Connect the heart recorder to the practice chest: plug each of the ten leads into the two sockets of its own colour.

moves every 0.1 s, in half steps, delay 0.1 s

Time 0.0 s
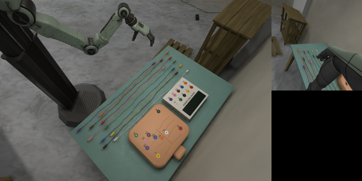C562 R514698463500600500599500483115t519487648i527625649m505626650r484626645e420697445

hold
Rm500498500
Ri497500500m500477498r500488501
Ri495500500m501448482r500451492
Ri493500499m502435455r502430465
Rm502452449r503439438
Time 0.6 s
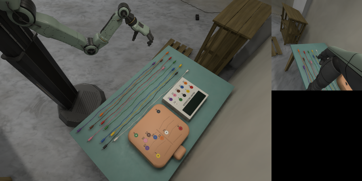C562 R514698462500600500599500483092t519487648i522624649m506574631r483577636e420697445

Rm502479463r504471444
Rm501495485
Rm501498492
Ri500501500m500500494
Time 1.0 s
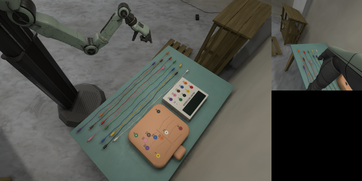C562 R514698462500600500599500483081t520487647i520621650m508552594r487548581e420697445

R492502506t500503501i500497500m500500496r500500499
R479506518500498500500t500507501i500494500
R466512533500494500500t500510501i500491500
R454516546500490500500t500511500i500490500
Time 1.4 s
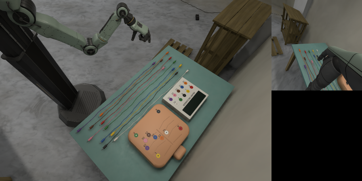C562 R510700466500600500599500485070t520494649i520614650m508552590r487548580e417699446

R442518555500488500500t500510500i500490500
R435520559500486500500t500511500i500489498
R430522559499484502500t500510500i500489492
R430522561499484502500t500510495i501489486
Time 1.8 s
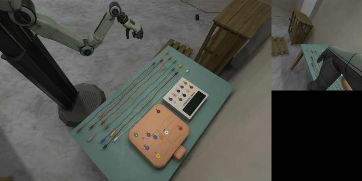C562 R496704479500600500600500495050t520507649i520599647m508552590r487548580e407704450

R430522561502484501500t501511488i502491483
R428522559502484501500t501510484i502491488
R432520554499486502500i501491494
R438518547499488502500t501506491i501490499
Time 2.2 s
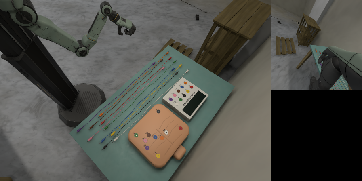C562 R480709492501600499600499507031t521520634i522587630m508552590r487548580e396709451

R452514537501490503500t501508495i501490500
R466510527t501510497i501495500
R480506515502498501500t501509499i501496500
Ri500498500
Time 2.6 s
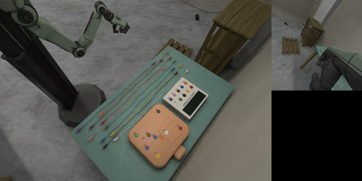C562 R472711498500600500599500512016t522530629i524578631m508552590r487548580e391711452

Rt500501500
R500500500t500501500
Rt500503500
R500496500t500500499
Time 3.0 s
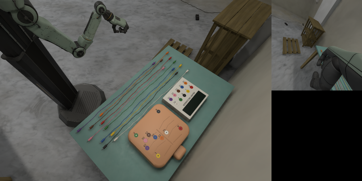C562 R472711499500600500599500512012t522533629i523577631m508552590r487548580e391711452

R500482500t500503498i501496498m500500498r500500498e502482501
R500464500t500501500i500500499m500501500r499500500e502464501
R500452500t500502500i500498500m500500499e503456503
R500452500t500505499i500496499m500500498r500500498e505458504
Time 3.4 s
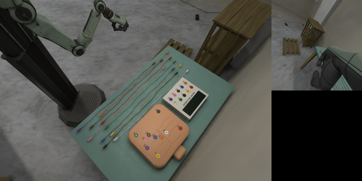C562 R472704499500600500599500512010t522535628i524575630m508553589r486548579e391705452

R500458500t500501500i500501501m500500501r501500500e501460503
R500462500e500460500
R500464500m500500502r500500502e498460499
R500472500e493462496
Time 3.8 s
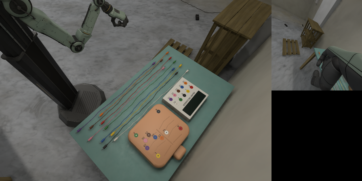C562 R472695499500600500599500512009t522537628i524576631m508553590r487548579e392696452

hold
hold
hold
hold
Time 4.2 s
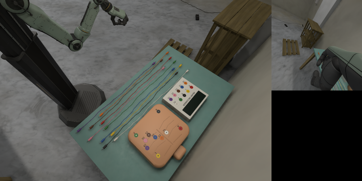C562 R472694499500600500599500512009t522536628i524576631m508553590r487548580e391694452

hold
B500500501
B500500509
B500500522
B500500536
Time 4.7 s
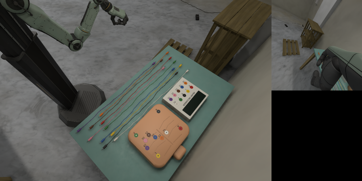C562 R471694501500600500599500514009t522536628i524576631m508553590r487548580e390694453

R499500504 B500500546
B500500552
B500500553
B500500550
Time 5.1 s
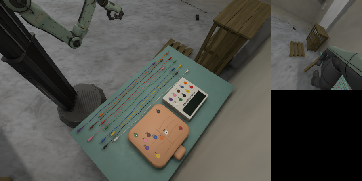C562 R459694520500600500596500528009t522536628i524576631m508553590r487548580e386693461

B500500543
B500500532
B500500518
R501500496 B501500505
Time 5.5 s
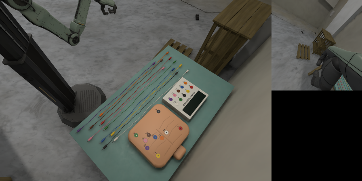C562 R447694534500600500592500539009t522536628i524576631m508553590r487548580e383693466

B506500499
B512500498
B519500499
B526500499
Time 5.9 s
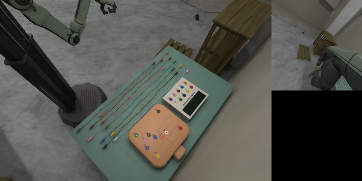C562 R450693534500600500592500539009t522536628i524576631m508553590r487548580e388694466

B533500500
B538500500
B543500500
B548500500
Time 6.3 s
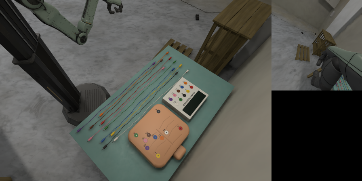C562 R466694535500600500592500539009t522536628i524576631m508553590r487548580e404694468

R502500501 B553500500
B556500499
B559500499
B560500499
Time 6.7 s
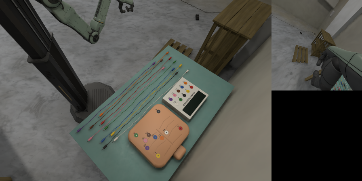C562 R490694538500600500592500539009t522536628i524576631m508553590r487548580e429694471

B562500500
B563500500
B563500499
B562500499
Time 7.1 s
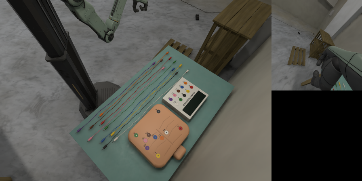C562 R518694541500600500592500539009t522536628i524576631m508553590r487548580e457694474

B560500500
B557500500
B554500499
B550500499
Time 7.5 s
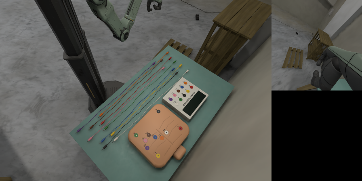C562 R545694543500600500592500539009t522536628i524576631m508553590r487548580e482694476

B546500500
B541500500
B535500500
B529500500
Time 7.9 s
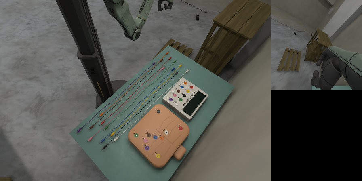C562 R564694545500600500592500539009t522536628i524576631m508553590r487548580e501694478

B523500500
B516500500
B509500500
B504500499
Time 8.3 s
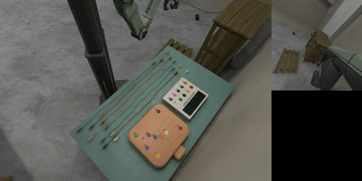C562 R574694546500600500592500539009t522536628i524576631m508553590r487548580e509694479

B501500496
B499500490
B499500483
B500500477
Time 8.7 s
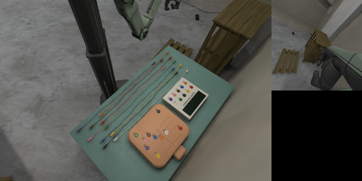C562 R575694544500600500593500537009t522536628i524576631m508553590r487548580e509694478

R503500499 B500500472
B500500467
R501500498 B500500462
B500500456
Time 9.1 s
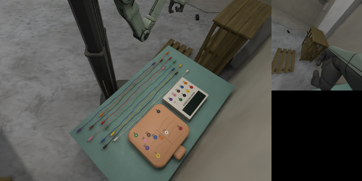C562 R585694533500600500596500528009t522536628i524576631m508553590r487548580e513694473

B500500452
B500500448
B500500444
R501498498 B500500440
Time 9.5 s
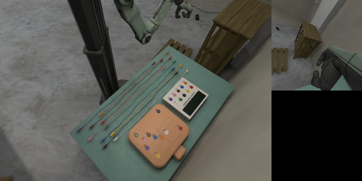C562 R597694513500600500599500513009t522536628i524576631m508553590r487548580e517694465

B500500438
B500500436
B500500434
B500500433
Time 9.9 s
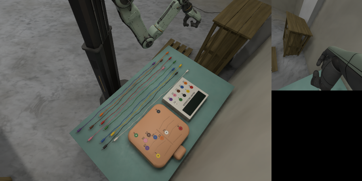C562 R608693486500600500600500493009t522536628i524576631m508553590r487548580e520693454

B500500432
B500500432
B500500432
B500500434
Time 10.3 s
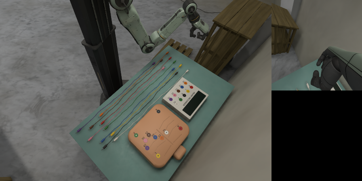C562 R613693455500600500596500472009t522536628i524576631m508553590r487548580e521693442

B500500436
B500500438
B500500440
B500500443
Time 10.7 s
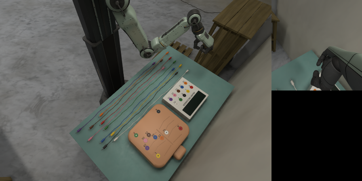C562 R612693425500600500589500454009t522536628i524576631m508553590r487548580e519693431

B500500448
R499500502 B500500452
B500500456
B500500460
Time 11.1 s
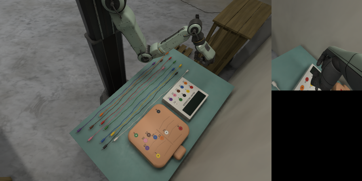C562 R607694402500600500580500440009t522536628i524576631m508553590r487548580e516694422

B500500466
B500500471
B500500477
B500500483
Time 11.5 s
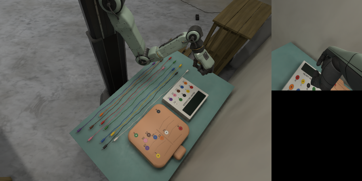C562 R602693387500600500574500433009t522536628i524576631m508553590r487548580e514694418

R501500503 B500500489
hold
hold
hold
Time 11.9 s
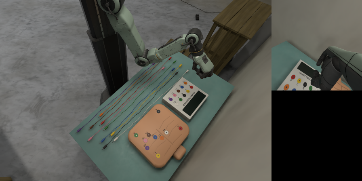C562 R601694384500600500572500431009t522536628i524576631m508553590r487548580e514694417

R503500518501500498500 B500500500
R507504536503500497500
R511518550509500492500
R512538559514502488500
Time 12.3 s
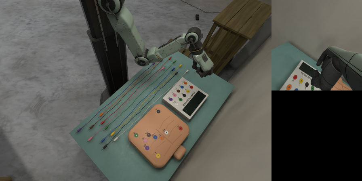C562 R602694389502600502572500431009t522536628i524576631m508553590r487548580e512694419

R510566560520502483500
R509588557523502480500
R506600552524502478500
R507604551525502476500
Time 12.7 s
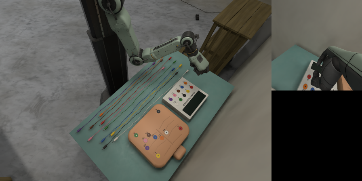C562 R605710403515597517571501430009t522536628i524576631m508553590r487548580e497699423

R508602553526504477500
R509596556525504476500
R509584549519502481500
R506568540513502487500
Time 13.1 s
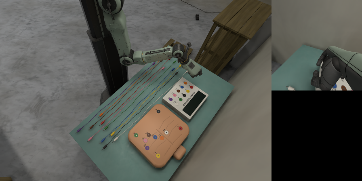C562 R608732415530589533570503429009t522536628i524576631m508553590r487548580e483702426

R503550528
R503536518
R501518509
R499506502
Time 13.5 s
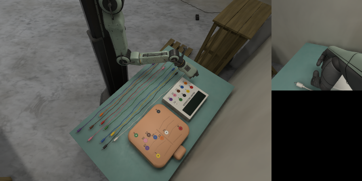C562 R609742421534587536570503428009t522536628i524576631m508553590r487548580e480702426

hold
hold
R501510509
R503522522
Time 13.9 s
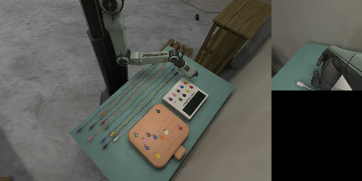C562 R609742421534587536569503428009t522536628i524576631m508553590r487548580e480702426

R505536535
R508544547
R508554553
R507558555
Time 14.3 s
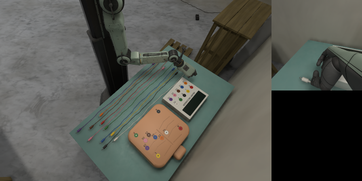C562 R611751430534587536569503428009t522536628i524576631m508553590r487548580e481702427

R503556541
R503552524
R501542509
R499528502
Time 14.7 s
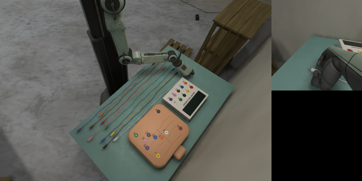C562 R612763438534587536569503428009t522536628i524576631m508553590r487548580e484702428

R498514499
hold
hold
Rt500503500i500497500
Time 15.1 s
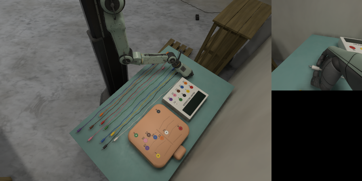C562 R612765438535587536569502428009t523536628i524576630m508553590r487548580e484702428

Rt500505500i500496500
hold
Ri500496501
Ri500496501
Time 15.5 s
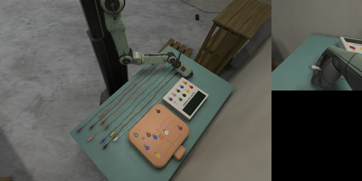C562 R612765438535587536569502428003t523541628i524572630m508552590r487548580e484702428

Ri500496501
Rt500498500i500500499
Rt500501499i500499499m500500498r500500498
Rt500504498i501497498m500499496r500500496
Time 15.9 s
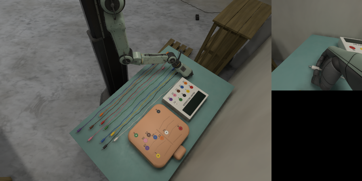C562 R612765438535587536569502428002t523540628i524571630m508552589r487548580e484702428

hold
Rt500505498i501495498m500500496r500500496
Ri500495499m500500496r500500497
Rm500500496r500500497
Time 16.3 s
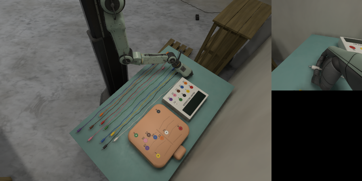C562 R612765438535587536569502428000t523542627i525569629m508552584r487549575e484702428

Rm500500496r500500497
Rt501505499m500500496r500501497
R498498499t501510496i502491496r500501497
R498490499t502517492i503485492m500501498
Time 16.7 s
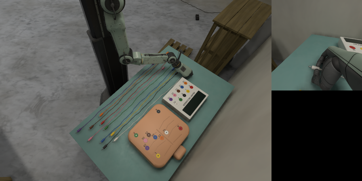C562 R611765438534587536569502428000t523542628i524569630m508552579r487549571e484702428

R500474500t502517491i503484491m500501498r500501498
R499458497t502513494i502487494m500501497r500501497
R495446490497498501500t501509496i501491496m500501497
R490438478493496508500m500501498r500501498
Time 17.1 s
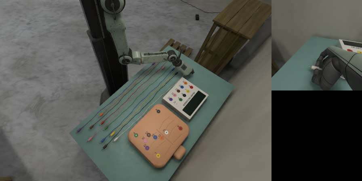C562 R611757437534587536570502428000t523542628i526568631m508553576r487550568e482702428

R485432462484494518500t501510495i501491495r500501499
R483428444470490526500t502512494i501489494
R475434429460486533500t502514493i501487493
R469442414453486540500t502516491i502485491
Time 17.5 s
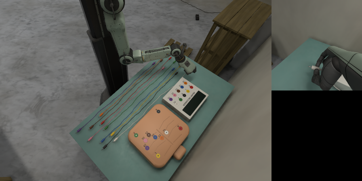C562 R606742425515597518574501433000t523542628i525568630m508554575r487551567e486701427

R463450406449486540500t502518490i503484490
R462458403447486540500t503520489i504482489
R459466398447486540500i501482488
R458470398446486537500t503520489i502481488
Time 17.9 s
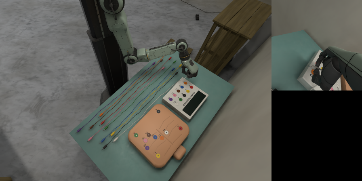C562 R596733402486597481581500441000t523543628i524568630m508554575r487551567e494700427

R457474400444486536500
R456476397443486534500
R457478400441486531500
R456484402444488530500
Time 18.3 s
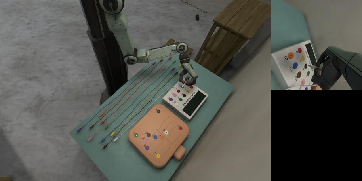C562 R585726378469575442587498451000t523543628i525568631m508554575r487551567e492701426

R458492409450490526500
R463500419456490519500
R469512433468492513500
R475524448480496508500
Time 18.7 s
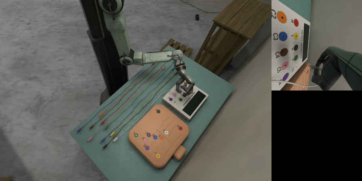C562 R577725359464548420590498457000t523543628i525568631m508554575r487551567e484702426

R484530465489498503500
R494532485496498501500
R499522496t503518490i503482489
R500510500t502514493i502486492r500501499
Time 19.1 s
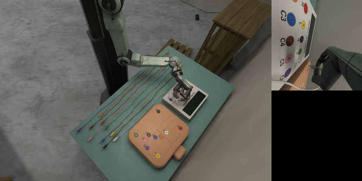C562 R575731354464544418591497458000t523543628i525568631m508554575r487551567e482702425

Rt502510496i501490495m500501499
Rt502509496i502491496
Rr500500501
Ri502491495m500499501
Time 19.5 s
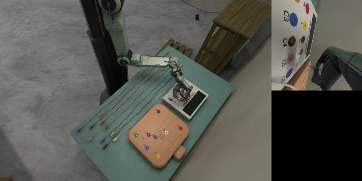C562 R575731354464544418591497458000t523543629i525568631m508555574r486552566e482702425

hold
hold
hold
hold
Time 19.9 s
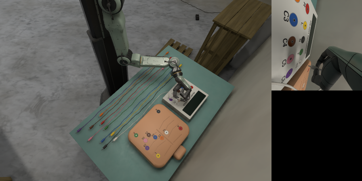C562 R575731354464544418591497458000t523543629i525568631m508554575r486552567e482702425

hold
hold
R500516500
R500534500501500498500
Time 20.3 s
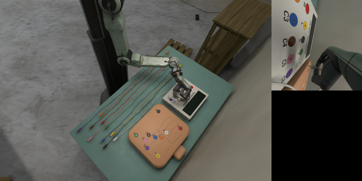C562 R575733354464544418591497458000t523543629i525568631m508554575r486552567e482702425

R500538500
R500532500501500498500
R500522500
R500512500
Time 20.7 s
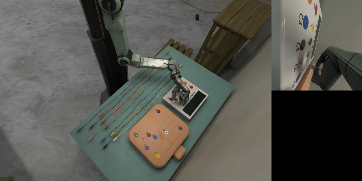C562 R575740354464545418591496458000t523543629i525568631m508554575r486552567e482702425

R500508500
R500506500
R500504500
hold
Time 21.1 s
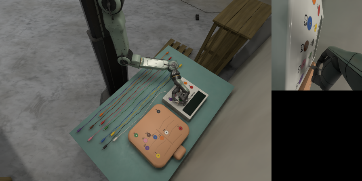C562 R575741354464545418591496458000t523543629i525568631m508554575r486552567e483702425

hold
R500502500t502511495i502490494
R500504500503500499500i502489494
R500506500
R497506501503500499500
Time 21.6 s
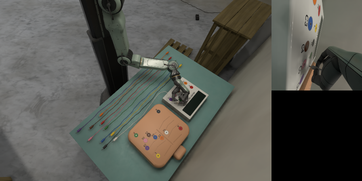C562 R575742354465546419591496458000t523543629i526568631m508554575r486552567e483702425

Rt502513494i501488493
R498504499t502515492i502485491
R500506500t503517491i503483490
R500508500t503520489i504481488
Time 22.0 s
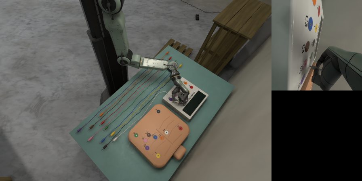C562 R575743355465547419591496458000t523543629i525568631m508554575r486552567e482702425

R500512500t503522488i504479487
R498516499t504524486i505478485
R498520499
R498522499i505477484
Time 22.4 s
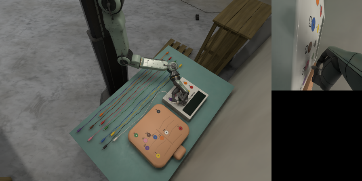C562 R575745355465547419591495458000t522543628i524569631m508554575r486552567e483702425

R500522500
R500526500
Rt504523486i505477485
hold
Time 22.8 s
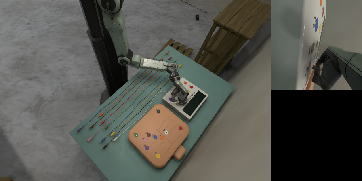C562 R575746355465547419591494458000t520544628i524569631m508554575r486552567e483702425

hold
hold
R500508500t505518491i504482489
R500500500t502506498i501493497
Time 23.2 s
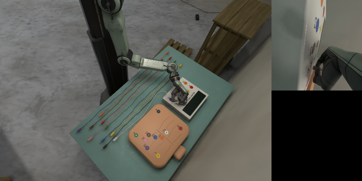C562 R575746355465547419591494458000t519544628i524569631m508554575r486552567e483702425

R500498500t500499500i500499500
R501498503i500501500
R505498512t500499500
R510492526t500499499i500501499
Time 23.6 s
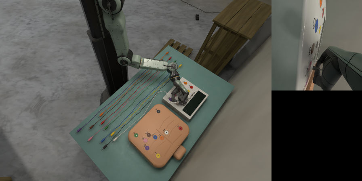C562 R575746355465547419591496458001t519542628i524570632m508554575r486552567e483702425

R515468537t500497499i500503499
R520446542502500501500t501494500i499507499m500499505r500498504
R521442557512504495500t502495501m500499507r500497508
R518446575525510489500t502497501m500501508r500497508
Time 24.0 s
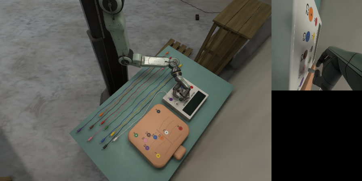C562 R579738364465548420591496458007t519538628i524575631m508553578r487551569e485702426

R497468594537514485500t502499501i500501500m500500507r500498508
R474490605545518479500m500500506
R456500608548520476500m500499505
R450502608549520474500r500500502
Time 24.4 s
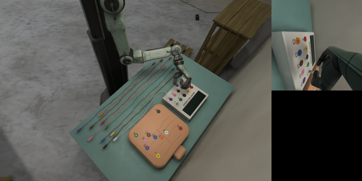C562 R577733386467574441585497448010t522536629i523577631m508553587r487548578e482702428

R446504607547520471500r500500501
R446506607546522469500m500500501
R446506607544522468500
R445508604542520467500
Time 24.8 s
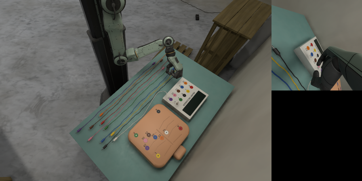C562 R566735412481595474576498435010t522536629i523577631m508552589r487548580e468702425

R445510598540520467500
R446512590538518468500
R448516576532516473500
R452520562527514475500
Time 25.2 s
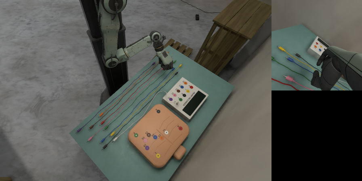C562 R555737434504600502566499425010t522536629i523577631m508552589r487548580e452699416

R455520553525514476500
R455522548524512478500
R456524538519510481500
R458524526516508484500
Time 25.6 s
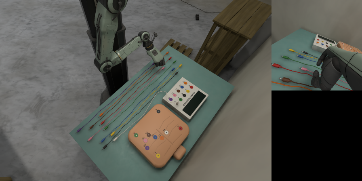C562 R546741446523596517559501419010t522536629i523577631m508552589r487548580e446695402

R459526522514508483500
R461526523514508483500
R461528523513506487500
R461534523509504490500
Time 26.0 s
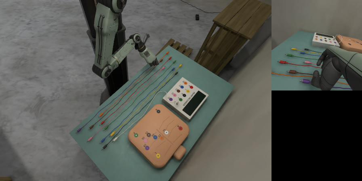C562 R537746452536590525553502415010t522536629i523577631m508552589r487548580e450692389

R469530519506504494500
R484516510
hold
hold
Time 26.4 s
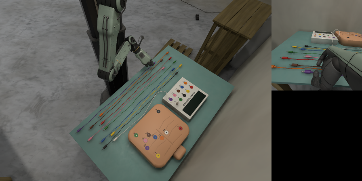C562 R532751455541587527552502414010t522536629i523577631m508552589r487548580e456692386

R502500501
R510508503500496500500
R520518509500494500500
R531528514501492498500
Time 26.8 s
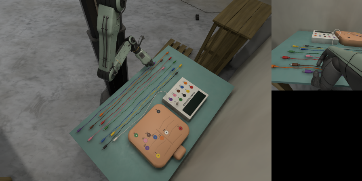C562 R534753456540587528553503415010t522536629i523577631m508552589r487548580e454693388

R535536516501488498500
R528544511501488498500
R516546507503488499500
R508536502
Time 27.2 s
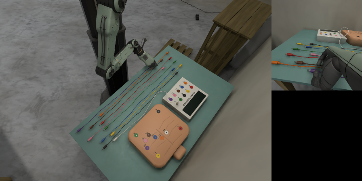C562 R540761459538587531560503420010t522536629i523577631m508552589r487548580e451694393

R501524498500496500500
R498514499
hold
hold
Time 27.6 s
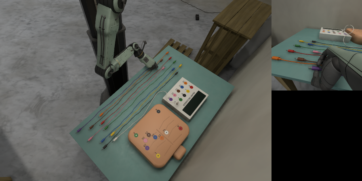C562 R541765459538587533562502422009t522536629i524577630m508553589r487548579e451694393

hold
hold
Rt500501500
Rt500504500i499501501
hold
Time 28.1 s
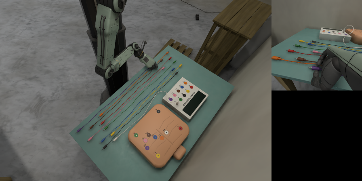C562 R541765459538587532562502422009t522537629i524577630m508553589r487548579e451694393

hold
Rt500502500
hold
Rt501497500
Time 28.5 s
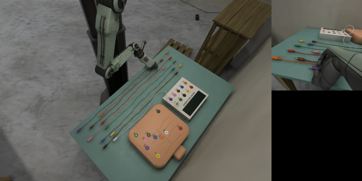C562 R541765459538587532562502422005t522540629i524577629m508553590r487548579e451694393

Rt501499499i500498500m500500499r500500499
Rt500499500i499500501m499500500r500500501
Rt500504500i500500501
Ri500501501m500500501r500500501
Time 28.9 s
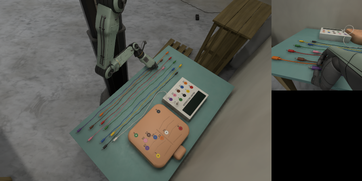C562 R541765459538587532562502422006t522539629i524577629m508553589r487548579e451694393

hold
Rt500502500i499501501
Rt500502500i499501501
hold
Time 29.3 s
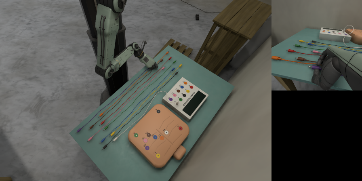C562 R541765459538587532562502422003t523543629i524577629m508553590r487548580e451694393

Rt499503500
hold
hold
Rt500503500
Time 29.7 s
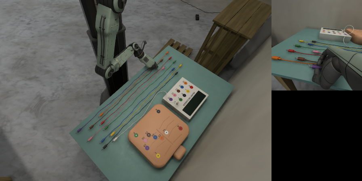C562 R541765459538587532562502422000t522546629i524577629m508553590r487548580e451694393

hold
hold
Rt500499499
Rt501501498i500498500m500500498r500501498
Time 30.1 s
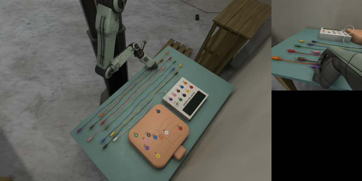C562 R541765459538587532562502422000t522548629i524577629m508553590r487548580e451694393

Rt501503497i500496499m500499496r500500496
Rt501504497i500495499
Rm500500496r500500496
R497506501502500501500m500500496r500500496
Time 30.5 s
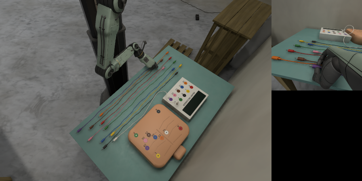C562 R541765459537587532563502422000t523548627i524576629m508552586r487548577e451694393

Rt500503499m500500496
Rm500500496r500500497
Rm500500496r500501497
Rt501505498i501495499m500500496r500501497
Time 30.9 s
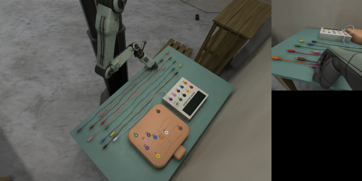C562 R541765459538587533563502422000t522548627i524576629m508552581r487549572e451694393

R497496501t502511494i502489496m500501498r500501498
R498484499t503517490i503484493m500501498r500501498
R501466498i503484492
R502452492t502516491i503485493m500501498r500501498
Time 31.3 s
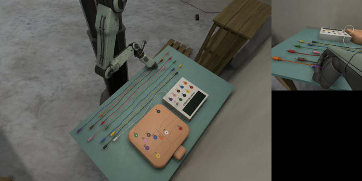C562 R541762459537587533563503422000t523549627i524575629m508553578r487550569e450693392

R507438479496496507500t501511494i502489496m500501498r500501498
R511432466490492511500t501507496i501493497m500501497r500501498
R514442458484490516500i500492497m500501499r500501499
R517454455479490520500t501510494i501490496
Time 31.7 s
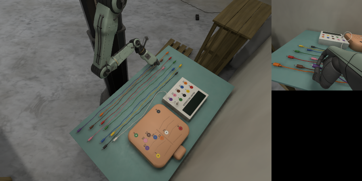C562 R542749453530591530566503425000t523549628i524575629m508554575r487551567e442692396

R519458456476488522500t501512493i502489495
R518462451476486522500t502514492i503487494
R521468442474486523500t502516491i503485493
R521472435471486524500t502517489i502483491
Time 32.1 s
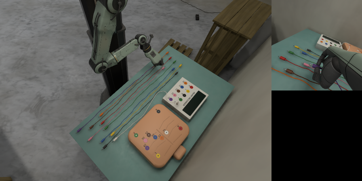C562 R545740442512598515572502431000t523549628i525575629m508555575r487552567e441695409

R524472434467484523500i502483491
R527474425462482526500
R529476417459480529500
R530476407453478529500
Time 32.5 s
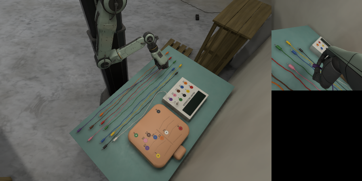C562 R550734424492599491580501440000t523549628i524575629m508555575r487552567e450699420

R532476397446478529500
R533478391443476528500
R532478388441476525500
R530482390442476523500
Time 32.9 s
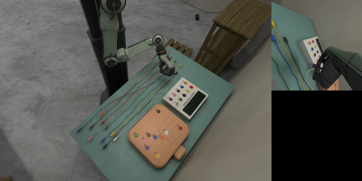C562 R556729399476584452589499455000t523550628i524575629m508555575r487552567e460701425

R530486394441476519500
R527492404447480514500
R522500413455482510500
R519514428468486507500
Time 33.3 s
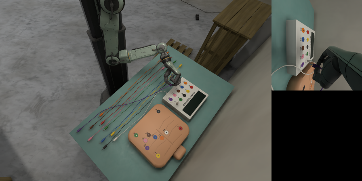C562 R562725375476555420595498469000t523550628i524575629m508555575r487552567e461701427

R515526448482490505500
R510532470489494501500
R503532490
R502522501
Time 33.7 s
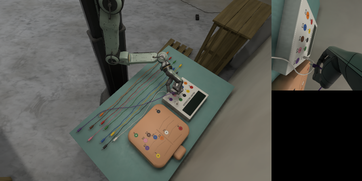C562 R564729364478544413597498474000t523550628i524575629m508555575r487552567e461701428

R501510503t501512492i502487494
Rt501508495i502491496m500500499r500501499
Rt500506496i501493497
hold
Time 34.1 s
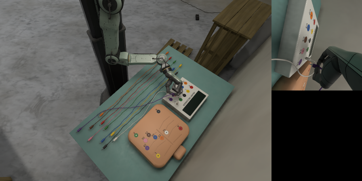C562 R565731364479544412597497475000t523549628i524575629m508555575r487552566e461701428

Rm500500501r500499501
hold
hold
hold
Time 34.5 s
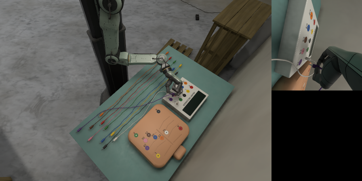C562 R565731364479544412597497475000t523549628i524575629m508555576r487552567e461701428

hold
hold
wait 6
R498514499
R497530497
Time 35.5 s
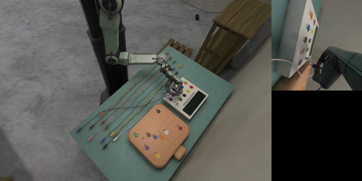C562 R565733364479544413597497475000t522549628i524575629m508555576r487552567e461701428

R495534496501502498500
R497528497
R499516497
hold
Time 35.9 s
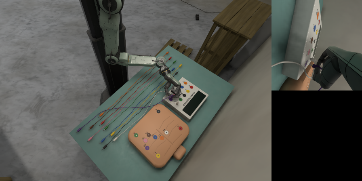C562 R564739364479544413597496475000t522549628i524575629m508555576r487552567e461701428

R500500500
hold
hold
R500506500
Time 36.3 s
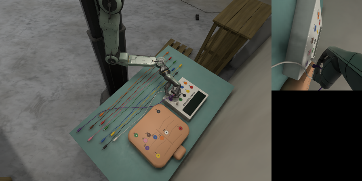C562 R564739364479544413597496475000t522549628i524575629m508555576r487552567e461701428

R500510500499498497500
R500510500
R499510502
R499508502
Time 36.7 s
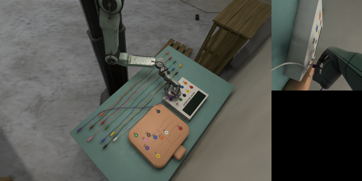C562 R564741364480544412597495475000t522549628i524575629m508555576r487552567e461701428

R500506500
R500504500
R500502500
hold
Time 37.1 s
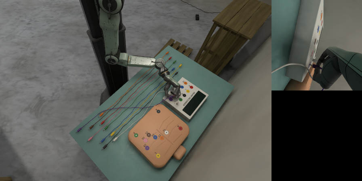C562 R564742364480544412597495475000t522549628i524575629m508555576r487552567e461701428

hold
R500502500502500501500t502509495i502492496
R500504500504500499500t502510495i502491496
R500506500
R499506502504500499500t502512493i502489495
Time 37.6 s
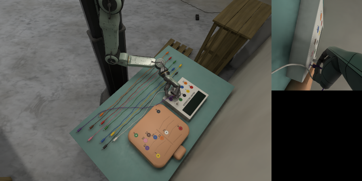C562 R564742364480545413597495475000t522549628i524575629m508555576r487552567e461701428

Rt502514492i502487494
R498506499t503516490i503484492
R498508499t504519489i503482491
R498512499t504521487i503480489
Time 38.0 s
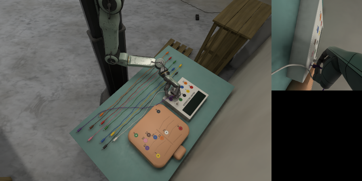C562 R564743364480547414597495475000t522549628i524575630m508555576r487552567e461701428

R498516499t505521486i504479488
R498518499i501478487
R495522503
R498520499t506521486i503477487
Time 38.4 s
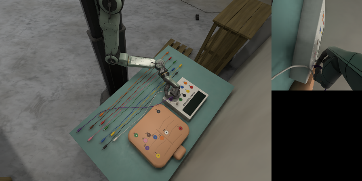C562 R564745364480547414597495475000t520550627i524576630m508555576r487552567e461701428

R500522500
R500526500
hold
R498518499
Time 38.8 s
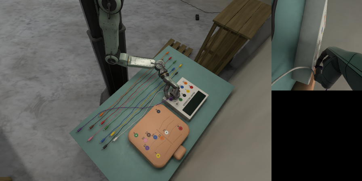C562 R564748364481547414597494475000t518550627i526576631m508555576r487552567e461701428

hold
hold
R500506500t507518488i502479488m500499501r500500501
R500502500t505507495i501486494m500499506r500498505
R500502500t504494500i500494498m500499508r500497508
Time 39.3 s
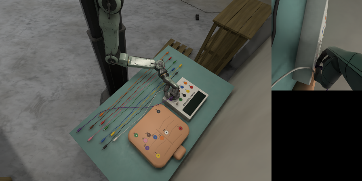C562 R564747364481547414597494475000t519550627i527576631m508554576r487551568e461702428

R498502499502500501500t503489501i498498500m500497510r500499507
R496494499518500497500t503489501m500499509r500499507
R495486496534498492500r500499505
R497482495540498488500t500497501i499499500r500499504
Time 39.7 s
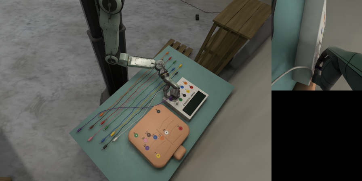C562 R564747364482555419597495475005t523540628i525575631m508552588r487549577e459701429

R500480494540498488500t499500501i498498499
R502478492540498488500
R504478493538498485500t500501500
R505480491538498485500i499497499
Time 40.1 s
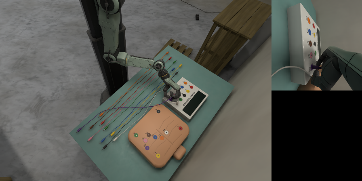C562 R565744364489578439597494475006t522538629i524574631m508552589r487548580e460701432

R505480491540496488500
R506486494528498492500i500500499
R503494497i500501500
R500500500503500499500
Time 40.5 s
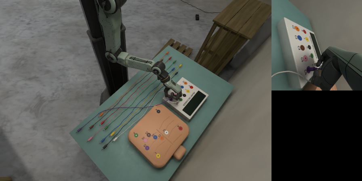C562 R566741364496591458597492475005t522539629i524573630m508552589r487548580e463702433

R500500500
hold
Ri500499500
R500500500t500504500i500496500
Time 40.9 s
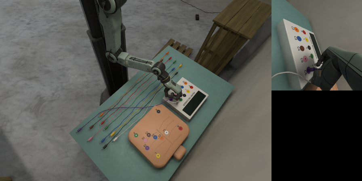C562 R566741364497591459597492475005t522539629i524574630m508552589r487548580e463702433

R498498499t500505500i501495500
hold
R498500499t500500499i500499499
Rt501505497i501494497m500500498r500500498
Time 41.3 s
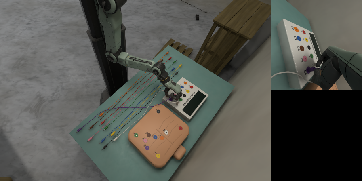C562 R566741363497591459597492475000t522544629i525569631m508552590r487548580e463702433

Rt499500500i500499500m499500500r500501500
R500506500t500501500i500499500m499500500r500501500
R500512500t500502500i500499500m500500498r500500498
R502518501m501500496r500500496
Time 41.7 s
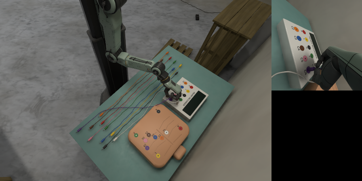C562 R566742363497591459597492475000t522545628i525567630m507552589r487549579e463702433

R502520501i500497499
R499526502t501503499m500500496r500500497
R500532500t501504499i500497499m500500496r500500497
R500532500i501496500r500500497
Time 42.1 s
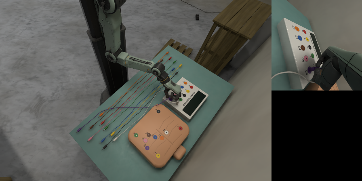C562 R566743363498591458596491475000t521545626i525566628m508553584r487549575e463701433

Rt502506499m500500497r500501497
Ri501496500m500500499
Rt502507499i500495500
hold
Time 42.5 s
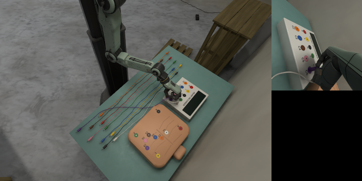C562 R566743363498591459596491475000t521544626i526566627m508553581r487550571e463701433

Ri500494499
R500518500t502505499i500497500m500500501r500500501
R500504500t502498501i499504502m500499504r500499505
R501498509t501491504i498511503m500500506r500499507
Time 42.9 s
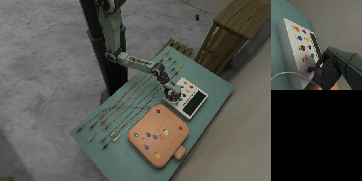C562 R566743364498591459596491475000t521545626i525566628m508553581r487550572e463702433

R503494522t501489504i498513503m500501505r500499507
R501478536t501490502m500502505
R500456544t500496499m500500503
R505444556507500498500m500499503
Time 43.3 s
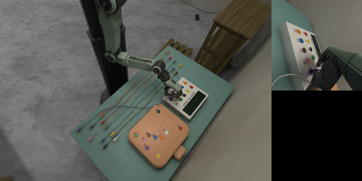C562 R566739369497591459597492475013t522534630i523579631m508553588r487549580e461701433

R513442571518498497500
R522462587530496497500
R526490601539496496500
R528508608542494495500
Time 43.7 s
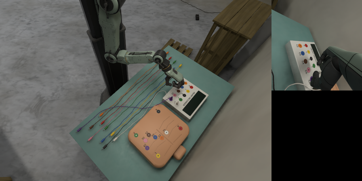C562 R570730387500596474597493476013t522534628i523579631m508552590r487549580e462701430

R527518610544494495500
R527524610546496496500
R528526608544496493500
R529532606544496493500
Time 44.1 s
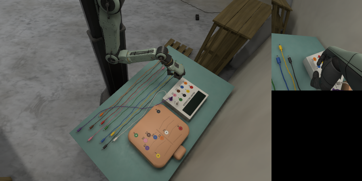C562 R576734413504600505597498477013t522534628i523579631m508552590r487549580e462702429

R527540605546498496500
R525552598544498495500
R523562590542498495500
R519564576535498495500
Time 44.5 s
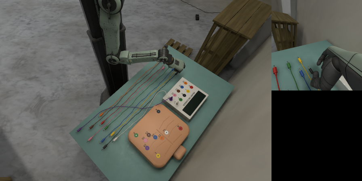C562 R582744436506593536598501479013t522534628i523579631m508552590r487549580e463702428

R516558560524500497500
R511548544
R507536532505500497500
R505520518
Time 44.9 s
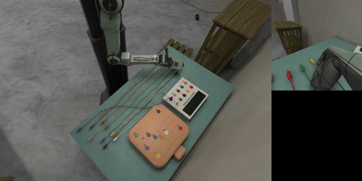C562 R585756449507587548598503480013t522534628i523579631m508552590r487549580e464702427

hold
hold
R502502513500506500500i500499499
R505504531500512500500t500501500i500498499
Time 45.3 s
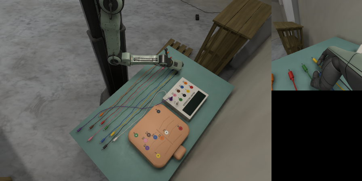C562 R585757451508587549598502480013t522534628i523579631m508552590r487549580e464702427

R505508542500518500500t501505499i501494498m500500498r500500498
R506510546500522500500t500501500i500500501m499500500r500499500
R505518542500524500500t501505498i501496498m500500498r500500499
R507530532500524500500t500499501i500501501m500500501r500500501
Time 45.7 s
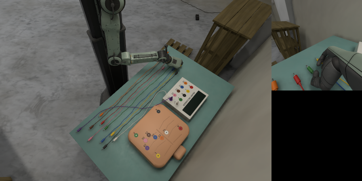C562 R587759460515587547594503466009t522536628i524576630m508552589r487548579e464702425

R504532520503520499500i500501501
R499528508503512499500
R497518501500506500500
R496512499
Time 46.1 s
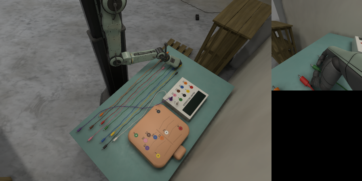C562 R588765464522586545589502454009t522536629i524577631m508552590r487548579e466702425

hold
hold
Rt500502500i500497500
Rt500505500i501495500
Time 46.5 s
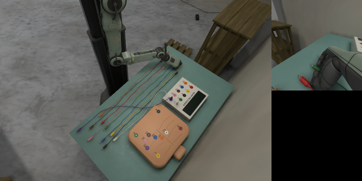C562 R588765464522587544589501454009t522536629i524576631m508552590r486548579e466702425

R496510499i501494500
Ri501494500
Ri500494500
Rt500498499i500499499
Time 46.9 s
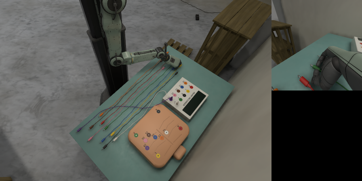C562 R588765464522587544589501454002t522540629i525570632m508552590r486548579e466702425

Rt500500498i500498497m500500497r500500498
Rt501504497i501496496m500499496r500500496
hold
Rt500505498i500496499m500500496r500500497
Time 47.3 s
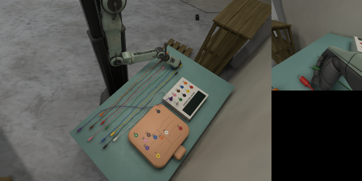C562 R588765464521587544589502454001t523540627i525569629m508551586r486548575e466702425

Rm500500496r500500497
Rt500504499m500500496r500501497
Rt500504499m500500496r500501497
Rm500500496r500501497
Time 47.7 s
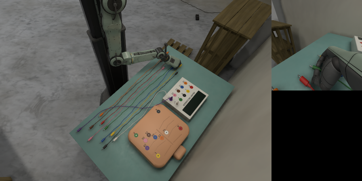C562 R588765464521587545589502454000t523541627i525568629m508552581r486549572e466702425

Rm500500496r500501497
hold
Rm500501498r500501498
R498500499t501509497i502491497m500502499r500501499
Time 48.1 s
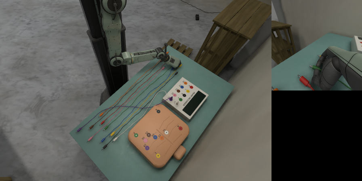C562 R588765464522587545589502454000t523541627i525568629m508552577r486550569e466702425

R498490499t502516493i503485492m500502500r500501500
R499474497t502518491i503483490m500501500r500501500
R500456494t502515493i502485492m500501499r500501499
R499442485495500503500t502511496i501489495m500501497r500501498
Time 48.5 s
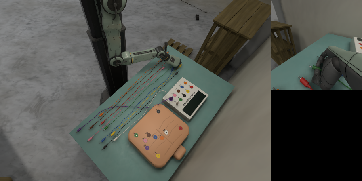C562 R588760463521587545589503454000t522542627i527568630m508554577r486552568e465702424

R499432470490500505500t502508497i499491496m500501498
R501428452477498512500t503511495i498490495
R500432435465498518500t503513494i501488493
R501438420455498521500t503516492i502485491
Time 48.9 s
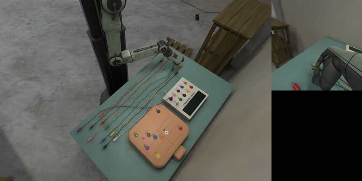C562 R587745452514594530589502454000t522542628i525567631m508555575r486552567e467702425

R500446403448496525500t503518491i503484490m500499501
R500452391443496528500t504519489i503482488
R499462386443498528500
R500470384443498528500
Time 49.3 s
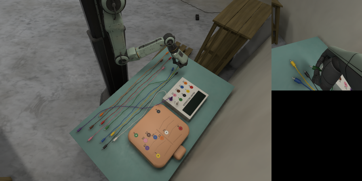C562 R586735428495599491590500455000t522542628i525567631m508554576r486552567e479702428

R499474382441498527500
R499476382441498527500
R499478382441498527500
R499480382441500525500
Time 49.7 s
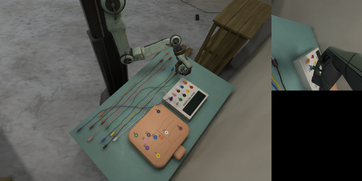C562 R585729400477584451590499457000t522542628i525567631m508554576r486552567e487701428

R496484383442500523500
R497488387446498523500
R497496398453498521500
R497506413463498515500
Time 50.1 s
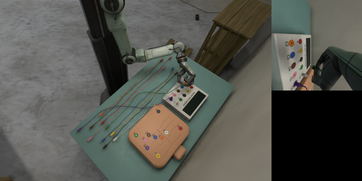C562 R584725374465554424590498457000t522542628i525567631m508554576r486552567e490701427

R497520432476498509500
R497528453488498505500
R499532477
R501528492t503518491i504483489
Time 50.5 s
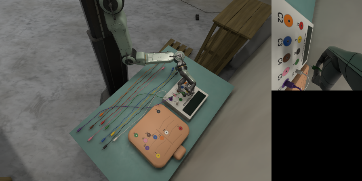C562 R583730363463544418591498458000t522542628i525567631m508554576r486552567e490701426

R501514498t503516492i503484490
R500504500t502512494i502488493m500501499
Rt502508496i502492495
hold
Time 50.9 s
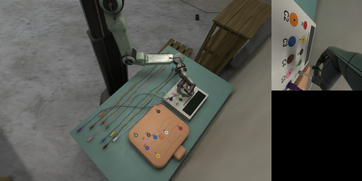C562 R583732363463544418591497458000t522542628i524567631m508555575r486552567e490701426

hold
R500516500
R501530498499500502500
R501534496501500504500
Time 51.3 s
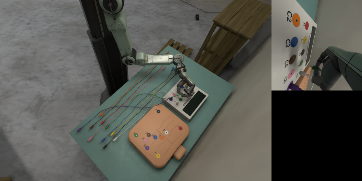C562 R583735363463544418591498458000t523542628i526567631m508555575r486552567e490701426

R501530498
R498518499
hold
R500500500
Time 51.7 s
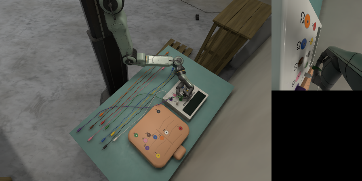C562 R583739363463543418591499458000t523542628i526567631m508555575r486552567e491701426

hold
hold
R501502498501500498500
R501506498499500496500
R500510500
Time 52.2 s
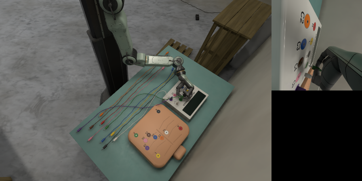C562 R583740362463544418591498458000t523542628i526568631m508555575r486552567e491701426

R499510502
R500508500
R500506500
hold
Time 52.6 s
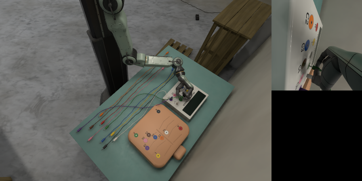C562 R583742363463544418591497458000t523542628i526567631m508555575r486552567e491701426

hold
R500500500
hold
Rt502509496i501490494m500499501r500500501
R499502502501500498500t502510496
R501504503503500497500
R501504503
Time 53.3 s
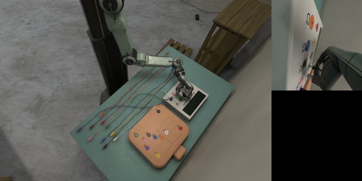C562 R583742363464545418591497458000t523542628i525567631m508554576r486552567e491701426

R501504503504500499500
Rt503513494i502487492
R500504500t504515493i503485491
R500508500t504518491i503483489
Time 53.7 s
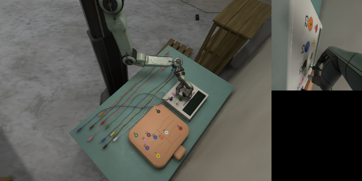C562 R584743363464547419591497458000t522542628i524567631m508554576r486552568e491701426

R497510501t504520490i504481488
R497514501501498498500t505522488i505479486
R497518501t505522487i504477484
R499520502500500500500
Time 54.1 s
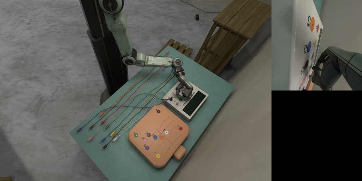C562 R583744363465547419591496459000t522542628i524568631m508554576r486552568e490701426

R499524502i505478484
R500528500
R498526499
R498524499t505522487
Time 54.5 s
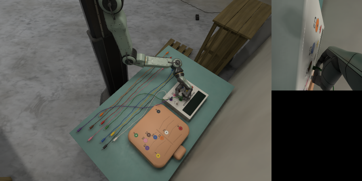C562 R583746363465547419591496458000t520542628i524568631m508554576r486552568e491701426

hold
hold
hold
R500510500t505517491i504482489
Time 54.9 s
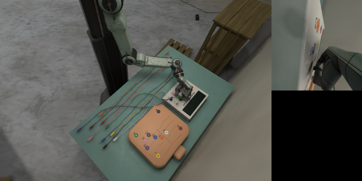C562 R583747363465547419591496459000t518543627i524568631m508554576r486552568e491701426

R500500500t502506498i501493497
R500498500t500499500i500500499
R501498503i500501500
R505498512t500499500
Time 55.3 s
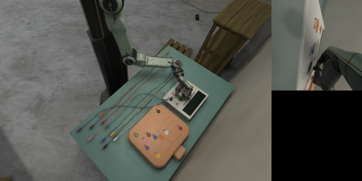C562 R584746364465547419591497459001t519541628i524568631m508554576r486552568e491701426

R511492525t500499500i500501500
R516470535t500497500i500503500
R514450542503502499500t501494500i499508499m500499506r500498505
R497442554515506492500t502495500m500498509r500499506
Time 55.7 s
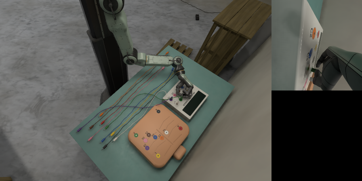C562 R586742370465547419591496459004t519539628i524571631m508554576r486552568e492700427

R479444565530508487500t503498501m500499510r500499506
R460462577547512479500i500501500m500500507r500499506
R446484590557518472500m500501505r500498505
R438498593561520467500t501500500r500498505
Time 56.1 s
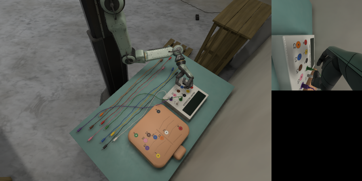C562 R581733386468572438587497451009t521536629i523577631m508552587r486550576e484702428

R436504595562520465500
R433508596562520464500
R434512594559522460500
R437518589555520461500
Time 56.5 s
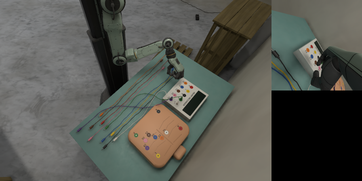C562 R567735410487597481579498438010t522536629i524577631m508553589r486548580e463702425

R442526582550518462500
R447532571545518464500
R456536559538516468500
R463540549533514471500
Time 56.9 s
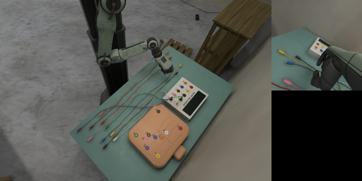C562 R557740428515598515570501428010t522536629i524577631m508553589r486548580e439696418

R468542546530512472500
R472550548525508476500
R477558545518506483500
R492550531511504491500
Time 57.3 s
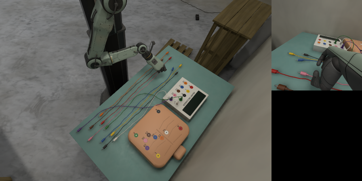C562 R551750440535588531564502423010t522536629i524577631m508553589r486548580e431691406

R505536516
R508518507
hold
R500500500
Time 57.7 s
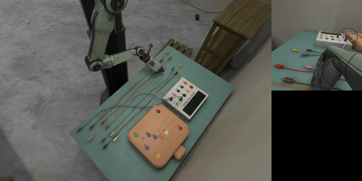C562 R552757443537586534563503423010t522536629i524577631m508553589r486548580e433692406

hold
R502500501
R517504506
R532510511
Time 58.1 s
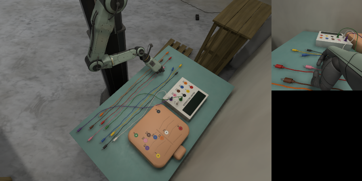C562 R552757443537587534563503423010t522536629i524577631m508553589r486548580e435692407

R540524513498500499500
R540536513
R525538508
R506530502
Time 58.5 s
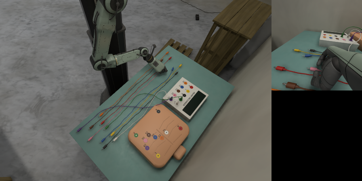C562 R560763446537587533563503423010t522536629i524577631m508553589r486548580e442696411

R498516499
hold
hold
Rt499502501i500497500
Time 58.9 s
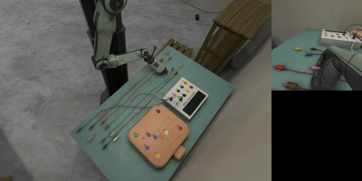C562 R561765446538586533563502423009t523536628i524577630m508553589r486548580e442696411

Rt499504501i500495500
R498508499t499499501
Ri500495500
R501508498i501495500
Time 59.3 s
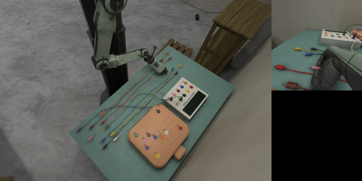C562 R561765446538586533563502423006t523538628i524572630m508553589r486548580e442696411

hold
Ri500496500
Ri500496500
Ri500496500
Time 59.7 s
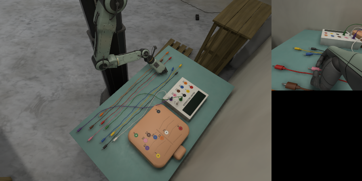C562 R561765446537586533563503423005t523536627i525567630m508553589r486548580e442696411

Rt499500501i500500501
Rt499503500i500498499m500500499r500500499
Rt500505499i501496497m500500496r500500496
Rt499506499i501495497
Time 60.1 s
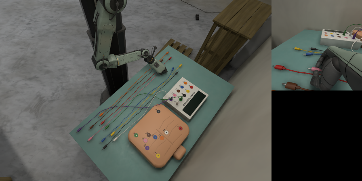C562 R561765446537586533563503423003t523537628i525566631m508553588r486548579e442696411

Ri501494498m500500496r500500496
Rt499505499i501494498m500500496r500500497
Rt499506499m500500496r500500497
Ri501494497m500500496r500501497
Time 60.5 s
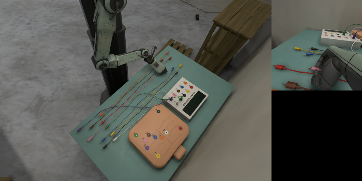C562 R561765446537586534563503423002t524538628i525565630m508553583r486549574e442696411

Rm500500496r500501497
hold
R501502498t500511496i502489495m500501497r500501497
R501494498t501518492i504484490m500501499
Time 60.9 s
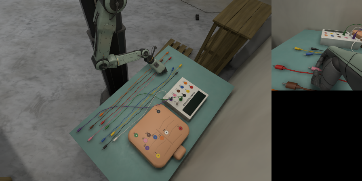C562 R561765446537586534563503423002t524538628i525565630m508553579r486550571e442696411

R501480498t501521490i504481488m500501499r500501498
R501462496t501520490i504482488m500500499r500501498
R502446488497498503500t500516493i503486492m500500498
R505436478491494510500t500511495i502489494m500500497r500501498
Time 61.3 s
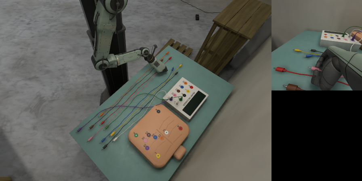C562 R561759445537587533563502423001t523539629i525564631m508554577r486551568e440696412

R511438468484490518500i502490494m500500498r500501499
R516444459475486525500i503489494
R517450453469484530500t501514494i503487492m500500501
R519452447465482531500t501516492i502485490
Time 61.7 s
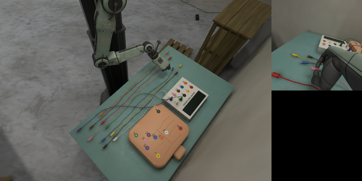C562 R562746437521595522570501428001t523539629i528565632m508554575r486552567e446698419

R521454435460480533500t502518491i500483489
R522454427455478536500t503520489i504481487
R525456418448476538500t503521489i504480486
R527460410441476538500
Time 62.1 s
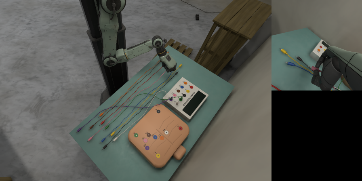C562 R566736421494600492580500440001t522539629i525565632m508554576r486552567e463702425

R525464403436474536500
R524468401432472535500
R521472402431474530500
R521480404436476523500
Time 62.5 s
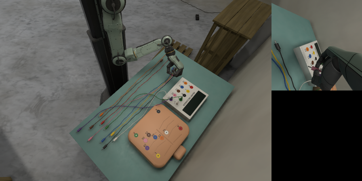C562 R570728397475580445591499458001t522540629i525565632m508554576r486552567e473702427

R518492411441478519500
R515504423451482514500
R512518439466486508500
R509528454480490502500
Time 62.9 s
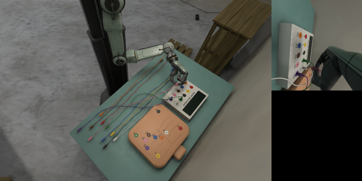C562 R574725377476549416596498472001t522540629i525565632m508554576r486552567e472702427

R504532474
R502530492496498499500
R502518501t503520490i504481487
Rt503515492i503485490m500500499
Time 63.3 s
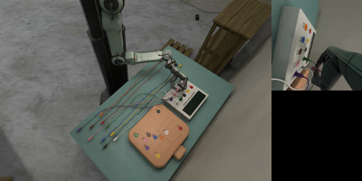C562 R575731372478544413597497474001t522540629i525565632m508554576r486552567e471702427

Rt502511495i502489493m500501498r500501499
Rt502510496i502490494m500500499
Rr500500501
Rm500500501r500499501
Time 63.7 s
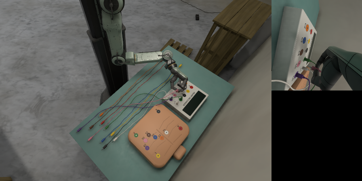C562 R575731372479544413597497475001t523539629i525565632m508554574r486553566e471702427

hold
hold
hold
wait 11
R499516497501500503500
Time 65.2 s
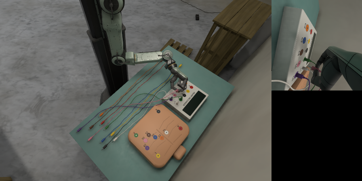C562 R575731372479544413597497475001t523539629i525565632m508555575r486552567e471702427

R497530497
R497534497501500503500
R499528497
R501516498
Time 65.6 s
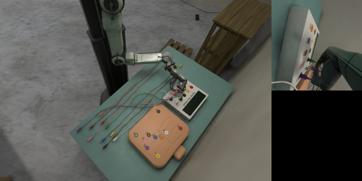C562 R574737372478544413597499475001t523539629i525565632m508555575r486552567e471702427

hold
R500500500
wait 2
R500504500
R500508500499498502500
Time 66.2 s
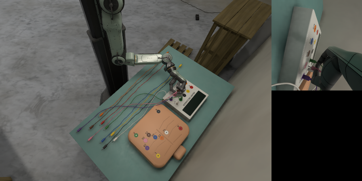C562 R574739372478544413597499475001t523539629i525565632m508555575r486552567e472702427

R499510502
R499510502500500500500
R500508500
R500506500
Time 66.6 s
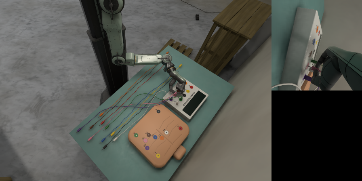C562 R574741372478544413597499475001t523539629i525565632m508555575r486552567e472702427

R500504500
hold
hold
R499502502503500499500t501512495i503488493
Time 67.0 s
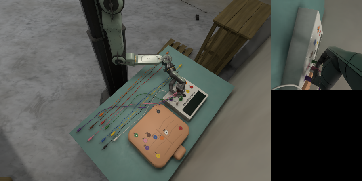C562 R574742372478544413597499475001t523539629i525565632m508555575r486552567e472702427

R499504504i503488492
R499506504504500499500t501513494i501486491
R496506505504500499500t502515493i497482487
R495504503t504517491i500480485
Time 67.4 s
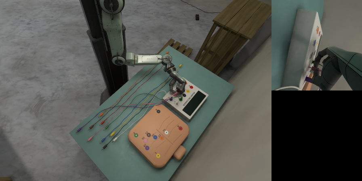C562 R575742372479546414597499475001t521540629i528566633m508555575r486552567e471702427

Rt505519489i503478484
R500504500501500498500i504479485
R500508500t503515493i504483489m500500499r500501499
R497514501501500498500t503514493i503485489
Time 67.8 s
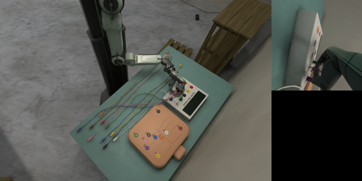C562 R575743373479547414597497475001t522540629i525565632m508555575r486552567e471702427

R497518501499500497500t504516492i504482488m500499500
R498518499t504519490i505480486m500500501r500499501
R498522499t504521489i505478484
R497524501t505523487i506476482
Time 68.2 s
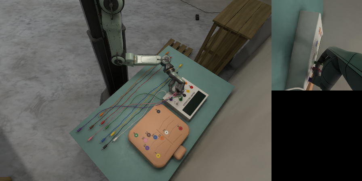C562 R574745373480546414597496475001t522540629i525565632m508554575r486552567e471702427

R497524501t506524486i506475481
R498518499
R496518499t504524486i506476482
hold
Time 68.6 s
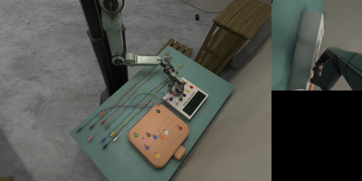C562 R575746373480546414597495475001t521540629i525566632m508554575r486552567e472702427

hold
R498508499t504519490i505481487
R498500499t502506497i502493496
R498498499t500499500i500500499
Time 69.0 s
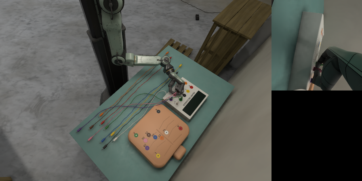C562 R575747373480547414597496475000t520541629i524566633m508554575r486552567e471702427

R499498502t500499500i500501500
R502496513t500499500
R506492525t500498500i500501500
R509472537t500496500i500503499
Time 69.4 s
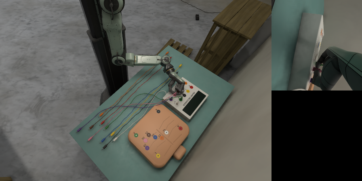C562 R575746375480547414597496475002t521539629i524567633m508554575r486552567e472702427

R510452541504502499500t501494500i499508499m500499505r500498504
R510444535527506494500t501494500i499510498m500499507r500497507
R510442528551510487500t501497500i499507499m500500507r500498509
R515454532564512483500t501500500i500503499m499500507r500499507
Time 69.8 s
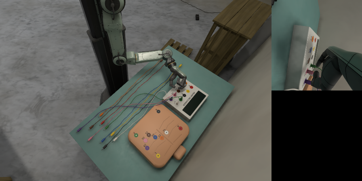C562 R577736384479559422596496472012t521533629i524576631m508553581r486549572e473702427

R519476540572514479500t501502500m499499506r500500505
R520488542573516477500t500503500m500499505r500500503
R518492542571518475500t500502500
R516498541571518470500m500500502
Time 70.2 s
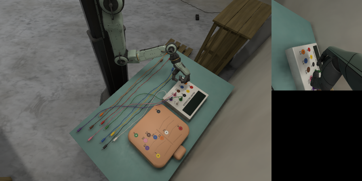C562 R581733394486593466592499461011t522535629i524577630m508553588r486549579e477702426

R514502542571516469500
R512510542570516466500
R513518538566518465500
R511528537554516469500
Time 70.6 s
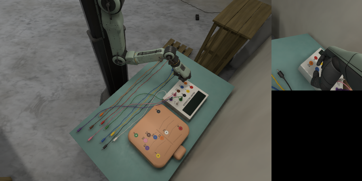C562 R585734406509598518586501449010t522536629i524577630m508553589r486549579e471702428

R508536534544514474500
R503538528526508483500
R500536521
R501524511
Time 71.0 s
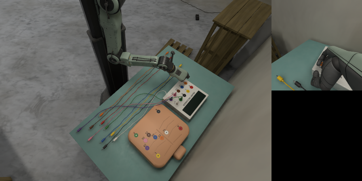C562 R588740414526587542582503443010t522536629i524577630m508553589r486549579e464702430

R499510504500502500500
hold
R498502499500500500500
hold
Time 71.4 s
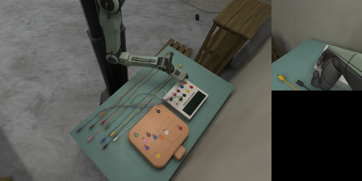C562 R588742415527587542582503443010t522536629i524577630m508553589r486549579e463702430

hold
R501508509
R500520521
R498532533
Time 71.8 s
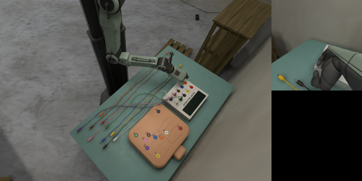C562 R588744416526587542582503443010t522536629i524577630m508553589r486549579e463702430

R498542544
R498552552
R498558556
R498562546502502501500r500500501
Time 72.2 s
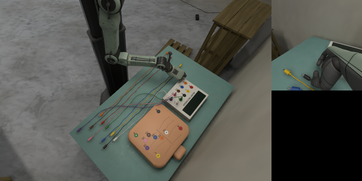C562 R588753426527587541582502443010t522536629i524577630m508552589r486549579e460701428

R501560530
R500542513
R499530504
R498516499
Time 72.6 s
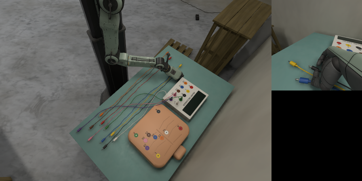C562 R587765432527587542582503442010t522536629i524577630m508552589r486548580e461701428

hold
R500508500
Ri500499500
hold
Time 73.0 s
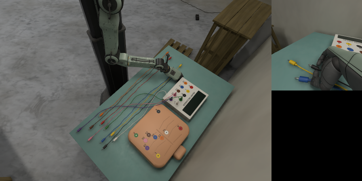C562 R587765432527586542582503442010t523536628i524577630m508552589r486548580e461701428

Rt499504501i500496501
hold
Rt499499500i500495500
Rt499499500i500495500
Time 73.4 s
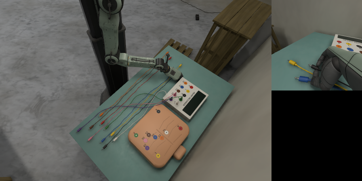C562 R587765432527586542582503442007t523537628i524573631m508552589r486548580e461701428

Ri501495500
Rt499499501i500495500
Ri500495500
Ri500495500
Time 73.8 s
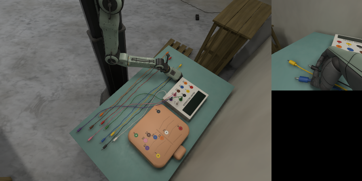C562 R587765432527586542582503442005t523536628i525567631m508552589r486548580e461701428

Ri501495500
Rt499501500i500499499
Rt500504500i501497498m500500499r500500498
Rt500506499i501495497m500500496r500500496
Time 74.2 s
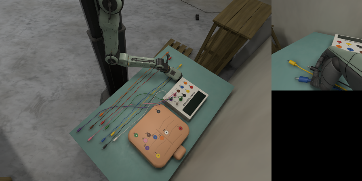C562 R587765432527586543582503442004t523536628i525565631m508553589r486548579e461701428

Rt500506499
Rt499506498i501494497m500500496r500500496
Rm500500496r500500497
Ri501493497m500500496r500500497
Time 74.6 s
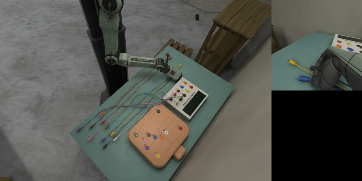C562 R587765432527586543582503442002t524538628i525565631m508553584r486549574e461701428

Rt499506499m500500496r500501497
hold
Rt499507498i501492496m500500496r500501497
R500500500t500513495i502487492m500501497r500501498
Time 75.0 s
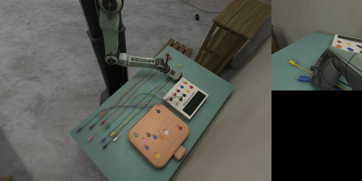C562 R587765432527586542581503442001t523538628i525564631m508553580r486550571e461701428

R500490500t501520491i504481488r500501498
R501472498t502521490i504480487m500501499r500501498
R502452494t502519491i501482488m500501498r500501498
R501440484489500507500t502514494i502486491m500501497r500501497
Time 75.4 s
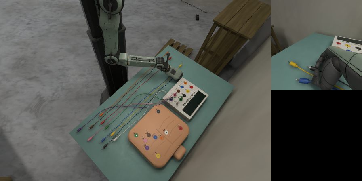C562 R587759431527587542581503442001t521539629i525564632m508554577r486551568e460701428

R505432472476500515500t502510496i502489494r500501498
R510434461465500522500t502512495i502488493m500500499
R512440451457500530500t503514494i503486491
R513440441448502536500t503517492i504484489r500500501
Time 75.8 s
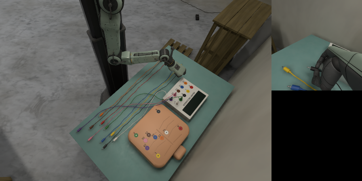C562 R588746422512597520581502441002t521539629i525564632m508555575r486552566e469702427

R514438431440502542500t503519491i504482488m500500501
R515438423435502546500t503521489i504480486
R515440416431504549500
R516446413431504549500
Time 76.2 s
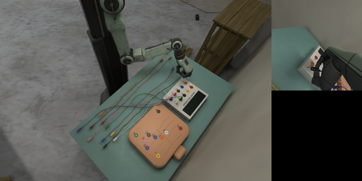C562 R589733403480594473579500439001t521539629i525564632m508555576r486552567e492701428

R516456411433504550500i504480485
R515468410436504547500
R511486415445504541500
R508502425453504533500
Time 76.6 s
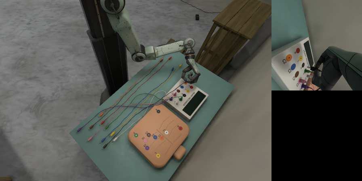C562 R591725382451561438577498437001t521539629i525564632m508555576r486552567e509696429

R508518437467502523500
R504528455483500513500
R502532475492498506500
R501528492i504480486
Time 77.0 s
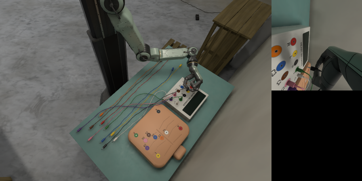C562 R592729372443544430577497436001t521539629i525564632m508555576r486552567e514694428

Rt502517492i503484489m500500499r500500499
Rt502512494i502487492m500500498r500501498
Rt502510496i502489494m500500499r500500499
Ri501489493
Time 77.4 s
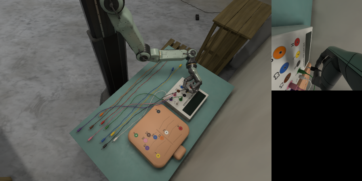C562 R592731372444544430577497436002t522539629i528564632m508555574r486552566e514694428

Rm500500501
hold
hold
R500502500
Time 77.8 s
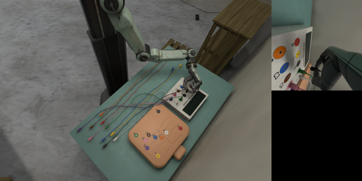C562 R592731372444544430577497436002t522539629i526564632m508555575r486552566e514694428

hold
R500508500499500497500
R499524502496500494500
R499534502494500494500
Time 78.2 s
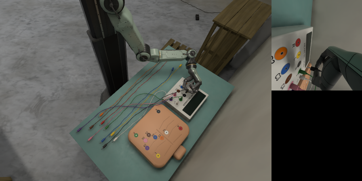C562 R592734372445544429577494436002t521539629i526564632m508555575r486552566e514694428

R500536500496500494500
R500528500t502513494i502488492r500500501
R500518500499500497500t502512495i502488493
R500510500t502511495i502490494
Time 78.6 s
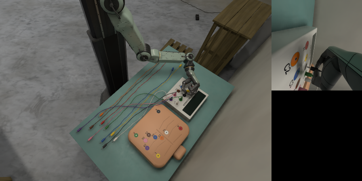C562 R592740372446544428577490436002t521539629i525564632m508555575r486552567e515694428

R500506500
R500504500
R500504500
hold
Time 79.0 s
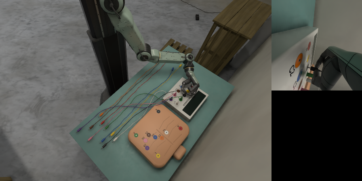C562 R592741372446544428577490436002t522539629i526564632m508555575r486552567e515693428

hold
hold
hold
hold
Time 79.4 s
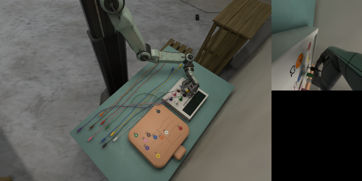C562 R592741372446544428577490436002t522539629i526564632m508555575r486552567e515693428

hold
hold
hold
R500502500502500501500
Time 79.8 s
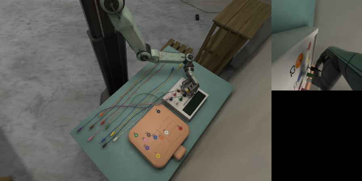C562 R592741372446544428577490436002t522539629i526564632m508555575r486552567e515693428

R500504500503500499500t502512494i502488492
R498504499503500497500
R498504499503500497500
Rt503515493i503486491
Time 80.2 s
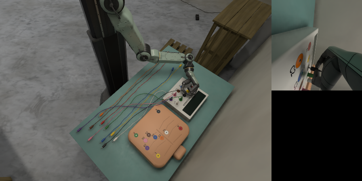C562 R592742372447546429576490436002t521539629i525564632m508555575r486552567e514694428

R500504500t503518491i504483489
R500506500t503520490i504481487
R500508500t504522488i505479485
R500512500t504524486i505477483
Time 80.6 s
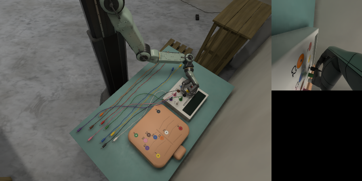C562 R592742372447547429576490436001t521539629i525564632m508555575r486552567e514694428

R500516500t504525486i505476482
R500520500
R500522500
R498524499
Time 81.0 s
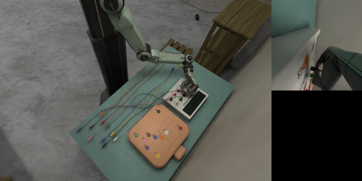C562 R592744372447546429576490436001t520540628i525564632m508555575r486552567e515693428

R498526499
R498526499
hold
hold
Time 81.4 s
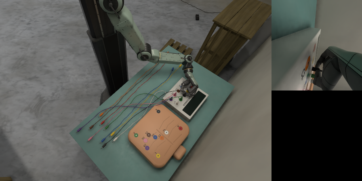C562 R592746372447547429576489436000t516540628i525565633m508555575r486552567e516693428

R499520497
R499518497t507518491i504480486
R498510499t502506497i501493496
R498502499t500499500i500501500
R498500499
R499500502t500499500i500501500
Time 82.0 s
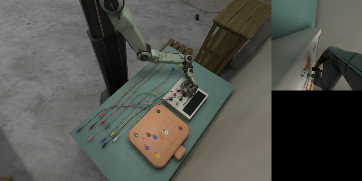C562 R592745372447547429576490436002t516539628i525566633m508555575r486552567e515694428

R507498511t500499500i500501500
R516492522t500497500i500503500
R524472531t502494500i499508498m500499504r500498503
R522454535503500499500t504494500i499510498m500499507r500497507
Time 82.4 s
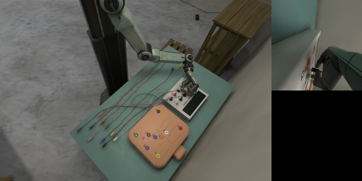C562 R594744376447546429576490436005t516537628i525568633m508555575r486552567e518692430

R508452540507496492500t505497501m500500507r500497508
R489458541511494485500t504500501m500500507r500498508
R478462541514494483500t502502501m500500506r500500506
R473470544517492480500t501503500m500499506
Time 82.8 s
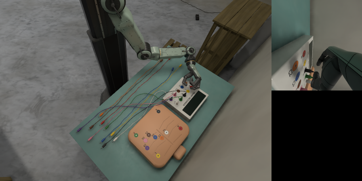C562 R595734385453555431578488438013t521533629i524577631m508554584r486548577e510695431

R466488552523492474500i500499500m500499504
R459498556526492471500
R454500559529492469500
R447504567536492466500
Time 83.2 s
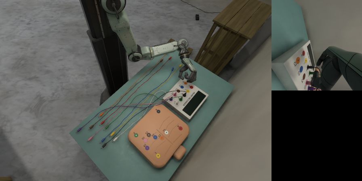C562 R588732397472575440579483441010t522535628i524577631m508552589r486549579e491701430

R444508576543492464500
R440512579548492463500
R438518581552494464500
R438524581557496466500
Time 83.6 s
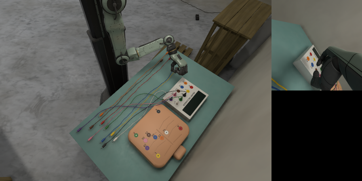C562 R577735415499595468578480440010t522536628i524577631m508552589r486549579e466702425

R438532581563498468500
R439542577564500470500
R446552569563502474500
R454560563559502479500
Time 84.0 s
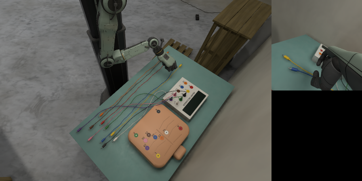C562 R565742435523597512575491435010t522536628i524576631m508552589r486549579e442697416

R463562555544500487500
R473558550528500492500
R485546539
R494532525504500499500
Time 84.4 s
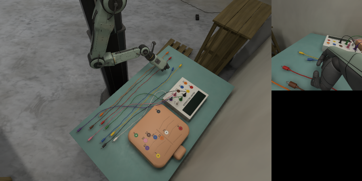C562 R558754448532587538574502433010t522536628i524576631m508552589r486549579e436694411

R500516513
hold
hold
R499500502
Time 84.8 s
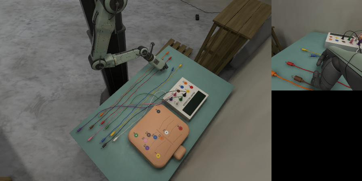C562 R558757450532586539574503433010t522536628i524576631m508552589r486549579e437694410

R501502517
R501504534
R504506554
R506510565
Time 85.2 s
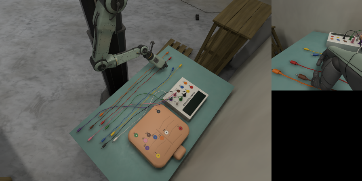C562 R558758457532586539574503433010t522536628i524576631m508552589r486549579e443696407

R504524558
R502536545499500502500
R501534523
R500526506
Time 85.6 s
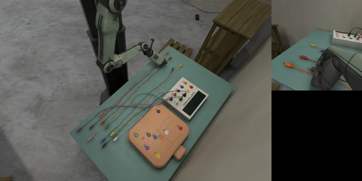C562 R559764467532587538574503433010t522536628i524576631m508552589r486549579e452698408

R498516499
hold
hold
Ri500498500
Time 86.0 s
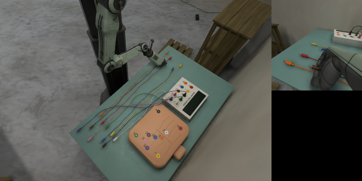C562 R559765467532587539574503433009t523536627i524576631m508552589r486549579e452698408

Rt499503501i500495500
hold
Rt499499501i500495500
Ri501495500
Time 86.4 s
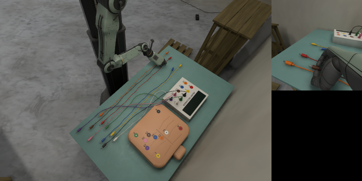C562 R558765468532587539574503433006t523537628i524572631m508552589r486549579e452698408

Ri501495500
Ri501495500
Ri500495500
Ri500495500
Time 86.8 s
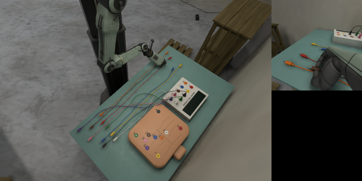C562 R559765467532587539574503433004t523536627i525567631m508552589r486549579e452698408

Ri500495500
Rt500501501i501498499
Rt500504500i501496498m500500498r500500498
Rt500507499i501495496m500500496r500500496
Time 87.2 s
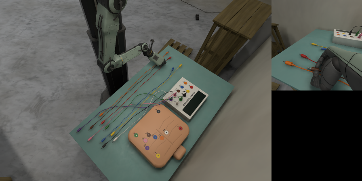C562 R558765467532587539574503433003t523537627i525565631m508553589r486549579e452698408

Ri501494497
Rm500500496r500500497
Ri501493497m500500496r500500497
Rt500506499m500500496r500500497
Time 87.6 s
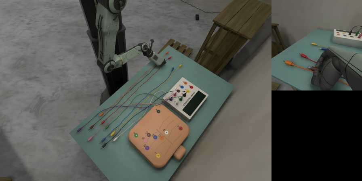C562 R558765468532587539574503433001t523538628i525565631m508553583r486549574e452698408

R503506499t500508498i501491496m500500496r500501497
R503498499t501514494i503486491m500500496r500501497
R503488497t502520491i505480487r500501497
R503472497t502521490m500501497r500501497
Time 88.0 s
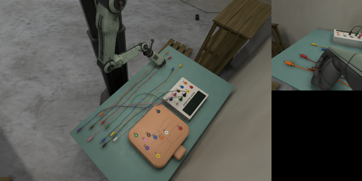C562 R559764467531587539574503433001t523538628i525564631m508553579r486550570e452698408

R502454494t502518492i504483489m500501497r500501497
R504442482494498504500t501513494i503487492m500501497r500501497
R509434471489496509500t500510496i502489494m500501498r500501498
R517436459478494516500t501511495i503488493
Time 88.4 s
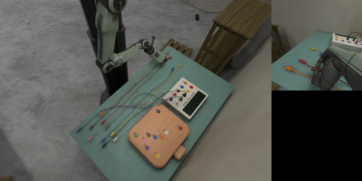C562 R560752463528589535575503434002t522538629i525564632m508554575r486551567e450698409

R522442451470490522500t501514494i503487492
R524448440464488526500t502516492i504485490
R527452429459488529500t502518491i504483488m500500501
R530456419456488532500t502520490i504481487r500500501
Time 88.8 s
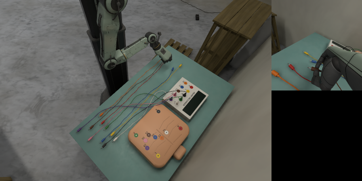C562 R564740449508599512580501440002t522539629i525564632m508555575r486552567e457701418

R534460410449486534500t503521489i505480486
R536464402445486533500
R537470399443486532500
R536472396441484531500
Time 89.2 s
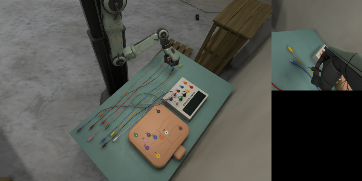C562 R570732426484595474586501449002t523539629i525564632m508554576r486552568e474702427

R537474394440484529500
R534478395439486526500
R533482399440486523500
R532488403443486519500
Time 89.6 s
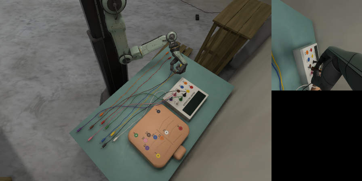C562 R577726402471570435591499459001t523539629i525564632m508554576r486552568e483702429

R527498412451488516500
R520506425462490513500
R517518440475492506500
R514528458487496502500
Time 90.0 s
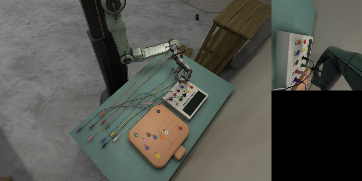C562 R582726384470546416594498465001t523539629i525564632m508554576r486552568e485702428

R507532479
R502528494498498499500
R500516500t502519490i504482487
Rt501515493i503485491m500500499r500501499
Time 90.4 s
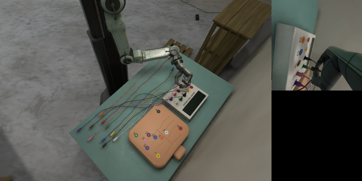C562 R583731381470544415594497466002t523539629i525564632m508554576r486552568e485702428

Rt501511495i503489493m500500498r500501498
Rt501510495m500500499r500500499
hold
Rt503511495m500500501
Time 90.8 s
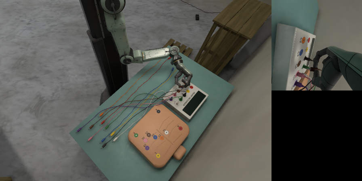C562 R583731381471544415594497466001t520538629i534562632m508554574r486552566e485702428

hold
hold
Rt505512495i494490493r500500501
hold
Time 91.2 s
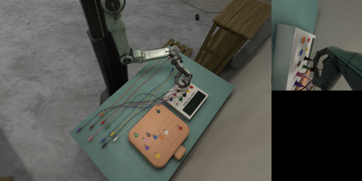C562 R583731381471544415594497466001t520538629i533562632m508555575r486552567e485702428

hold
Rt506512494i495489492
hold
hold
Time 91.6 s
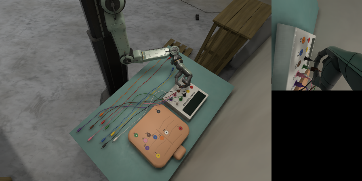C562 R583731381471544415594497466003t524537630i525564632m508555575r486552567e485702428

Ri502491495
hold
hold
hold
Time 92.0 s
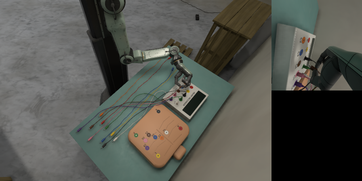C562 R583731381471544415594497466003t526538630i526564632m508555575r486552567e485702428

R500490500
R500476500
R501462504504502499500
R503456511509508497500
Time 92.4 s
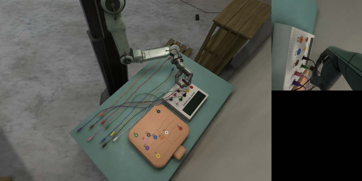C562 R583727381470545416594498466002t526538630i526564632m508555575r486552567e485702428

R506468521523520488500i501489493
R508488528537530483500t500515492i501487492
R509504530548538476500t501517491i501485490
R508514528552544469500t501519490i501483489
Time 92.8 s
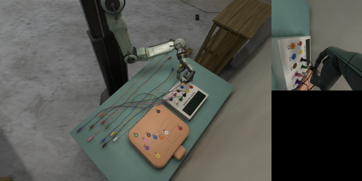C562 R584724388463569438584497446002t525538630i527564632m508555575r486552567e494700429

R503526522551546460500t502521488i503482487
R499536515548548455500t502523487i504480486
R497542510545548452500
R494544506540546448500t501521488i504482488
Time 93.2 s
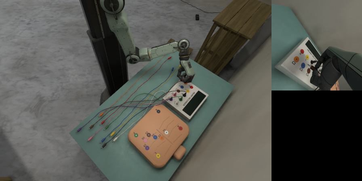C562 R585733394476595481558498419002t526538630i525564632m508555575r486552567e494700427

R492542504531542449500t501523487i504480486
R492540504523538455500
R493538502517530461500
R496538501510522470500i504480486
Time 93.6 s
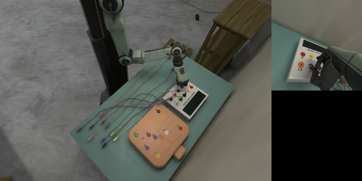C562 R585742396509600503533500405002t526538630i525564632m508555575r486552567e481702426

R497538501506514483500t501521488i504482487
R499532502t500517490i503485490r500500499
R500518500t499513493i502489493m500500499
Rt499512494i502490494
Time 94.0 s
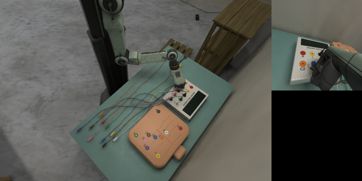C562 R585749396517598505527500404003t525538630i525564632m508554575r486552567e478702427

Rt499513493i502489493m500499500
Rt500512494i502490494m500500501
Rt500510495i502492495
Rt500503499i501497499m500501500
Rt500499500i500501500m500500499
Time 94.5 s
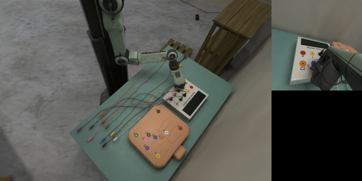C562 R585749396517599505527500404002t525538630i525564632m508554575r486552566e478702427

hold
Rt500499500i499502500
Rt500498500
Rt500496500i500503500
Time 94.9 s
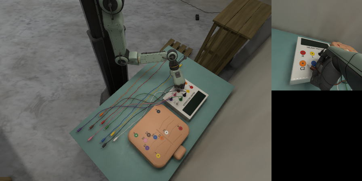C562 R585749396516599505527500404004t525537630i525566632m508554574r486552566e478702427

Rt499493500i499508500m500499504r500498504
Rt498495499i499511499m500499507r500498506
Rt498499499m500499507r500500508
Rt498502500m500500507r500499507
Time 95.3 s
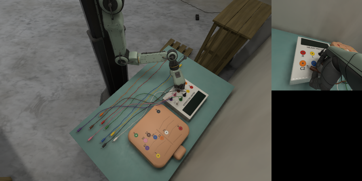C562 R585749396516599505527500404014t524531629i524575632m508553579r486550571e478702427

Rt499503500i500501499m500500507r500499506
Rt499503500m500500507r500498505
Rt500503499
R500498500
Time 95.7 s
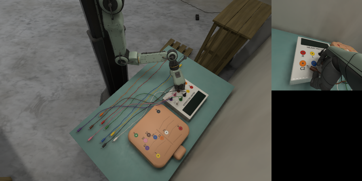C562 R585749396516599505527500404012t522534629i524577630m508553588r486549579e478702427

R500486500
R500472500
R498456493
R494446485501496498500
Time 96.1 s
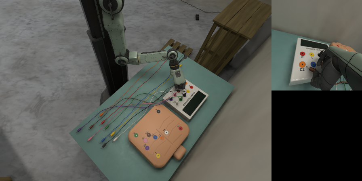C562 R585745396517599505527500404010t523536628i524577630m508553589r486548579e478702426

R490456478505480491500
R487472475510462482500
R485482474513458479500
R487486477513462479500
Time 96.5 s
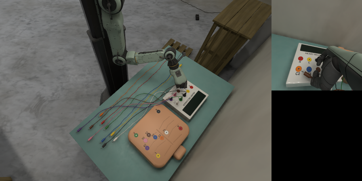C562 R583736391523596514545502411010t523536628i524577630m508553589r486548579e470702428

R490492480513466481500
R492494479514466483500
R491496476515466486500
R492496474513470485500
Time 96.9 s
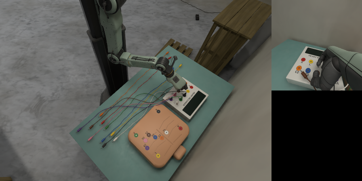C562 R581734387529590531568503427010t523536628i524577630m508553589r486548579e468702430

R494508485509482490500
R501520498503494497500
R503516505
R501506504
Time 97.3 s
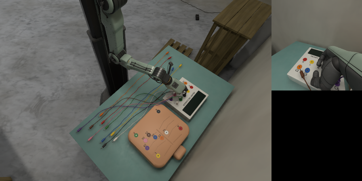C562 R580736385530587539576503435010t523536628i524577630m508553589r486548579e469702430

hold
Rm499499501
hold
hold
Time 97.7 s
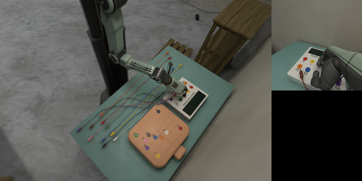C562 R580736385530587539576503435010t523536628i524577630m508552590r486548579e469702430

hold
hold
hold
hold
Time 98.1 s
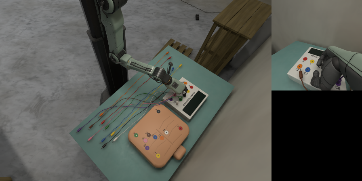C562 R580736385530587539576503435010t523536628i524577630m507552590r486548579e469702430

hold
hold
hold
hold
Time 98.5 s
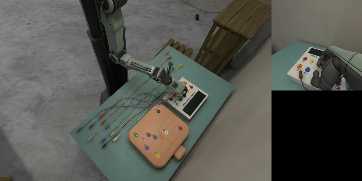C562 R580736385530587539576503435010t523536628i524577630m507552590r486548579e469702430

hold
hold
hold
hold
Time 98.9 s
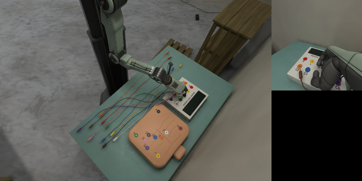C562 R580736385530587539576503435010t523536628i524577630m507552590r486548579e469702430

R503504509500506500500
R506510519500512500500
R507512523500520500500
R506512525500528500500
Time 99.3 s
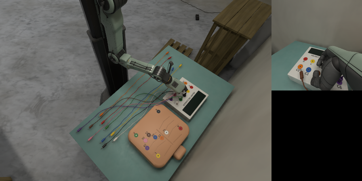C562 R581738388533587537571503430010t523536628i524577630m507552590r486548579e466702432

R508512528500534500500
R508512528500536500500
R508510528501534498500
R508512528501534498500
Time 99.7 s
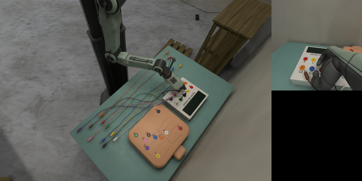C562 R583740393541587528551503414010t523536628i524577630m507552590r486548579e460701431

R508514526500536500500
R508516526500536500500
R507520523500536500500
R506524519500536500500
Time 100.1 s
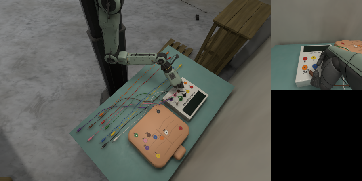C562 R585744399547587515526503404010t523536628i524577630m507552590r486548579e462702428

R505524512500532500500m501501500
R502522507502528501500
R499522504502520501500
R499520502500512500500
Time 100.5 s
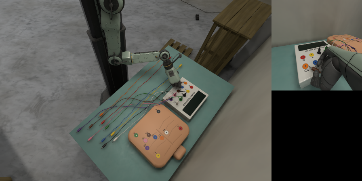C562 R586749401550587504503503400010t523536628i524577630m508553590r486548579e467702427

R500512500500506500500
hold
hold
Rt500502501i500498501
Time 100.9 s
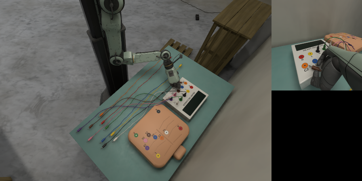C562 R586750401550586501499502400010t523536628i524577630m508553590r486548579e468702427

Rt500504501i500496501
hold
Rt499503500i500495500
R499508502t499502500i500495500
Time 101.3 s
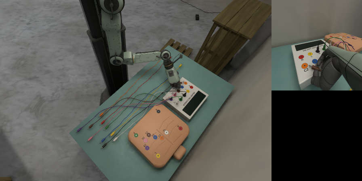C562 R586750400550586501499502400006t523539629i524575631m508553590r486548579e468702427

Ri500495500
Rt499497500i500495500
hold
Rt499500499i500499499
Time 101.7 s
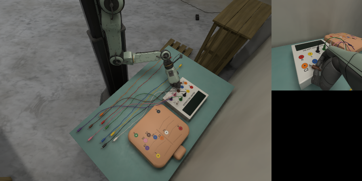C562 R586750400550586501499502400004t523539629i524570631m508553590r486548579e468702427

Rt500504499i501498499m500500498r500500498
Rt500506498i501496498m500499496r500500496
R499506502t500506498
Ri500495498m500500496r500500496
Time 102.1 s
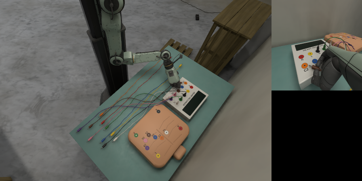C562 R586750401550586501499502400001t523540628i525569630m508552587r486549577e468702427

Rm500500496r500500497
Rm500500496r500500497
Rm500500496r500501497
hold
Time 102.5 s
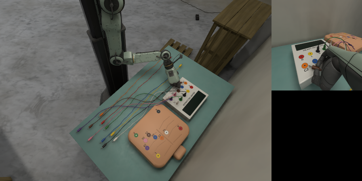C562 R586750401550586502499502400000t523541627i525569629m508552582r486549573e468702427

R500500500t501509497i502491497m500500496r500501497
R500492500t502515493i503486492m500501497r500501498
R500476500t502519491i503483490m500501497r500501498
R498460499t502516493i502485492m500501498r500501498
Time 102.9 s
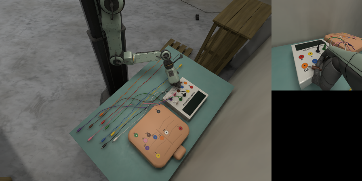C562 R586749401550587502499503400000t522542628i526568630m508553578r486550570e468702427

R499452497499494510500t502512495i500489494m500501497r500501497
R504454493498480525500t502508497i500491496r500501498
R509458492496470539500t503510495i502489494r500501499
R507464492491466546500t502509496i502490495
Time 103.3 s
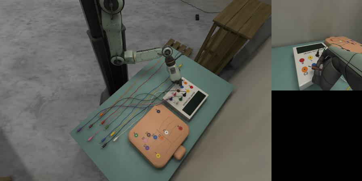C562 R586739400538592505509502400000t522542628i525568631m508554575r486551567e474702427

R509466492489462547500t502511495i502489494
R508464490483460551500t502508496i501491495
R506462489478456554500
R506464487472454554500
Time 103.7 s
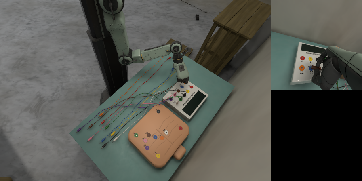C562 R586732398501600500537500407000t522542628i525568631m508554575r486552567e490701426

R505468485466452554500m500500501
R500476481460452552500
R495486475457452549500t502511495i502490494
R493496470453454541500t502513494i502488493
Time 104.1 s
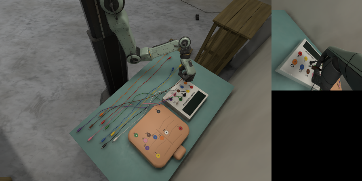C562 R585725392467588467568499427000t523542628i525568630m508554576r486552567e498699428

R491504470451456534500t502515493i503486492
R490508474455460529500t502516492i503484490
R490512478459464522500t503518491i503483489
R492522480463470515500
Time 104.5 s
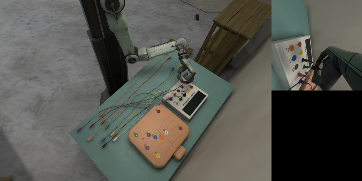C562 R583724384463560429588498453000t522542628i528568631m508554576r486552567e490701428

R492530485472478510500i501482488
R496534492484486505500t503519490
R499532497t503516492i502484490m500500499
R500518500t503511494i502488493m500500498r500501499
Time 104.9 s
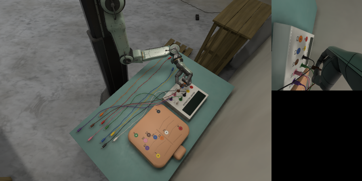C562 R582730381471544415594497467000t522543628i525568630m508554576r486552567e484702428

Rt502508496i501491495
Rm499500500
Rm500500501r500499501
R498502499
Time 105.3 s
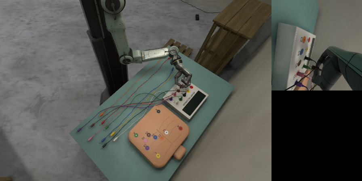C562 R582732381471544415594497467000t523542628i524568630m508554574r486553566e484702428

R498516499
R498532499501502503500
R500538500
R500534500
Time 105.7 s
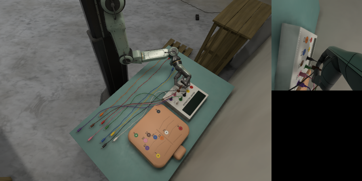C562 R582736381470544415594498466000t523542628i524568630m508554575r486552567e484702428

R500522500
R500512500
R500508500
R500508500
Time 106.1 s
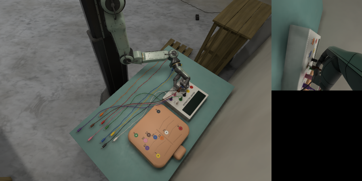C562 R582741381470544415594498466000t523542628i524568630m508554575r486552567e485702428

hold
hold
hold
R498502499
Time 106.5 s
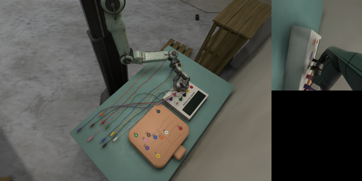C562 R582742381470544415594498466000t523542628i524568630m508554575r486552567e485702428

R500504500503500499500t502510496i502490494
R500506500505500497500
hold
R498504499503500499500t503512495i503487493
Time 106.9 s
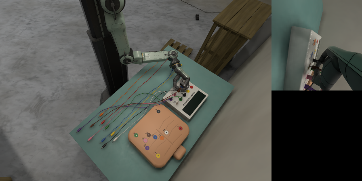C562 R582742381471546416594498466000t523542628i524568630m508554575r486552567e484702428

Rt503515493i503485491
R498508499t503517491i503483489
R498510499498500499500t503519490i502480486
R497512501499500497500t503521488i503478484
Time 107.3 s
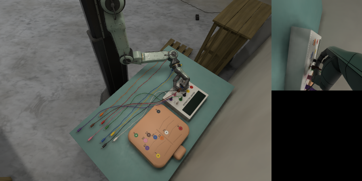C562 R582743381471547417594497466000t523543628i526568631m508554575r486552567e484702428

R497516501t504522487i504478484
R498520499
R498524499t505522488
R498524499
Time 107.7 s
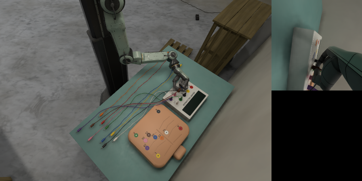C562 R582745381472547416594496466000t521543628i525568631m508554575r486552567e484702428

R498528499t505522487i505478485
hold
hold
hold
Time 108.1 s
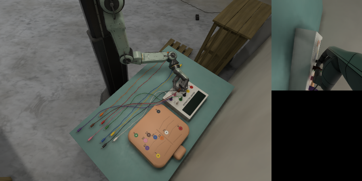C562 R582746382472547416594495466000t519543627i524569631m508554575r486552567e485702428

R499510497t504512495i503488494
R498500499t501500500i500499500
R498498499t500499500i499500500
R499500502i498501500
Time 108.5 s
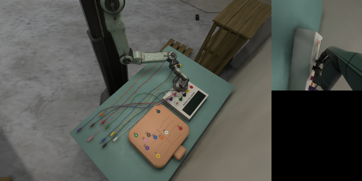C562 R582746382472548417594496466000t519543628i525569631m508554575r486552567e484702428

R503498511t500499500
R508492526i500501499
R514470536t500495500i500505499m500500501r500500501
R515450543505500497500t501494501i499507499m500499506r500498506
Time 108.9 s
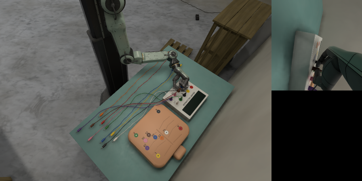C562 R583744386472547416594496466002t519541628i524571631m508554575r486552567e486701429

R515438551526506490500t502496501i499505500m500499507r500497508
R515440557552512483500t503498501m500500507r500497508
R516462566567516476500m499500507r500499506
R519490571571518470500m499500506r500500504
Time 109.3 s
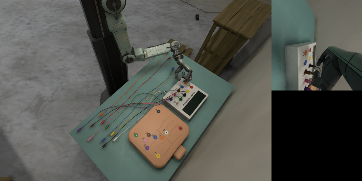C562 R586733398474570434592497460010t521536629i523577631m508553583r486548576e489701430

R516508573572518467500m500499505r500500503
R515518570572518465500m500500502
R510532566571520462500m500500502
R509542562568520459500
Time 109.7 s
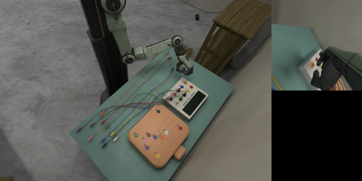C562 R591736416490598483585499447010t522536629i523577631m508553588r486548579e484702428

R506548552562520459500
R504552546555518461500
R503556541547516465500
R503558541540514469500
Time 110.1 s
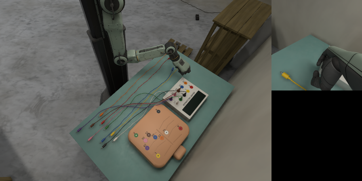C562 R594747430519595525577502436010t522536629i523577631m508553589r486548579e470702427

R505552535526508479500
R505540529511504491500
R503524518
R502510507
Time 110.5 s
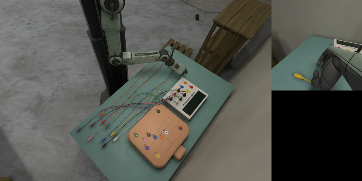C562 R595756438532587538574503432010t522536629i523577631m508553589r486548579e467702426

hold
hold
R499500502
R504502514
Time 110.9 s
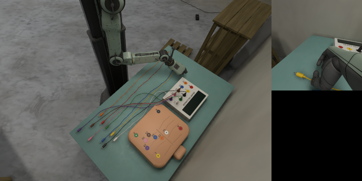C562 R596757438532587538573503432010t522536629i523577631m508553589r486548579e467702426

R507506530
R512508548
R514510559
R512522552
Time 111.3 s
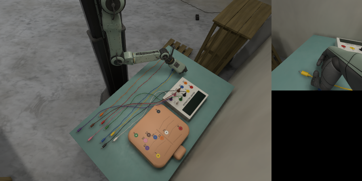C562 R598758446532587538573503432010t522536629i523577631m508553589r486548579e471702426

R507536536
R505534518
R501526504
R498514499501500498500
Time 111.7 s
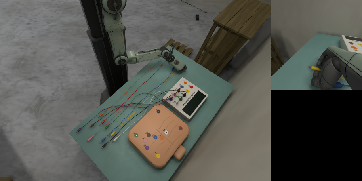C562 R599765453532587538573503432010t522536629i523577631m508553589r486548579e474702427

R498508499
hold
hold
Rt500503500i500497500
Rt500504500i500496500
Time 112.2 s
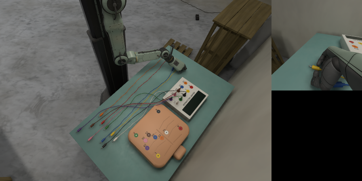C562 R599765453533586538573502432009t522536628i524576630m508553589r486548579e474702427

hold
Ri501496501
Ri500496501
Rt499502501i500496501
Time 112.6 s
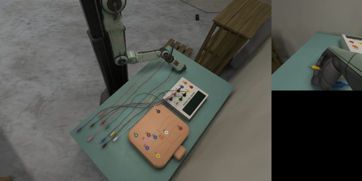C562 R599765453533586538573502432003t523540628i524571630m508553589r486548579e474702427

Rt499503500i500496500
Rt500499500i500499500
Rt500501499i500498499m500500498r500500499
Rt500504498i501496498m500500496r500500496
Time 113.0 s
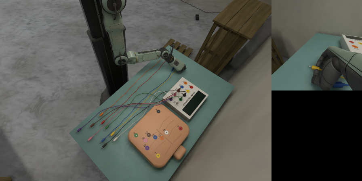C562 R600765453533586538573502432002t523540628i524570630m508553589r486548579e474702427

Ri501496498
Rt500506498i501495498m500500496r500500496
Rm500500496r500500497
Rm500500496r500500497
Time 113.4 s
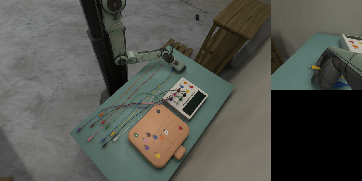C562 R599765453533586538573502432000t523541628i525569630m508553584r486548574e474702427

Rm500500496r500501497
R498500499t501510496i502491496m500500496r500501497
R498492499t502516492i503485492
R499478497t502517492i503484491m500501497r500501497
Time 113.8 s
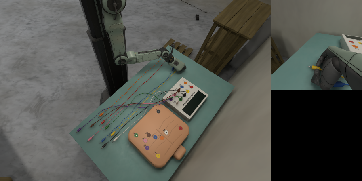C562 R599765453533586538573502432000t523542628i525568630m508553579r486549571e474702427

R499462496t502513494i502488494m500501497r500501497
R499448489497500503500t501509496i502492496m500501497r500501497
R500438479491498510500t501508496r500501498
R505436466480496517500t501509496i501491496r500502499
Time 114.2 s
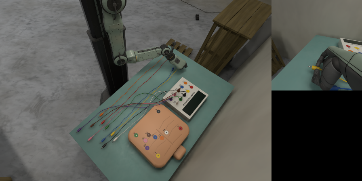C562 R599754450530589536573502432000t522542628i525568630m508554576r486551567e473702427

R507438452468494527500t501511495i501489494
R508438442459494535500t502514493i502486492
R508440429451494541500t502516492i503485491
R508442416443494545500t503518490i504483489
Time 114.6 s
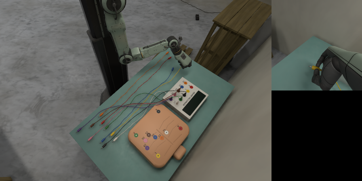C562 R599741436506599509576501435000t522542628i524568630m508554575r486552567e487701430

R507448408441494546500t503519490i504482489
R507454401439494545500
R508460399437494545500
R508464399437494545500
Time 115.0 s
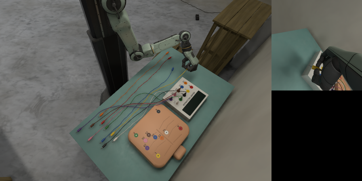C562 R599730413474590465579499439000t523543628i524568631m508554575r486552567e505697433

R505472401440496543500
R504482404443496538500
R503494413450496532500
R502506423460496527500
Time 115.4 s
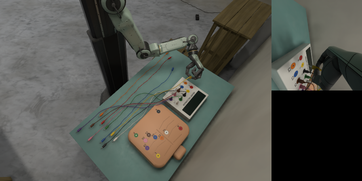C562 R599725391453557433581498441000t523543628i524568631m508554575r486552567e515693433

R501518439474496517500
R501528458485496508500
R499532479
R500526494t502517491i503483490
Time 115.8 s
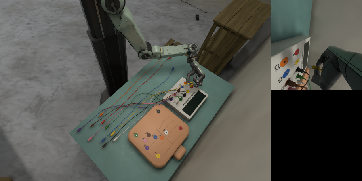C562 R599730381450544425582497443000t523543628i524568631m508554575r486552567e516693431

R501514498t502515492i503484491
R500504500t501511494i502488493m500500499r500500499
Rt501508496i500491495
hold
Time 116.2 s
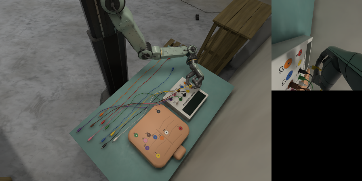C562 R599732381450544425582497443000t523543628i525568631m508554575r486552566e516693431

R500500500r500500501
hold
hold
hold
hold
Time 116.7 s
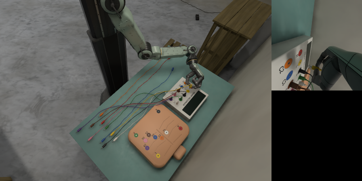C562 R599732381450544425582497444000t523542628i526568631m508554574r486552567e516693431

R500516500499500497500
R502534501497502497500
R503538499497502497500
R503532499t502510495i501490494m500500501
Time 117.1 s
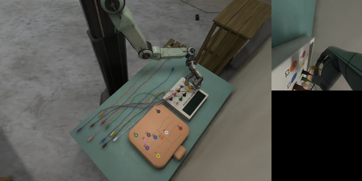C562 R599737381450543425582494443000t523542628i526568631m508554574r486552567e518692431

R500522500
R499512502t502508496i501491495
R500508500t501508496
R500508500i501492495
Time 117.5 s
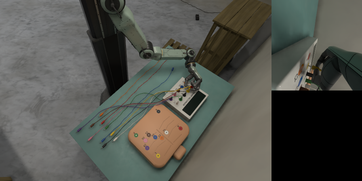C562 R599741381451544425582494443000t523542628i525568631m508554575r486552567e519691432

hold
R500502500
hold
hold
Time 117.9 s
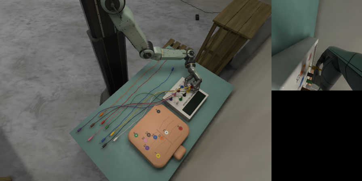C562 R599742381451544425582494443000t523542628i524568630m508554575r486552567e519691432

hold
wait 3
R500502500501500498500t502510496i502491495
R500504500503500497500t502510495
R500504500503500497500i502490494
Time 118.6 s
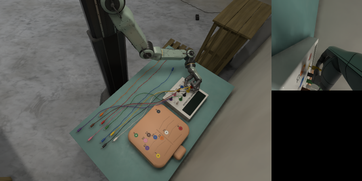C562 R599742381451545425582494443000t523542628i525568630m508554575r486552567e519692431

R500504500503500497500
Rt502513494i502488493
R500504500t503515492i503486491
R500508500t503518491i503484490
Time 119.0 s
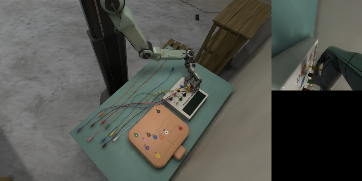C562 R599742381452547426582493443000t522542628i524568630m508554575r486552567e518692431

R500510500t504520489i504482488
R500512500t504522487i504479486
R499516502t504523487i503478485
R499520502
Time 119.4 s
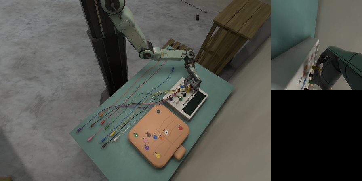C562 R599744381452547426582493443000t522543628i524568631m508554575r486552567e519692431

R500524500
R500526500
R500526500t505522487
R500524500501498503500
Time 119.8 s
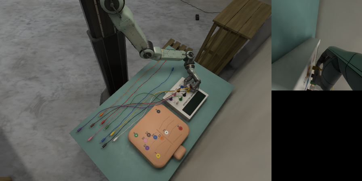C562 R599746381452547426582492443000t520543628i524569631m508554575r486552567e520691432

hold
hold
R500510500t503511495i502488493
R500500500t501500500i500499500
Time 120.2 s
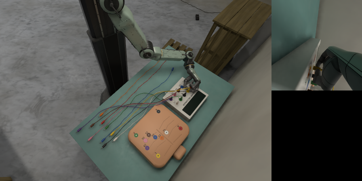C562 R599746381453547426582493443000t519544628i524569631m508554575r486552567e519691431

R500498500t500499500i500501500
R499498502
R506496513t500499500i500501500
R515490524i500501500
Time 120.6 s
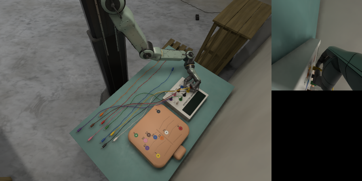C562 R600746382452547426582494443001t519542628i524570632m508554575r486552567e519691432

R521470532t500495500i499505499m500500501r500500501
R522454535504500499500t502494500i499507499m500499506r500498505
R508454532515500499500t503496500m500499507r500499506
R491462527528500499500t503498501m500500507r500499506
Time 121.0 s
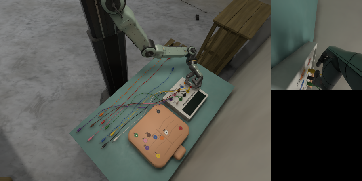C562 R604739389453549427582495443008t520537628i523576631m508553579r486551570e521690434

R484468524532500498500m500500507r500499506
R486470525535500497500m500500506r500498505
R479482531542498495500i500499500m500499505r500498505
R469496538547498490500m500500502
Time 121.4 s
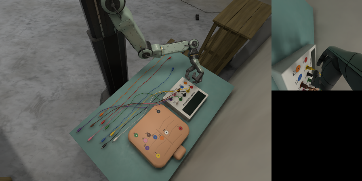C562 R601733396455568442583507444010t522536629i523577631m508553587r486549577e514694432

R464502539551498487500m500500502
R459506541557498481500m500500501
R455514546563498474500
R454524546562500470500
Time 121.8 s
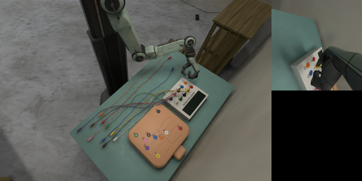C562 R593734407467591474586518453010t522536629i523577631m508553589r486548580e499699428

R454534544562502465500
R455540540560502463500
R459546535555504461500
R464552533550508462500
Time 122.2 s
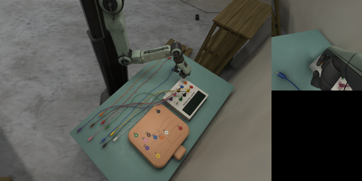C562 R585742418492598517591514461010t522536629i523577631m508552589r486548580e473702427

R469556532543510464500
R472558533535510469500
R482552530523506480500
R492540525
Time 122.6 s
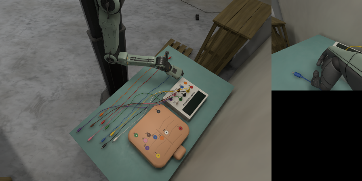C562 R579753427517588545591504459010t522536629i523577631m508552589r486548580e456701431

R499526515
R501512504500502500500
hold
hold
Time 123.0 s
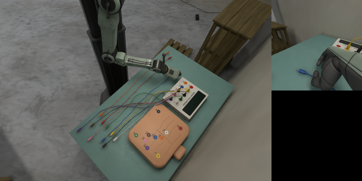C562 R579757430519587546591503458010t522536629i523577631m508552589r486548580e455701431

R501502515
R505504531
R507506544
R508510553
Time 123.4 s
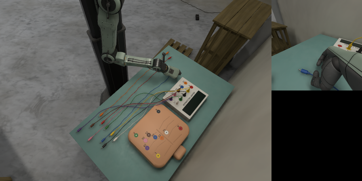C562 R580758434519587546590503457010t522536629i523577631m508552589r486548580e455701429

R508524547
R507536532
R503534516
R501524504
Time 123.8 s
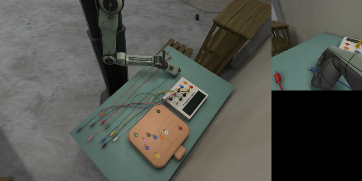C562 R582764443519587546591503458010t522536629i523577631m508552589r486548580e457701427

R498512499
hold
Ri500501500
hold
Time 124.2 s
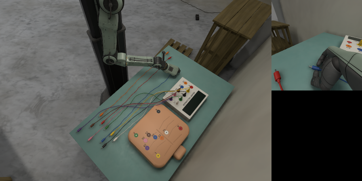C562 R582765443520586546590502457009t522536628i524576630m508552589r486548580e457701427

Rt500501500i500499500
R498506499t500504500i500496501
hold
Ri500496500
Rt500502500i501495500
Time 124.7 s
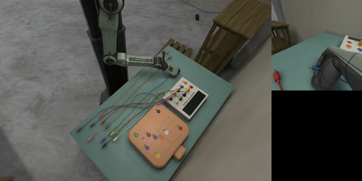C562 R582765443520586546590502457004t523540628i524573630m508552589r486548580e457701427

hold
Rt499502501i500496501
Rt500499500i499500500
Rt500501498i500498498m500500497r500500498
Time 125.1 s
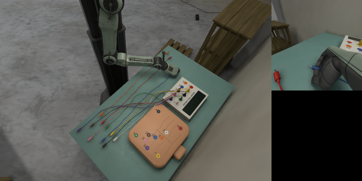C562 R582765443520586546590502457001t523541629i524570631m508552589r486548580e457701427

Rt500504497i501496497m500500496r500500496
Rt500504498
Rt500505499i501496499m500500496r500500496
Rm500500496r500500497
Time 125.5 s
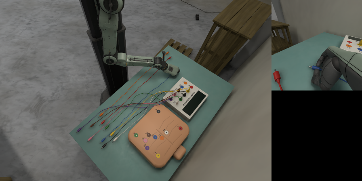C562 R582765443520586546590502458001t523541627i525569629m508553585r486549576e457701427

Ri500496499m500500496r500500497
Ri500495499m500500496r500501497
Rt501507498i501493498m500500496r500501497
R498496499t501513494i502488494r500501497
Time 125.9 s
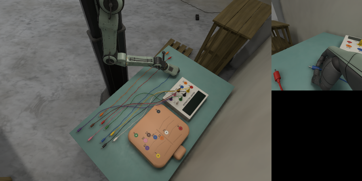C562 R582765443520586546590502457000t523541628i525569630m508553580r486549572e457701427

R498484499t502519490i503483490m500501498
R501464498t502517491i503484490m500501498r500501498
R502450494497498501500t502514494i503487493m500501497r500501497
R505440485485496508500t501509496i499491495m500501497
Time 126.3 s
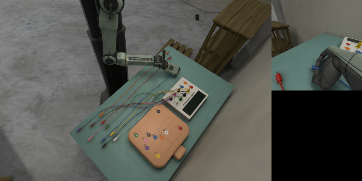C562 R582758443519587546591503458000t522542628i528568630m508554577r486550569e456701427

R511432474468494513500t502511495i499489494r500501498
R518430464452494518500t502513493i499488493
R521434454440492523500t503516492i503485492r500501500
R525434443431490526500t503518490i503483490m500500501
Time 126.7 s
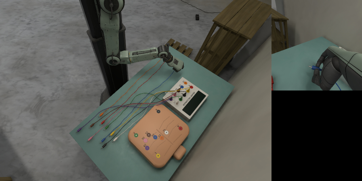C562 R584744434506599515592500462000t522542628i524568630m508554575r486551567e466702426

R525432435426490528500t503520489i504482489
R527434431421492529500
R527442429420492526500
R526454426420492525500
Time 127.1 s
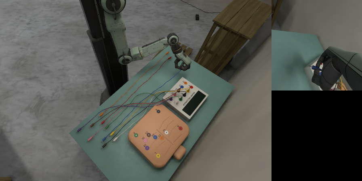C562 R589730416487590459595499468000t522543628i524568630m508554576r486552567e486701429

R525468424424492521500
R520486426431494519500
R516502432440494516500
R504520442455494510500
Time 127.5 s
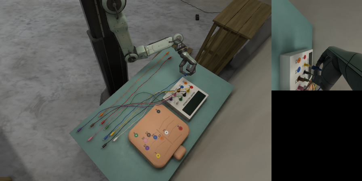C562 R593725398478556420596498473000t522543628i524568630m508554576r486552567e492700431

R492532453471496505500
R485532470486498504500
R485526482t503517491i504483490
R490516492
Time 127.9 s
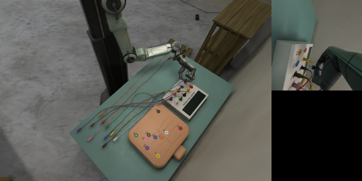C562 R591731390478544413597497474000t522543628i524568630m508554576r486552567e489701430

Rt503513494i503487493m500500499r500501499
Rt502509496i502491495
hold
Rr500499500
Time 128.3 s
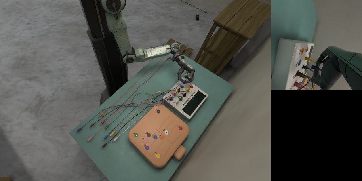C562 R590731390478544413597497474000t523542628i525568631m508554575r486553566e488701430

hold
R500502500
R500516500499500497500
R500534500497498495500
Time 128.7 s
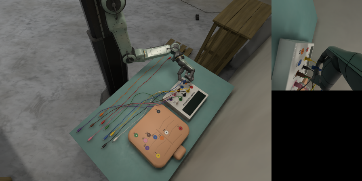C562 R590733390478544413597497474000t523542628i525568631m508554575r486552566e488701430

R500538500497498495500
R500534500
R502524501501500498500t501509496m500500501r500500501
R500514500
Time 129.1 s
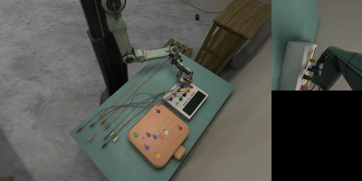C562 R590740390480543412597494475000t523542628i525568631m508554575r486552566e488701430

R500508500
R498508499
hold
hold
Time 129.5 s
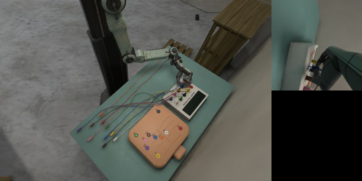C562 R590742390480544412597494475000t523542628i525568631m508554576r486552567e488701430

hold
R500502500502500501500t502510496
R500504500503500499500t502510495i502490494
R500506500504500499500t502511495
R500506500504500499500t502512494i502488493
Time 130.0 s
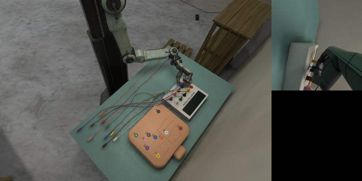C562 R590742390480545413597494475000t523542628i525568631m508554576r486552567e488701430

Rt503514493i502486492
Rt503517491i502484490
R498508499t504519490i504482489
R498512499t504521488i503480486
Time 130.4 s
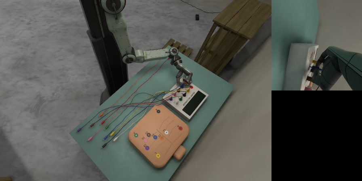C562 R590742390481546414597494475000t523543628i527568631m508554576r486552567e488701430

R498514499t504523486i503478484
R500514500i505478485
R500520500
R500526500t505523487
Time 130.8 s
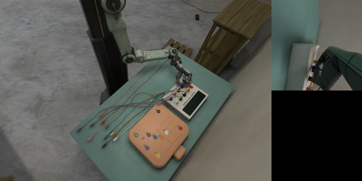C562 R590744390481546414597493475000t522543628i524568631m508554576r486552567e488701430

R499526497
R498526499t504523486
R499526497
hold
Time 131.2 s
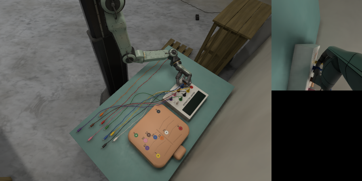C562 R590746390481547414596493475000t519543627i524569631m508554576r486552567e489701430

hold
R499520497
R499518497t506517491i504482489
R501510498t502506498i501493497
R500500500t500499500i500499500
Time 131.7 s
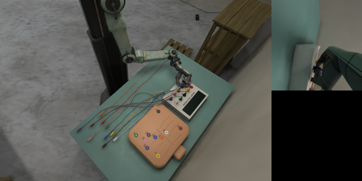C562 R590746390481547414597493475000t518543627i524569631m508554576r486552567e488701430

Ri500501500
R499500502t500499500
R502496513t500499500i500502500
R506490527t500497499i499503499
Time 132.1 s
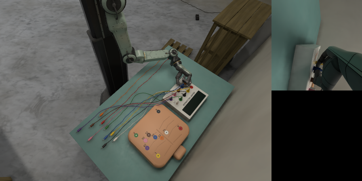C562 R590746392481547414597494475002t518541628i524570631m508554576r486552567e489701430

R508468539t501494500i499507499m500499504r500499503
R508446547507502498500t503495501m500498508r500499506
R497438560530510493500t504498501m500498509r500499506
R482444574553520486500i500501500m500499508r500499507
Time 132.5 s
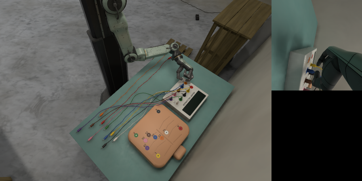C562 R591736403480555419596494472009t520536628i523577631m508552583r486551572e490701432

R471466583568526480500m500500506r500499506
R466490586573528475500t501499501r500498505
R464508585573528469500
R462518584571530464500m500500501
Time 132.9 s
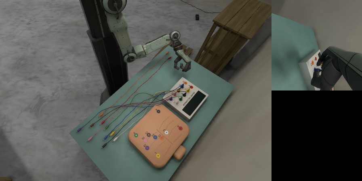C562 R585734423483591463587496451010t522536629i523577631m508552589r486549579e486701431

R462528578567530463500r500500501
R464536572563528462500
R467542563555526461500
R471544551547524465500
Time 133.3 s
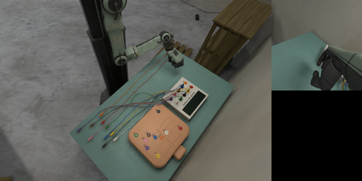C562 R578742442509599508574499433010t522536629i523577631m508552589r486548580e468702425

R474548548543522466500
R478552549536518467500
R479556550528516471500
R486550542518510483500
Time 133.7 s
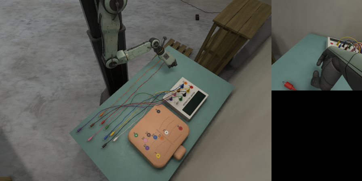C562 R574752454535589530564501423010t522536629i523577631m508552589r486548580e456700418

R496538532
R502520520503500499500
hold
hold
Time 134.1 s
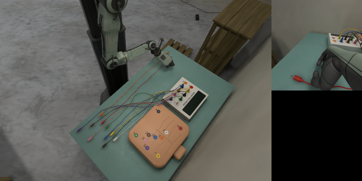C562 R574757458538587533563502422010t522536629i523577631m508552589r486548580e457700417

hold
R503502516
R508504534
R514504553
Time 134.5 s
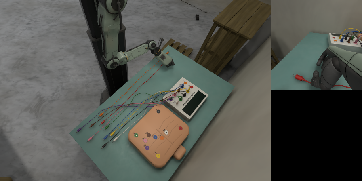C562 R575758462538587533563502422010t522536629i523577631m508552589r486548580e459701418

R516508566500502500500
R512522559
R509534543502500501500
R505534523502500501500
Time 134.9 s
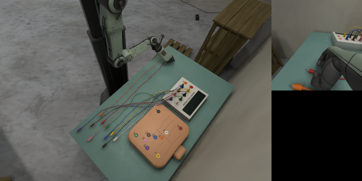C562 R578762474538587533562502422010t522536629i523577631m508552589r486548580e468702423

R502526507
R500514500
hold
hold
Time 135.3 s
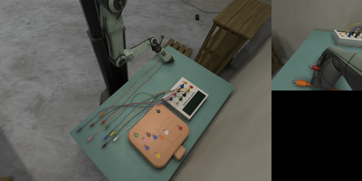C562 R578765475539586533562502422010t523536629i524577630m508552589r486548580e470702424

Rt500503500i500497501
Rt499504500i500496501
hold
R498508499i500495500
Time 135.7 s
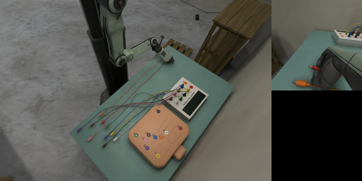C562 R578765475538586533562502422005t522539629i524574630m508552589r486548580e470702424

Rt500502500i501495500
hold
Rt500502500i501496500
Rt500499500i500499500
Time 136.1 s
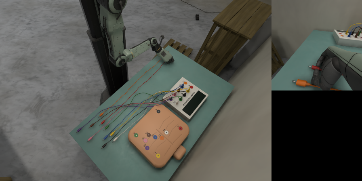C562 R578765475538586533562502422002t523540628i525570630m508552589r486549580e470702423

Rt500501499i500498499m500500498r500500497
Rt500504498i500496498m500500496r500500496
hold
Rt500505499i500495499m500500496r500500497
Rt500505499m500500496r500500497
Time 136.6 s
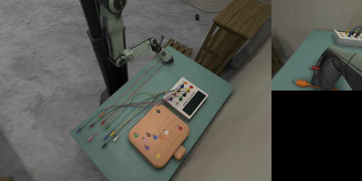C562 R578765475538586533562502422001t523540627i525568629m508552586r486549576e470702424

hold
Rt500506498m500500496r500501497
R498500499t501511496i502491496m500500496r500501497
R498492499t502517492i503485492r500501497
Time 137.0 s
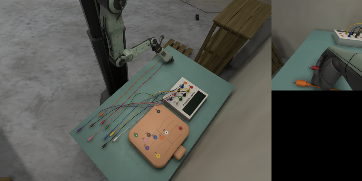C562 R578765475538586533562502422000t523541628i525568630m508552581r486549573e469702423

R501476498t503519490i504482489m500501497r500501497
R501458496t502516492i503485491r500501497
R504446489497500503500t501511495i502489494m500501497r500501497
R511438478493498508500t501509496i502491496r500501498
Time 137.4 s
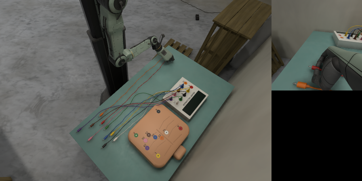C562 R578759474538587533562503422000t523542628i525568630m508553577r486551569e469702423

R520434464486494517500t501511495i502489495m500501498r500501499
R529438450477490526500t501513494i502487494
R534442442470488532500t502515493i503486492
R539448431465488535500t502517491i503484490m500500501
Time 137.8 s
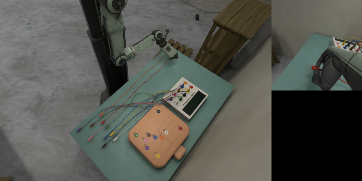C562 R582745465522595522566502425000t522542628i525568631m508554575r486552567e476702428

R544452422460488538500t503520489i502481487
R547458412455486540500i497483488
R551464403453486541500i500482488
R552468399449486540500
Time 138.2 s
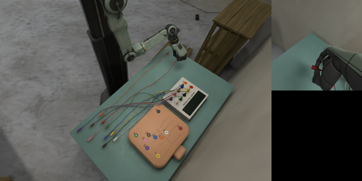C562 R591735445493600494573501432000t521543628i525567631m508554576r486552567e496699435

R552470397447486540500
R552474399446486537500
R552476399446486535500
R549482400447486533500
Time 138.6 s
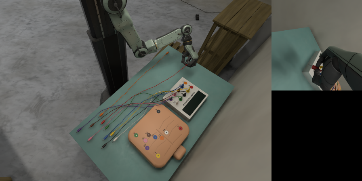C562 R601728421467583456580499440000t521542628i525567631m508554576r486552567e514693438

R547488402448486531500
R540496410454486525500
R530504419462488519500
R514518437473492512500
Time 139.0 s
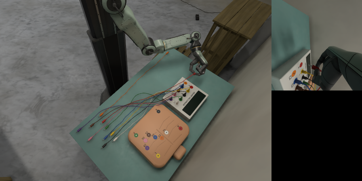C562 R610725399457554428585499448000t521542628i525567631m508554576r486552567e524689437

R498530453484494505500
R487532470
R483526486t505518490i504483488
R490516497t504514493i503486491m500500499r500501499
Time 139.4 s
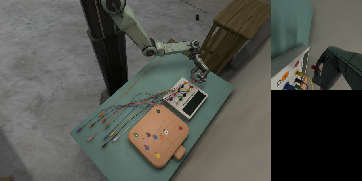C562 R609730390457544421587497450000t521542628i525567631m508554576r486552567e522690435

Rt504510496i502490494m500500498
R500500500t503509496i502492495m500500499
hold
Rt502509496r500499501
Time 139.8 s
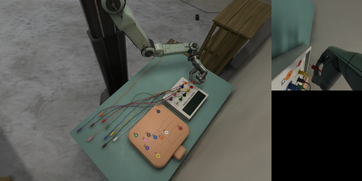C562 R608732390457544421587497451000t523542628i525568631m508554575r486553566e521690434

hold
hold
R499514497501500504500
R496528494503502509500
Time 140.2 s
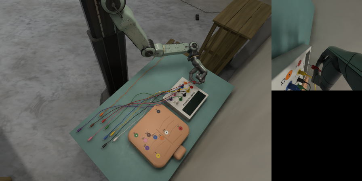C562 R608732389457544421587497451000t523542628i525568631m508554575r486552567e522690434

R496532492505502510500
R496526492504500508500
R497514497
R498504499
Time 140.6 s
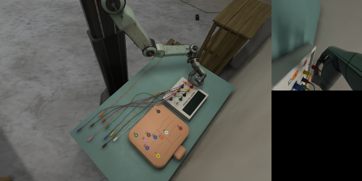C562 R607738388453543423587504450000t523542628i525568631m508554575r486552567e523689434

R500500500
hold
hold
R502504501503500499500
R502508501
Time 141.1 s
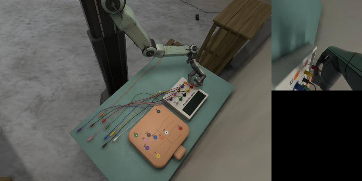C562 R607739388454543423587504450000t523542628i525568631m508554575r486552567e523689434

R500510500
R500510500
R502508501
R502506501
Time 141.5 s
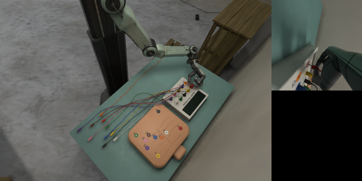C562 R607741388454544423587504450000t523542628i525568631m508554575r486552567e524688434

R499504502
hold
hold
hold
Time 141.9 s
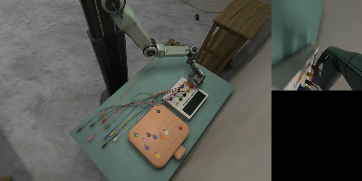C562 R607741388454544423587504450000t523542628i525568631m508554575r486552567e524688434

R501502503501500498500t503510496i502489494m500500501
R503504505503500497500i502489493
R502504507504500495500
R502504507504500495500t503513494i501486491
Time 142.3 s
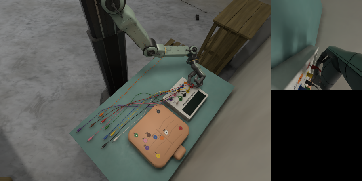C562 R608742389455546424587503450000t523542628i526568631m508554575r486552567e524688434

R500504506t503515492i502484489
R499504502499500497500t503518491i503482488
R499506502t503515492i503485490
R499510502497500497500t504518491i504483488
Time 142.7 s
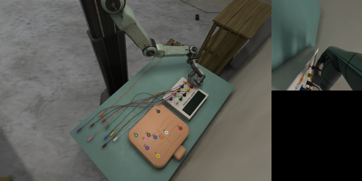C562 R608742390456547424587501450000t523542629i525568631m508554576r486552567e524689434

R497514501497500495500t504520489i504480486
R495518503497500495500t504522488i503478484
R497518503497500495500t505523487
R497524501
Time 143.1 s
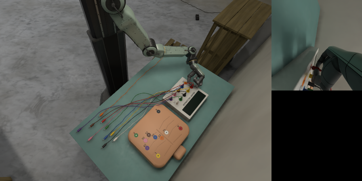C562 R608744390458547423587496450000t522542629i524568631m508554576r486552567e524689435

R498526499
R498526499
Rt504523486
hold
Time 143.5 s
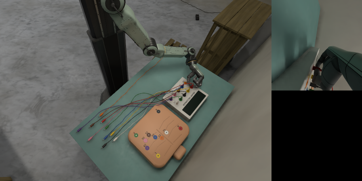C562 R608746390458547423587495450000t521543628i524568631m508554576r486552567e525688435

hold
R498508499t503512494i503487493
R500498500t501500500i500499500
R500498500t501499500i499500500
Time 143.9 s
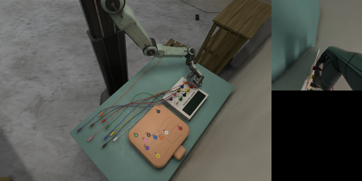C562 R608746390458548423587495450000t520543628i526568632m508554576r486552567e524689435

R501498503t500499500i499501500
R506496513t500499500i499502500
R513490525t500499500
R518470535t500495500i499506499m500499502r500499502
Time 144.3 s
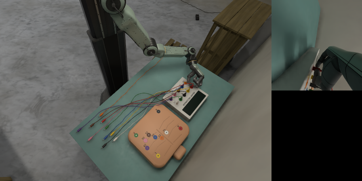C562 R609745392458547423587496450002t520541628i524570632m508554576r486552567e526687436

R519450540503500499500t501494500i499507499m500499507r500498506
R503450541510500495500t501496500r501497508
R486460544520502492500m500500507r500498508
R477464545523504488500m500500507r500499506
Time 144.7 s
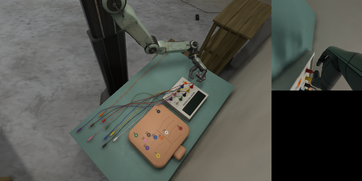C562 R611736401459553425587496450010t521536628i523577631m508553582r487549574e523689438

R471472550528504486500m500499506r500500504
R463488562536506480500
R457498568541506478500t501500500m500500502
R451502574547506473500r500500501
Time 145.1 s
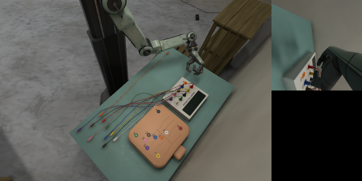C562 R605733415466574442585497447010t521536628i523577631m508552589r487548579e512694438

R442506582552508469500
R437510589555510467500
R434514592558510464500
R434520594559510462500
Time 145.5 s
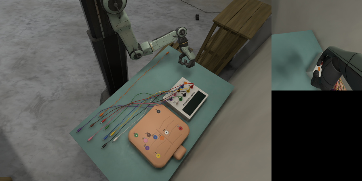C562 R593735435486596478581499442010t522536628i523577631m508553589r487548580e492700433

R435528590557512462500
R439538583554512463500
R447548573551510466500
R454556565547508467500
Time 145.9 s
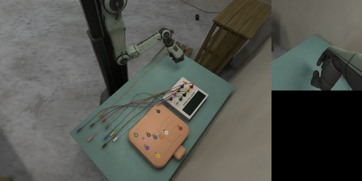C562 R580741456515597518577501436010t522536628i523577631m508553589r487548580e467702424

R462560559536506474500
R470560553525504483500
R484550543513502492500
R492536531
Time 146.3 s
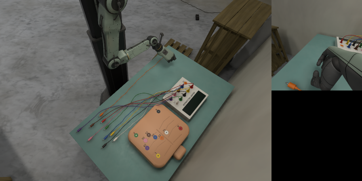C562 R573753470531587538574503433010t522536628i523577631m508553589r487548580e460701417

R499518516
R499506504500500500500
hold
hold
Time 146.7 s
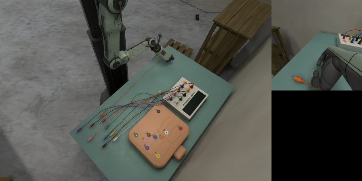C562 R573757473532586539574503433010t522536628i523577631m508553589r487548580e461701417

R501504517
R503506537
R505508554
R506510565
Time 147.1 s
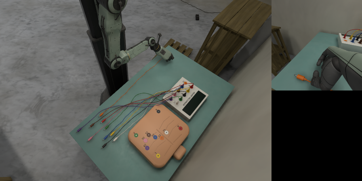C562 R573757478532586539574503433010t522536628i523577631m508553589r487548580e465702420

R504522560
R502534545
R501536523
R500528506
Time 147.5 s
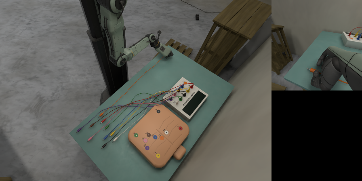C562 R574763490532586539574503433010t522536628i523577631m508553589r487548580e472702425

R499516497
R499508497499500502500
Ri500500501
hold
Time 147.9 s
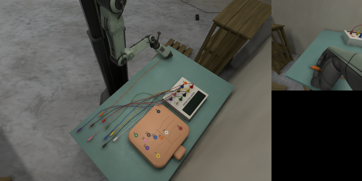C562 R574765490532586539574502433010t522536628i524576630m508553589r487548580e472702425

Rt500501501i500499501
Rt500504501i500496501
hold
Ri500496501
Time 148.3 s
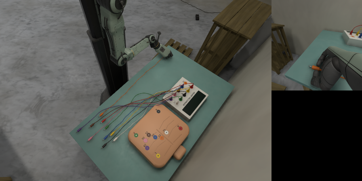C562 R574765490532586539574502433005t523539629i524574630m508553589r487548580e472702425

Rt499502500i500496501
Ri500496501
Rt499502500i500495500
Rt499499500i500499500
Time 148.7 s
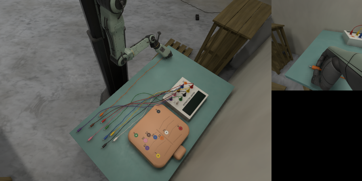C562 R575765490532586539574502433002t523540629i524570631m508553589r487548580e472702425

Rt500501499i501498499m500500499r500500499
Rt500503498i501497498m500500496r500500496
Rt500505498i501496498
Rm500500496r500500496
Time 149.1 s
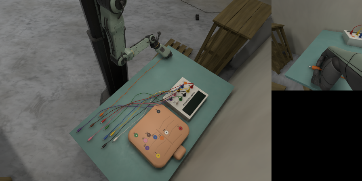C562 R574765490532586539574503433001t523541628i525569629m508553586r487549577e472702425

Ri500495499m500500496r500500497
Rm500500496r500500497
Rm500500496r500500497
R498504499t500507498i501494498m500500496r500501497
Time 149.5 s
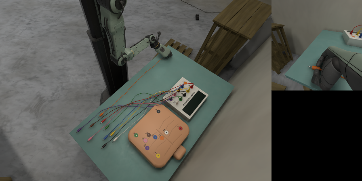C562 R575765490532586539574503433000t523541628i525569630m508553581r487549573e472702425

R498496499t501513494i502488494r500501497
R498484499t502519490i503483490m500501497
R501466496t502517491i503484491r500501498
R502452492t502514494i502487494m500501497r500501497
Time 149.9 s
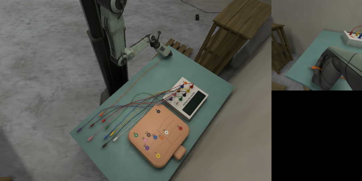C562 R574762490532587539574503433000t522542628i527568630m508554578r487550570e471702425

R506440481494498504500t501509496i499491496m500501497
R512432468486494510500i500492496r500501498
R520434452477490518500t502510495i502491495r500502499
R525438443469488524500t502512494i502489494m500500501r500501500
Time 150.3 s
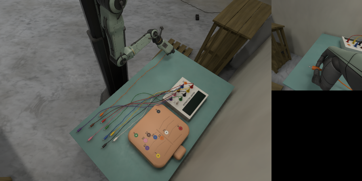C562 R576748482523592531577502436000t522542628i525568631m508555575r487551567e472702425

R531444432462486527500t502514493i502487493
R534452421455484529500t503516492i503485492
R537458411452484531500t503519490i504483490
R540462402448482531500t503520489i504482489
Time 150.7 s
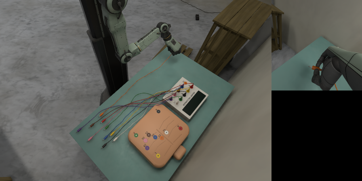C562 R582737464500600502583501445000t523542628i524568631m508555576r487552567e483702433

R540466395444482530500
R539472393442482529500
R539474393441482527500
R539476393439482524500
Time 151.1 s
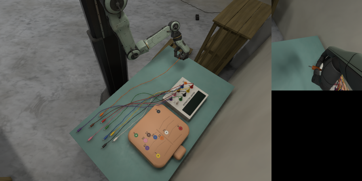C562 R590730439481590460590500457000t523542628i524568631m508555576r487552567e496699437

R539480393439482520500
R537484394439484518500
R532490401444484516500
R527498410452486512500
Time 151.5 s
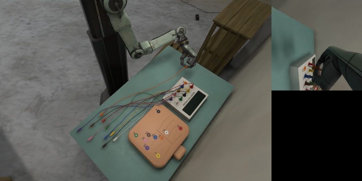C562 R598725414476561424595498469000t523542628i524568631m508555576r487552567e501698436

R519508422463488509500
R507522439477492505500
R497532459487496500500
R490532478
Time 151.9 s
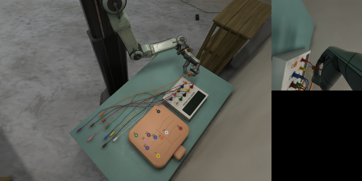C562 R600729400478544413596498474000t523542628i524568631m508555576r487552567e500699434

R490524491t503517491i503485490m500500499
R494512498500498500500t502512494i502488493r500501499
Rt502508496i501492495
hold
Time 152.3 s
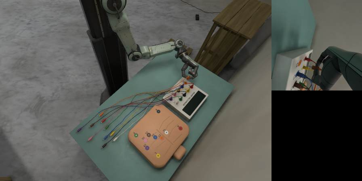C562 R599732399479544413597497475000t523542628i524568630m508555575r487552567e498699433

Rt501509496
hold
hold
hold
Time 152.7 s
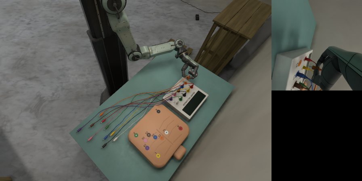C562 R599732399479544413597497475000t523542628i524568630m508555575r487553566e498699433

hold
R500516500503500499500m500500501r500499501
R499534497503500497500
R499538497
R500534500
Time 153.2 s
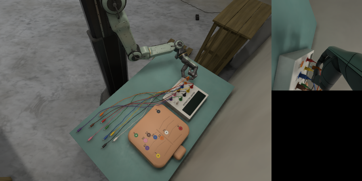C562 R598737399479545413597496475000t523542628i524568630m508555576r487552567e498699433

R500522500
R500512500
R500508500
R500508500
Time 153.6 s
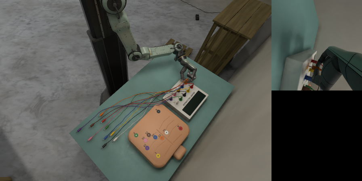C562 R599741399479545413597496475000t523542628i524568630m508555576r487552567e498699433

hold
hold
hold
R498502499503500499500t502510496i502490495
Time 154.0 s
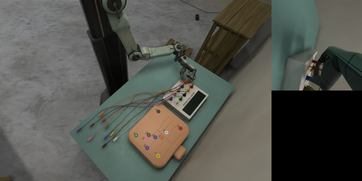C562 R599742399479545413597496475000t523542628i524568630m508555576r487552567e498699433

R498504499t502510495
R500506500
R500506500i502490494
Rt502513494i503487493
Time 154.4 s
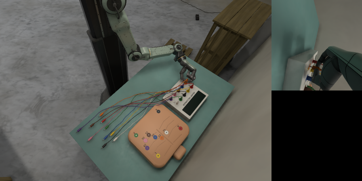C562 R599742399480547414597496475000t523542628i525568630m508555576r487552567e498699433

Rt502515492i503485491
R498508499t503518491i503483489
R496512499t503520489i502480487
R498514499t504522488i504479486
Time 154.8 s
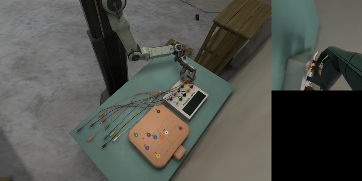C562 R598743399480547414597496475000t523543628i525568630m508555576r487552567e498699433

R498514499t504523487i505478485
R498520499
R498526499
R498526499
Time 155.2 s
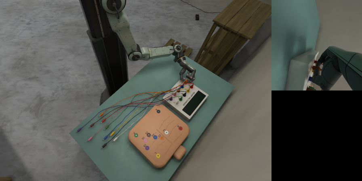C562 R598746399480547414597495475000t522543628i524568631m508555576r487552567e499699433

R498526499t504523487
hold
R499522497501500503500
hold
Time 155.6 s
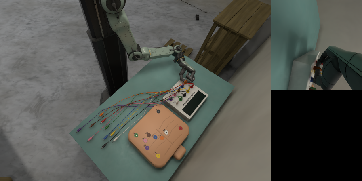C562 R598747399480547414597495475000t518543627i524569631m508555576r487552567e499699433

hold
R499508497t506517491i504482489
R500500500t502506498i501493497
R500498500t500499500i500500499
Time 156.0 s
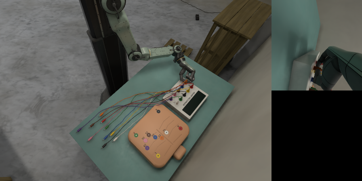C562 R598747399480547414597496475000t518543628i524569631m508555576r487552567e498699433

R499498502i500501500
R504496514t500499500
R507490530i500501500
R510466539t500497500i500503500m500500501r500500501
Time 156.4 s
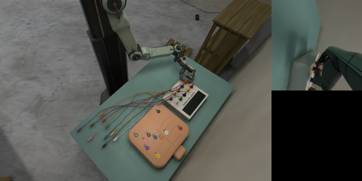C562 R599745403480547414597496475001t518542628i524570631m508555576r487552567e500699434

R508438534501502498500t502494500i499507499m500499506r500498505
R500416494504512493500t503495500m500499507r500497508
R486410445509526484500t503497501m500500507r500497508
R466424411517542474500t502499501i500501500m500500507r500499507
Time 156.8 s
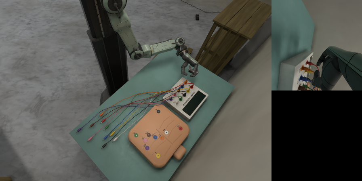C562 R599729402475552418593491466009t521537628i523577630m508554583r487549575e501698434

R445444398520556464500m500499506
R422466403517564459500r500500503
R404482414514566456500m499499502
R391492420510568455500
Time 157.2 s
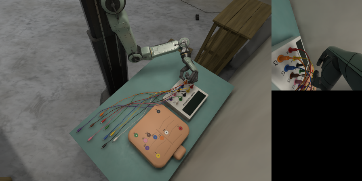C562 R582721382462573443563475426010t522536629i524577630m508553589r487548579e497699429

R386500425508570456500m500500501
R385504427503568457500
R384504429499568458500
R384502431496564454500
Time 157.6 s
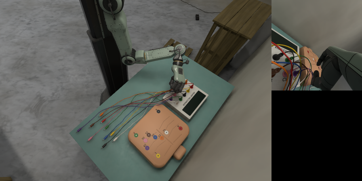C562 R557722367467588466508466406009t522536629i524577630m508552589r487548580e487701425

R381504432490558453500
R381506434486558453500
R381506434485562455500
R384506435486564460500
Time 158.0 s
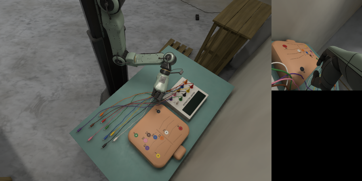C562 R532723352487595470454467418009t522536629i524577630m508552589r487548580e473702427

R390506439485566463500
R391506439481568467500
R393508442481566469500
R391516446480568470500
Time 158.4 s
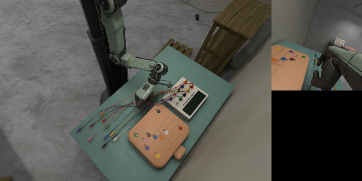C562 R508724339497593463413479455009t522536629i524577630m508552589r487548580e470702430

R390526451480572472500
R391542460479574474500
R394558472478578476500
R400574484482578479500
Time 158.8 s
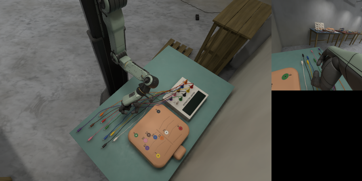C562 R484733329493587452401498510009t522536629i524577630m508552589r487548580e473702428

R409586496484574484500
R420586499492560493500
R434576497504544501500
R452560493510528503500
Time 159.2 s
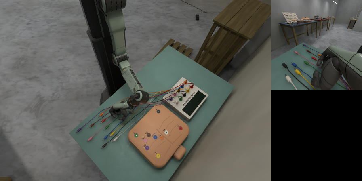C562 R466751328477585453415506553009t522536629i524577630m508552589r487548580e475702422

R468544489508514502500
R481526494
hold
hold
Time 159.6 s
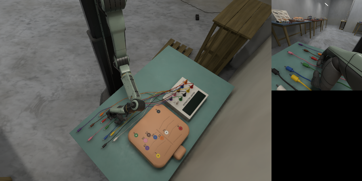C562 R461757327473587458419503558009t522536629i524577630m508552589r487548580e476702418

hold
R499500497
R489502488
R477504480
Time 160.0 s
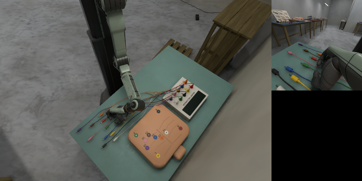C562 R460757326473587458418503558009t522536629i524577630m508552589r487548580e477702417

R465506472
R457510465499500502500
R464524469
R475536479
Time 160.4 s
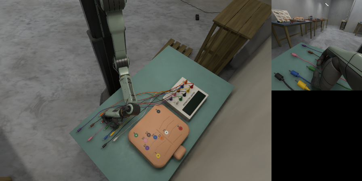C562 R452761320473587458418502558009t522536629i524577630m508552589r487548580e477701412

R489532490
R496524499
R500514500
hold
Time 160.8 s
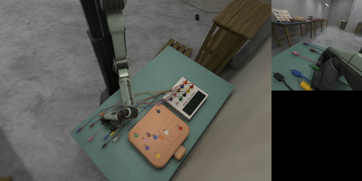C562 R450765318472586458418502558009t522536629i524576629m508552589r487548580e477701410

hold
Ri499501502
R502508501t501500500
hold
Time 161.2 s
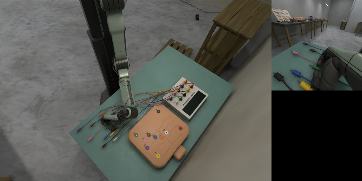C562 R450765318472586458418502558009t522536629i524576629m508552589r487548580e477701410

Rt500502500i499502502
Rt500504500
Ri499502501
Rt500503500
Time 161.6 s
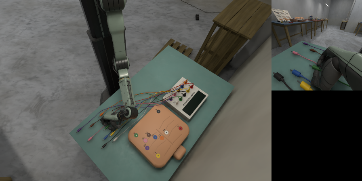C562 R450765318472586458418502558006t522539629i524576629m508552589r487548580e477701410

hold
hold
Rt500502500
hold
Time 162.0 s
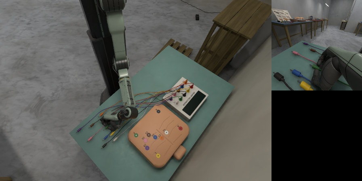C562 R450765318472586458418502558005t523541629i524577629m508552589r487548580e477701410

hold
Rt499502500
Rt499502500
hold
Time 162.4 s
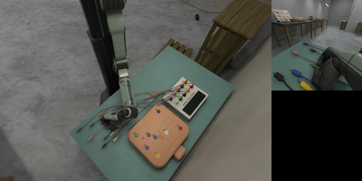C562 R450765318472586458418502558003t522543629i524577629m508552589r487548580e477701410

Rt500502500
Rt500502500
Rt500502500
Rt500502500
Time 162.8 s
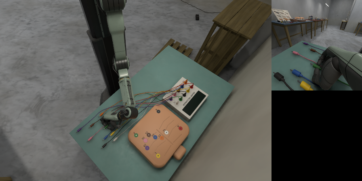C562 R450765318472586458418502558001t523545629i524577629m508552589r487548580e477701410

Rt500502500
hold
Rt500498500
Rt500500499i500499501m500500499r500500499
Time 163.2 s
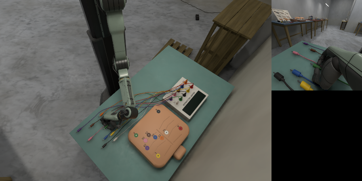C562 R450765318472586458418502558000t523546629i524577629m508552589r487548580e477701410

Rt500502498i500497500m500500496r500500497
Rt500505498i500496500r500500496
Rt500504498m500500496
Rm500500496r500500497
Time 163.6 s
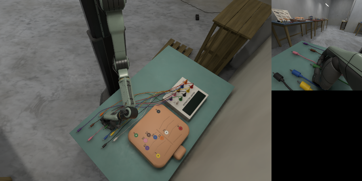C562 R450765318472586458418502558000t522547627i524575628m508553585r487548576e477701410

Rm500500496r500500497
Rm500500496r500500497
Rm500500496r500501497
Rm500500496r500501497
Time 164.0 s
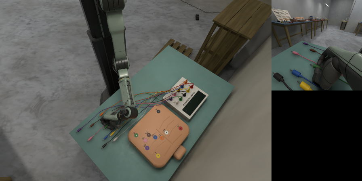C562 R450765318472586458418502558000t522547627i524575629m508553580r487549572e477701410

Rm500500497r500501497
Rm500501497r500501497
R504504499t501505498i501495499m500501499r500501498
R504496499t502511494i502489496m500501500
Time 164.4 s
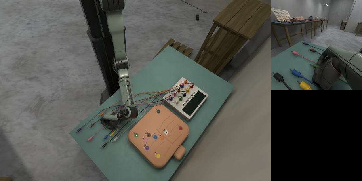C562 R450765318472586458418502558000t522547627i524575629m508553577r487550569e477701410

R504482499t503516491i503484493r500501500
R505462497500500500500t503517490i503484492r500501499
R507450498502494501500t502513493i502487494m500500499
R512446495510476501500t501509496i501491497m500501497r500501498
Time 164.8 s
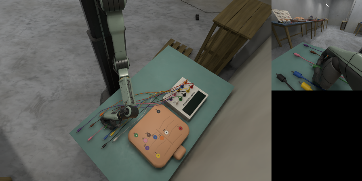C562 R451758318473587458417502556000t522548627i525574629m508554577r487551568e477701411

R518446491518456502500t501508496m500501498
R523452487522444503500t502510494i502490495m500500499
R526458485525436506500t502514492i502487493
R530462485525432512500t503515491i503485492r500500501
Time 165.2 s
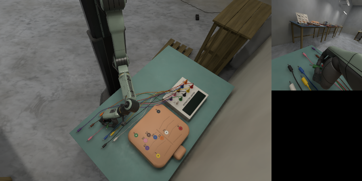C562 R457747316487593465402493518000t522548627i524574630m508554575r487552566e476702418

R532464485526430517500t503517489i503484491
R535464484525430519500t503517490m500500501
R537466483525430521500t503518490i503483491
R539466483525430527500
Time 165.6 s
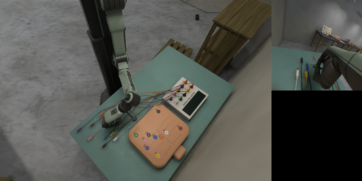C562 R464739313489597479409481463000t522548627i524574630m508554576r487552567e475702422

R541464484524430531500
R543464485520430534500
R542466486520432536500
R542468488519434540500
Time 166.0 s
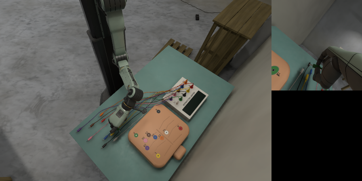C562 R473731309472595486448472419000t522549628i525574630m508554576r487552567e474702424

R544468487515434545500
R549470486514434549500
R551474487510434552500
R551480487507438555500
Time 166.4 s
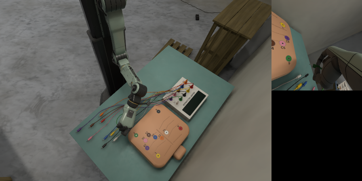C562 R483724306448581475505473404000t522549628i525574630m508554576r487552567e474702426

R550488489505442556500
R548496488503446556500
R544504489500454551500
R541512490497462541500
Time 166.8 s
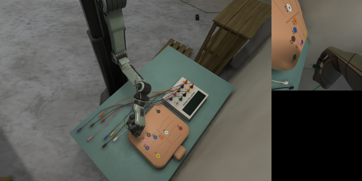C562 R493721302433556452551488415000t522549628i525574630m508554576r487552567e472702429

R539524490498470533500
R530532491500480521500
R516534495499492508500t504516491i502484492
R504526499499498502500m500500499
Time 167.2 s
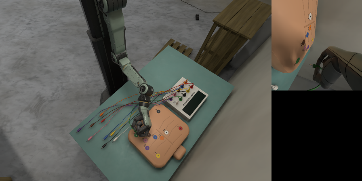C562 R499726300432543441565498424000t522549628i526574630m508554576r487552567e472702429

R500512500t503511493i500488494r500500499
Rt502507496i499492497m500500498
Rm500500499
Ri501493497
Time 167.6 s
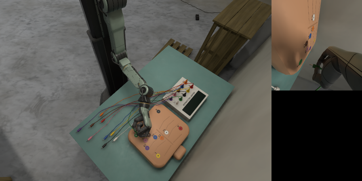C562 R499728300432543441565498424000t523548628i524574630m508554574r487552567e472702429

Rm500500501
R498508499
R497526501502500501500
R497536501504500501500
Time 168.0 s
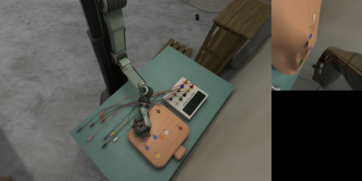C562 R499730300432544441565498424000t523548628i524574630m508554575r487552567e472702429

R497536501
R500530500
R500520500
R500510500
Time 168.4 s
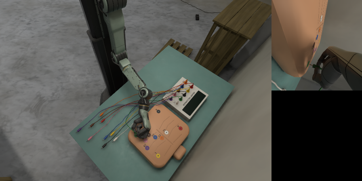C562 R499737300432544442565499424000t523548628i524574630m508554575r487552567e472702429

R500508500
R500506500
hold
hold
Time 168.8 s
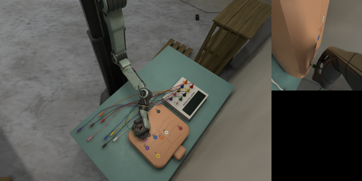C562 R499738300432544442565499424000t523548628i524574630m508554575r487552567e472702429

R500502500503500499500t501509495i501492496r500500501
R500504500503500497500i502491496
R500506500501500496500t502510495i502490496
R499506502501500496500t502510495
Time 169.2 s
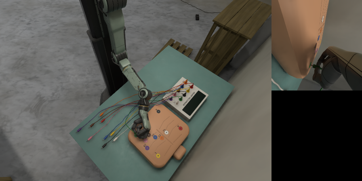C562 R499739300433546442565499424000t522548628i524574630m508554575r487552567e472702429

Rt502512493i502488494
Rt503514492i503486493
R498508499500500500500t503517490i503483491
R497512501499500497500t504519488i503481489
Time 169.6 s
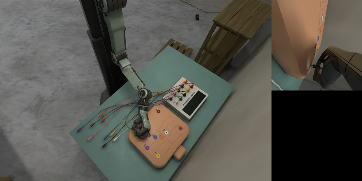C562 R499739300434547442565498424000t521549628i525574630m508554575r487552567e472702429

R497516503499500497500t505521487i504479488
R497518501496500499500t505522486i504478487
R499522502498500499500i505478487
R499526504
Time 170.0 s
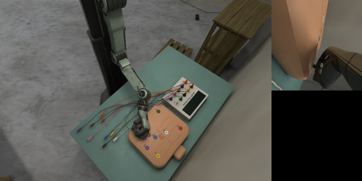C562 R499741300434547441565495424000t520549628i525575630m508554575r487552567e472702429

R497530503
R497528501
hold
R497524501
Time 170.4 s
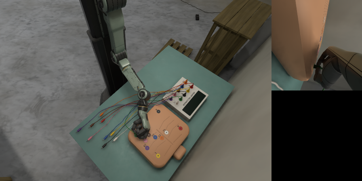C562 R499743300435547440565494424000t519549627i524575630m508554575r487552567e472702429

hold
hold
R500510500t506516491i504483491
R500500500t502506497i501494497
R500500500t500499500i499500500
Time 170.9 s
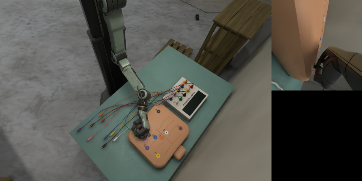C562 R499742300435547441565495424000t520549628i525574630m508554575r487552567e472702429

R501502503i499501500
R511498510t499499499i499501500
R521490519i500501500
R529466526500502500500t499497500i499503500
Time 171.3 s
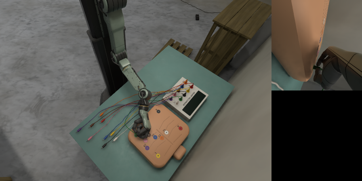C562 R502741302434547441565496424000t518547627i524576630m508554575r487552567e472702430

R525446527503508497500t501492501i499504500m500499505r500498504
R501444515508526488500t503490501i500502500m500498509r500499506
R472450501515548480500t503492501m500499510r500499506
R456466492518562472500t502495501i500498500m500499508r500499507
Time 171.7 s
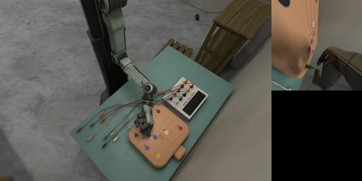C562 R501730307429556458549495413008t521538628i523579631m508552583r487551573e474702425

R447484487516570465500t501498501i500498500m500500505
R439496487510574461500m500500504r500498505
R436500490507576460500
R435504492500576460500t501500500
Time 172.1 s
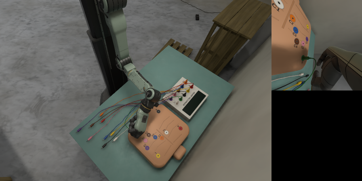C562 R489730306438578501495497400009t522536629i523577631m508552589r487548579e482701410

R434508491493576462500
R434510491489576463500
R435510493484576465500
R435512498476574469500
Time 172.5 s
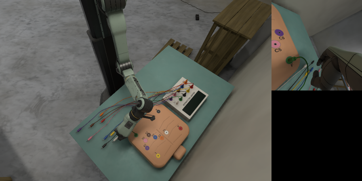C562 R476733306471593521441499420010t522536629i523577631m508552590r487548579e482698400

R437514500473574472500
R438518503469574477500
R440520504466574481500
R445524507464572486500
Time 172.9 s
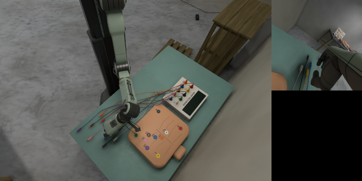C562 R464737306499600506406501465010t522536629i523577631m508552590r487548579e478698400

R449524507465572493500
R454526504465570499500
R459528503465566503500
R463530505467564506500
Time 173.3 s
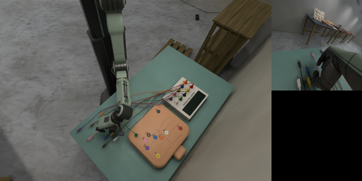C562 R453743306498598479402501517010t522536629i523577631m508552590r487548579e476699401

R467532504468562508500
R470532503471560512500
R466536500474556515500
R461544496479548514500
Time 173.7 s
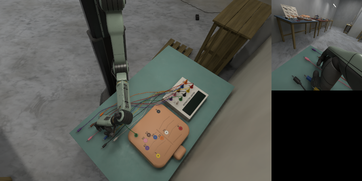C562 R445750306476590463419503559010t522536629i523577631m508552590r487548579e477698397

R462542494489528509500
R470532495497510503500
R484518497
R496506501
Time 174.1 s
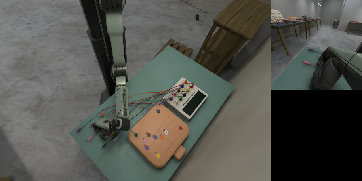C562 R438757304467587462428503569010t522536629i523577631m508552590r487548579e476696392

hold
hold
R485500495
R468502489
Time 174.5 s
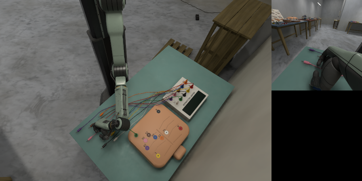C562 R437757304467587462428503569010t522536629i523577631m508552590r487548579e475696392

R452504485
R445508482
R451522482
R466534489
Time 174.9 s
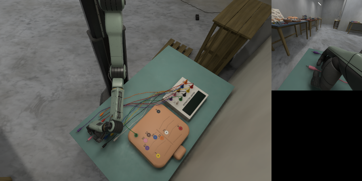C562 R426760300468587463428503569010t522536629i523577631m508552590r487548579e472694387

R483532494
R496524499
R500514500
hold
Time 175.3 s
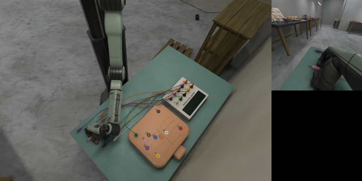C562 R423765300467587462428503569009t523536629i524577630m508552590r487548579e471693385

hold
R502506501500500500500t500501500i500499501
Rt499504500i500496501
hold
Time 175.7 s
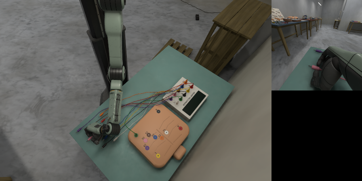C562 R423765300467586462428502569008t523537629i524576630m508552590r487548579e471693385

Ri500496500
Rt500502500i501495500
hold
Ri501496500
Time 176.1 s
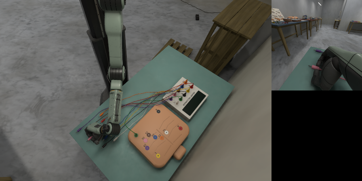C562 R423765300467586462428502569002t523540628i525571630m508552590r487548579e471693385

Rt500498500i499500500
Rt500501499i500499499m500500498r500500499
Rt500503498i500497498m500499496r500500496
Rt500504498
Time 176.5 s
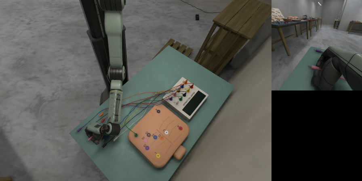C562 R423765300467587462428502569002t523540628i525570629m508552588r487548578e471693385

Rt500505499i500496499m500500496r500500496
Rm500500496r500500497
Rm500500496r500500497
Ri501495499m500500496r500501497
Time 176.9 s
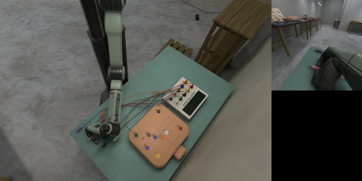C562 R423765300467586462428502569000t523542628i524569629m508552583r487548574e471693385

R500502500t500506498i501493498m500500496r500501497
R500494500t501513494i502488494m500501497
R502482501t502519490i503483490m500501498r500501498
R504464499t502515493i502487493m500501498r500501497
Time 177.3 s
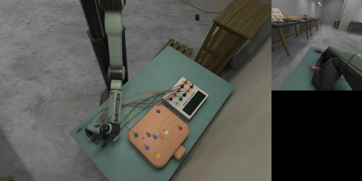C562 R423764300467587462428503569000t522542628i525568630m508553579r487549571e471694386

R509450499501496498500t502511495i502489495m500501497r500501497
R520438498506484494500t501508496i501492496
R530432497514472490500t502510495i502490495m500501498r500502499
R540440494523460487500t502513494i503488493
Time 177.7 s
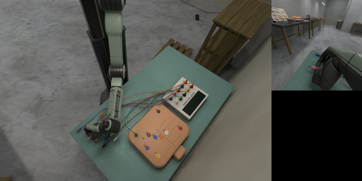C562 R428750299476590463420503560000t522542628i524568630m508554576r487551568e472696391

R547450492530450487500t502515493i503486492
R552456490533444488500t503517491i503484490
R558460489537440489500t503519490i502482489
R565462488540438492500t503518490i501483489
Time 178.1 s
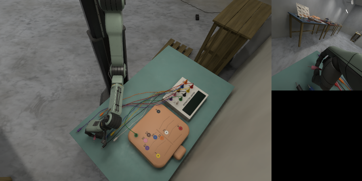C562 R441741298497598482403501523000t522543628i524568630m508554575r487552567e473696391

R575462484545434498500t502514493i503487493r500500499
R581466484545430504500t502509496i502490495m500500499
R585470486546430509500t501508496i500491495
R588472487544430514500
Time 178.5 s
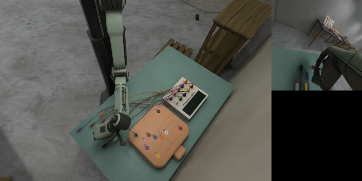C562 R458733296495599515404499471000t522542628i525568630m508554575r487552566e479693384

R590474487541430522500m500500501
R591476492538430527500t502510495r500500501
R593476492534430530500t502509496i502492496
R594478495529432535500t502511495i502490495
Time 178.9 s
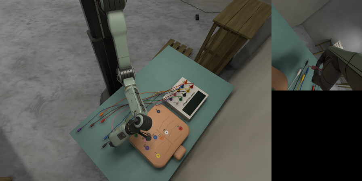C562 R477727295461586532434498425000t523542628i524568630m508554575r487552567e489690382

R595480497523432539500t502513494i503488493
R593484499518432542500t502515493i503486492
R590486500512432542500t502516491i502484490
R585492503506438540500t502519490i499482489
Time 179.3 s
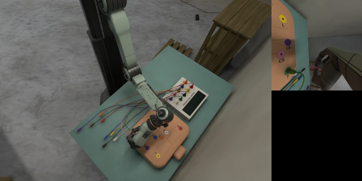C562 R496721293424564513481497402000t521543629i533566630m508554575r487552567e497692389

R578500505501444536500t505520488
R568510503500456527500i499483489
R557522500498472518500
R539530498497484510500t504518490i502483489
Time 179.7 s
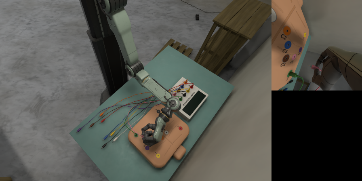C562 R512722292412545485515497401000t522543628i525568631m508554575r487552567e500694396

R518534497t504516492i503485491
R503526499t503514493i502487492
R500512500t503510496i501491495m500500499r500500499
Rt502508496i501492496
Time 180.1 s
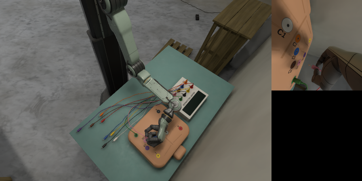C562 R514728292412543482518497402000t523543628i524568631m508554575r487552567e501694396

hold
Rm500500501
hold
R497500501
R496508501503500499500
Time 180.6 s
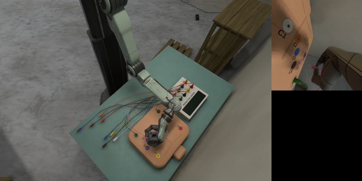C562 R514728292412544482518497402000t523542628i524568631m508554576r487552566e501694396

R494524498508500501500
R493534496510500501500
R495536496
R498528499502500501500
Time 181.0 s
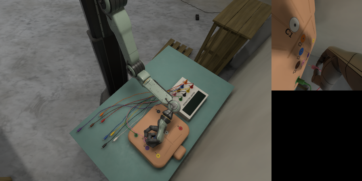C562 R513733292412544485518502402000t523542628i524568631m508554576r487552566e501693395

R500518500
R500510500
R500508500
R500506500
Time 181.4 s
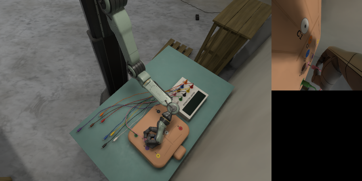C562 R513737291411544485518502402000t523542628i524568631m508554576r487552566e501693394

hold
hold
R502502501501500496500
R504504501500500494500t502510495i502490494r500500501
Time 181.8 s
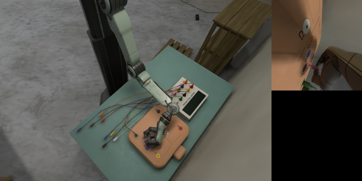C562 R513738291412544485518502402000t523542628i524568631m508554576r487552566e501693394

R504504501498500493500
R505504504498500493500t502512495i502489493
R503504503t503514493i503487491
R502506501t503516492i504484490
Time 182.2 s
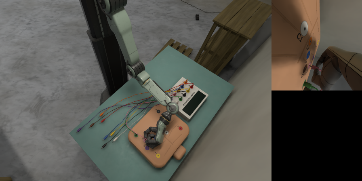C562 R514738292414549484518500402000t523543628i524568631m508554576r487552567e501693395

R502508501498500499500t503518490i504482488
R501510503496500499500t504520489i505480487
R501514504496500499500t504523487i505478484
R501516503494500498500
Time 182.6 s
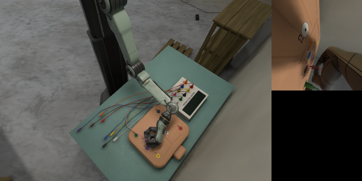C562 R514739292414549483518498402000t523543628i524568631m508554576r487552567e500693395

R501520503
R501526503t505522487
R501528503
R499526502t504522487i505478485
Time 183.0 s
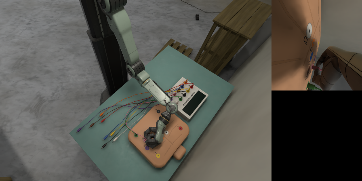C562 R514741292415549482518495402000t521543628i524569631m508554576r487552567e501693395

hold
hold
hold
hold
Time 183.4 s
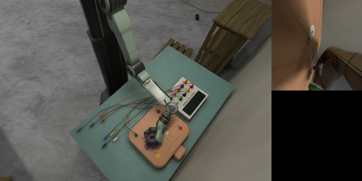C562 R514742292415549482518495402000t518544627i524569631m508554576r487552567e501693395

R499510502t504511494i503487493
R499500502t501500500i500499500
R500500500t500499500i499500500
R502500501t499499500i499501500
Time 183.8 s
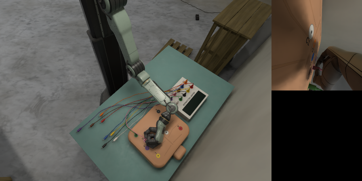C562 R514742292415549482518496402000t519543628i525569632m508554576r487552567e501694395

R513498504t500499500i500501500
R527490507i500501499
R537468508t500495500i499505499m500500501r500500501
R538442506499502497500t501494500i499507499m500499506r500498505
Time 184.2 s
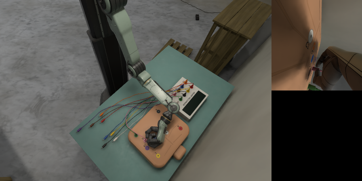C562 R519740293415549482518496402002t519542628i524571631m508554576r487552567e503692395

R517414493494514487500t502496501i499505500m500499507r500499506
R486398479487528477500t503498501i500502500m500500507r500499506
R438418478478542465500m500500507r500499506
R396452489472552457500m499499506r500498505
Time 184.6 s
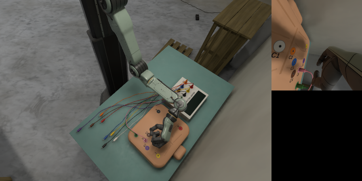C562 R520721291420559490503487401009t521537628i523577631m508553583r487551574e504691391

R376480506466558455500m499499505r500498505
R373498522464562457500
R373510528462562460500m500500501
R375514529461562464500
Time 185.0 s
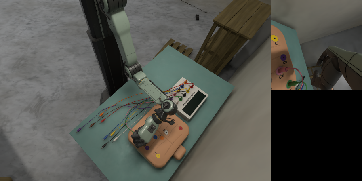C562 R494719294444583502453470417009t522536629i524577631m507552589r487548580e492695393

R376516531460564468500
R376516531459566470500
R378522534459566472500
R381528537457566476500
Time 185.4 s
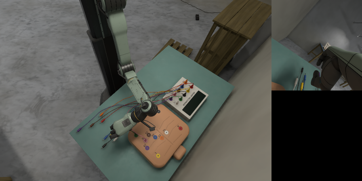C562 R468723300468595496414469460009t522536629i524577631m508552589r487548580e482698399

R386538541456568479500
R393548543458568482500
R402558544459568484500
R410568544459568489500
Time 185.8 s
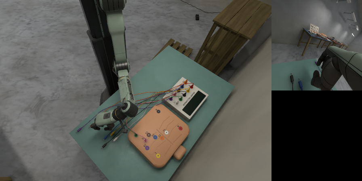C562 R444732308477595478403481517009t522536629i524577631m508552589r487548580e476700404

R418576545461566491500
R423580544465564493500
R431572537474546496500
R443562528486526498500
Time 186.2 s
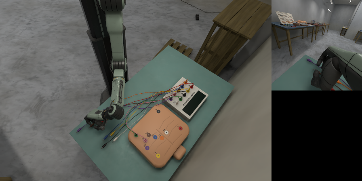C562 R426748317470588464423499563009t522536629i524577631m508552589r487548580e472700408

R457548515494512498500
R472534503
R485518499
hold
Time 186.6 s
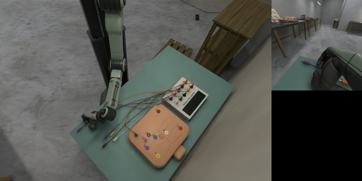C562 R417757319468587462428503569009t522536629i524577631m508552589r487548580e471700407

hold
hold
hold
R485500493
R468502488
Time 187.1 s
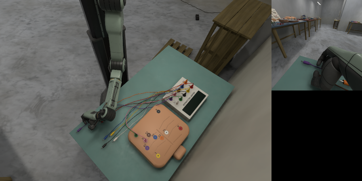C562 R417758319468587462428503569009t522536629i524577631m508552589r487548580e471700407

R453504483
R445508480499500502500
R451520482
R464532486
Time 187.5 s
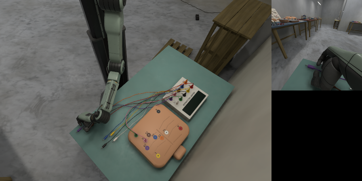C562 R406759315467587462428503569009t522536629i524577631m508552589r487548580e467699401

R483534494
R496526501
R502514501
R502506501
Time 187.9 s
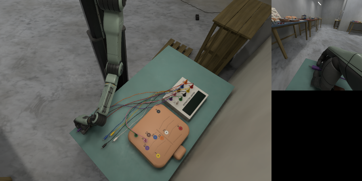C562 R402765314467586462428503569009t522536628i524577630m508552589r487548580e466698398

Rt500499500
hold
Rt500501500i499499500
Rt500504501i500496501
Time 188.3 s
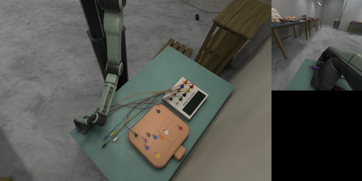C562 R402765314467586462428502569009t522536628i524577630m508552589r487548580e466698398

hold
Ri500496500
Rt500502500i501495500
hold
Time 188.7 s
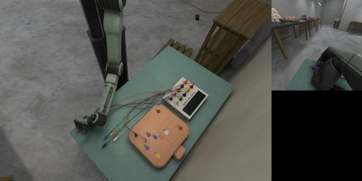C562 R402765314467586462428502569003t523540629i524572630m508552589r487548580e466698398

Ri501496500
Rt500498500i499500500
Rt500501499i500498499m500500499r500500499
Rt500503498i500497498m500500496r500500496
Rt500505498i500496498
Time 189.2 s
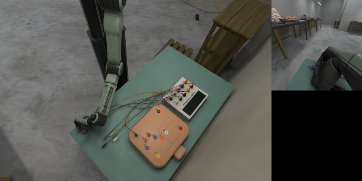C562 R402765314467586462428503569002t523540628i525570630m508552589r487548579e466698398

Rt500505498i501495498m500500496r500500496
Ri501496499m500500496r500500497
Rm500500496r500500497
Rt500505499i500496499m500500496r500500497
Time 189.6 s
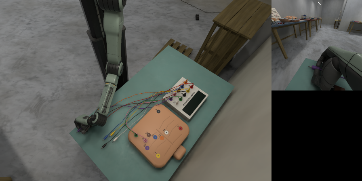C562 R402765314467586462428503569000t523541627i525569629m508553583r487549574e466698398

R502502501t500507498i500494498m500500496r500501497
R502494501t501513495i502488495r500501497
R502482501t502518490i503483490m500501497
R503462499t502517492i503485491r500501497
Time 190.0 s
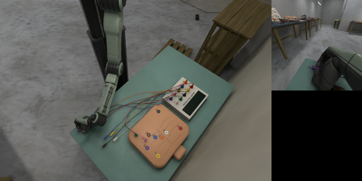C562 R402764314467587462428503569000t522542628i525568630m508553579r487549571e467698399

R509450499502498501500t502514494i502487493m500501497
R521438494505488497500t501509496i499491495r500501497
R533432488509474492500t502511495i499489495r500501498
R541438484516460490500t502513493i500487493r500502499
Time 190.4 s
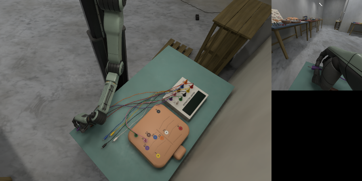C562 R406752313471588462423502564000t522542628i525568630m508554576r487551568e468699402

R545448483523446488500t503516492i503485492
R551456479526438490500t503518490i503483490
R556462476528436492500t503519489i504482489
R563468474531432495500t503520489
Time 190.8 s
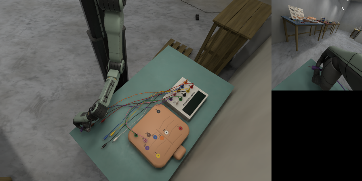C562 R418741309492596471404501527000t523543628i526568631m508554575r486552567e469700405

R571472470534428499500i503481488
R578474468535426503500t503518491i503483490
R581478470534424507500t503519489i504481488
R583480470532424512500t503517491i504483490
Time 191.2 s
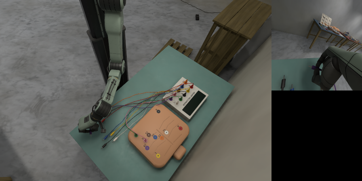C562 R434735304501600496404500473000t523543628i525568631m508554575r486552567e471699401

R583482470530424518500t503519489i503481488
R585484471527424521500
R588484474524424525500
R590484477520424530500
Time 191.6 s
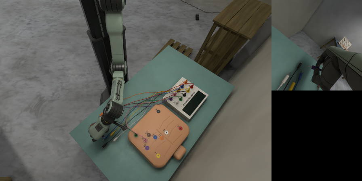C562 R452731298482597515435499424000t523543628i525568631m508554575r486552567e476698398

R587486478515424532500
R587486480508424532500
R588486482504424533500
R585486484500424534500
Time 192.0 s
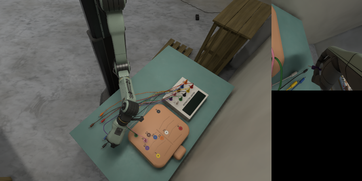C562 R471727293451587504489499401000t523543628i525568631m508554575r486552567e480699402

R583488485494424532500
R583490485489424532500
R580490486484424530500
R573490488481428525500
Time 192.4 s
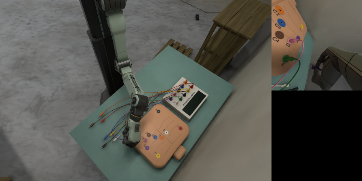C562 R490723287438571467546499411000t523543628i525568631m508554575r486552567e479701411

R560494490481438519500
R550496489481446513500
R548500488482452511500
R551502487482456509500
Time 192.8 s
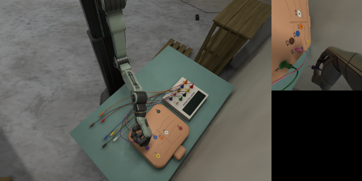C562 R504721283452555432581498441000t523543628i525568631m508554575r486552567e477702418

R551504487483460507500
R547514486488470505500
R542526486494482500500
R528532492496492499500
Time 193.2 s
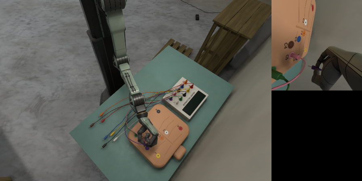C562 R516723280468545416593498464000t523543628i525568631m508554575r486552567e477702417

R509532497
R500520500t503518490i503482488
Rt502514493i502486491m500501499
Rt501509496i501490494r500500499
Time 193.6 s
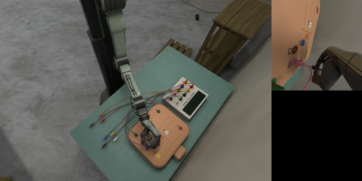C562 R518728279470544415594498466000t523543628i525568631m508554575r486552567e477702417

Rt501508496i501491495
R500502500i502491495
R500516500500498500500m500500501r500500501
R497530501
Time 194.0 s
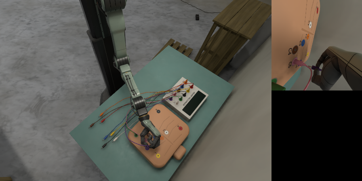C562 R518729279471544415594497466000t523542629i525568631m508555574r487552566e477702417

R497536501
R500532500
R500524500t500510495
R500514500
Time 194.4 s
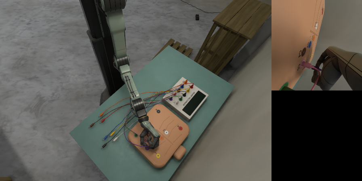C562 R518736279471544415594497467000t523542628i525568631m508555575r486552567e477702417

R500508500
R502508501
Rt502512495i502489494m500499500
R500504500t502511495
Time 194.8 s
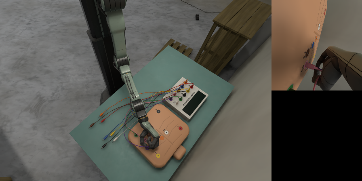C562 R518737279471544415594497467000t521542628i525568631m508555575r486552567e477702417

Rt502513494i502488493
Rt502515493i502486492
Rt503517492i503484491
Rt504520490i504481489
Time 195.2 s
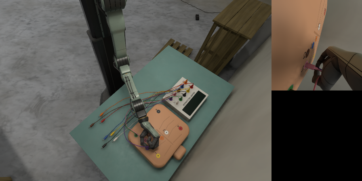C562 R518737279471544415594497467000t521542629i524568631m508554575r486552567e477702417

R500498500t504521489i504481488
R500492500i504480488
R501488498t503520489i504481488
R501486498t503516492i503485491m500501499r500500499
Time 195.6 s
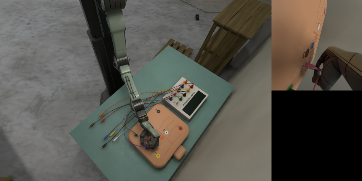C562 R518736279471544415594498467000t522543629i525568631m508554575r486552567e477702417

R500490500t502511495i502488494
Rt502510495i502489494
hold
Rm500499501r500500501
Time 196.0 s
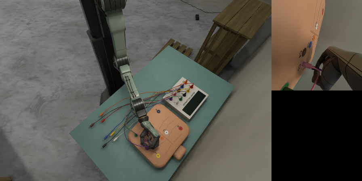C562 R518735279471544415594497467000t522542629i524568631m508555574r486552566e477702417

hold
hold
R500502500503500497500
R500504500506500494500
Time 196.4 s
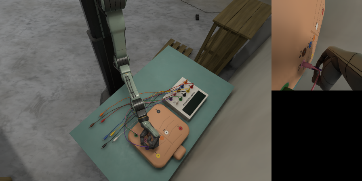C562 R518735279472545415594497467000t522542629i524568631m508554575r486552567e477702417

R502504501504500493500
R502506501504500495500
R500508500503500497500
R500508500
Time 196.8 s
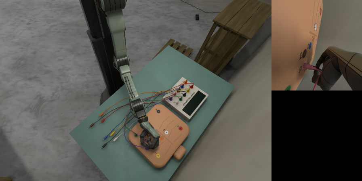C562 R518737279473549417594494467000t522542629i524568631m508554575r486552567e477702416

R500508500
R500508500
hold
hold
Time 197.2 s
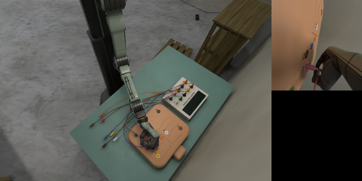C562 R518738279474549417594494467000t522542629i524568631m508554575r486552567e477702416

R500496500
R500490500
R500486500
R500486500
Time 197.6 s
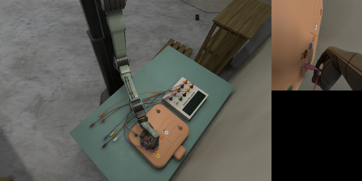C562 R518736279474549417594494467000t522542629i524568631m508554575r486552567e477702416

R500492500
hold
hold
R499502502498500499500
R499506504496500501500
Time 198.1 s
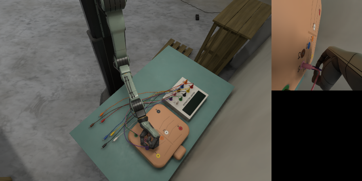C562 R518735279474549417594494467000t522542629i524568631m508554575r486552567e477702417

R499510504
R500510500498500499500
R502508501
R500506500
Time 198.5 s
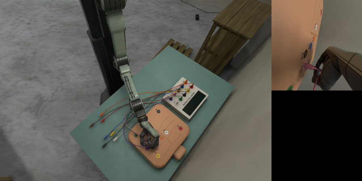C562 R518737279474547416594493467000t522542629i524568631m508554575r486552567e477702417

R500506500
hold
Rt501512495
Rt501511495
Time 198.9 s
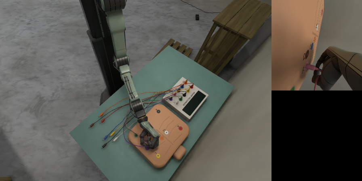C562 R518738280474547416594493467000t522542629i524568631m508554575r486552567e477702417

hold
R500502500t502512494i503488493
R500504500
R500506500
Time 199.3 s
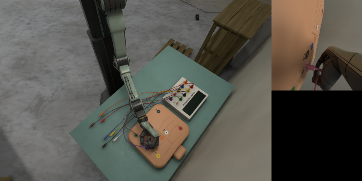C562 R518738279474547416594493467000t522542629i526568631m508554575r486552567e477702417

Rt502515492i501485491
R497506501t502517491i501483490
R497508501t503520489i501481488
R497510501t503522488i502479486
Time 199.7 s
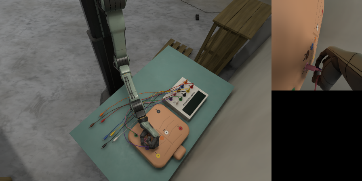C562 R518738279474547416594493467000t521543629i526568632m508554575r486552567e477702417

R499512502t504524486i504477484
R500516500t505525485i505476483
R498520499
R498520499
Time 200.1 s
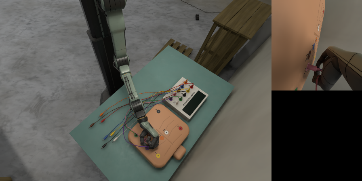C562 R518740280474547416594493467000t521543629i524568632m508554575r486552567e477702417

R499526502
R499530502
R498532499
R500526500
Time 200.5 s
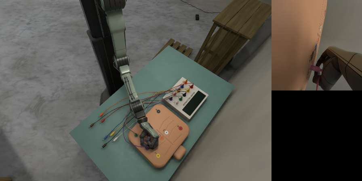C562 R518742279474546415594492467000t520543628i524568632m508554575r486552567e477702416

R499524502
hold
hold
hold
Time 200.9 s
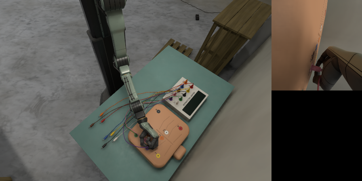C562 R518742279474546415594492467000t520543628i524568632m508554575r486552567e477702416

R500512500t506522487i505478485m500500501r500499501
R500500500t504511494i502489492m500499506r500498505
R500498500t503498499i500503497m500498509r500497508
R501498503t502493501i499508499m500500508r500499507
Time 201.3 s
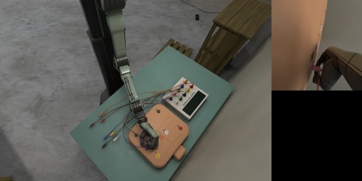C562 R518742279474547416594493467000t521543629i524568631m508553579r487551570e477702417

R504496514t502492501i499509500m500500505r500499507
R510490528t501493501i499507501m500500503r500499505
R513468538t501495500i500502500m500500503
R512448535500504500500m500500503
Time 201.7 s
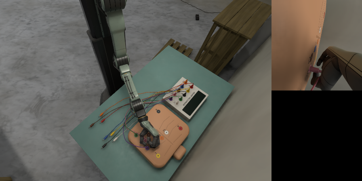C562 R519740284474547416594493467011t522535629i523578630m508552586r487549579e476702421

R504452508505514497500i500499500m500500503
R497462476510524495500t501502497
R496460461512530495500t499504497
R491472455515532494500t499503499
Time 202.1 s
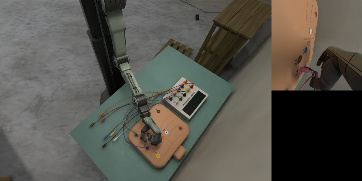C562 R519730283465552422589493455013t523533629i523577630m508552589r487548579e478702416

R479486453516540490500
R467498458519548487500
R457500465518556483500
R442502479519566479500t500501500
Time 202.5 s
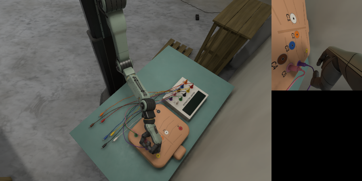C562 R513729274448564444569494428010t523535628i523577630m508552589r487548579e485699402

R427506493519572473500
R419508503516574470500
R418510511511576468500
R419510518507576466500
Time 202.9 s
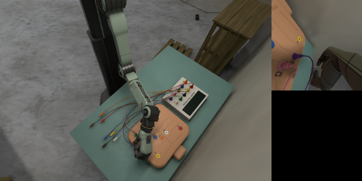C562 R497731275444581484520495402009t523536628i523577630m508552589r487548579e487695391

R417510521503576465500
R417510521497576465500
R417512523492576468500
R415512527487574468500
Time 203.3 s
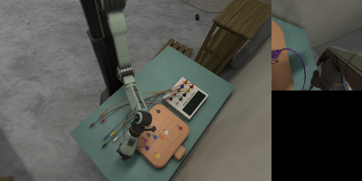C562 R479733281467594510461497408009t523536628i523577630m508552589r487548579e483693386

R417512530482574471500
R421514535478576476500
R427518544475576479500
R433522552472574482500
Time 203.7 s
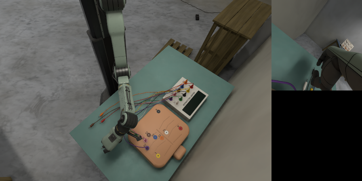C562 R463736288494600506417498445009t523536628i523577630m508552589r487548579e478695390

R439524558469574486500
R450526564469574492500
R460528565470572496500
R472528567470568501500
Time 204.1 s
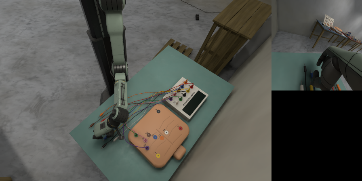C562 R450741300501598482400501499009t523536628i523577630m508552589r487548579e475699401

R480528567471566505500
R485528565474564508500
R487530565475564511500
R485534565479556512500
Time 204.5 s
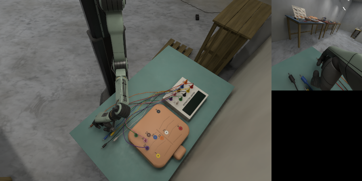C562 R445747314483592465412502548009t523536628i523577630m508552589r487548579e475701409

R480540567486542510500
R478540556492526506500
R477534532
R482524511500502500500
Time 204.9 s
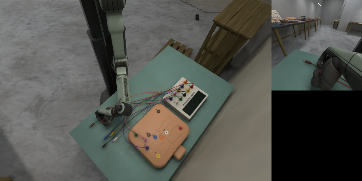C562 R440755327467586462428503570009t523536628i523577630m508552589r487548579e475702415

R491512501
hold
hold
R485500493
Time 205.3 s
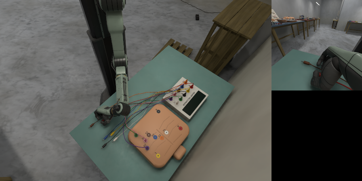C562 R438757327467587462428503570009t523536628i523577630m508552589r487548579e474702415

R468502488
R453504483
R443510481500502500500
R451522484
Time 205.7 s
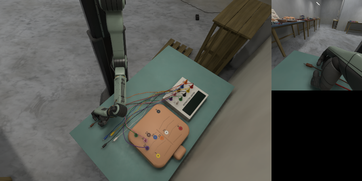C562 R430758324467587463428503570009t523536628i523577630m508552589r487548579e473701412

R464534488
R483534494
R496526499
R500514500
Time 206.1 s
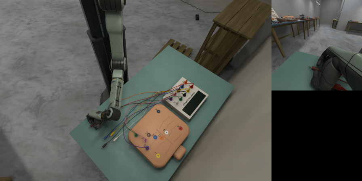C562 R423765322467587463429503570009t523536628i523577630m508552589r487548579e472701409

hold
R503504499500500500500
hold
Ri500499501
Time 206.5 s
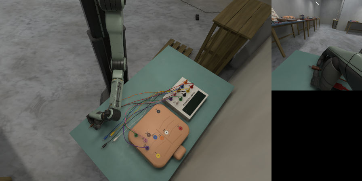C562 R423765322466586463429502570009t523536628i524577630m508552589r487548579e472701409

Rt499504501i500496501
hold
R500506500t500504500i500496500
Ri501495500
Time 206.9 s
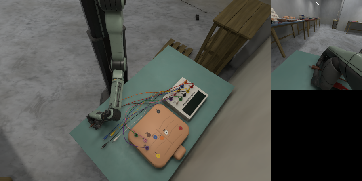C562 R423765322466586463429503570004t522540629i524573630m508552589r487548579e472701409

hold
Rt500501500i501496500
Rt500499500i499500500
Rt500501499i500499499m500500499r500500499
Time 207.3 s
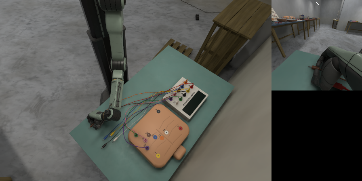C562 R423765322466586463429503570002t523540628i525570630m508552589r487548579e472701409

Rt500503498i500497498m500500496r500500496
R502504501t500504498
Rt500505499i500495499m500500496r500500496
Rm500500496r500500497
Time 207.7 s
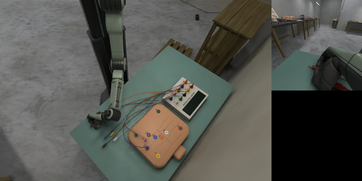C562 R423765322466586463429503570000t522541627i524569629m508552585r487549575e472701409

Ri501495499m500500496r500500497
Rt501505498m500500496r500501497
Rt501507497i501493497m500500496r500501497
R502494501t501513494i502488494r500501497
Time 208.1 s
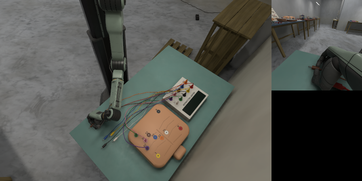C562 R423765322466586463429503570000t523542628i525569630m508552580r487549572e472701409

R502482501t502519491i503483490m500501497
R503464499t502517491i503484491r500501498
R507450498502498501500t502513494i502487494m500501497r500501498
R514438496506490502500t501509496i500491496m500501497r500501497
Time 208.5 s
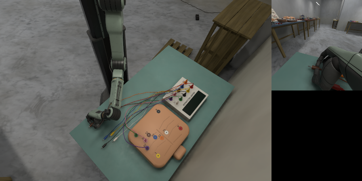C562 R424758322467587463428502570000t522543628i526568630m508553577r486551569e473701410

R523428493512480502500t502510495i501490494m500501498r500501498
R532422492522464505500t502513494i503488493
R540420488529450507500t502516492i503485491
R549424486535442509500t502518491i502483490
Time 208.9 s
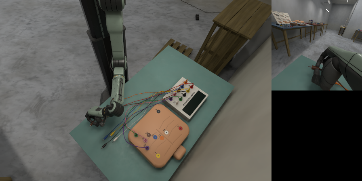C562 R431741320473591468413491548000t523542628i527568631m508554575r486551567e474701413

R558428483537440510500t503519489i502482488m500500501
R570434479539438515500
R581440476542434518500t503519489
R593448473544434521500
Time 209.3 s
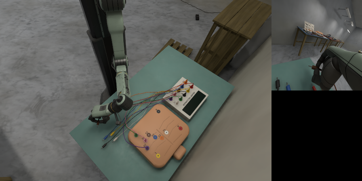C562 R446726317474595485404474497000t523543628i524568630m508554576r486551567e476701413

R601456474543434524500
R605464473542434526500
R607470474543436529500
R610472473542438533500
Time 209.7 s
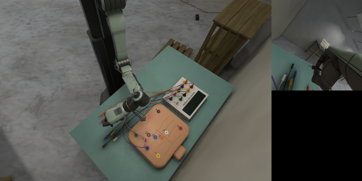C562 R469717312458591500426466443000t523543628i524568630m508554576r486551567e481700408

R612474473541438535500
R613480476540440538500
R615486476539442542500
R615496476536442543500
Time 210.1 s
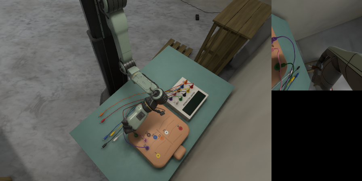C562 R493712306432573501470473408000t523543628i524568630m508554576r486551567e490698403

R612512480534446545500
R599532482529454541500
R581548484522462535500
R561556488515472524500
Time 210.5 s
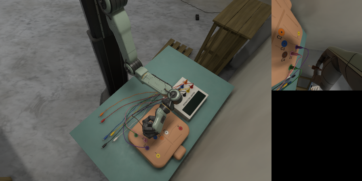C562 R513716301414549488510492401000t523543628i524568630m508554576r486551567e499695400

R542554493508484513500
R523548495503492505500
R509540497
R502524501
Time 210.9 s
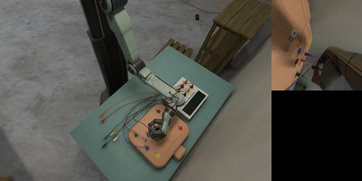C562 R520726300411543483518497402000t523543628i524568630m508554576r486551567e502694399

R500510500501500498500t502515492i503485491m500500499
Rt501510495i502489494m500500498r500501499
Rt501508496i501491495m500500499
hold
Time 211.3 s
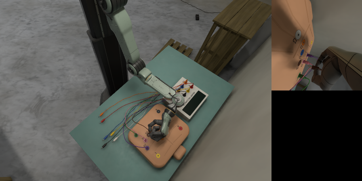C562 R520728300412543483518497402000t523542628i524568630m508554574r486552566e502694399

Rm500500501r500500501
hold
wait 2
R499516502499500496500
R499534502498500493500
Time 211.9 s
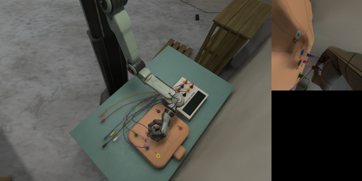C562 R520728300412544483518497402000t523542628i524568630m508554575r486552567e501695400

R499538502
R500534500501498498500
R500524500501498498500
R499514502
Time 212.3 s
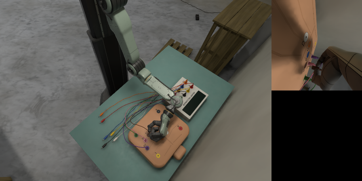C562 R520736300413546482518496402000t523542628i524568630m508554575r486552567e501695400

R500508500
R500506500
R500504500
hold
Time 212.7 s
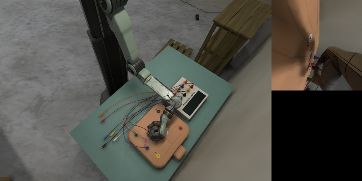C562 R520738300413547482518496402000t523542628i524568630m508554575r486552567e501695400

hold
R500502500t502509496i502490495
R500504500501500498500t501510495i502490494
R500504500501500496500
R497506501501500496500t502513494i503487493
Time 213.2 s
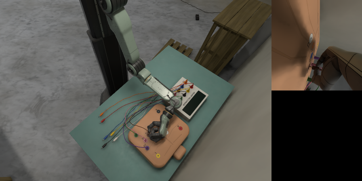C562 R520738300414548482518496402000t522542628i524568630m508554575r486552567e501695400

Rt503515493i503485491
R500506500t503517491i503483489
R499510502t503519490i502480487
R499512504t504521488i503478485
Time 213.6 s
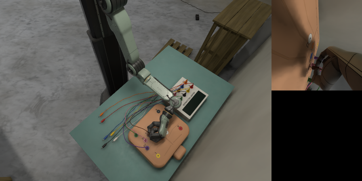C562 R520739300415549482518496402000t522543628i526568631m508554575r486552567e501695400

R499516504t505522487i504478484
R499520502500500500500
R500520500i505478485
R499526502
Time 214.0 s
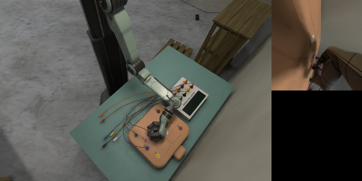C562 R520741300415549482518495402000t521543628i524568631m508554575r486552567e501694399

R497528501
R497528501t504522487
hold
hold
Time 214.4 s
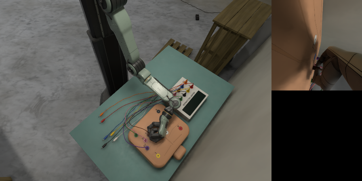C562 R520742300415549482518494402000t519543627i524569631m508554575r486552567e501694399

hold
hold
R498510499t503511494i502488493
R500500500t501500500i500499500
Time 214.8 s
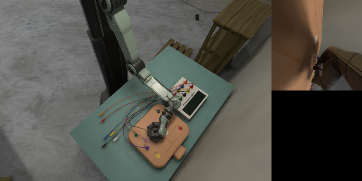C562 R520743300415550482518494402000t519543627i524569631m508554575r486552567e501694399

R500498500t500499500i500501500
R501498503
R513496504t500500499i500501500
R529490507t500499500i500501500
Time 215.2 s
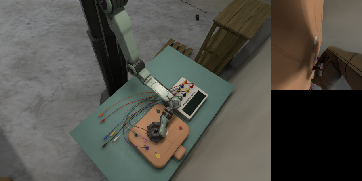C562 R521742301415549482518496402002t519542627i524570631m508554575r486552567e502694399

R539466509t500495500i499505499m500500501r500500501
R537440508497504495500t502494501i499507500m500499506r500498505
R506414506488522477500t502496501i499505500m500499507r500496508
R468402502479540462500t503498501i500502500m500500507r500497508
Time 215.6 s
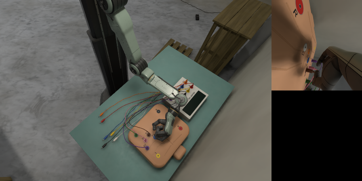C562 R527730303417555486511490401009t520537628i523576631m508553580r487550572e505693399

R443412500471550453500m500500507r500499506
R428428502466558449500m500499506r500500505
R417448502465562453500m500499505
R410468504464562455500
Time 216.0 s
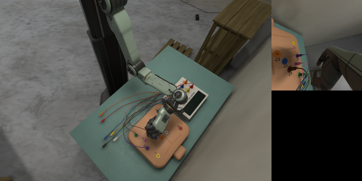C562 R514714304441581499463472411010t522536629i524577631m508552588r487549579e500694396

R403492508461562458500
R402512510458564461500m500500501
R406528509457562465500
R415542510454560466500
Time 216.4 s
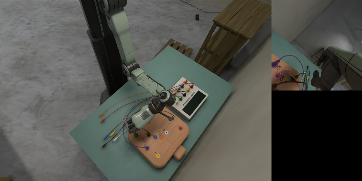C562 R494716305468594492420468449010t522536629i524577631m508552589r487549579e491697399

R425552511456560469500
R436558511460558474500
R446560510463556477500
R458562507465556478500
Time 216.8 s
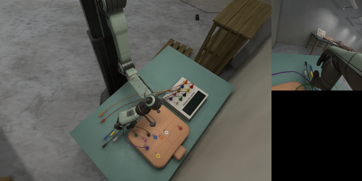C562 R480729307481594473402480499010t522536629i524577631m508552589r487549579e485699403

R462562507469556479500
R467564506470558484500
R469564505471558486500
R468564502478554491500
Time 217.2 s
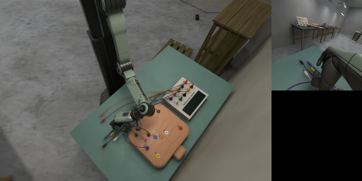C562 R472743307478588459410498544010t522536629i524577631m508552589r487549579e483698401

R465568499489550496500
R467562498496536499500
R473544493
R482524496501502498500
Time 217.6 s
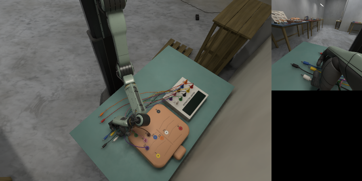C562 R465756307469586461425503566010t522536629i524577631m508552589r487549579e484696393

hold
hold
hold
R499502497
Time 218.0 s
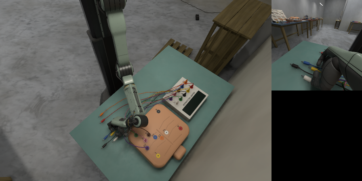C562 R464757307469587461425503566010t522536629i524577631m508552589r487549579e483696393

R485502493
R471502486
R456504481
R446510478
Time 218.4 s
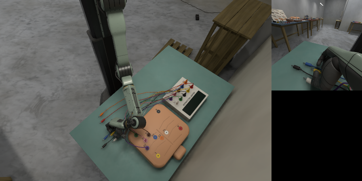C562 R458758304470587461425503566010t522536629i524577631m508552589r487549579e482696391

R452524480499500502500
R465534484
R484534493
R496526499
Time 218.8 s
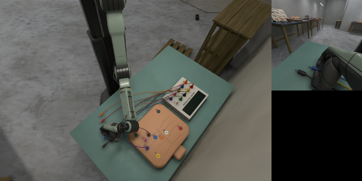C562 R450764301469587461425502566010t522536629i524577631m508552589r487549579e480694387

hold
R501508503
hold
hold
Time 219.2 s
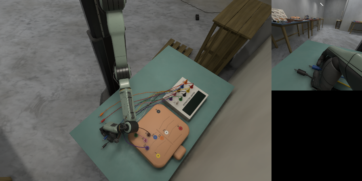C562 R450765301468586461425502566009t522536628i524576630m508552589r487549579e480694387

Ri499501501
Rt500503501i500497501
Rt500504501i500496501
Rt500504500
Ri500495500
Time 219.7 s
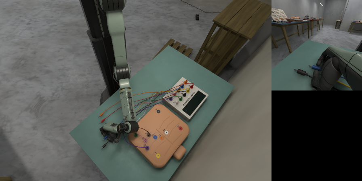C562 R450765301468586461425502566005t523539629i524574630m508552589r487549579e480694387

Ri500495500
Rt499501500
Rt499498500i500501500
Rt499501499i500498499m500500499
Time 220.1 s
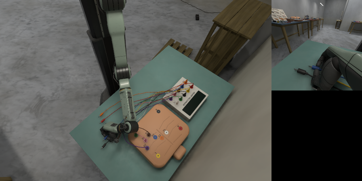C562 R450765301469586461425502566002t523540628i524570630m508552589r487549579e480694387

Rt500504499i501496499m500500496r500500497
Rt500505498i501494498
Rm500500496r500500496
Rt500505498m500500496r500500497
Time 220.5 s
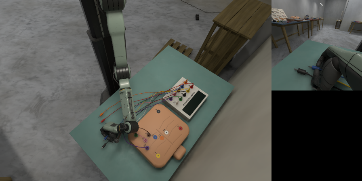C562 R450765301469586461425502566001t523541628i525568629m508552586r486549577e480694387

Rm500500496r500500497
Rt500505499m500500496r500500497
Rm500500496r500501497
hold
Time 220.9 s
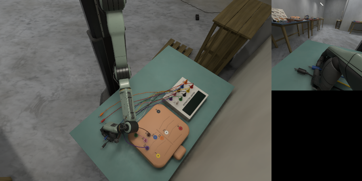C562 R450765301469586461425503566000t523541627i525568629m508553581r486549573e480694387

R501500503t500510496i501491496m500501497r500501497
R501492503t502516492i503485492
R502476501t502519490i504482490m500501498r500501497
R503458499t502515493i503486493m500501498
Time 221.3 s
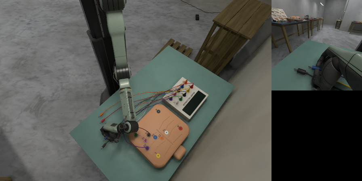C562 R450764301469587461424502566000t523542628i525568629m508554578r486550570e480694388

R509446499504494501500t501511495i502490495m500501497r500501497
R517436499508484502500t501509496i501491496r500501498
R526430498515470505500t501512494i499489494m500500499
R531428495525456506500t502514493i501487493
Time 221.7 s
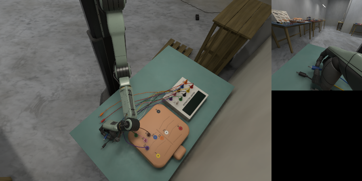C562 R453751301471588462419499559000t522542628i525568630m508555575r486551567e480696392

R535430495532446511500t502517491i503485491m500500501
R542434495534442513500t503518490i504483490r500500501
R549436493536442514500t503519490i504482489
R557438491539440517500
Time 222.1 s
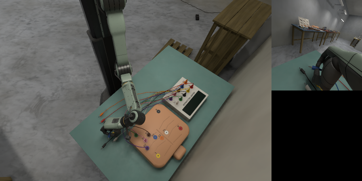C562 R462736300478594474403483519000t522542628i525568630m508555575r486552567e482697396

R566442492539438521500
R576446493538436525500
R580452492539438528500
R587458492541438530500
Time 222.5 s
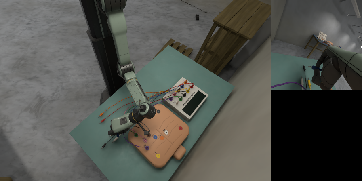C562 R477723299470595491411469466000t522542628i525568630m508555575r486552568e488696396

R590464494540438532500
R592470494539442534500
R592472494538444538500
R596478496537442541500
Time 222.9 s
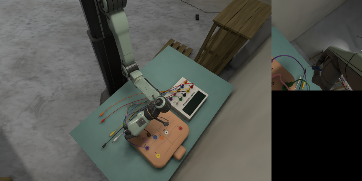C562 R496715298447585501447468422000t522542628i525568630m508555575r486552568e496694394

R597488498536444543500
R595506499534448545500t501519489i504482488
R589522497529452545500
R576538499525460540500
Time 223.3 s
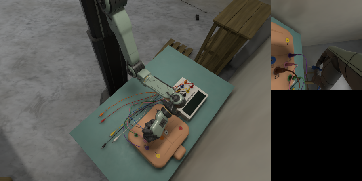C562 R517713297422562494493482402000t522542628i525568630m508555575r486552568e504692394

R563548500520468534500
R546554500513478523500
R529552501507488511500
R515542501
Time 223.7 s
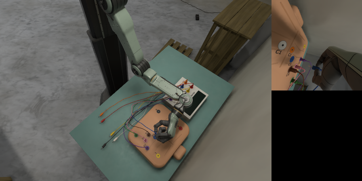C562 R529722297412544483517496401000t521542628i525568630m508555575r486552568e510690394

R504530499
R498518499501500498500
Rt501515493i503485491r500500499
Rt501510495i503489493m500500499r500501498
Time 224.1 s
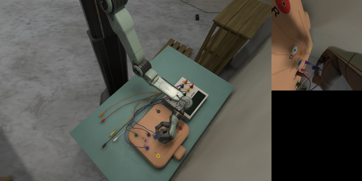C562 R530728296412543483518497402000t521542628i525568630m508555575r486552568e510689393

Rt500507497i501491495r500501499
Ri500492495
Rt501508496r500500501
hold
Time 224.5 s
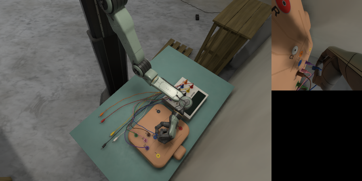C562 R530728296412544483518497402000t520542628i525568630m508555575r486553566e510689393

hold
hold
R500514500494500498500
R498528499489500496500
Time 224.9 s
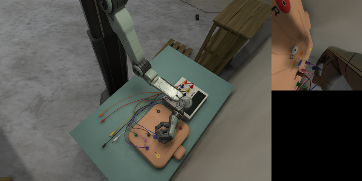C562 R530728296412544482518496402000t520542628i525568630m508555575r486552567e510690394

R496532501487498496500
R497528501489498494500t501510495i502489494m500500501r500499500
R498516499t501508496i502491495
Rt501509496i502490495
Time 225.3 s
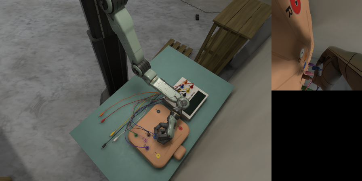C562 R530735296414545478518488402000t520542628i525568630m508555575r486552567e509690395

R500500500t501508496i502491495
hold
hold
hold
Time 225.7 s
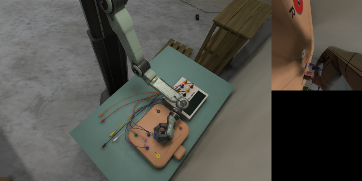C562 R530735296414545478518487403000t520542628i525568630m508555575r486552567e509690395

hold
hold
R500504500498502499500
R500510500
R500510500
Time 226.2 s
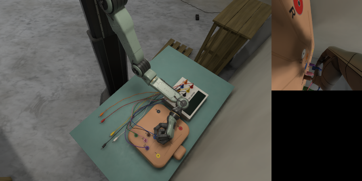C562 R529736296414545478518487402000t520542628i525567630m508555575r486552567e509690394

R500510500
R500508500498500499500
R500506500
R500504500
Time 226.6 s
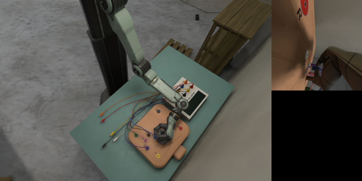C562 R529738296414545478517486403000t520542628i525568630m508555575r486552567e510690394

hold
hold
hold
hold
R502502501502500494500t501509496
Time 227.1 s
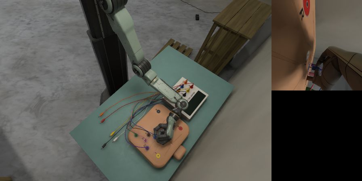C562 R529738296414545478517486403000t520542628i525567630m508555575r486552567e510690394

R504504501503498490500t501510496i502490494
R501504503502498488500
R501502503502498488500t502511495i502488493
R502504501502498492500t502514493i501486491
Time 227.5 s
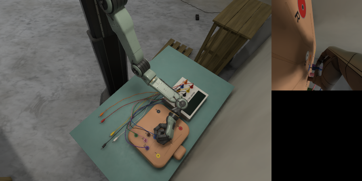C562 R530739296417552478517486403000t520542628i526568630m508555575r486552567e507691396

R500504500501500496500t503516492i502484490
R502506501t503518491i499483489
R501510504t505520489
R499510502t507522488i503478484
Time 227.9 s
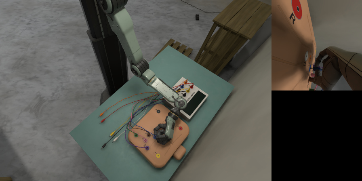C562 R530740296419554478517486402000t517543628i526568631m508555575r486552567e507691396

R498516499
R501520498t507523488i504475482
R503520499
R500522500
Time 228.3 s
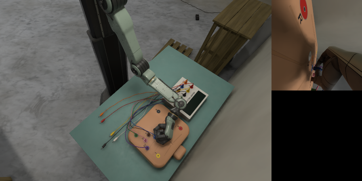C562 R530742297419554478517486403000t516543628i525568632m508555575r486552567e508691395

R500522500
R498520499
Rt509523487i505476483
hold
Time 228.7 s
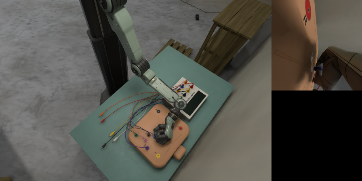C562 R530743297419554477517485403000t516544627i524569632m508555575r486552567e508691395

hold
R500508500t505512495i502487493
R500500500t501500500i500499500
R500498500t500499500i500501500
R502498501
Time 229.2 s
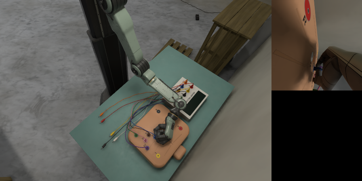C562 R531743297419555478517486403000t516543628i524569632m508555575r486552567e508691395

R513498504t500499500i500501500
R527490509t500499500i500501500
R539466510t500495500i500505499m500500501r500500501
R539438510501504498500t503493501i499508499m500499506r500498506
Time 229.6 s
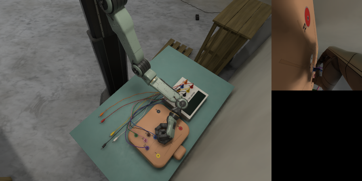C562 R535741298419554478517486402002t516542628i524570632m508555576r486552567e511690395

R507414511503524484500t504495501i499506499m500498509r500497508
R467400512504544468500t505498501m500498509r500497508
R437406511502558456500m500500507r500499506
R424424515499564451500t502500500i500499500m500500505r500500504
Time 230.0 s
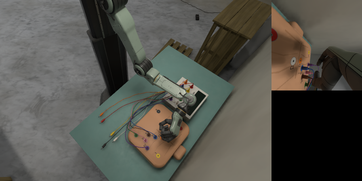C562 R534723302427568496493487401010t520536629i523577631m508552585r486548576e511688391

R422450519490552455500t501500500r500500503
R426474520479536460500
R423486523474532462500m500500501
R413496528469540458500
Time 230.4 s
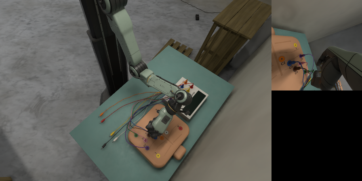C562 R519714306457590508455486412009t522536629i523577631m508552589r486548579e500693394

R402510531464550455500
R400526530464558455500
R406538530467564460500
R419548528471566465500
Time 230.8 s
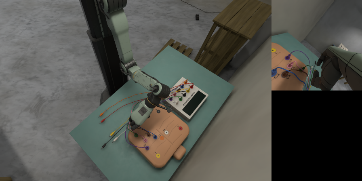C562 R499718312491599493421488440009t522536629i523576631m508552589r486548579e484700407

R433554526475566473500
R444560522477566480500
R454564519477564486500
R461564517477562493500
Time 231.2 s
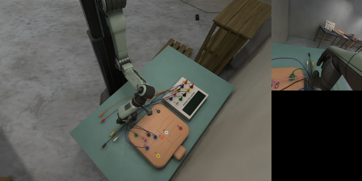C562 R485730317503596474401500488009t522536629i523576631m508552589r486548579e479701415

R468564515477560499500
R473564512476558503500
R472568508477552505500
R469572505483540507500
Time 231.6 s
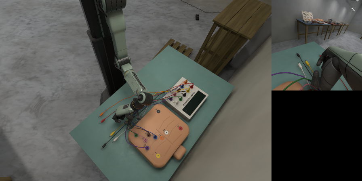C562 R477744319488590458405503532009t522536629i523576631m508552589r486548579e479701415

R471564499490524505500
R477544493496510501500
R485524493
hold
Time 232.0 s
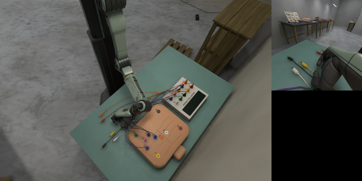C562 R471757318479586454412503547009t522536629i523576631m508552589r486548579e479701412

R500502500
hold
hold
R494500494
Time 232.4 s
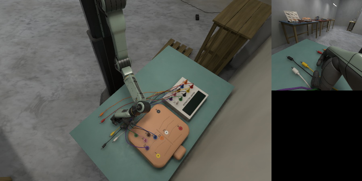C562 R471757318479587454412503547009t522536629i523576631m508552589r486548579e479701412

R485502482
R474504469
R465506459
R465516459
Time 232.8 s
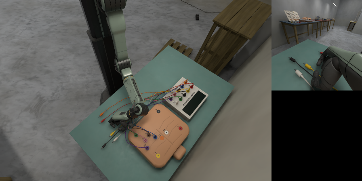C562 R466758312479587455412503547009t522536629i523576631m508552589r486548579e480700408

R472530470
R485534482499498502500
R495530496
R500518500
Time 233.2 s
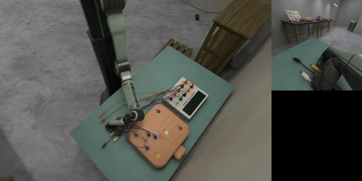C562 R462765307479586454411502546009t522536628i523576631m508552589r486548579e480699404

hold
hold
hold
hold
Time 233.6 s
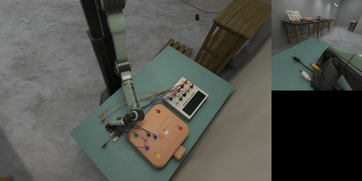C562 R462765308479586454411503546009t523536628i523576631m508552589r486548579e480699404

Rt499501501i500498500
Rt500504501i501495500
hold
Rt500499501i501495500
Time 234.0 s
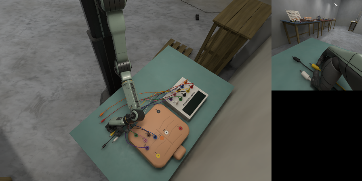C562 R462765307479586454411503546006t523538628i524572631m508552589r486548579e480699404

Ri500495500
Ri500495500
Rt499498501i500495500
Rt499500501i500499500
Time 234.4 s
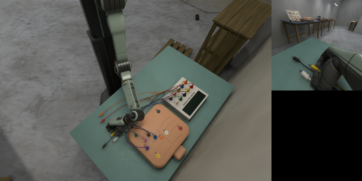C562 R462765308479586454411503546005t523536628i524567631m508552589r486548579e480699404

Rt499503500i500498499m500500499
Rt500505499i501496497m500500496r500500497
Rt500506499i501494497r500500496
Rt500506499m500500496
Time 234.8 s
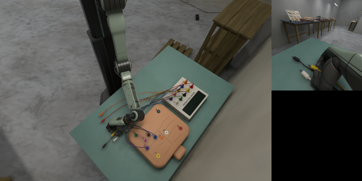C562 R462765307479586454411503546002t523538627i525566630m508553586r486548577e480699404

Rm500500496r500500497
Rm500500496r500500497
Rt500506499i501494498m500500496r500500497
Rm500500496r500501497
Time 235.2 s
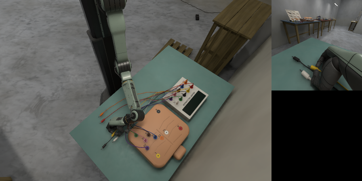C562 R462765307479586454411503546002t523539628i525566631m508553581r486548573e480699404

Ri501494497m500500496r500501497
hold
Rt500507499m500501497r500501497
R497502501t500511496i502490494m500501499r500502498
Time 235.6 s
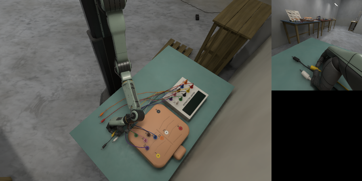C562 R462765307479586454411503546002t523539628i525566631m508553577r486549570e480699404

R497492501t501518493i503484490m500501500
R500476500t502521490i504481487
R504458499t503519491i504482488m500500499r500501499
R510444495504494499500t502515493i502485491r500501498
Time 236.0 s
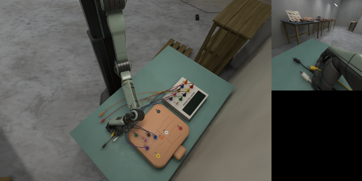C562 R462760307479586454411503546000t522540628i525566631m508554577r486551568e480700405

R518432489514480496500t502510496i502489494m500501497
R525430481521464492500t502512495i502487493m500501499
R526440477528454492500t502515493i502485491
R527448475531450495500t502514493
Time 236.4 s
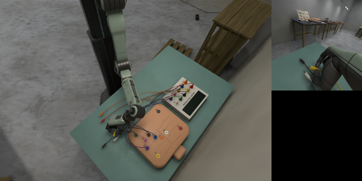C562 R468746304493593465403502523001t521540628i525566632m508555575r486552567e480699404

R534450473534446499500t503512494i503487492
R542452469537442502500t502510496i502489494
R549454466539440504500i502490494
R554456463539436510500
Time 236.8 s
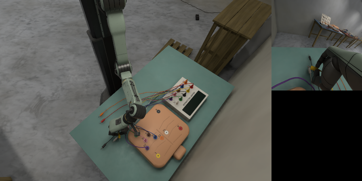C562 R477735299502600492402500480001t521540628i525566632m508555575r486552567e482697395

R561458461539434515500r500500501
R567462461537432521500
R572464458536430526500
R578466460532428531500t502512495i502488493
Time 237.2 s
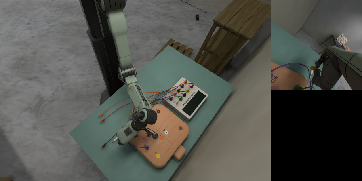C562 R491726291483597518425499433001t521540628i525566632m508555575r486552567e491690382

R579468463526428536500t503514494i503486492
R579472465521430538500t503516492i503485490
R579476465516430541500t503518491i504483488
R578480467509428543500t503520490i504481487
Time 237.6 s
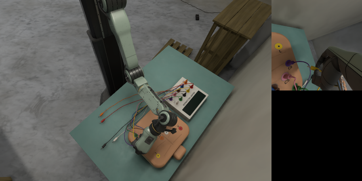C562 R507719282445582515471499404001t521540628i525566632m508555575r486552567e502685377

R578484468502428545500t504520489i504480486
R576494472497430543500
R571506475493434540500
R562518476488440536500
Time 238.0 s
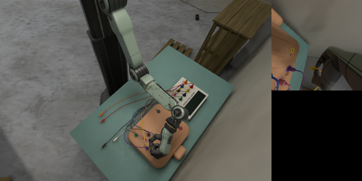C562 R523716274422559479524498403001t522540628i525565632m508555575r486552567e506686383

R554530477487450527500
R544540481490466518500
R530546485493480508500
R513542492
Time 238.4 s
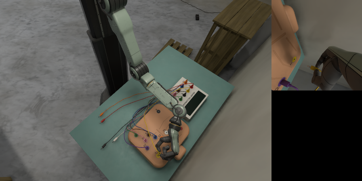C562 R533723268422543454550498413001t522540628i525565632m508555575r486552567e507688386

R503530499
R497514501t503520490i504481487
R497504501t502515492i503485490r500500499
Rt502511495i503489493m500500499
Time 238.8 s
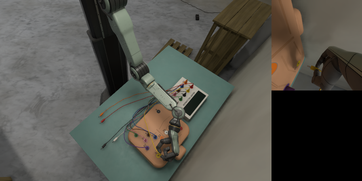C562 R533727268423544453551497414001t522540628i525566632m508555575r486552567e507688386

Rt502509496i502490494
Ri500490494
Rm500500501
hold
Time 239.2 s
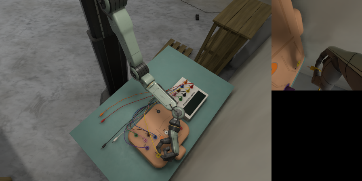C562 R534727268423544453551497414001t522540629i525566632m508555574r486552567e506688386

hold
hold
R498514499494500498500
R496526501489500494500
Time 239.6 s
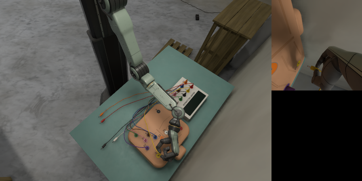C562 R533728268423544453550495414001t522540629i525566632m508555575r486552567e506688386

R496530501490500492500t501511495i502489493m500499500r500500501
R496526501491500495500t502513494i503487492
R497514501495500496500t501511495i502489493
R500504500t502510496i502490494
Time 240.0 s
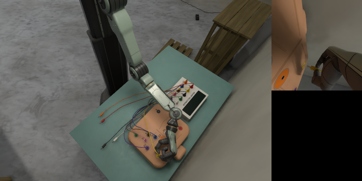C562 R533734268425544450550488414000t522540629i525566632m508554575r486552567e505689387

R500500500498500499500
R500500500
hold
R502500501502500501500
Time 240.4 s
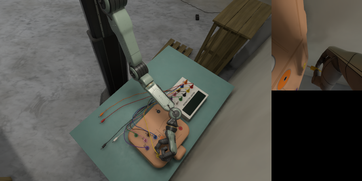C562 R533734268425543450550487414001t522540629i525566632m508554575r486552567e506689387

R502502501507498504500
R504504499511498506500
R504506499513500506500
R502508501510500508500
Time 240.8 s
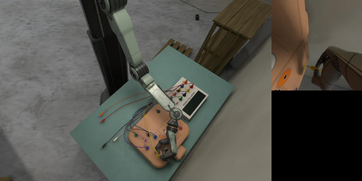C562 R533734268424544452551495414001t522540629i525566632m508554575r486552567e507688386

R502508501507500504500
R502508501
R500506500
R500506500
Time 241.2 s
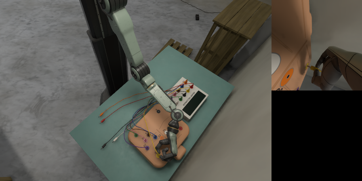C562 R533736268423544454551498414001t522540629i525566632m508554575r486552567e508687385

R500504500
hold
hold
hold
R500502500501500498500t501511495i502489493
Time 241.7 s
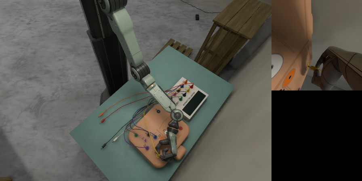C562 R533737268423544454551498414001t522540629i525566632m508554575r486552567e508687385

R500504500501500496500t501512495
R500506500501500496500
R499506502501500496500i503488493
Rt503514493i503486491
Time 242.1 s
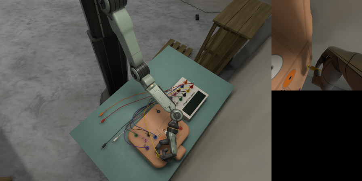C562 R534737268424546454551497414000t521540629i525566632m508554575r486552567e507687385

Rt503516491i503484489
R497508501t504519490i501481487
R497510501t504521489i503479485
R497514501501500498500t505523487i504477483
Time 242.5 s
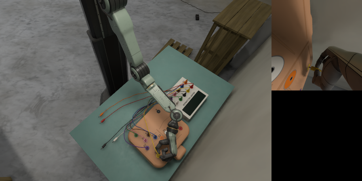C562 R534738269425547454551497414000t520541628i525566632m508554575r486552567e507687385

R499516502499500497500t505524486i506476482
R499518502
R499524502
R499528502
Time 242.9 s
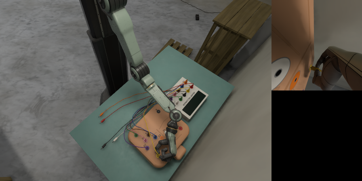C562 R533740269425547453551496414000t520541628i524566632m508554575r486552567e508686384

R500526500
hold
hold
R500510500t505518491i504481488
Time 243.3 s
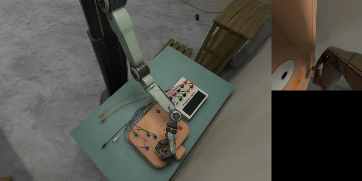C562 R533741269425547453551495414000t519541628i524566632m508554575r486552567e508686384

R500500500t501506497i501493496
R500498500t500499500i500501500
R502498501
R512496508t500499500
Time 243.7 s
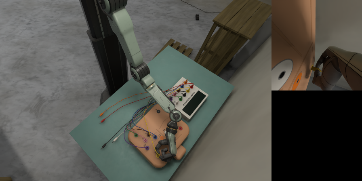C562 R534741269425548454551496414001t519540628i524567632m508554575r486552567e507687385

R526488517t500499500i500501500
R535464522t500497500i500503500
R532440523499504497500t501494500i499509499m500499506r500498505
R505418518496520480500t502494501i499509499m500499507r500497508
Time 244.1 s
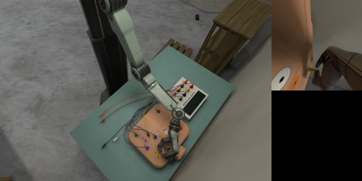C562 R540735272425548454551496414004t519538628i524569632m508554575r486552568e509687387

R472404514493536462500t502497501i499506499m499501509r500497508
R446410512489550450500t502500500i500502499m499500507r500499506
R431426513484558444500t501502500m500500506r500499505
R417448515482562446500m500500503r500500503
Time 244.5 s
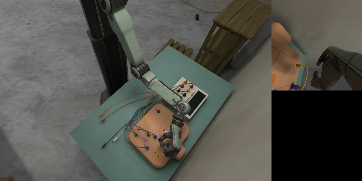C562 R533717277432567471520478404012t522534629i523577631m508553586r486549577e506689388

R408468518479564447500m500500502r500500502
R403486521476566450500m500500502
R400500522475568454500
R400512522472568455500
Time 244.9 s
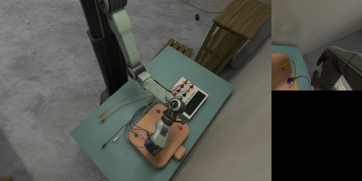C562 R514712282454588485463466413010t522536629i524577631m508553589r486549580e499691388

R402520523471570459500
R403528525470572463500
R408536525469572467500
R417546523469570471500
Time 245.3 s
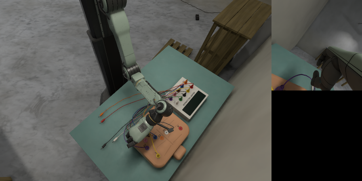C562 R494717287476595482416470454010t522536629i524577631m508553589r486549580e492693389

R426552522468568475500
R434560521469568479500
R444564517472566482500
R453566514473562485500
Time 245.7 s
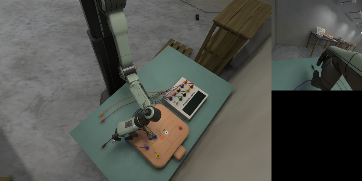C562 R479729291482594470402484508010t522536629i524577631m508553590r486549580e488694389

R460568512474560489500
R465570512475560492500
R465572510479550493500
R462574507485536495500
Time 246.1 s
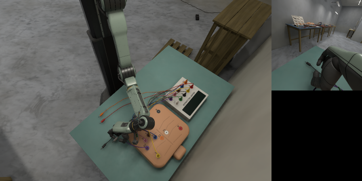C562 R470744293473588461415498553010t522536629i524577631m508553590r486549580e487692384

R466562501492520498500
R473540498
R484520497501502498500
R496506499
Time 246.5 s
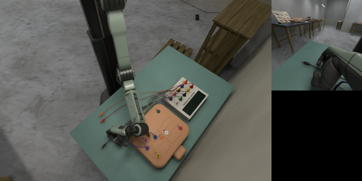C562 R462756294470587461423502564010t522536629i524577631m508553590r486549580e485690381

hold
hold
R485500493
R471504486
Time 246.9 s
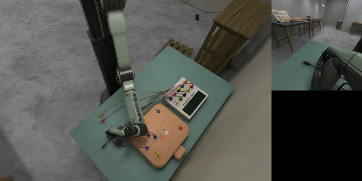C562 R461757293470587461423502564010t522536629i524577631m508553590r486549580e485690380

R454506479498500499500
R444510478
R451524482
R466536487
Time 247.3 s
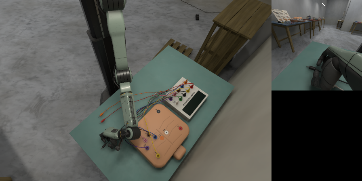C562 R450760289470587460423503564010t522536629i524577631m508553590r486549580e481689376

R485534493
R496526499
hold
R501506503
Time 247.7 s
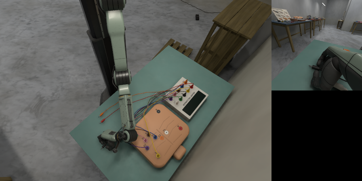C562 R448765288470587460423503564010t522536628i524577630m508553590r486549580e481687373

hold
R502506501500500500500i499500501
hold
Rt500501501i499499501
Rt500504500i500496500
hold
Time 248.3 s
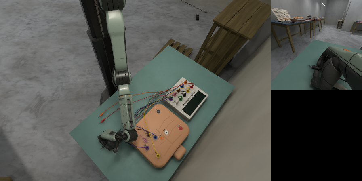C562 R448765288470586460423502564008t522537629i524576630m508553590r486549580e481687373

Ri501495500
Ri501496501
R499504502i500496501
Rt499501501i500496501
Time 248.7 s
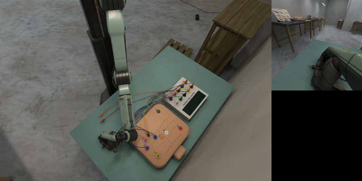C562 R448765288470586460423503564003t523540628i525571630m508553590r486549580e481687373

Rt500499500i499500500
Rt500501499i500499499m500500499r500500499
Rt501503498i501497498m500499496r500500496
Rt500505498i501496498
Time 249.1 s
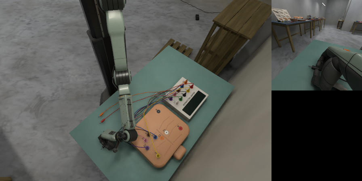C562 R448765288470586460423503564002t523540628i524570630m508553588r486549578e481687373

Rm500500496r500500496
Rt500505499i500495499m500500496r500500497
Rm500500496r500500497
Rm500500496r500501497
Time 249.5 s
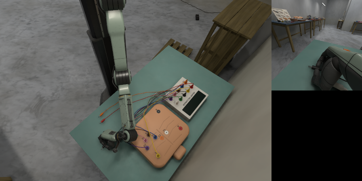C562 R448765288470586460423503564000t522541628i524569630m508552583r486549574e481687373

R502502501t500507497i501493497m500500496r500501497
R502494501t501514494i502488494r500501497
R502482501t503519490i504483490m500501497r500501497
R502464501t503515492i503487492m500501497r500501497
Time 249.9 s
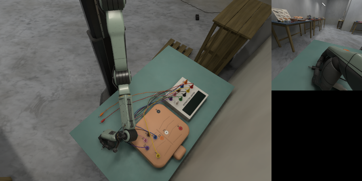C562 R449764288470587460423503564000t522542628i524568630m508553579r486550570e481688374

R505448504500498500500t502511495i502489495m500501497r500501497
R514436509504488501500t501510496i502490495m500501497r500501498
R519428513510476503500t501513494i501488493m500501499r500501499
R524428516515464505500t502515493i502486492
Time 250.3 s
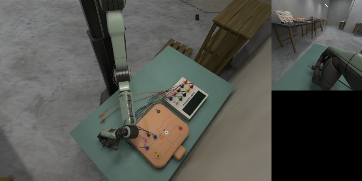C562 R451750289473588460417500556000t522542628i525568630m508554575r486551567e481692382

R529432516521452507500t502517491i502484490
R534436519524444510500t503519490i503482489
R541438524525438512500t503519489
R546438526525436514500i502481488
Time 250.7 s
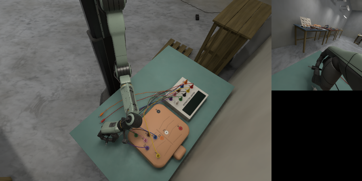C562 R459735294483593467402488517000t522543628i525568631m508554576r486552567e481697395

R558444529528432518500
R567450534529430522500
R576456539529428526500
R583462544529426528500
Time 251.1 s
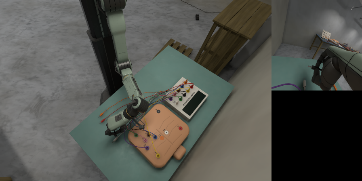C562 R474724302482596479411475462000t523542628i526568631m508554576r486552567e481700407

R586468547527426532500
R590472548526426538500
R591476549522428541500
R593478551520430542500
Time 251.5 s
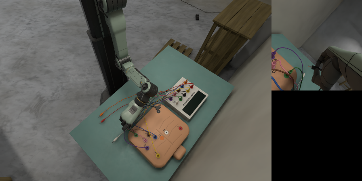C562 R492717313465592483454467418000t523542628i526568631m508554576r486552567e479702418

R595480552519432546500
R594480554516432549500
R593484556513434551500
R595492558510434552500
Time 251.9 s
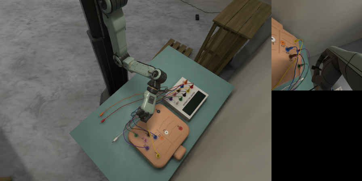C562 R512712324444577469513472405000t523542628i526568631m508554576r486552567e476702424

R593504558505438554500
R589518556502442553500
R578536551499450548500
R564552542498458539500
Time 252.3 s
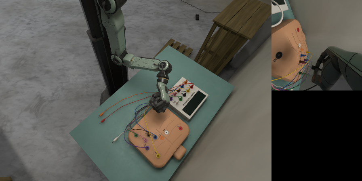C562 R531714335436553444560488421000t523542628i526568631m508554576r486552567e472702427

R549556531498472527500
R535554522499484515500
R520548511
R508536502502498501500t503518490i503482489
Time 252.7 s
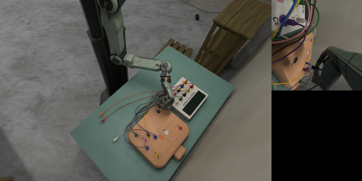C562 R539725339438543435571496430000t523542628i526568631m508554576r486552567e471702428

R502520501t503516492i502484491
Rt503512494i502488493m500500499r500501499
Rt502508496i502492495
Ri501491495
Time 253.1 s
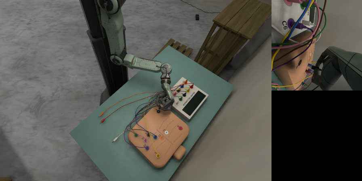C562 R539728339438544435571497430000t523542628i526568631m508554575r486552566e471702428

R500502500t501509496r500500501
R500516500498500499500
R501530498499500497500
R501536498499500497500
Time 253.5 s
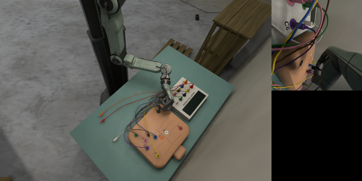C562 R539731339438544435571496430000t523542628i525568630m508554575r486553567e471702428

R500532500
R500522500
R500514500m500500501r500499500
R500510500
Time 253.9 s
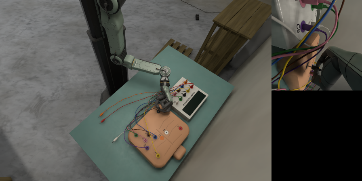C562 R539737339438543434571495430000t523542628i525568630m508554575r486552567e471702428

R500508500
hold
hold
hold
R500502500503500499500t502510496
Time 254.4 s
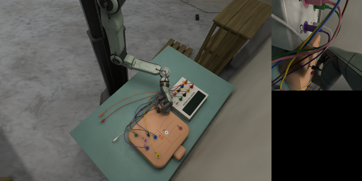C562 R539738339439544434571495430000t523542628i525568630m508554576r486552567e471702428

R500504500503500497500t502511495i502490494
R500504500503500497500
R498504499503500497500
R498504499t502513494i503488493
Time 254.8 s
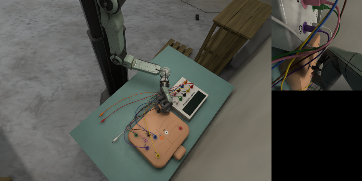C562 R539738339439546435571495430000t523542628i525568630m508554576r486552567e471702428

R500506500t502516492i503485491
R499508502t503518491i503483490
R497512501t503520489i502480487
R496514501t504522487i503479485
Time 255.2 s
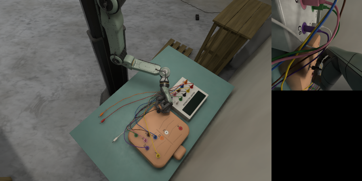C562 R539739339440547435571495430000t522542628i525568631m508554576r486552567e471702428

R497516501t505523486i505478485
R497520501
R498524499t505523487
R498528499
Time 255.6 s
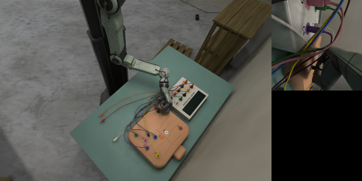C562 R539741339440547435571495430000t522543628i524568631m508554576r486552567e471702428

R499526502t504523487
hold
R498522499
hold
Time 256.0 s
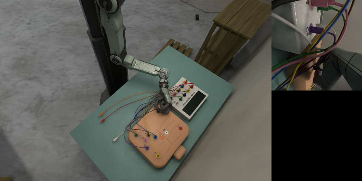C562 R539742339440547435571494430000t518543627i524569631m508554576r486552567e471702428

hold
R498508499t506517491i504482489
R500500500t502506498i501493497
R500498500t500499500i499500500
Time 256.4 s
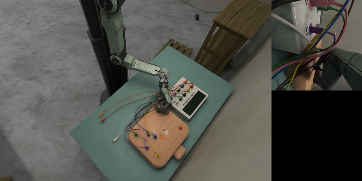C562 R539742339440547436571495430000t519543628i524568631m508554576r486552567e471702428

R501500503i500501500
R509498511t500499499
R518490521i500501499
R526468530t500497500i500503500
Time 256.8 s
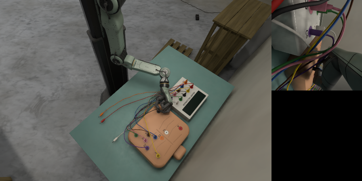C562 R541741342440547435571495430002t519542627i524570631m508554576r486552567e472702427

R525448525501504496500t501494501i499507500m500499505r500498504
R498440493502520482500t502495501i499506500m500499507r500497507
R465446459503538465500t503497501m500500507r500498509
R438470452502552454500m500500507r500499507
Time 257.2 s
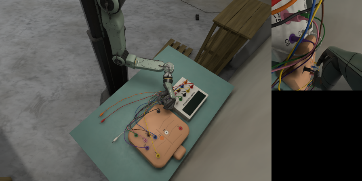C562 R541730341438557445559487420010t520536628i523576631m508553582r486549574e475702426

R421492464500560448500m500499506r500500505
R415502477495564446500t501500500m500499505r500500503
R412506486491564449500r500500502
R410508492488566452500m500500502
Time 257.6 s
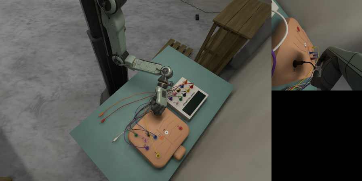C562 R523730336447580471507471405009t522536628i523577631m508553588r486549579e474702426

R410508494485566455500
R409510496483568456500
R408510497480570458500
R410510500479570462500
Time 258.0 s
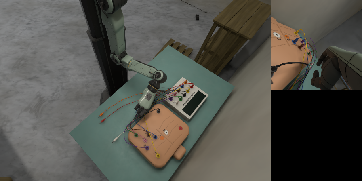C562 R504733336467593483449468420009t522536628i523577631m508552589r486549579e471702429

R409512502476570465500
R409514502474572469500
R410514504473572472500
R411516509470572476500
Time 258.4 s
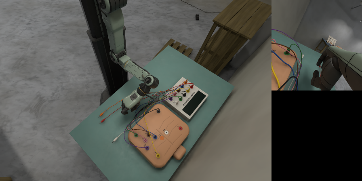C562 R485736336482596478409476465009t522536628i523577631m508552589r486549579e470702431

R413522516466574476500
R417530523463572477500
R420536533463570479500
R431542543462568481500
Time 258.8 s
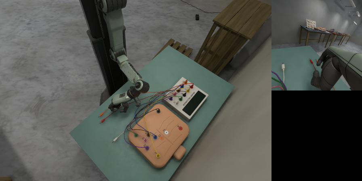C562 R466742340484591461403493523009t522536628i523577631m508552589r486549579e469702436

R442548548466566483500
R448550544480556491500
R453550535494544498500
R463544517504530501500
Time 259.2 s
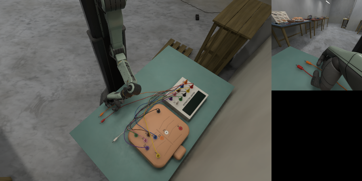C562 R454752350472585455421507561009t522536628i523577631m508552589r486549579e469701440

R474534502510516503500
R486518498508508502500
hold
hold
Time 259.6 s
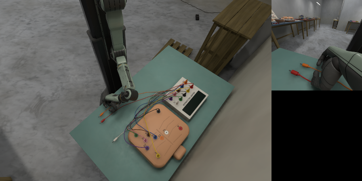C562 R450757350468586461427503568009t522536628i523577631m508552589r486549579e471702436

hold
hold
R489502490
R475504481
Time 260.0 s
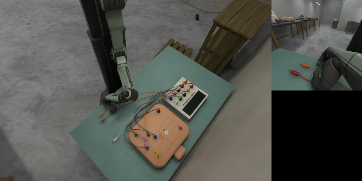C562 R449757349468586461426503568009t522536628i523577631m508552589r486549579e471702436

R460506474502500501500
R453512470
R462524475
R474534483
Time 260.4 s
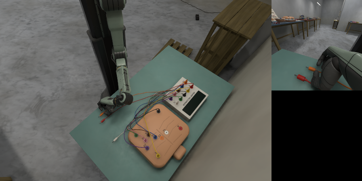C562 R440761344468587462427502568009t522536628i523577631m508552589r486549579e473702432

R488532492
R496524499
R499514502
hold
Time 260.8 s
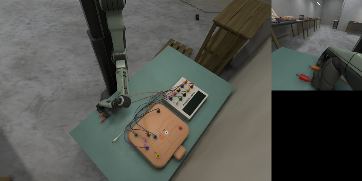C562 R438765342467587462427502568009t522536628i524576630m508552589r486549579e473702430

hold
hold
hold
hold
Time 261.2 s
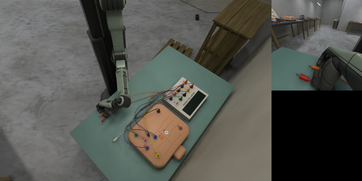C562 R438765342467587462426502568009t522536628i524576630m508552589r486549579e473702430

Rt500503501i500497501
Rt500504501i500496501
Rt500504500
Ri500495500
Ri500495500
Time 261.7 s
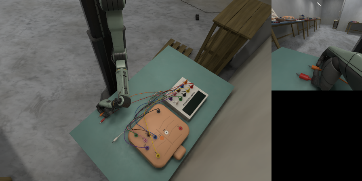C562 R438765343467587462427502568004t523540629i524573630m508552589r486549579e473702430

Rt499502500
Rt499498500i500500501
Rt499501499i500498499m500500499r500500499
Rt500504498i501496498m500499496r500500496
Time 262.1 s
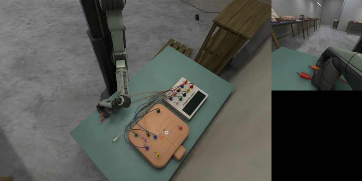C562 R438765343467587462427502568002t523540628i524570630m508552589r486549579e473702430

Rt500506498i501495498
Rm500500496r500500496
Rm500500496r500500497
Rm500500496r500500497
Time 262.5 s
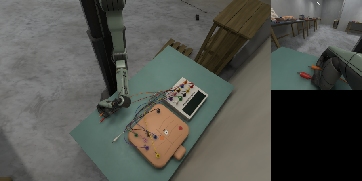C562 R438765342468587462426502568000t523541627i525569629m508552585r486549575e473702430

Rm500500496r500501497
hold
Ri501495498m500500496r500501497
R500498500t501511496i502490496m500501497
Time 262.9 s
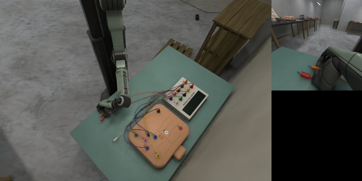C562 R438765342468587462427502568000t523541628i525569629m508552580r486550572e473702430

R500486500t502517491i503484491r500501498
R503468499t502516492i503485492m500501498r500501498
R504454499t501512494i501488494m500501498r500501498
R513438494504494501500t501509496i502491496m500501498r500501498
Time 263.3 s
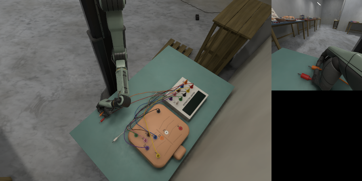C562 R439761342468587462426503568000t523542628i524568630m508553577r486551569e473702431

R521426488508486502500t501511495i502490495
R531418483515468505500t501513494i502488494
R541414478523450507500t502515492i503486492
R553416473529438509500t502517491i503484491
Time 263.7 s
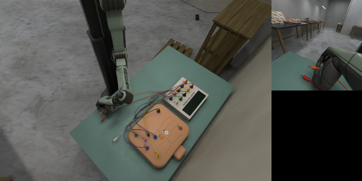C562 R444744340472589464415495553000t522542628i524568630m508554575r486552567e472702431

R563422468531432514500t502519490i503482489
R574430461532430517500
R589440453537430523500t503520489i501481488
R603452449540430526500
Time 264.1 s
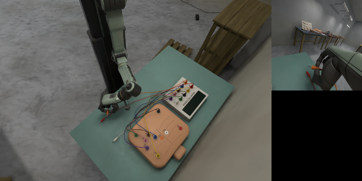C562 R459727333478594475403478502000t522543628i526568630m508554575r486552567e473702427

R613462444543434529500
R615468443546436532500
R620472442548438534500
R621474445545438538500
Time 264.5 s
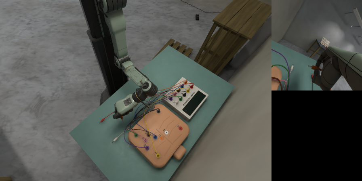C562 R483719321463593494423466447000t522543628i526568630m508554575r486552567e483701412

R620474447542436539500
R620478449539436542500
R620482449536438543500
R619492450533440547500
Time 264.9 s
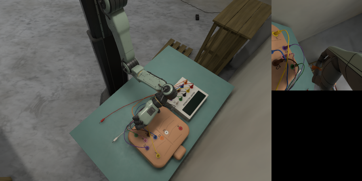C562 R508713310436577498468471410000t522543628i526568630m508554575r486552567e498696401

R617508452531442548500
R607526457526448544500
R589544466519458538500
R567554474514468528500
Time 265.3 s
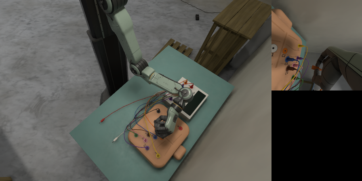C562 R532714299416552483514490401000t522543628i526568630m508554575r486552567e510690395

R548556482508480515500
R529552488504490506500t505520489
R513544494
R503530497
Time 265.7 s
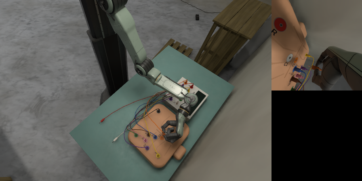C562 R540725295413543476526498403000t523543628i526568630m508554575r486552567e515687393

Rt503519490i502482489
R500502500t502514493i502486492m500500499r500501499
Rt502510496i501490495
Rt502509496
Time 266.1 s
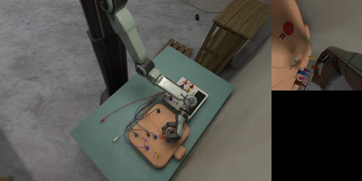C562 R541728295413544475526498404000t523542629i530568631m508554575r486552567e515687393

hold
Ri499491495m500500501r500499501
hold
hold
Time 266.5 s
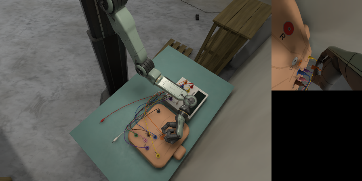C562 R541728295414544475527498404000t524542629i525568631m508554575r486552567e515687393

hold
hold
R500514500498500499500
R497526501
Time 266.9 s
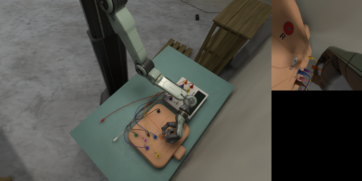C562 R541728295414544475527497404000t524542629i524568631m508554576r486552567e515687393

R497528501
R498524499
R498514499
hold
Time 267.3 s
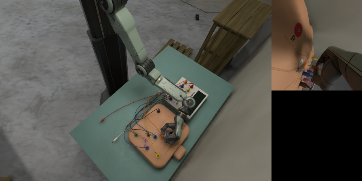C562 R540734295414544475526497404000t524542629i524568631m508554576r486552567e515687392

hold
hold
R500504500502500501500
R501506498506500500500
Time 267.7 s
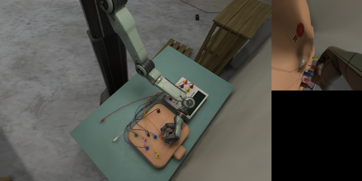C562 R540735295414544475527497404000t524542629i524568631m508554576r486552567e515687392

R501506498508500501500
R500506500506500502500
R500506500
R500506500
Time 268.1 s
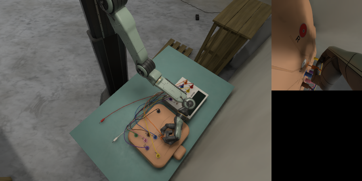C562 R540736295413544477527502404000t524542629i524568631m508554576r486552567e516686391

R500508500
R500508500
hold
hold
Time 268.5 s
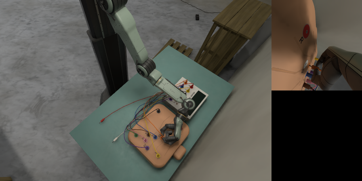C562 R540738295413544477527501404000t524542629i524568631m508554576r486552567e516685391

hold
R500502500501500498500t500511495i502490494
R500504500501500496500i502489494
R500506500500500494500
Rt502512494i503488493
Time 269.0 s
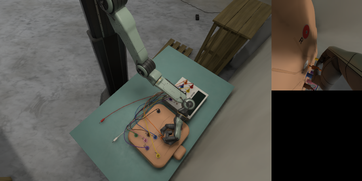C562 R540738295414546477527501404000t523543628i524568631m508554576r486552567e516686391

R501504503499500497500t502515493i503486492
R501506503t503517491i503483490
R499510504498500499500t503519489i502481487
R498512506498500499500t504521488i503478485
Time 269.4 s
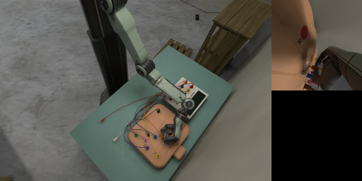C562 R541738295415547476526499404000t522543628i526569631m508554576r486552567e516686391

R498516506496500499500t504523486i504477484
R499518504494498498500
R499520502
R499526502500500500500
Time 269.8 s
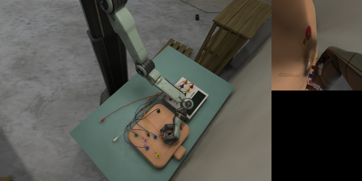C562 R540740296416547474527495404000t521543628i524568631m508554576r486552567e515686392

R499530502
R499526502
hold
R497524501
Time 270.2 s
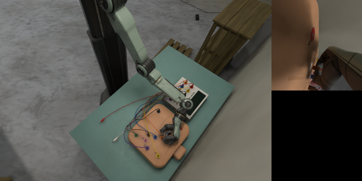C562 R541742296416548474527494404000t520544628i524569631m508554576r486552567e516686391

hold
hold
R500510500t505517491i504482489
R500500500t501506498i501493497
R500500500t500499500i500500499
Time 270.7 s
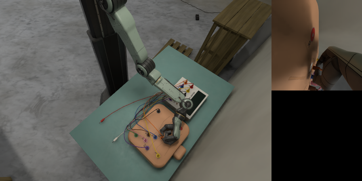C562 R541742296416548474527495404000t520543628i524569631m508554576r486552567e516686392

R502500501i500501500
R513498506t500499499
R529490509i500501500
R538466512t500497500i500503500
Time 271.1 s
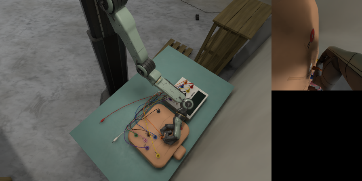C562 R543741296416547474527495404001t519542628i524570632m508554576r486552567e518685391

R538442512499502497500t501494500i499507499m500499504r500499503
R513428511495510490500m500498508r500499506
R487422508492518480500t502497501m500498509r500499507
R468420507489522475500i500501500m500499508r500499507
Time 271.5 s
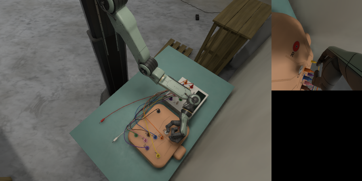C562 R548728299417552477522491403009t520537628i523577631m508552581r486550571e518686393

R451418507483532467500m500500506r500499506
R436418509478542459500t501500500r500498505
R416430513473548453500m500501502
R391450517470554450500m500501501
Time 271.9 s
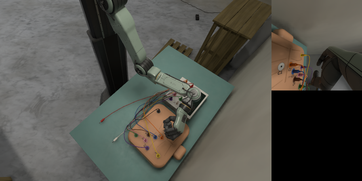C562 R537711301431572488492475403009t522536629i523577631m508552588r486549579e510690394

R374472520466558451500
R371496523465560453500
R370516525464560455500
R374530524461562458500
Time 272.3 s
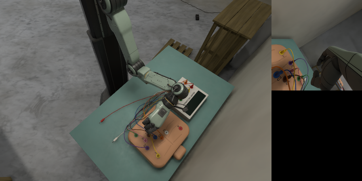C562 R511708306460591490442466426010t522536628i523577631m508553589r486548580e495696400

R383544523462562462500
R394558522463560465500
R409570521466558470500
R427578518467556472500
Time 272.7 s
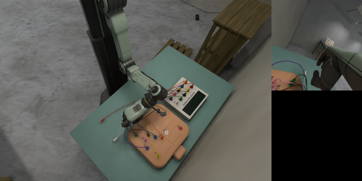C562 R488719311481595477408475470010t522536628i523577631m508553589r486548580e484700409

R443582515468552475500
R452586512471550478500
R459590510471552478500
R464590507473546481500
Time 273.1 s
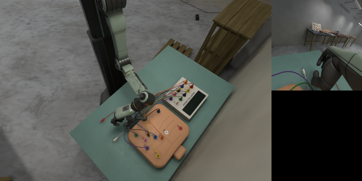C562 R476737313487591461401491513010t522536628i523577631m508553589r486548580e479701414

R467586504481532487500
R473574498490520492500
R485552489
R492530487
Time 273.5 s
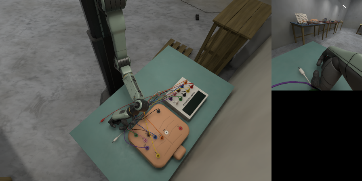C562 R469755313485587452406503535010t522536628i523577631m508553589r486548580e479701413

R498512493
hold
R500500500
hold
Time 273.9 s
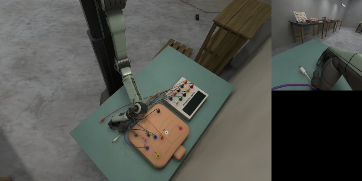C562 R469757311485587452406503535010t522536628i523577631m508553589r486548580e479701412

hold
hold
R498502487
R497502472
R494504454
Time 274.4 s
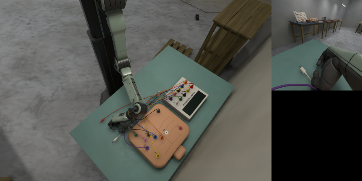C562 R468758309485587453406503535010t522536628i523577631m508553589r486548580e480700409

R493510443
R497522453
R498534468
R499532485
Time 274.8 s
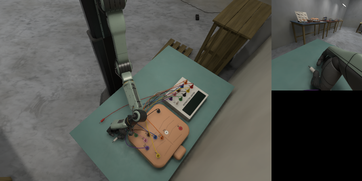C562 R467762299485587453406503535010t522536628i523577631m508553589r486548580e482698399

R499524497
R500512500
R502508501500500500500
hold
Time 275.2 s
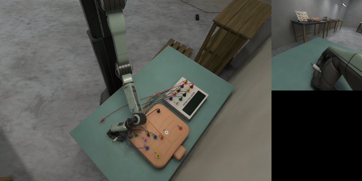C562 R467765297484586452406503535009t522536628i524577630m508553589r486548580e482697397

hold
Rt500502501i500497501
Rt500504501i500496501
Rt500504500
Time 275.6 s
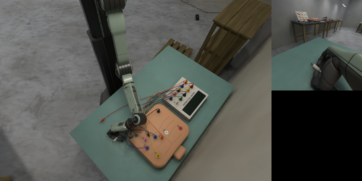C562 R467765297484586452406502535008t523537629i524576630m508553589r486548580e482697397

Ri500495500
Ri500495500
Rt500497500i500501500
Rt499500499i500498499r500500499
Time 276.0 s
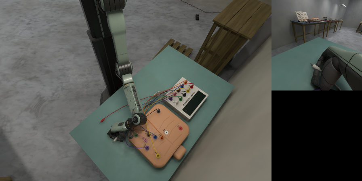C562 R467765297484586452406502535003t523540628i524571630m508553589r486548580e482697397

Rt500503499i501496499m500500497r500500497
Rt500505499i501494499m500500496r500500496
Rt500505499
Rm500500496r500500496
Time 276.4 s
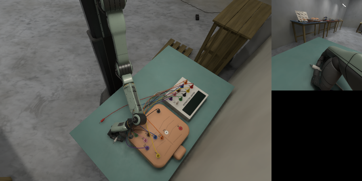C562 R467765297484587452406502535002t523541628i525570629m508553586r486548576e482697397

Rt500505499m500500496
Ri500496499m500500496r500500497
Rm500500496r500501497
hold
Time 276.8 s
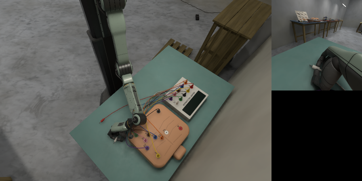C562 R467765297484586452406502535001t523541628i525570630m508553581r486548573e482697397

R499500502t501510496i502490496m500500497r500501498
R499490502t502516492i503485492m500501498r500501498
R502472501t503519490i504482489m500501498
R505454497t503515493i503485492m500501498r500501498
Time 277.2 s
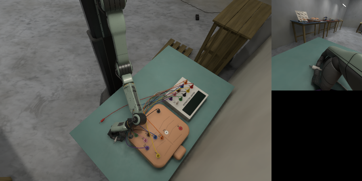C562 R467764297484587453406502535000t522543627i525569630m508553578r486550570e482698398

R511440493501494503500t502511496i502489495m500501497r500501497
R518428485508484507500t502509496i502490495r500501498
R526422477515472511500t502512495i502488494m500500499r500501499
R533420471524458516500t503514493i503486492r500501500
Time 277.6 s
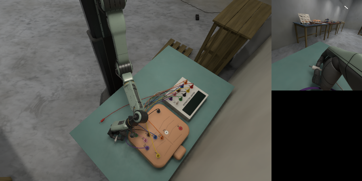C562 R470749295486588455404498527000t522543628i524568631m508555575r486551567e483698398

R538420468529450520500t502516492i503484491
R546420469530446524500t503518491i504482489
R554422469531444527500t503520490i502481488
R566424473532442530500t504520489
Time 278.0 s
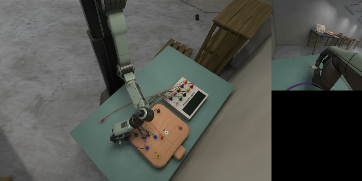C562 R479732289485594470403480486000t521543628i526568631m508554575r486552567e487696393

R578430479533440534500
R593438486534440538500i503480487
R607444495535438541500
R616454504536438545500
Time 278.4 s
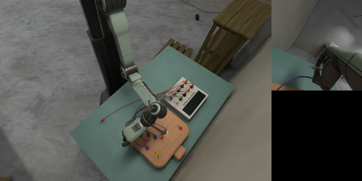C562 R497716286469594485428467439000t521543628i526568631m508554575r486552567e495692389

R621460510534440549500
R623468515532440550500
R623476521531442552500
R618496532529444554500
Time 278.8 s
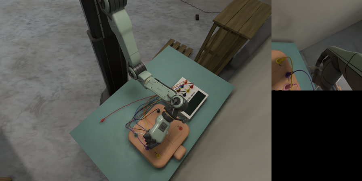C562 R523708288441579488478469407000t521543628i526568631m508554575r486552567e508688389

R609522546526448555500
R588548554523454554500
R560566555519462546500
R533572547513474532500
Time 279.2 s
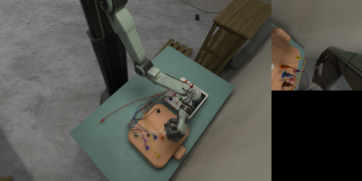C562 R545712298419553474524488404000t521543628i526568631m508554575r486552567e514689396

R519566533507484517500
R510554520504492508500
R506542508
R501526503
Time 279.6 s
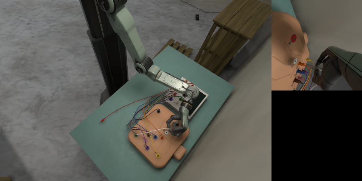C562 R549725304416543467535497406000t521543628i526568631m508554575r486552567e514690399

R500510500
Rt503516492i502484490
Rt503512494i501487493m500500499r500501499
Rt502509496i501490495
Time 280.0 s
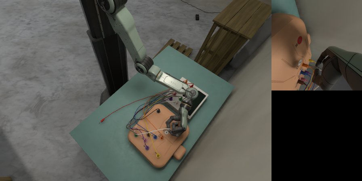C562 R549728304416544467535497406000t521543628i525568631m508554575r486552567e514690399

hold
Rm500500501r500499500
hold
R500510500
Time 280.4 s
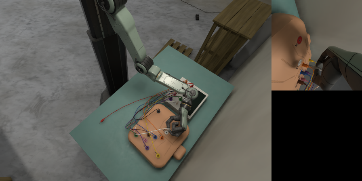C562 R549728304416544467535497406000t521543628i525568631m508554575r486552566e514690399

R500528500499500497500
R501538498
R501538498499500497500
R500530500
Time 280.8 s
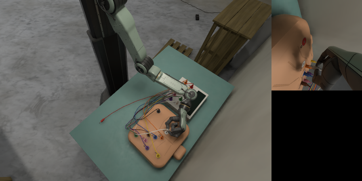C562 R549734304417544467535496406000t521543628i525568631m508554575r486552566e515689398

R500518500
R502510501
R500508500
hold
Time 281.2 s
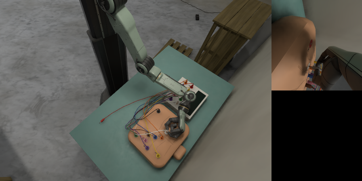C562 R549738304417545467535495406000t521543628i525568631m508554575r486552566e516689398

R500502500
hold
hold
hold
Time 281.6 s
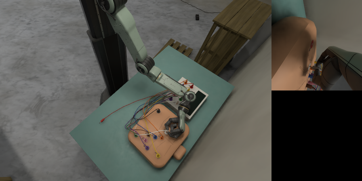C562 R549738304417545467535495406000t521543628i525568631m508554575r486552566e516689398

R500502500501500498500t502511495i501489494r500500501
R500504500
R498506499501500498500i502488494
R498506499501500496500t503513494i503487493
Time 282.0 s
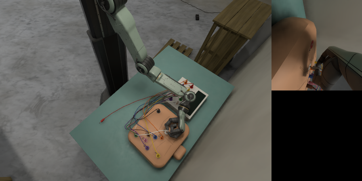C562 R549739304417546467535495406000t520543628i524568631m508554575r486552567e515689398

Rt503515493i503485491
Rt504517491i503483489
R497510501t504519489i502480487
R499512504t505521488i501478485
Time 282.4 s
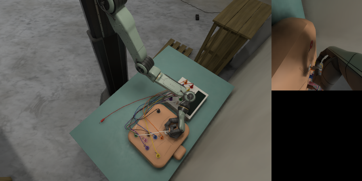C562 R549739303418547467534495406000t520543628i528569632m508554575r486552567e515689398

R499516504t506523486i503476483
R497518501i505476484
R497520501
R497526501
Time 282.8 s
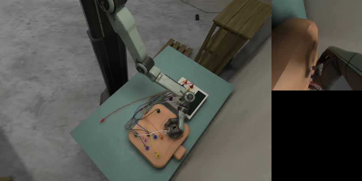C562 R549741304418547467534494406000t519544628i524569631m508554575r486552567e516688398

R497530501
R497532501
hold
hold
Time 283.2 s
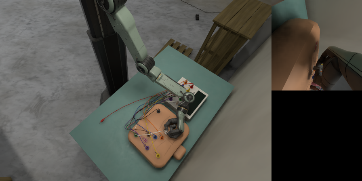C562 R549743304419548467534494406000t518544628i524569632m508554575r486552567e516688397

R498512499t506518491i504481489
R500500500t502506498i501493497
R500498500t500499500i500499500
R502500501i500501500
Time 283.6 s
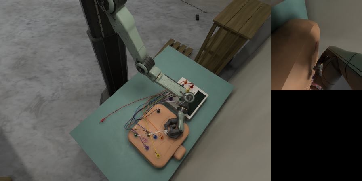C562 R549742304419548467535495406000t518543628i524569632m508554575r486552567e516689398

R513498506t500499499
R525490512i500501499
R537468514t500497499i500503499
R535446516501502498500t501493500i499508499m500499505r500498504
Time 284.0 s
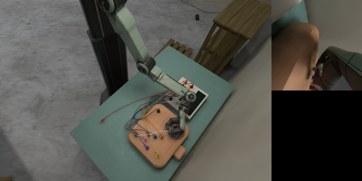C562 R553741306418547467535495406001t518542627i524570631m508554575r486552567e519687398

R507432517497510491500t503494501i499506500m500499507r500497507
R475430517493518483500m500500507r500497508
R455432515489526475500t503499501i500501500m499500507r500499507
R427440518483540463500m499500506r500500505
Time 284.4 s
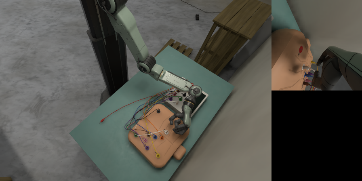C562 R553726310421554473525489404010t520536628i523577631m508554583r486548575e515690400

R402452525478552453500m500499506r500500504
R388472529474558450500m500500502
R383490531470560450500m500500502
R380502532467560453500m500500501
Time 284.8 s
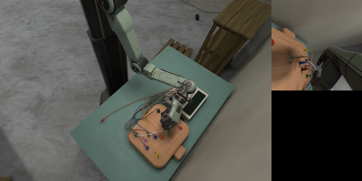C562 R533718316439578489480471407010t522536628i523577631m508553588r486548580e501696405

R379508534464558455500
R378512538460554453500
R375516541456554454500
R375518541457556457500
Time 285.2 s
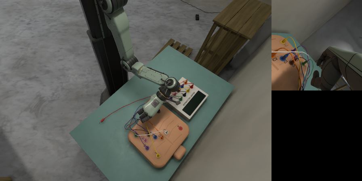C562 R508721324467593484433465435010t522536628i523577631m508553589r486548580e483701417

R380520539459558459500
R386530539462562462500
R393542537465566465500
R405552532466566470500
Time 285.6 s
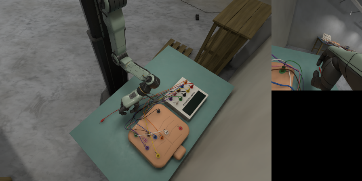C562 R483726332486593466404479482010t522536628i523577631m508553589r486548580e471702431

R417562530469566473500
R429576525474568477500
R441584521479570481500
R449582513489560490500
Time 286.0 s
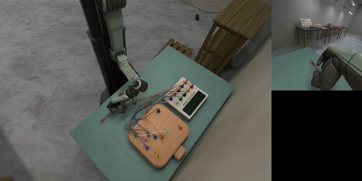C562 R465741337484587453406501534010t522536628i523577631m508553589r486548580e470702435

R456574505501542498500
R466558500506524500500
R474538496
R484520497
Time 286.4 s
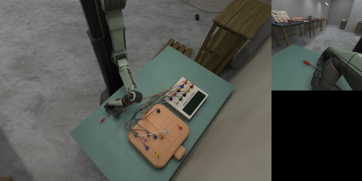C562 R456756338473587458419503558010t522536628i523577631m508553589r486548580e473702429

hold
hold
hold
R487500494
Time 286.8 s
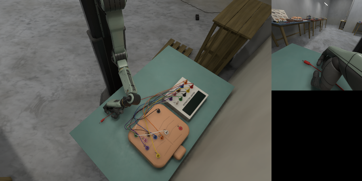C562 R455758338473587458419503558010t522536628i523577631m508553589r486548580e473702429

R471502486
R456504479499500502500
R448508473
R453520476
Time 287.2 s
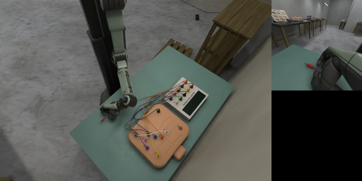C562 R446759333473587458419503558010t522536628i523577631m508553589r486548580e473702427

R465534484
R484534493
R497524497
R500512500
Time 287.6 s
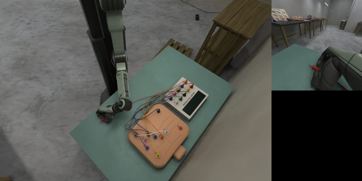C562 R441765331472586458419503558010t522536628i524577630m508553589r486548580e474702424

R502506501500500500500
Ri500499500
hold
Rt500501501
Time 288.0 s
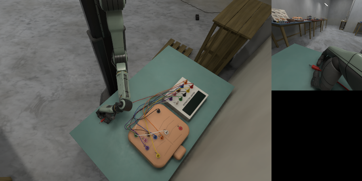C562 R441765331472586458419502558010t522536628i524577630m508553589r486548580e474702424

Rt500504501i500496501
hold
R500506500i500496500
Rt500502500i501495500
hold
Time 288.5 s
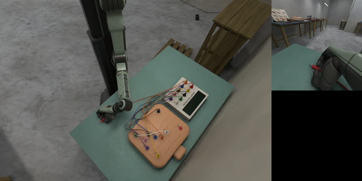C562 R441765331472586458419502558004t523539629i524573630m508553589r486548580e474702424

Ri500496500
Rt499499500i499500500
Rt500501499i500498499m500500498r500500498
Rt500503498i501497498m500500496r500500496
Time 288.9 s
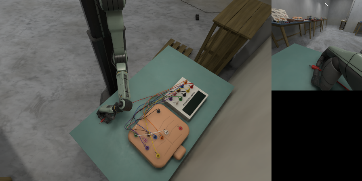C562 R441765331472586458419502558002t523540628i524570630m508553589r486548580e474702424

Rt500504498
Rt500505499i500495499m500500496r500500496
Rm500500496r500500497
Rm500500496r500500497
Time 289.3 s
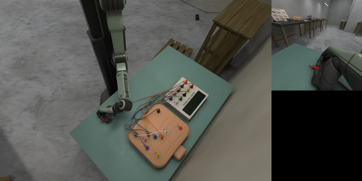C562 R441765331472586458419502558001t523541627i525569629m508553584r486548575e474702424

Rt501505498i501495498m500500496r500501497
R502504501t501507497i501493497m500500496r500501497
R502494501t501513494i502488494r500501497
R502480501t502519491i503483490m500501497
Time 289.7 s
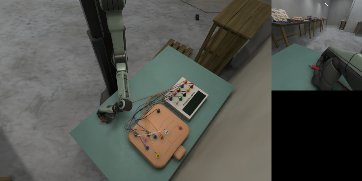C562 R441765331472586458419502558000t523541628i525568630m508553579r486549571e474702424

R503462499t502517492i503485491r500501498
R506448500t502513494i502487493m500501497r500501497
R518434497504494501500t502508497i500491496m500501497
R527422494510482503500t502510496i501490495m500500498r500501498
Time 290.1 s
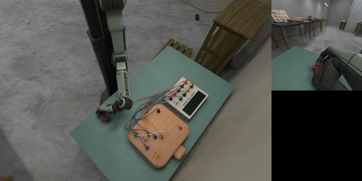C562 R443756331473587458418502558000t522542628i524568630m508554576r486551568e474702425

R541412490516464507500t503512494i503488493r500501499
R557404487526448511500t503514493i503486492m500500501r500501500
R575408484531438514500t503516492i503484491
R588420482532432517500t503519490i502482488
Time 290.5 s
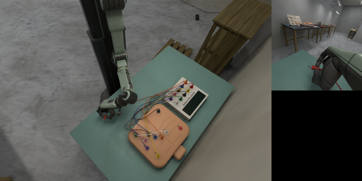C562 R454736329479591465405490530000t522542628i527568631m508554575r486552567e474702426

R604436479535428522500
R617450475536428524500t504520489i504481488
R628464476535430528500t504520490
R630474475534430530500
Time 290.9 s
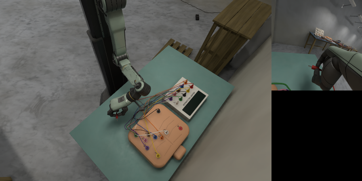C562 R477723325478595479408473473000t522542628i525568631m508554576r486552567e477702420

R632478476532430531500
R633478478531432535500
R633480480529432539500
R633480480527434540500
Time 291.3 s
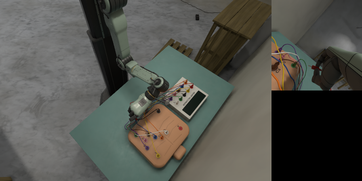C562 R505717321461591487444465425000t522543628i525568631m508554576r486552567e487700413

R635480481526436544500
R635482481523436545500
R634486483521438547500
R633490485517438550500
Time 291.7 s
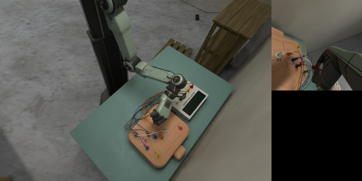C562 R534712316439576479497471404000t522543628i525568631m508554576r486552567e501696407

R631502486513440551500
R624518486509444549500
R605538488505454542500
R585552490505466531500
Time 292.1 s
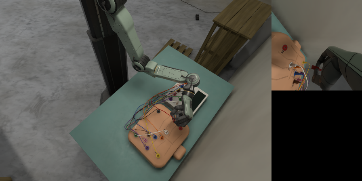C562 R561713312427552457545489411000t523543628i525568631m508554576r486552567e513691405

R561556493503478518500
R542554495501488509500
R522548497501494503500
R509536499
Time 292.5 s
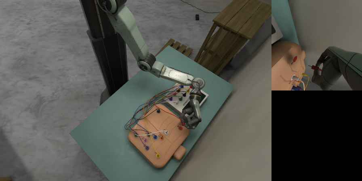C562 R573724310426543448557498418000t523543628i525568631m508554576r486552567e520688403

R500520500t503518491
R500506500t503514494i503485491m500500499r500501499
Rt502510496i502489494m500500498
Rt502508496i502490494m500500499
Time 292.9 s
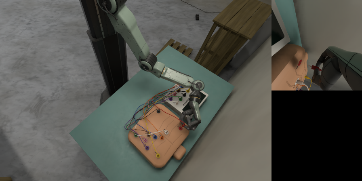C562 R573728310427543447557497418000t523543628i524568631m508554575r486552567e520688403

R500500500500498500500
R500502500t502509496m500500501r500499501
R498516499502500501500
R498530499
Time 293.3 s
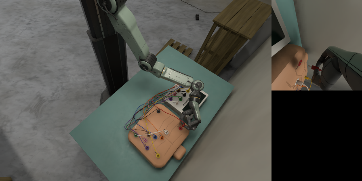C562 R573729310427544447558497419000t523542628i524568631m508554575r486552567e520688403

R501536498502498501500
R501532498
R500522500
R500512500
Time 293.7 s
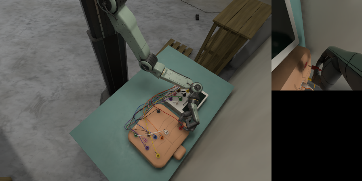C562 R573736310427544447559499419000t523542628i524568631m508554575r486552567e521687402

R500508500
R500506500
R500504500
R500502500
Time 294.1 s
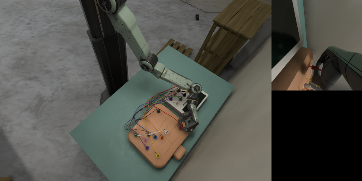C562 R573738310428544447559499419000t523542628i524568631m508554575r486552567e521687402

hold
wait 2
R500502500501500498500t502510496i502489494
R500504500503500497500t502511496
R498506499503500497500i502488493
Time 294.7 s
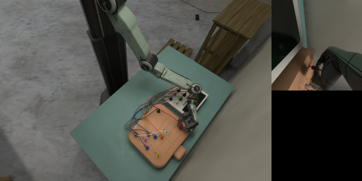C562 R573738310428545447559499419000t523542628i524568631m508554575r486552567e521687402

R498504499501500496500
R500504500t503512495i503487492
R500504500t503515493i503485490
R499506502t504517492i504483489
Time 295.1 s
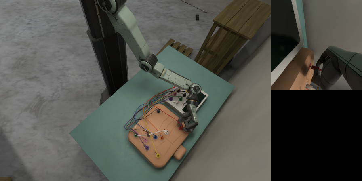C562 R573739310429547447559498419000t523542629i526568631m508554575r486552567e521687402

R497508501498500499500t503519490i502480486
R497512503t504521489i503478485
R499516504499500497500t505523487i505477484
R499520502
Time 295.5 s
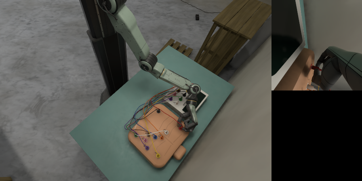C562 R573740310430547447559496419000t522543629i524568631m508554575r486552567e521687402

R498524499
R500524500
R499528502t504523486
hold
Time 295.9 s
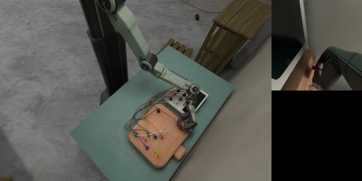C562 R573742310430547447558495419000t520543628i524568631m508554575r486552567e522686402

R497526501501500503500
hold
hold
R498512499t504512494i503487493
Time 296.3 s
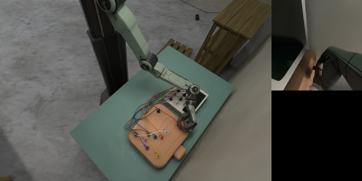C562 R573742310430547446558494419000t519544628i524569631m508554575r486552567e522687402

R500500500t501500500i500499500
R500500500t500499500i499500500
R502502501t499499500i499501500
R510498509i500501500
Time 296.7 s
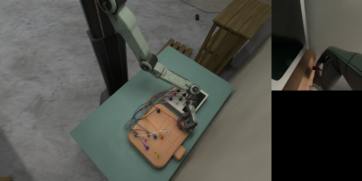C562 R574742310430547447559496419002t518541628i524570632m508554575r486552567e521687402

R522490518t500499499i500501499
R531470523t500495500i499505499m500500501r500500501
R533450528t502491502i499509499m500499506r500498506
R522440530500494500500t503490502i499510499m500497509r500497508
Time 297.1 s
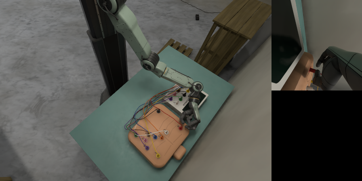C562 R579736315430547447559496419008t519537628i524574631m508554577r486551569e524686404

R507438530500488500500t503494501i499507500m500498509r500497508
R497440528500488500500t502498499m500500507r500499506
R496442537500486500500i500501500m500501505r500500504
R494446551499484502500m500500504r500500503
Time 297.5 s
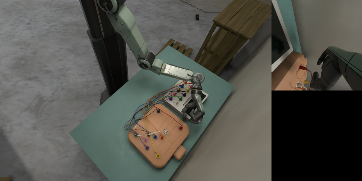C562 R581722322436548440567496426016t522532629i523581631m508553587r486548578e516691410

R489448560499482502500m500500502
R485454577499478502500
R480466599499476502500
R479480605500476500500
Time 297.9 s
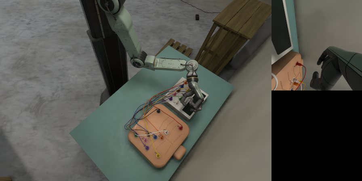C562 R578712339447547430578496438016t522532628i523581630m508552589r486548579e502698419

R482492593500480500500
R487498573499486502500
R492502552499494502500
R496504530499498502500
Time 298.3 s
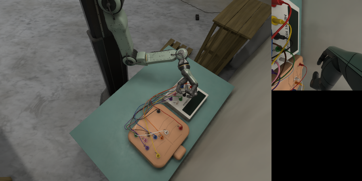C562 R575711356456547424585496448016t522532628i523581630m508552589r486548579e491701424

R498502512
hold
hold
hold
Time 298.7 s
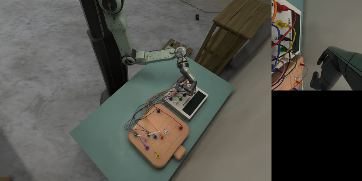C562 R575711357456547423586496448016t522532628i523581630m508552589r486548579e490701425

hold
hold
hold
hold
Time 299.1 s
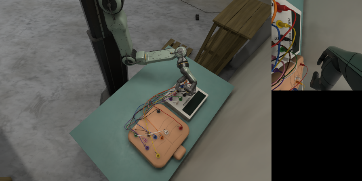C562 R575711357456547423585496448016t522532628i523581630m508552589r486548579e490701425

hold
hold
hold
hold
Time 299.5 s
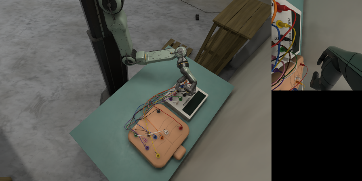C562 R575711357456547423585496448016t522532628i523581630m508552589r486548579e490701425

done
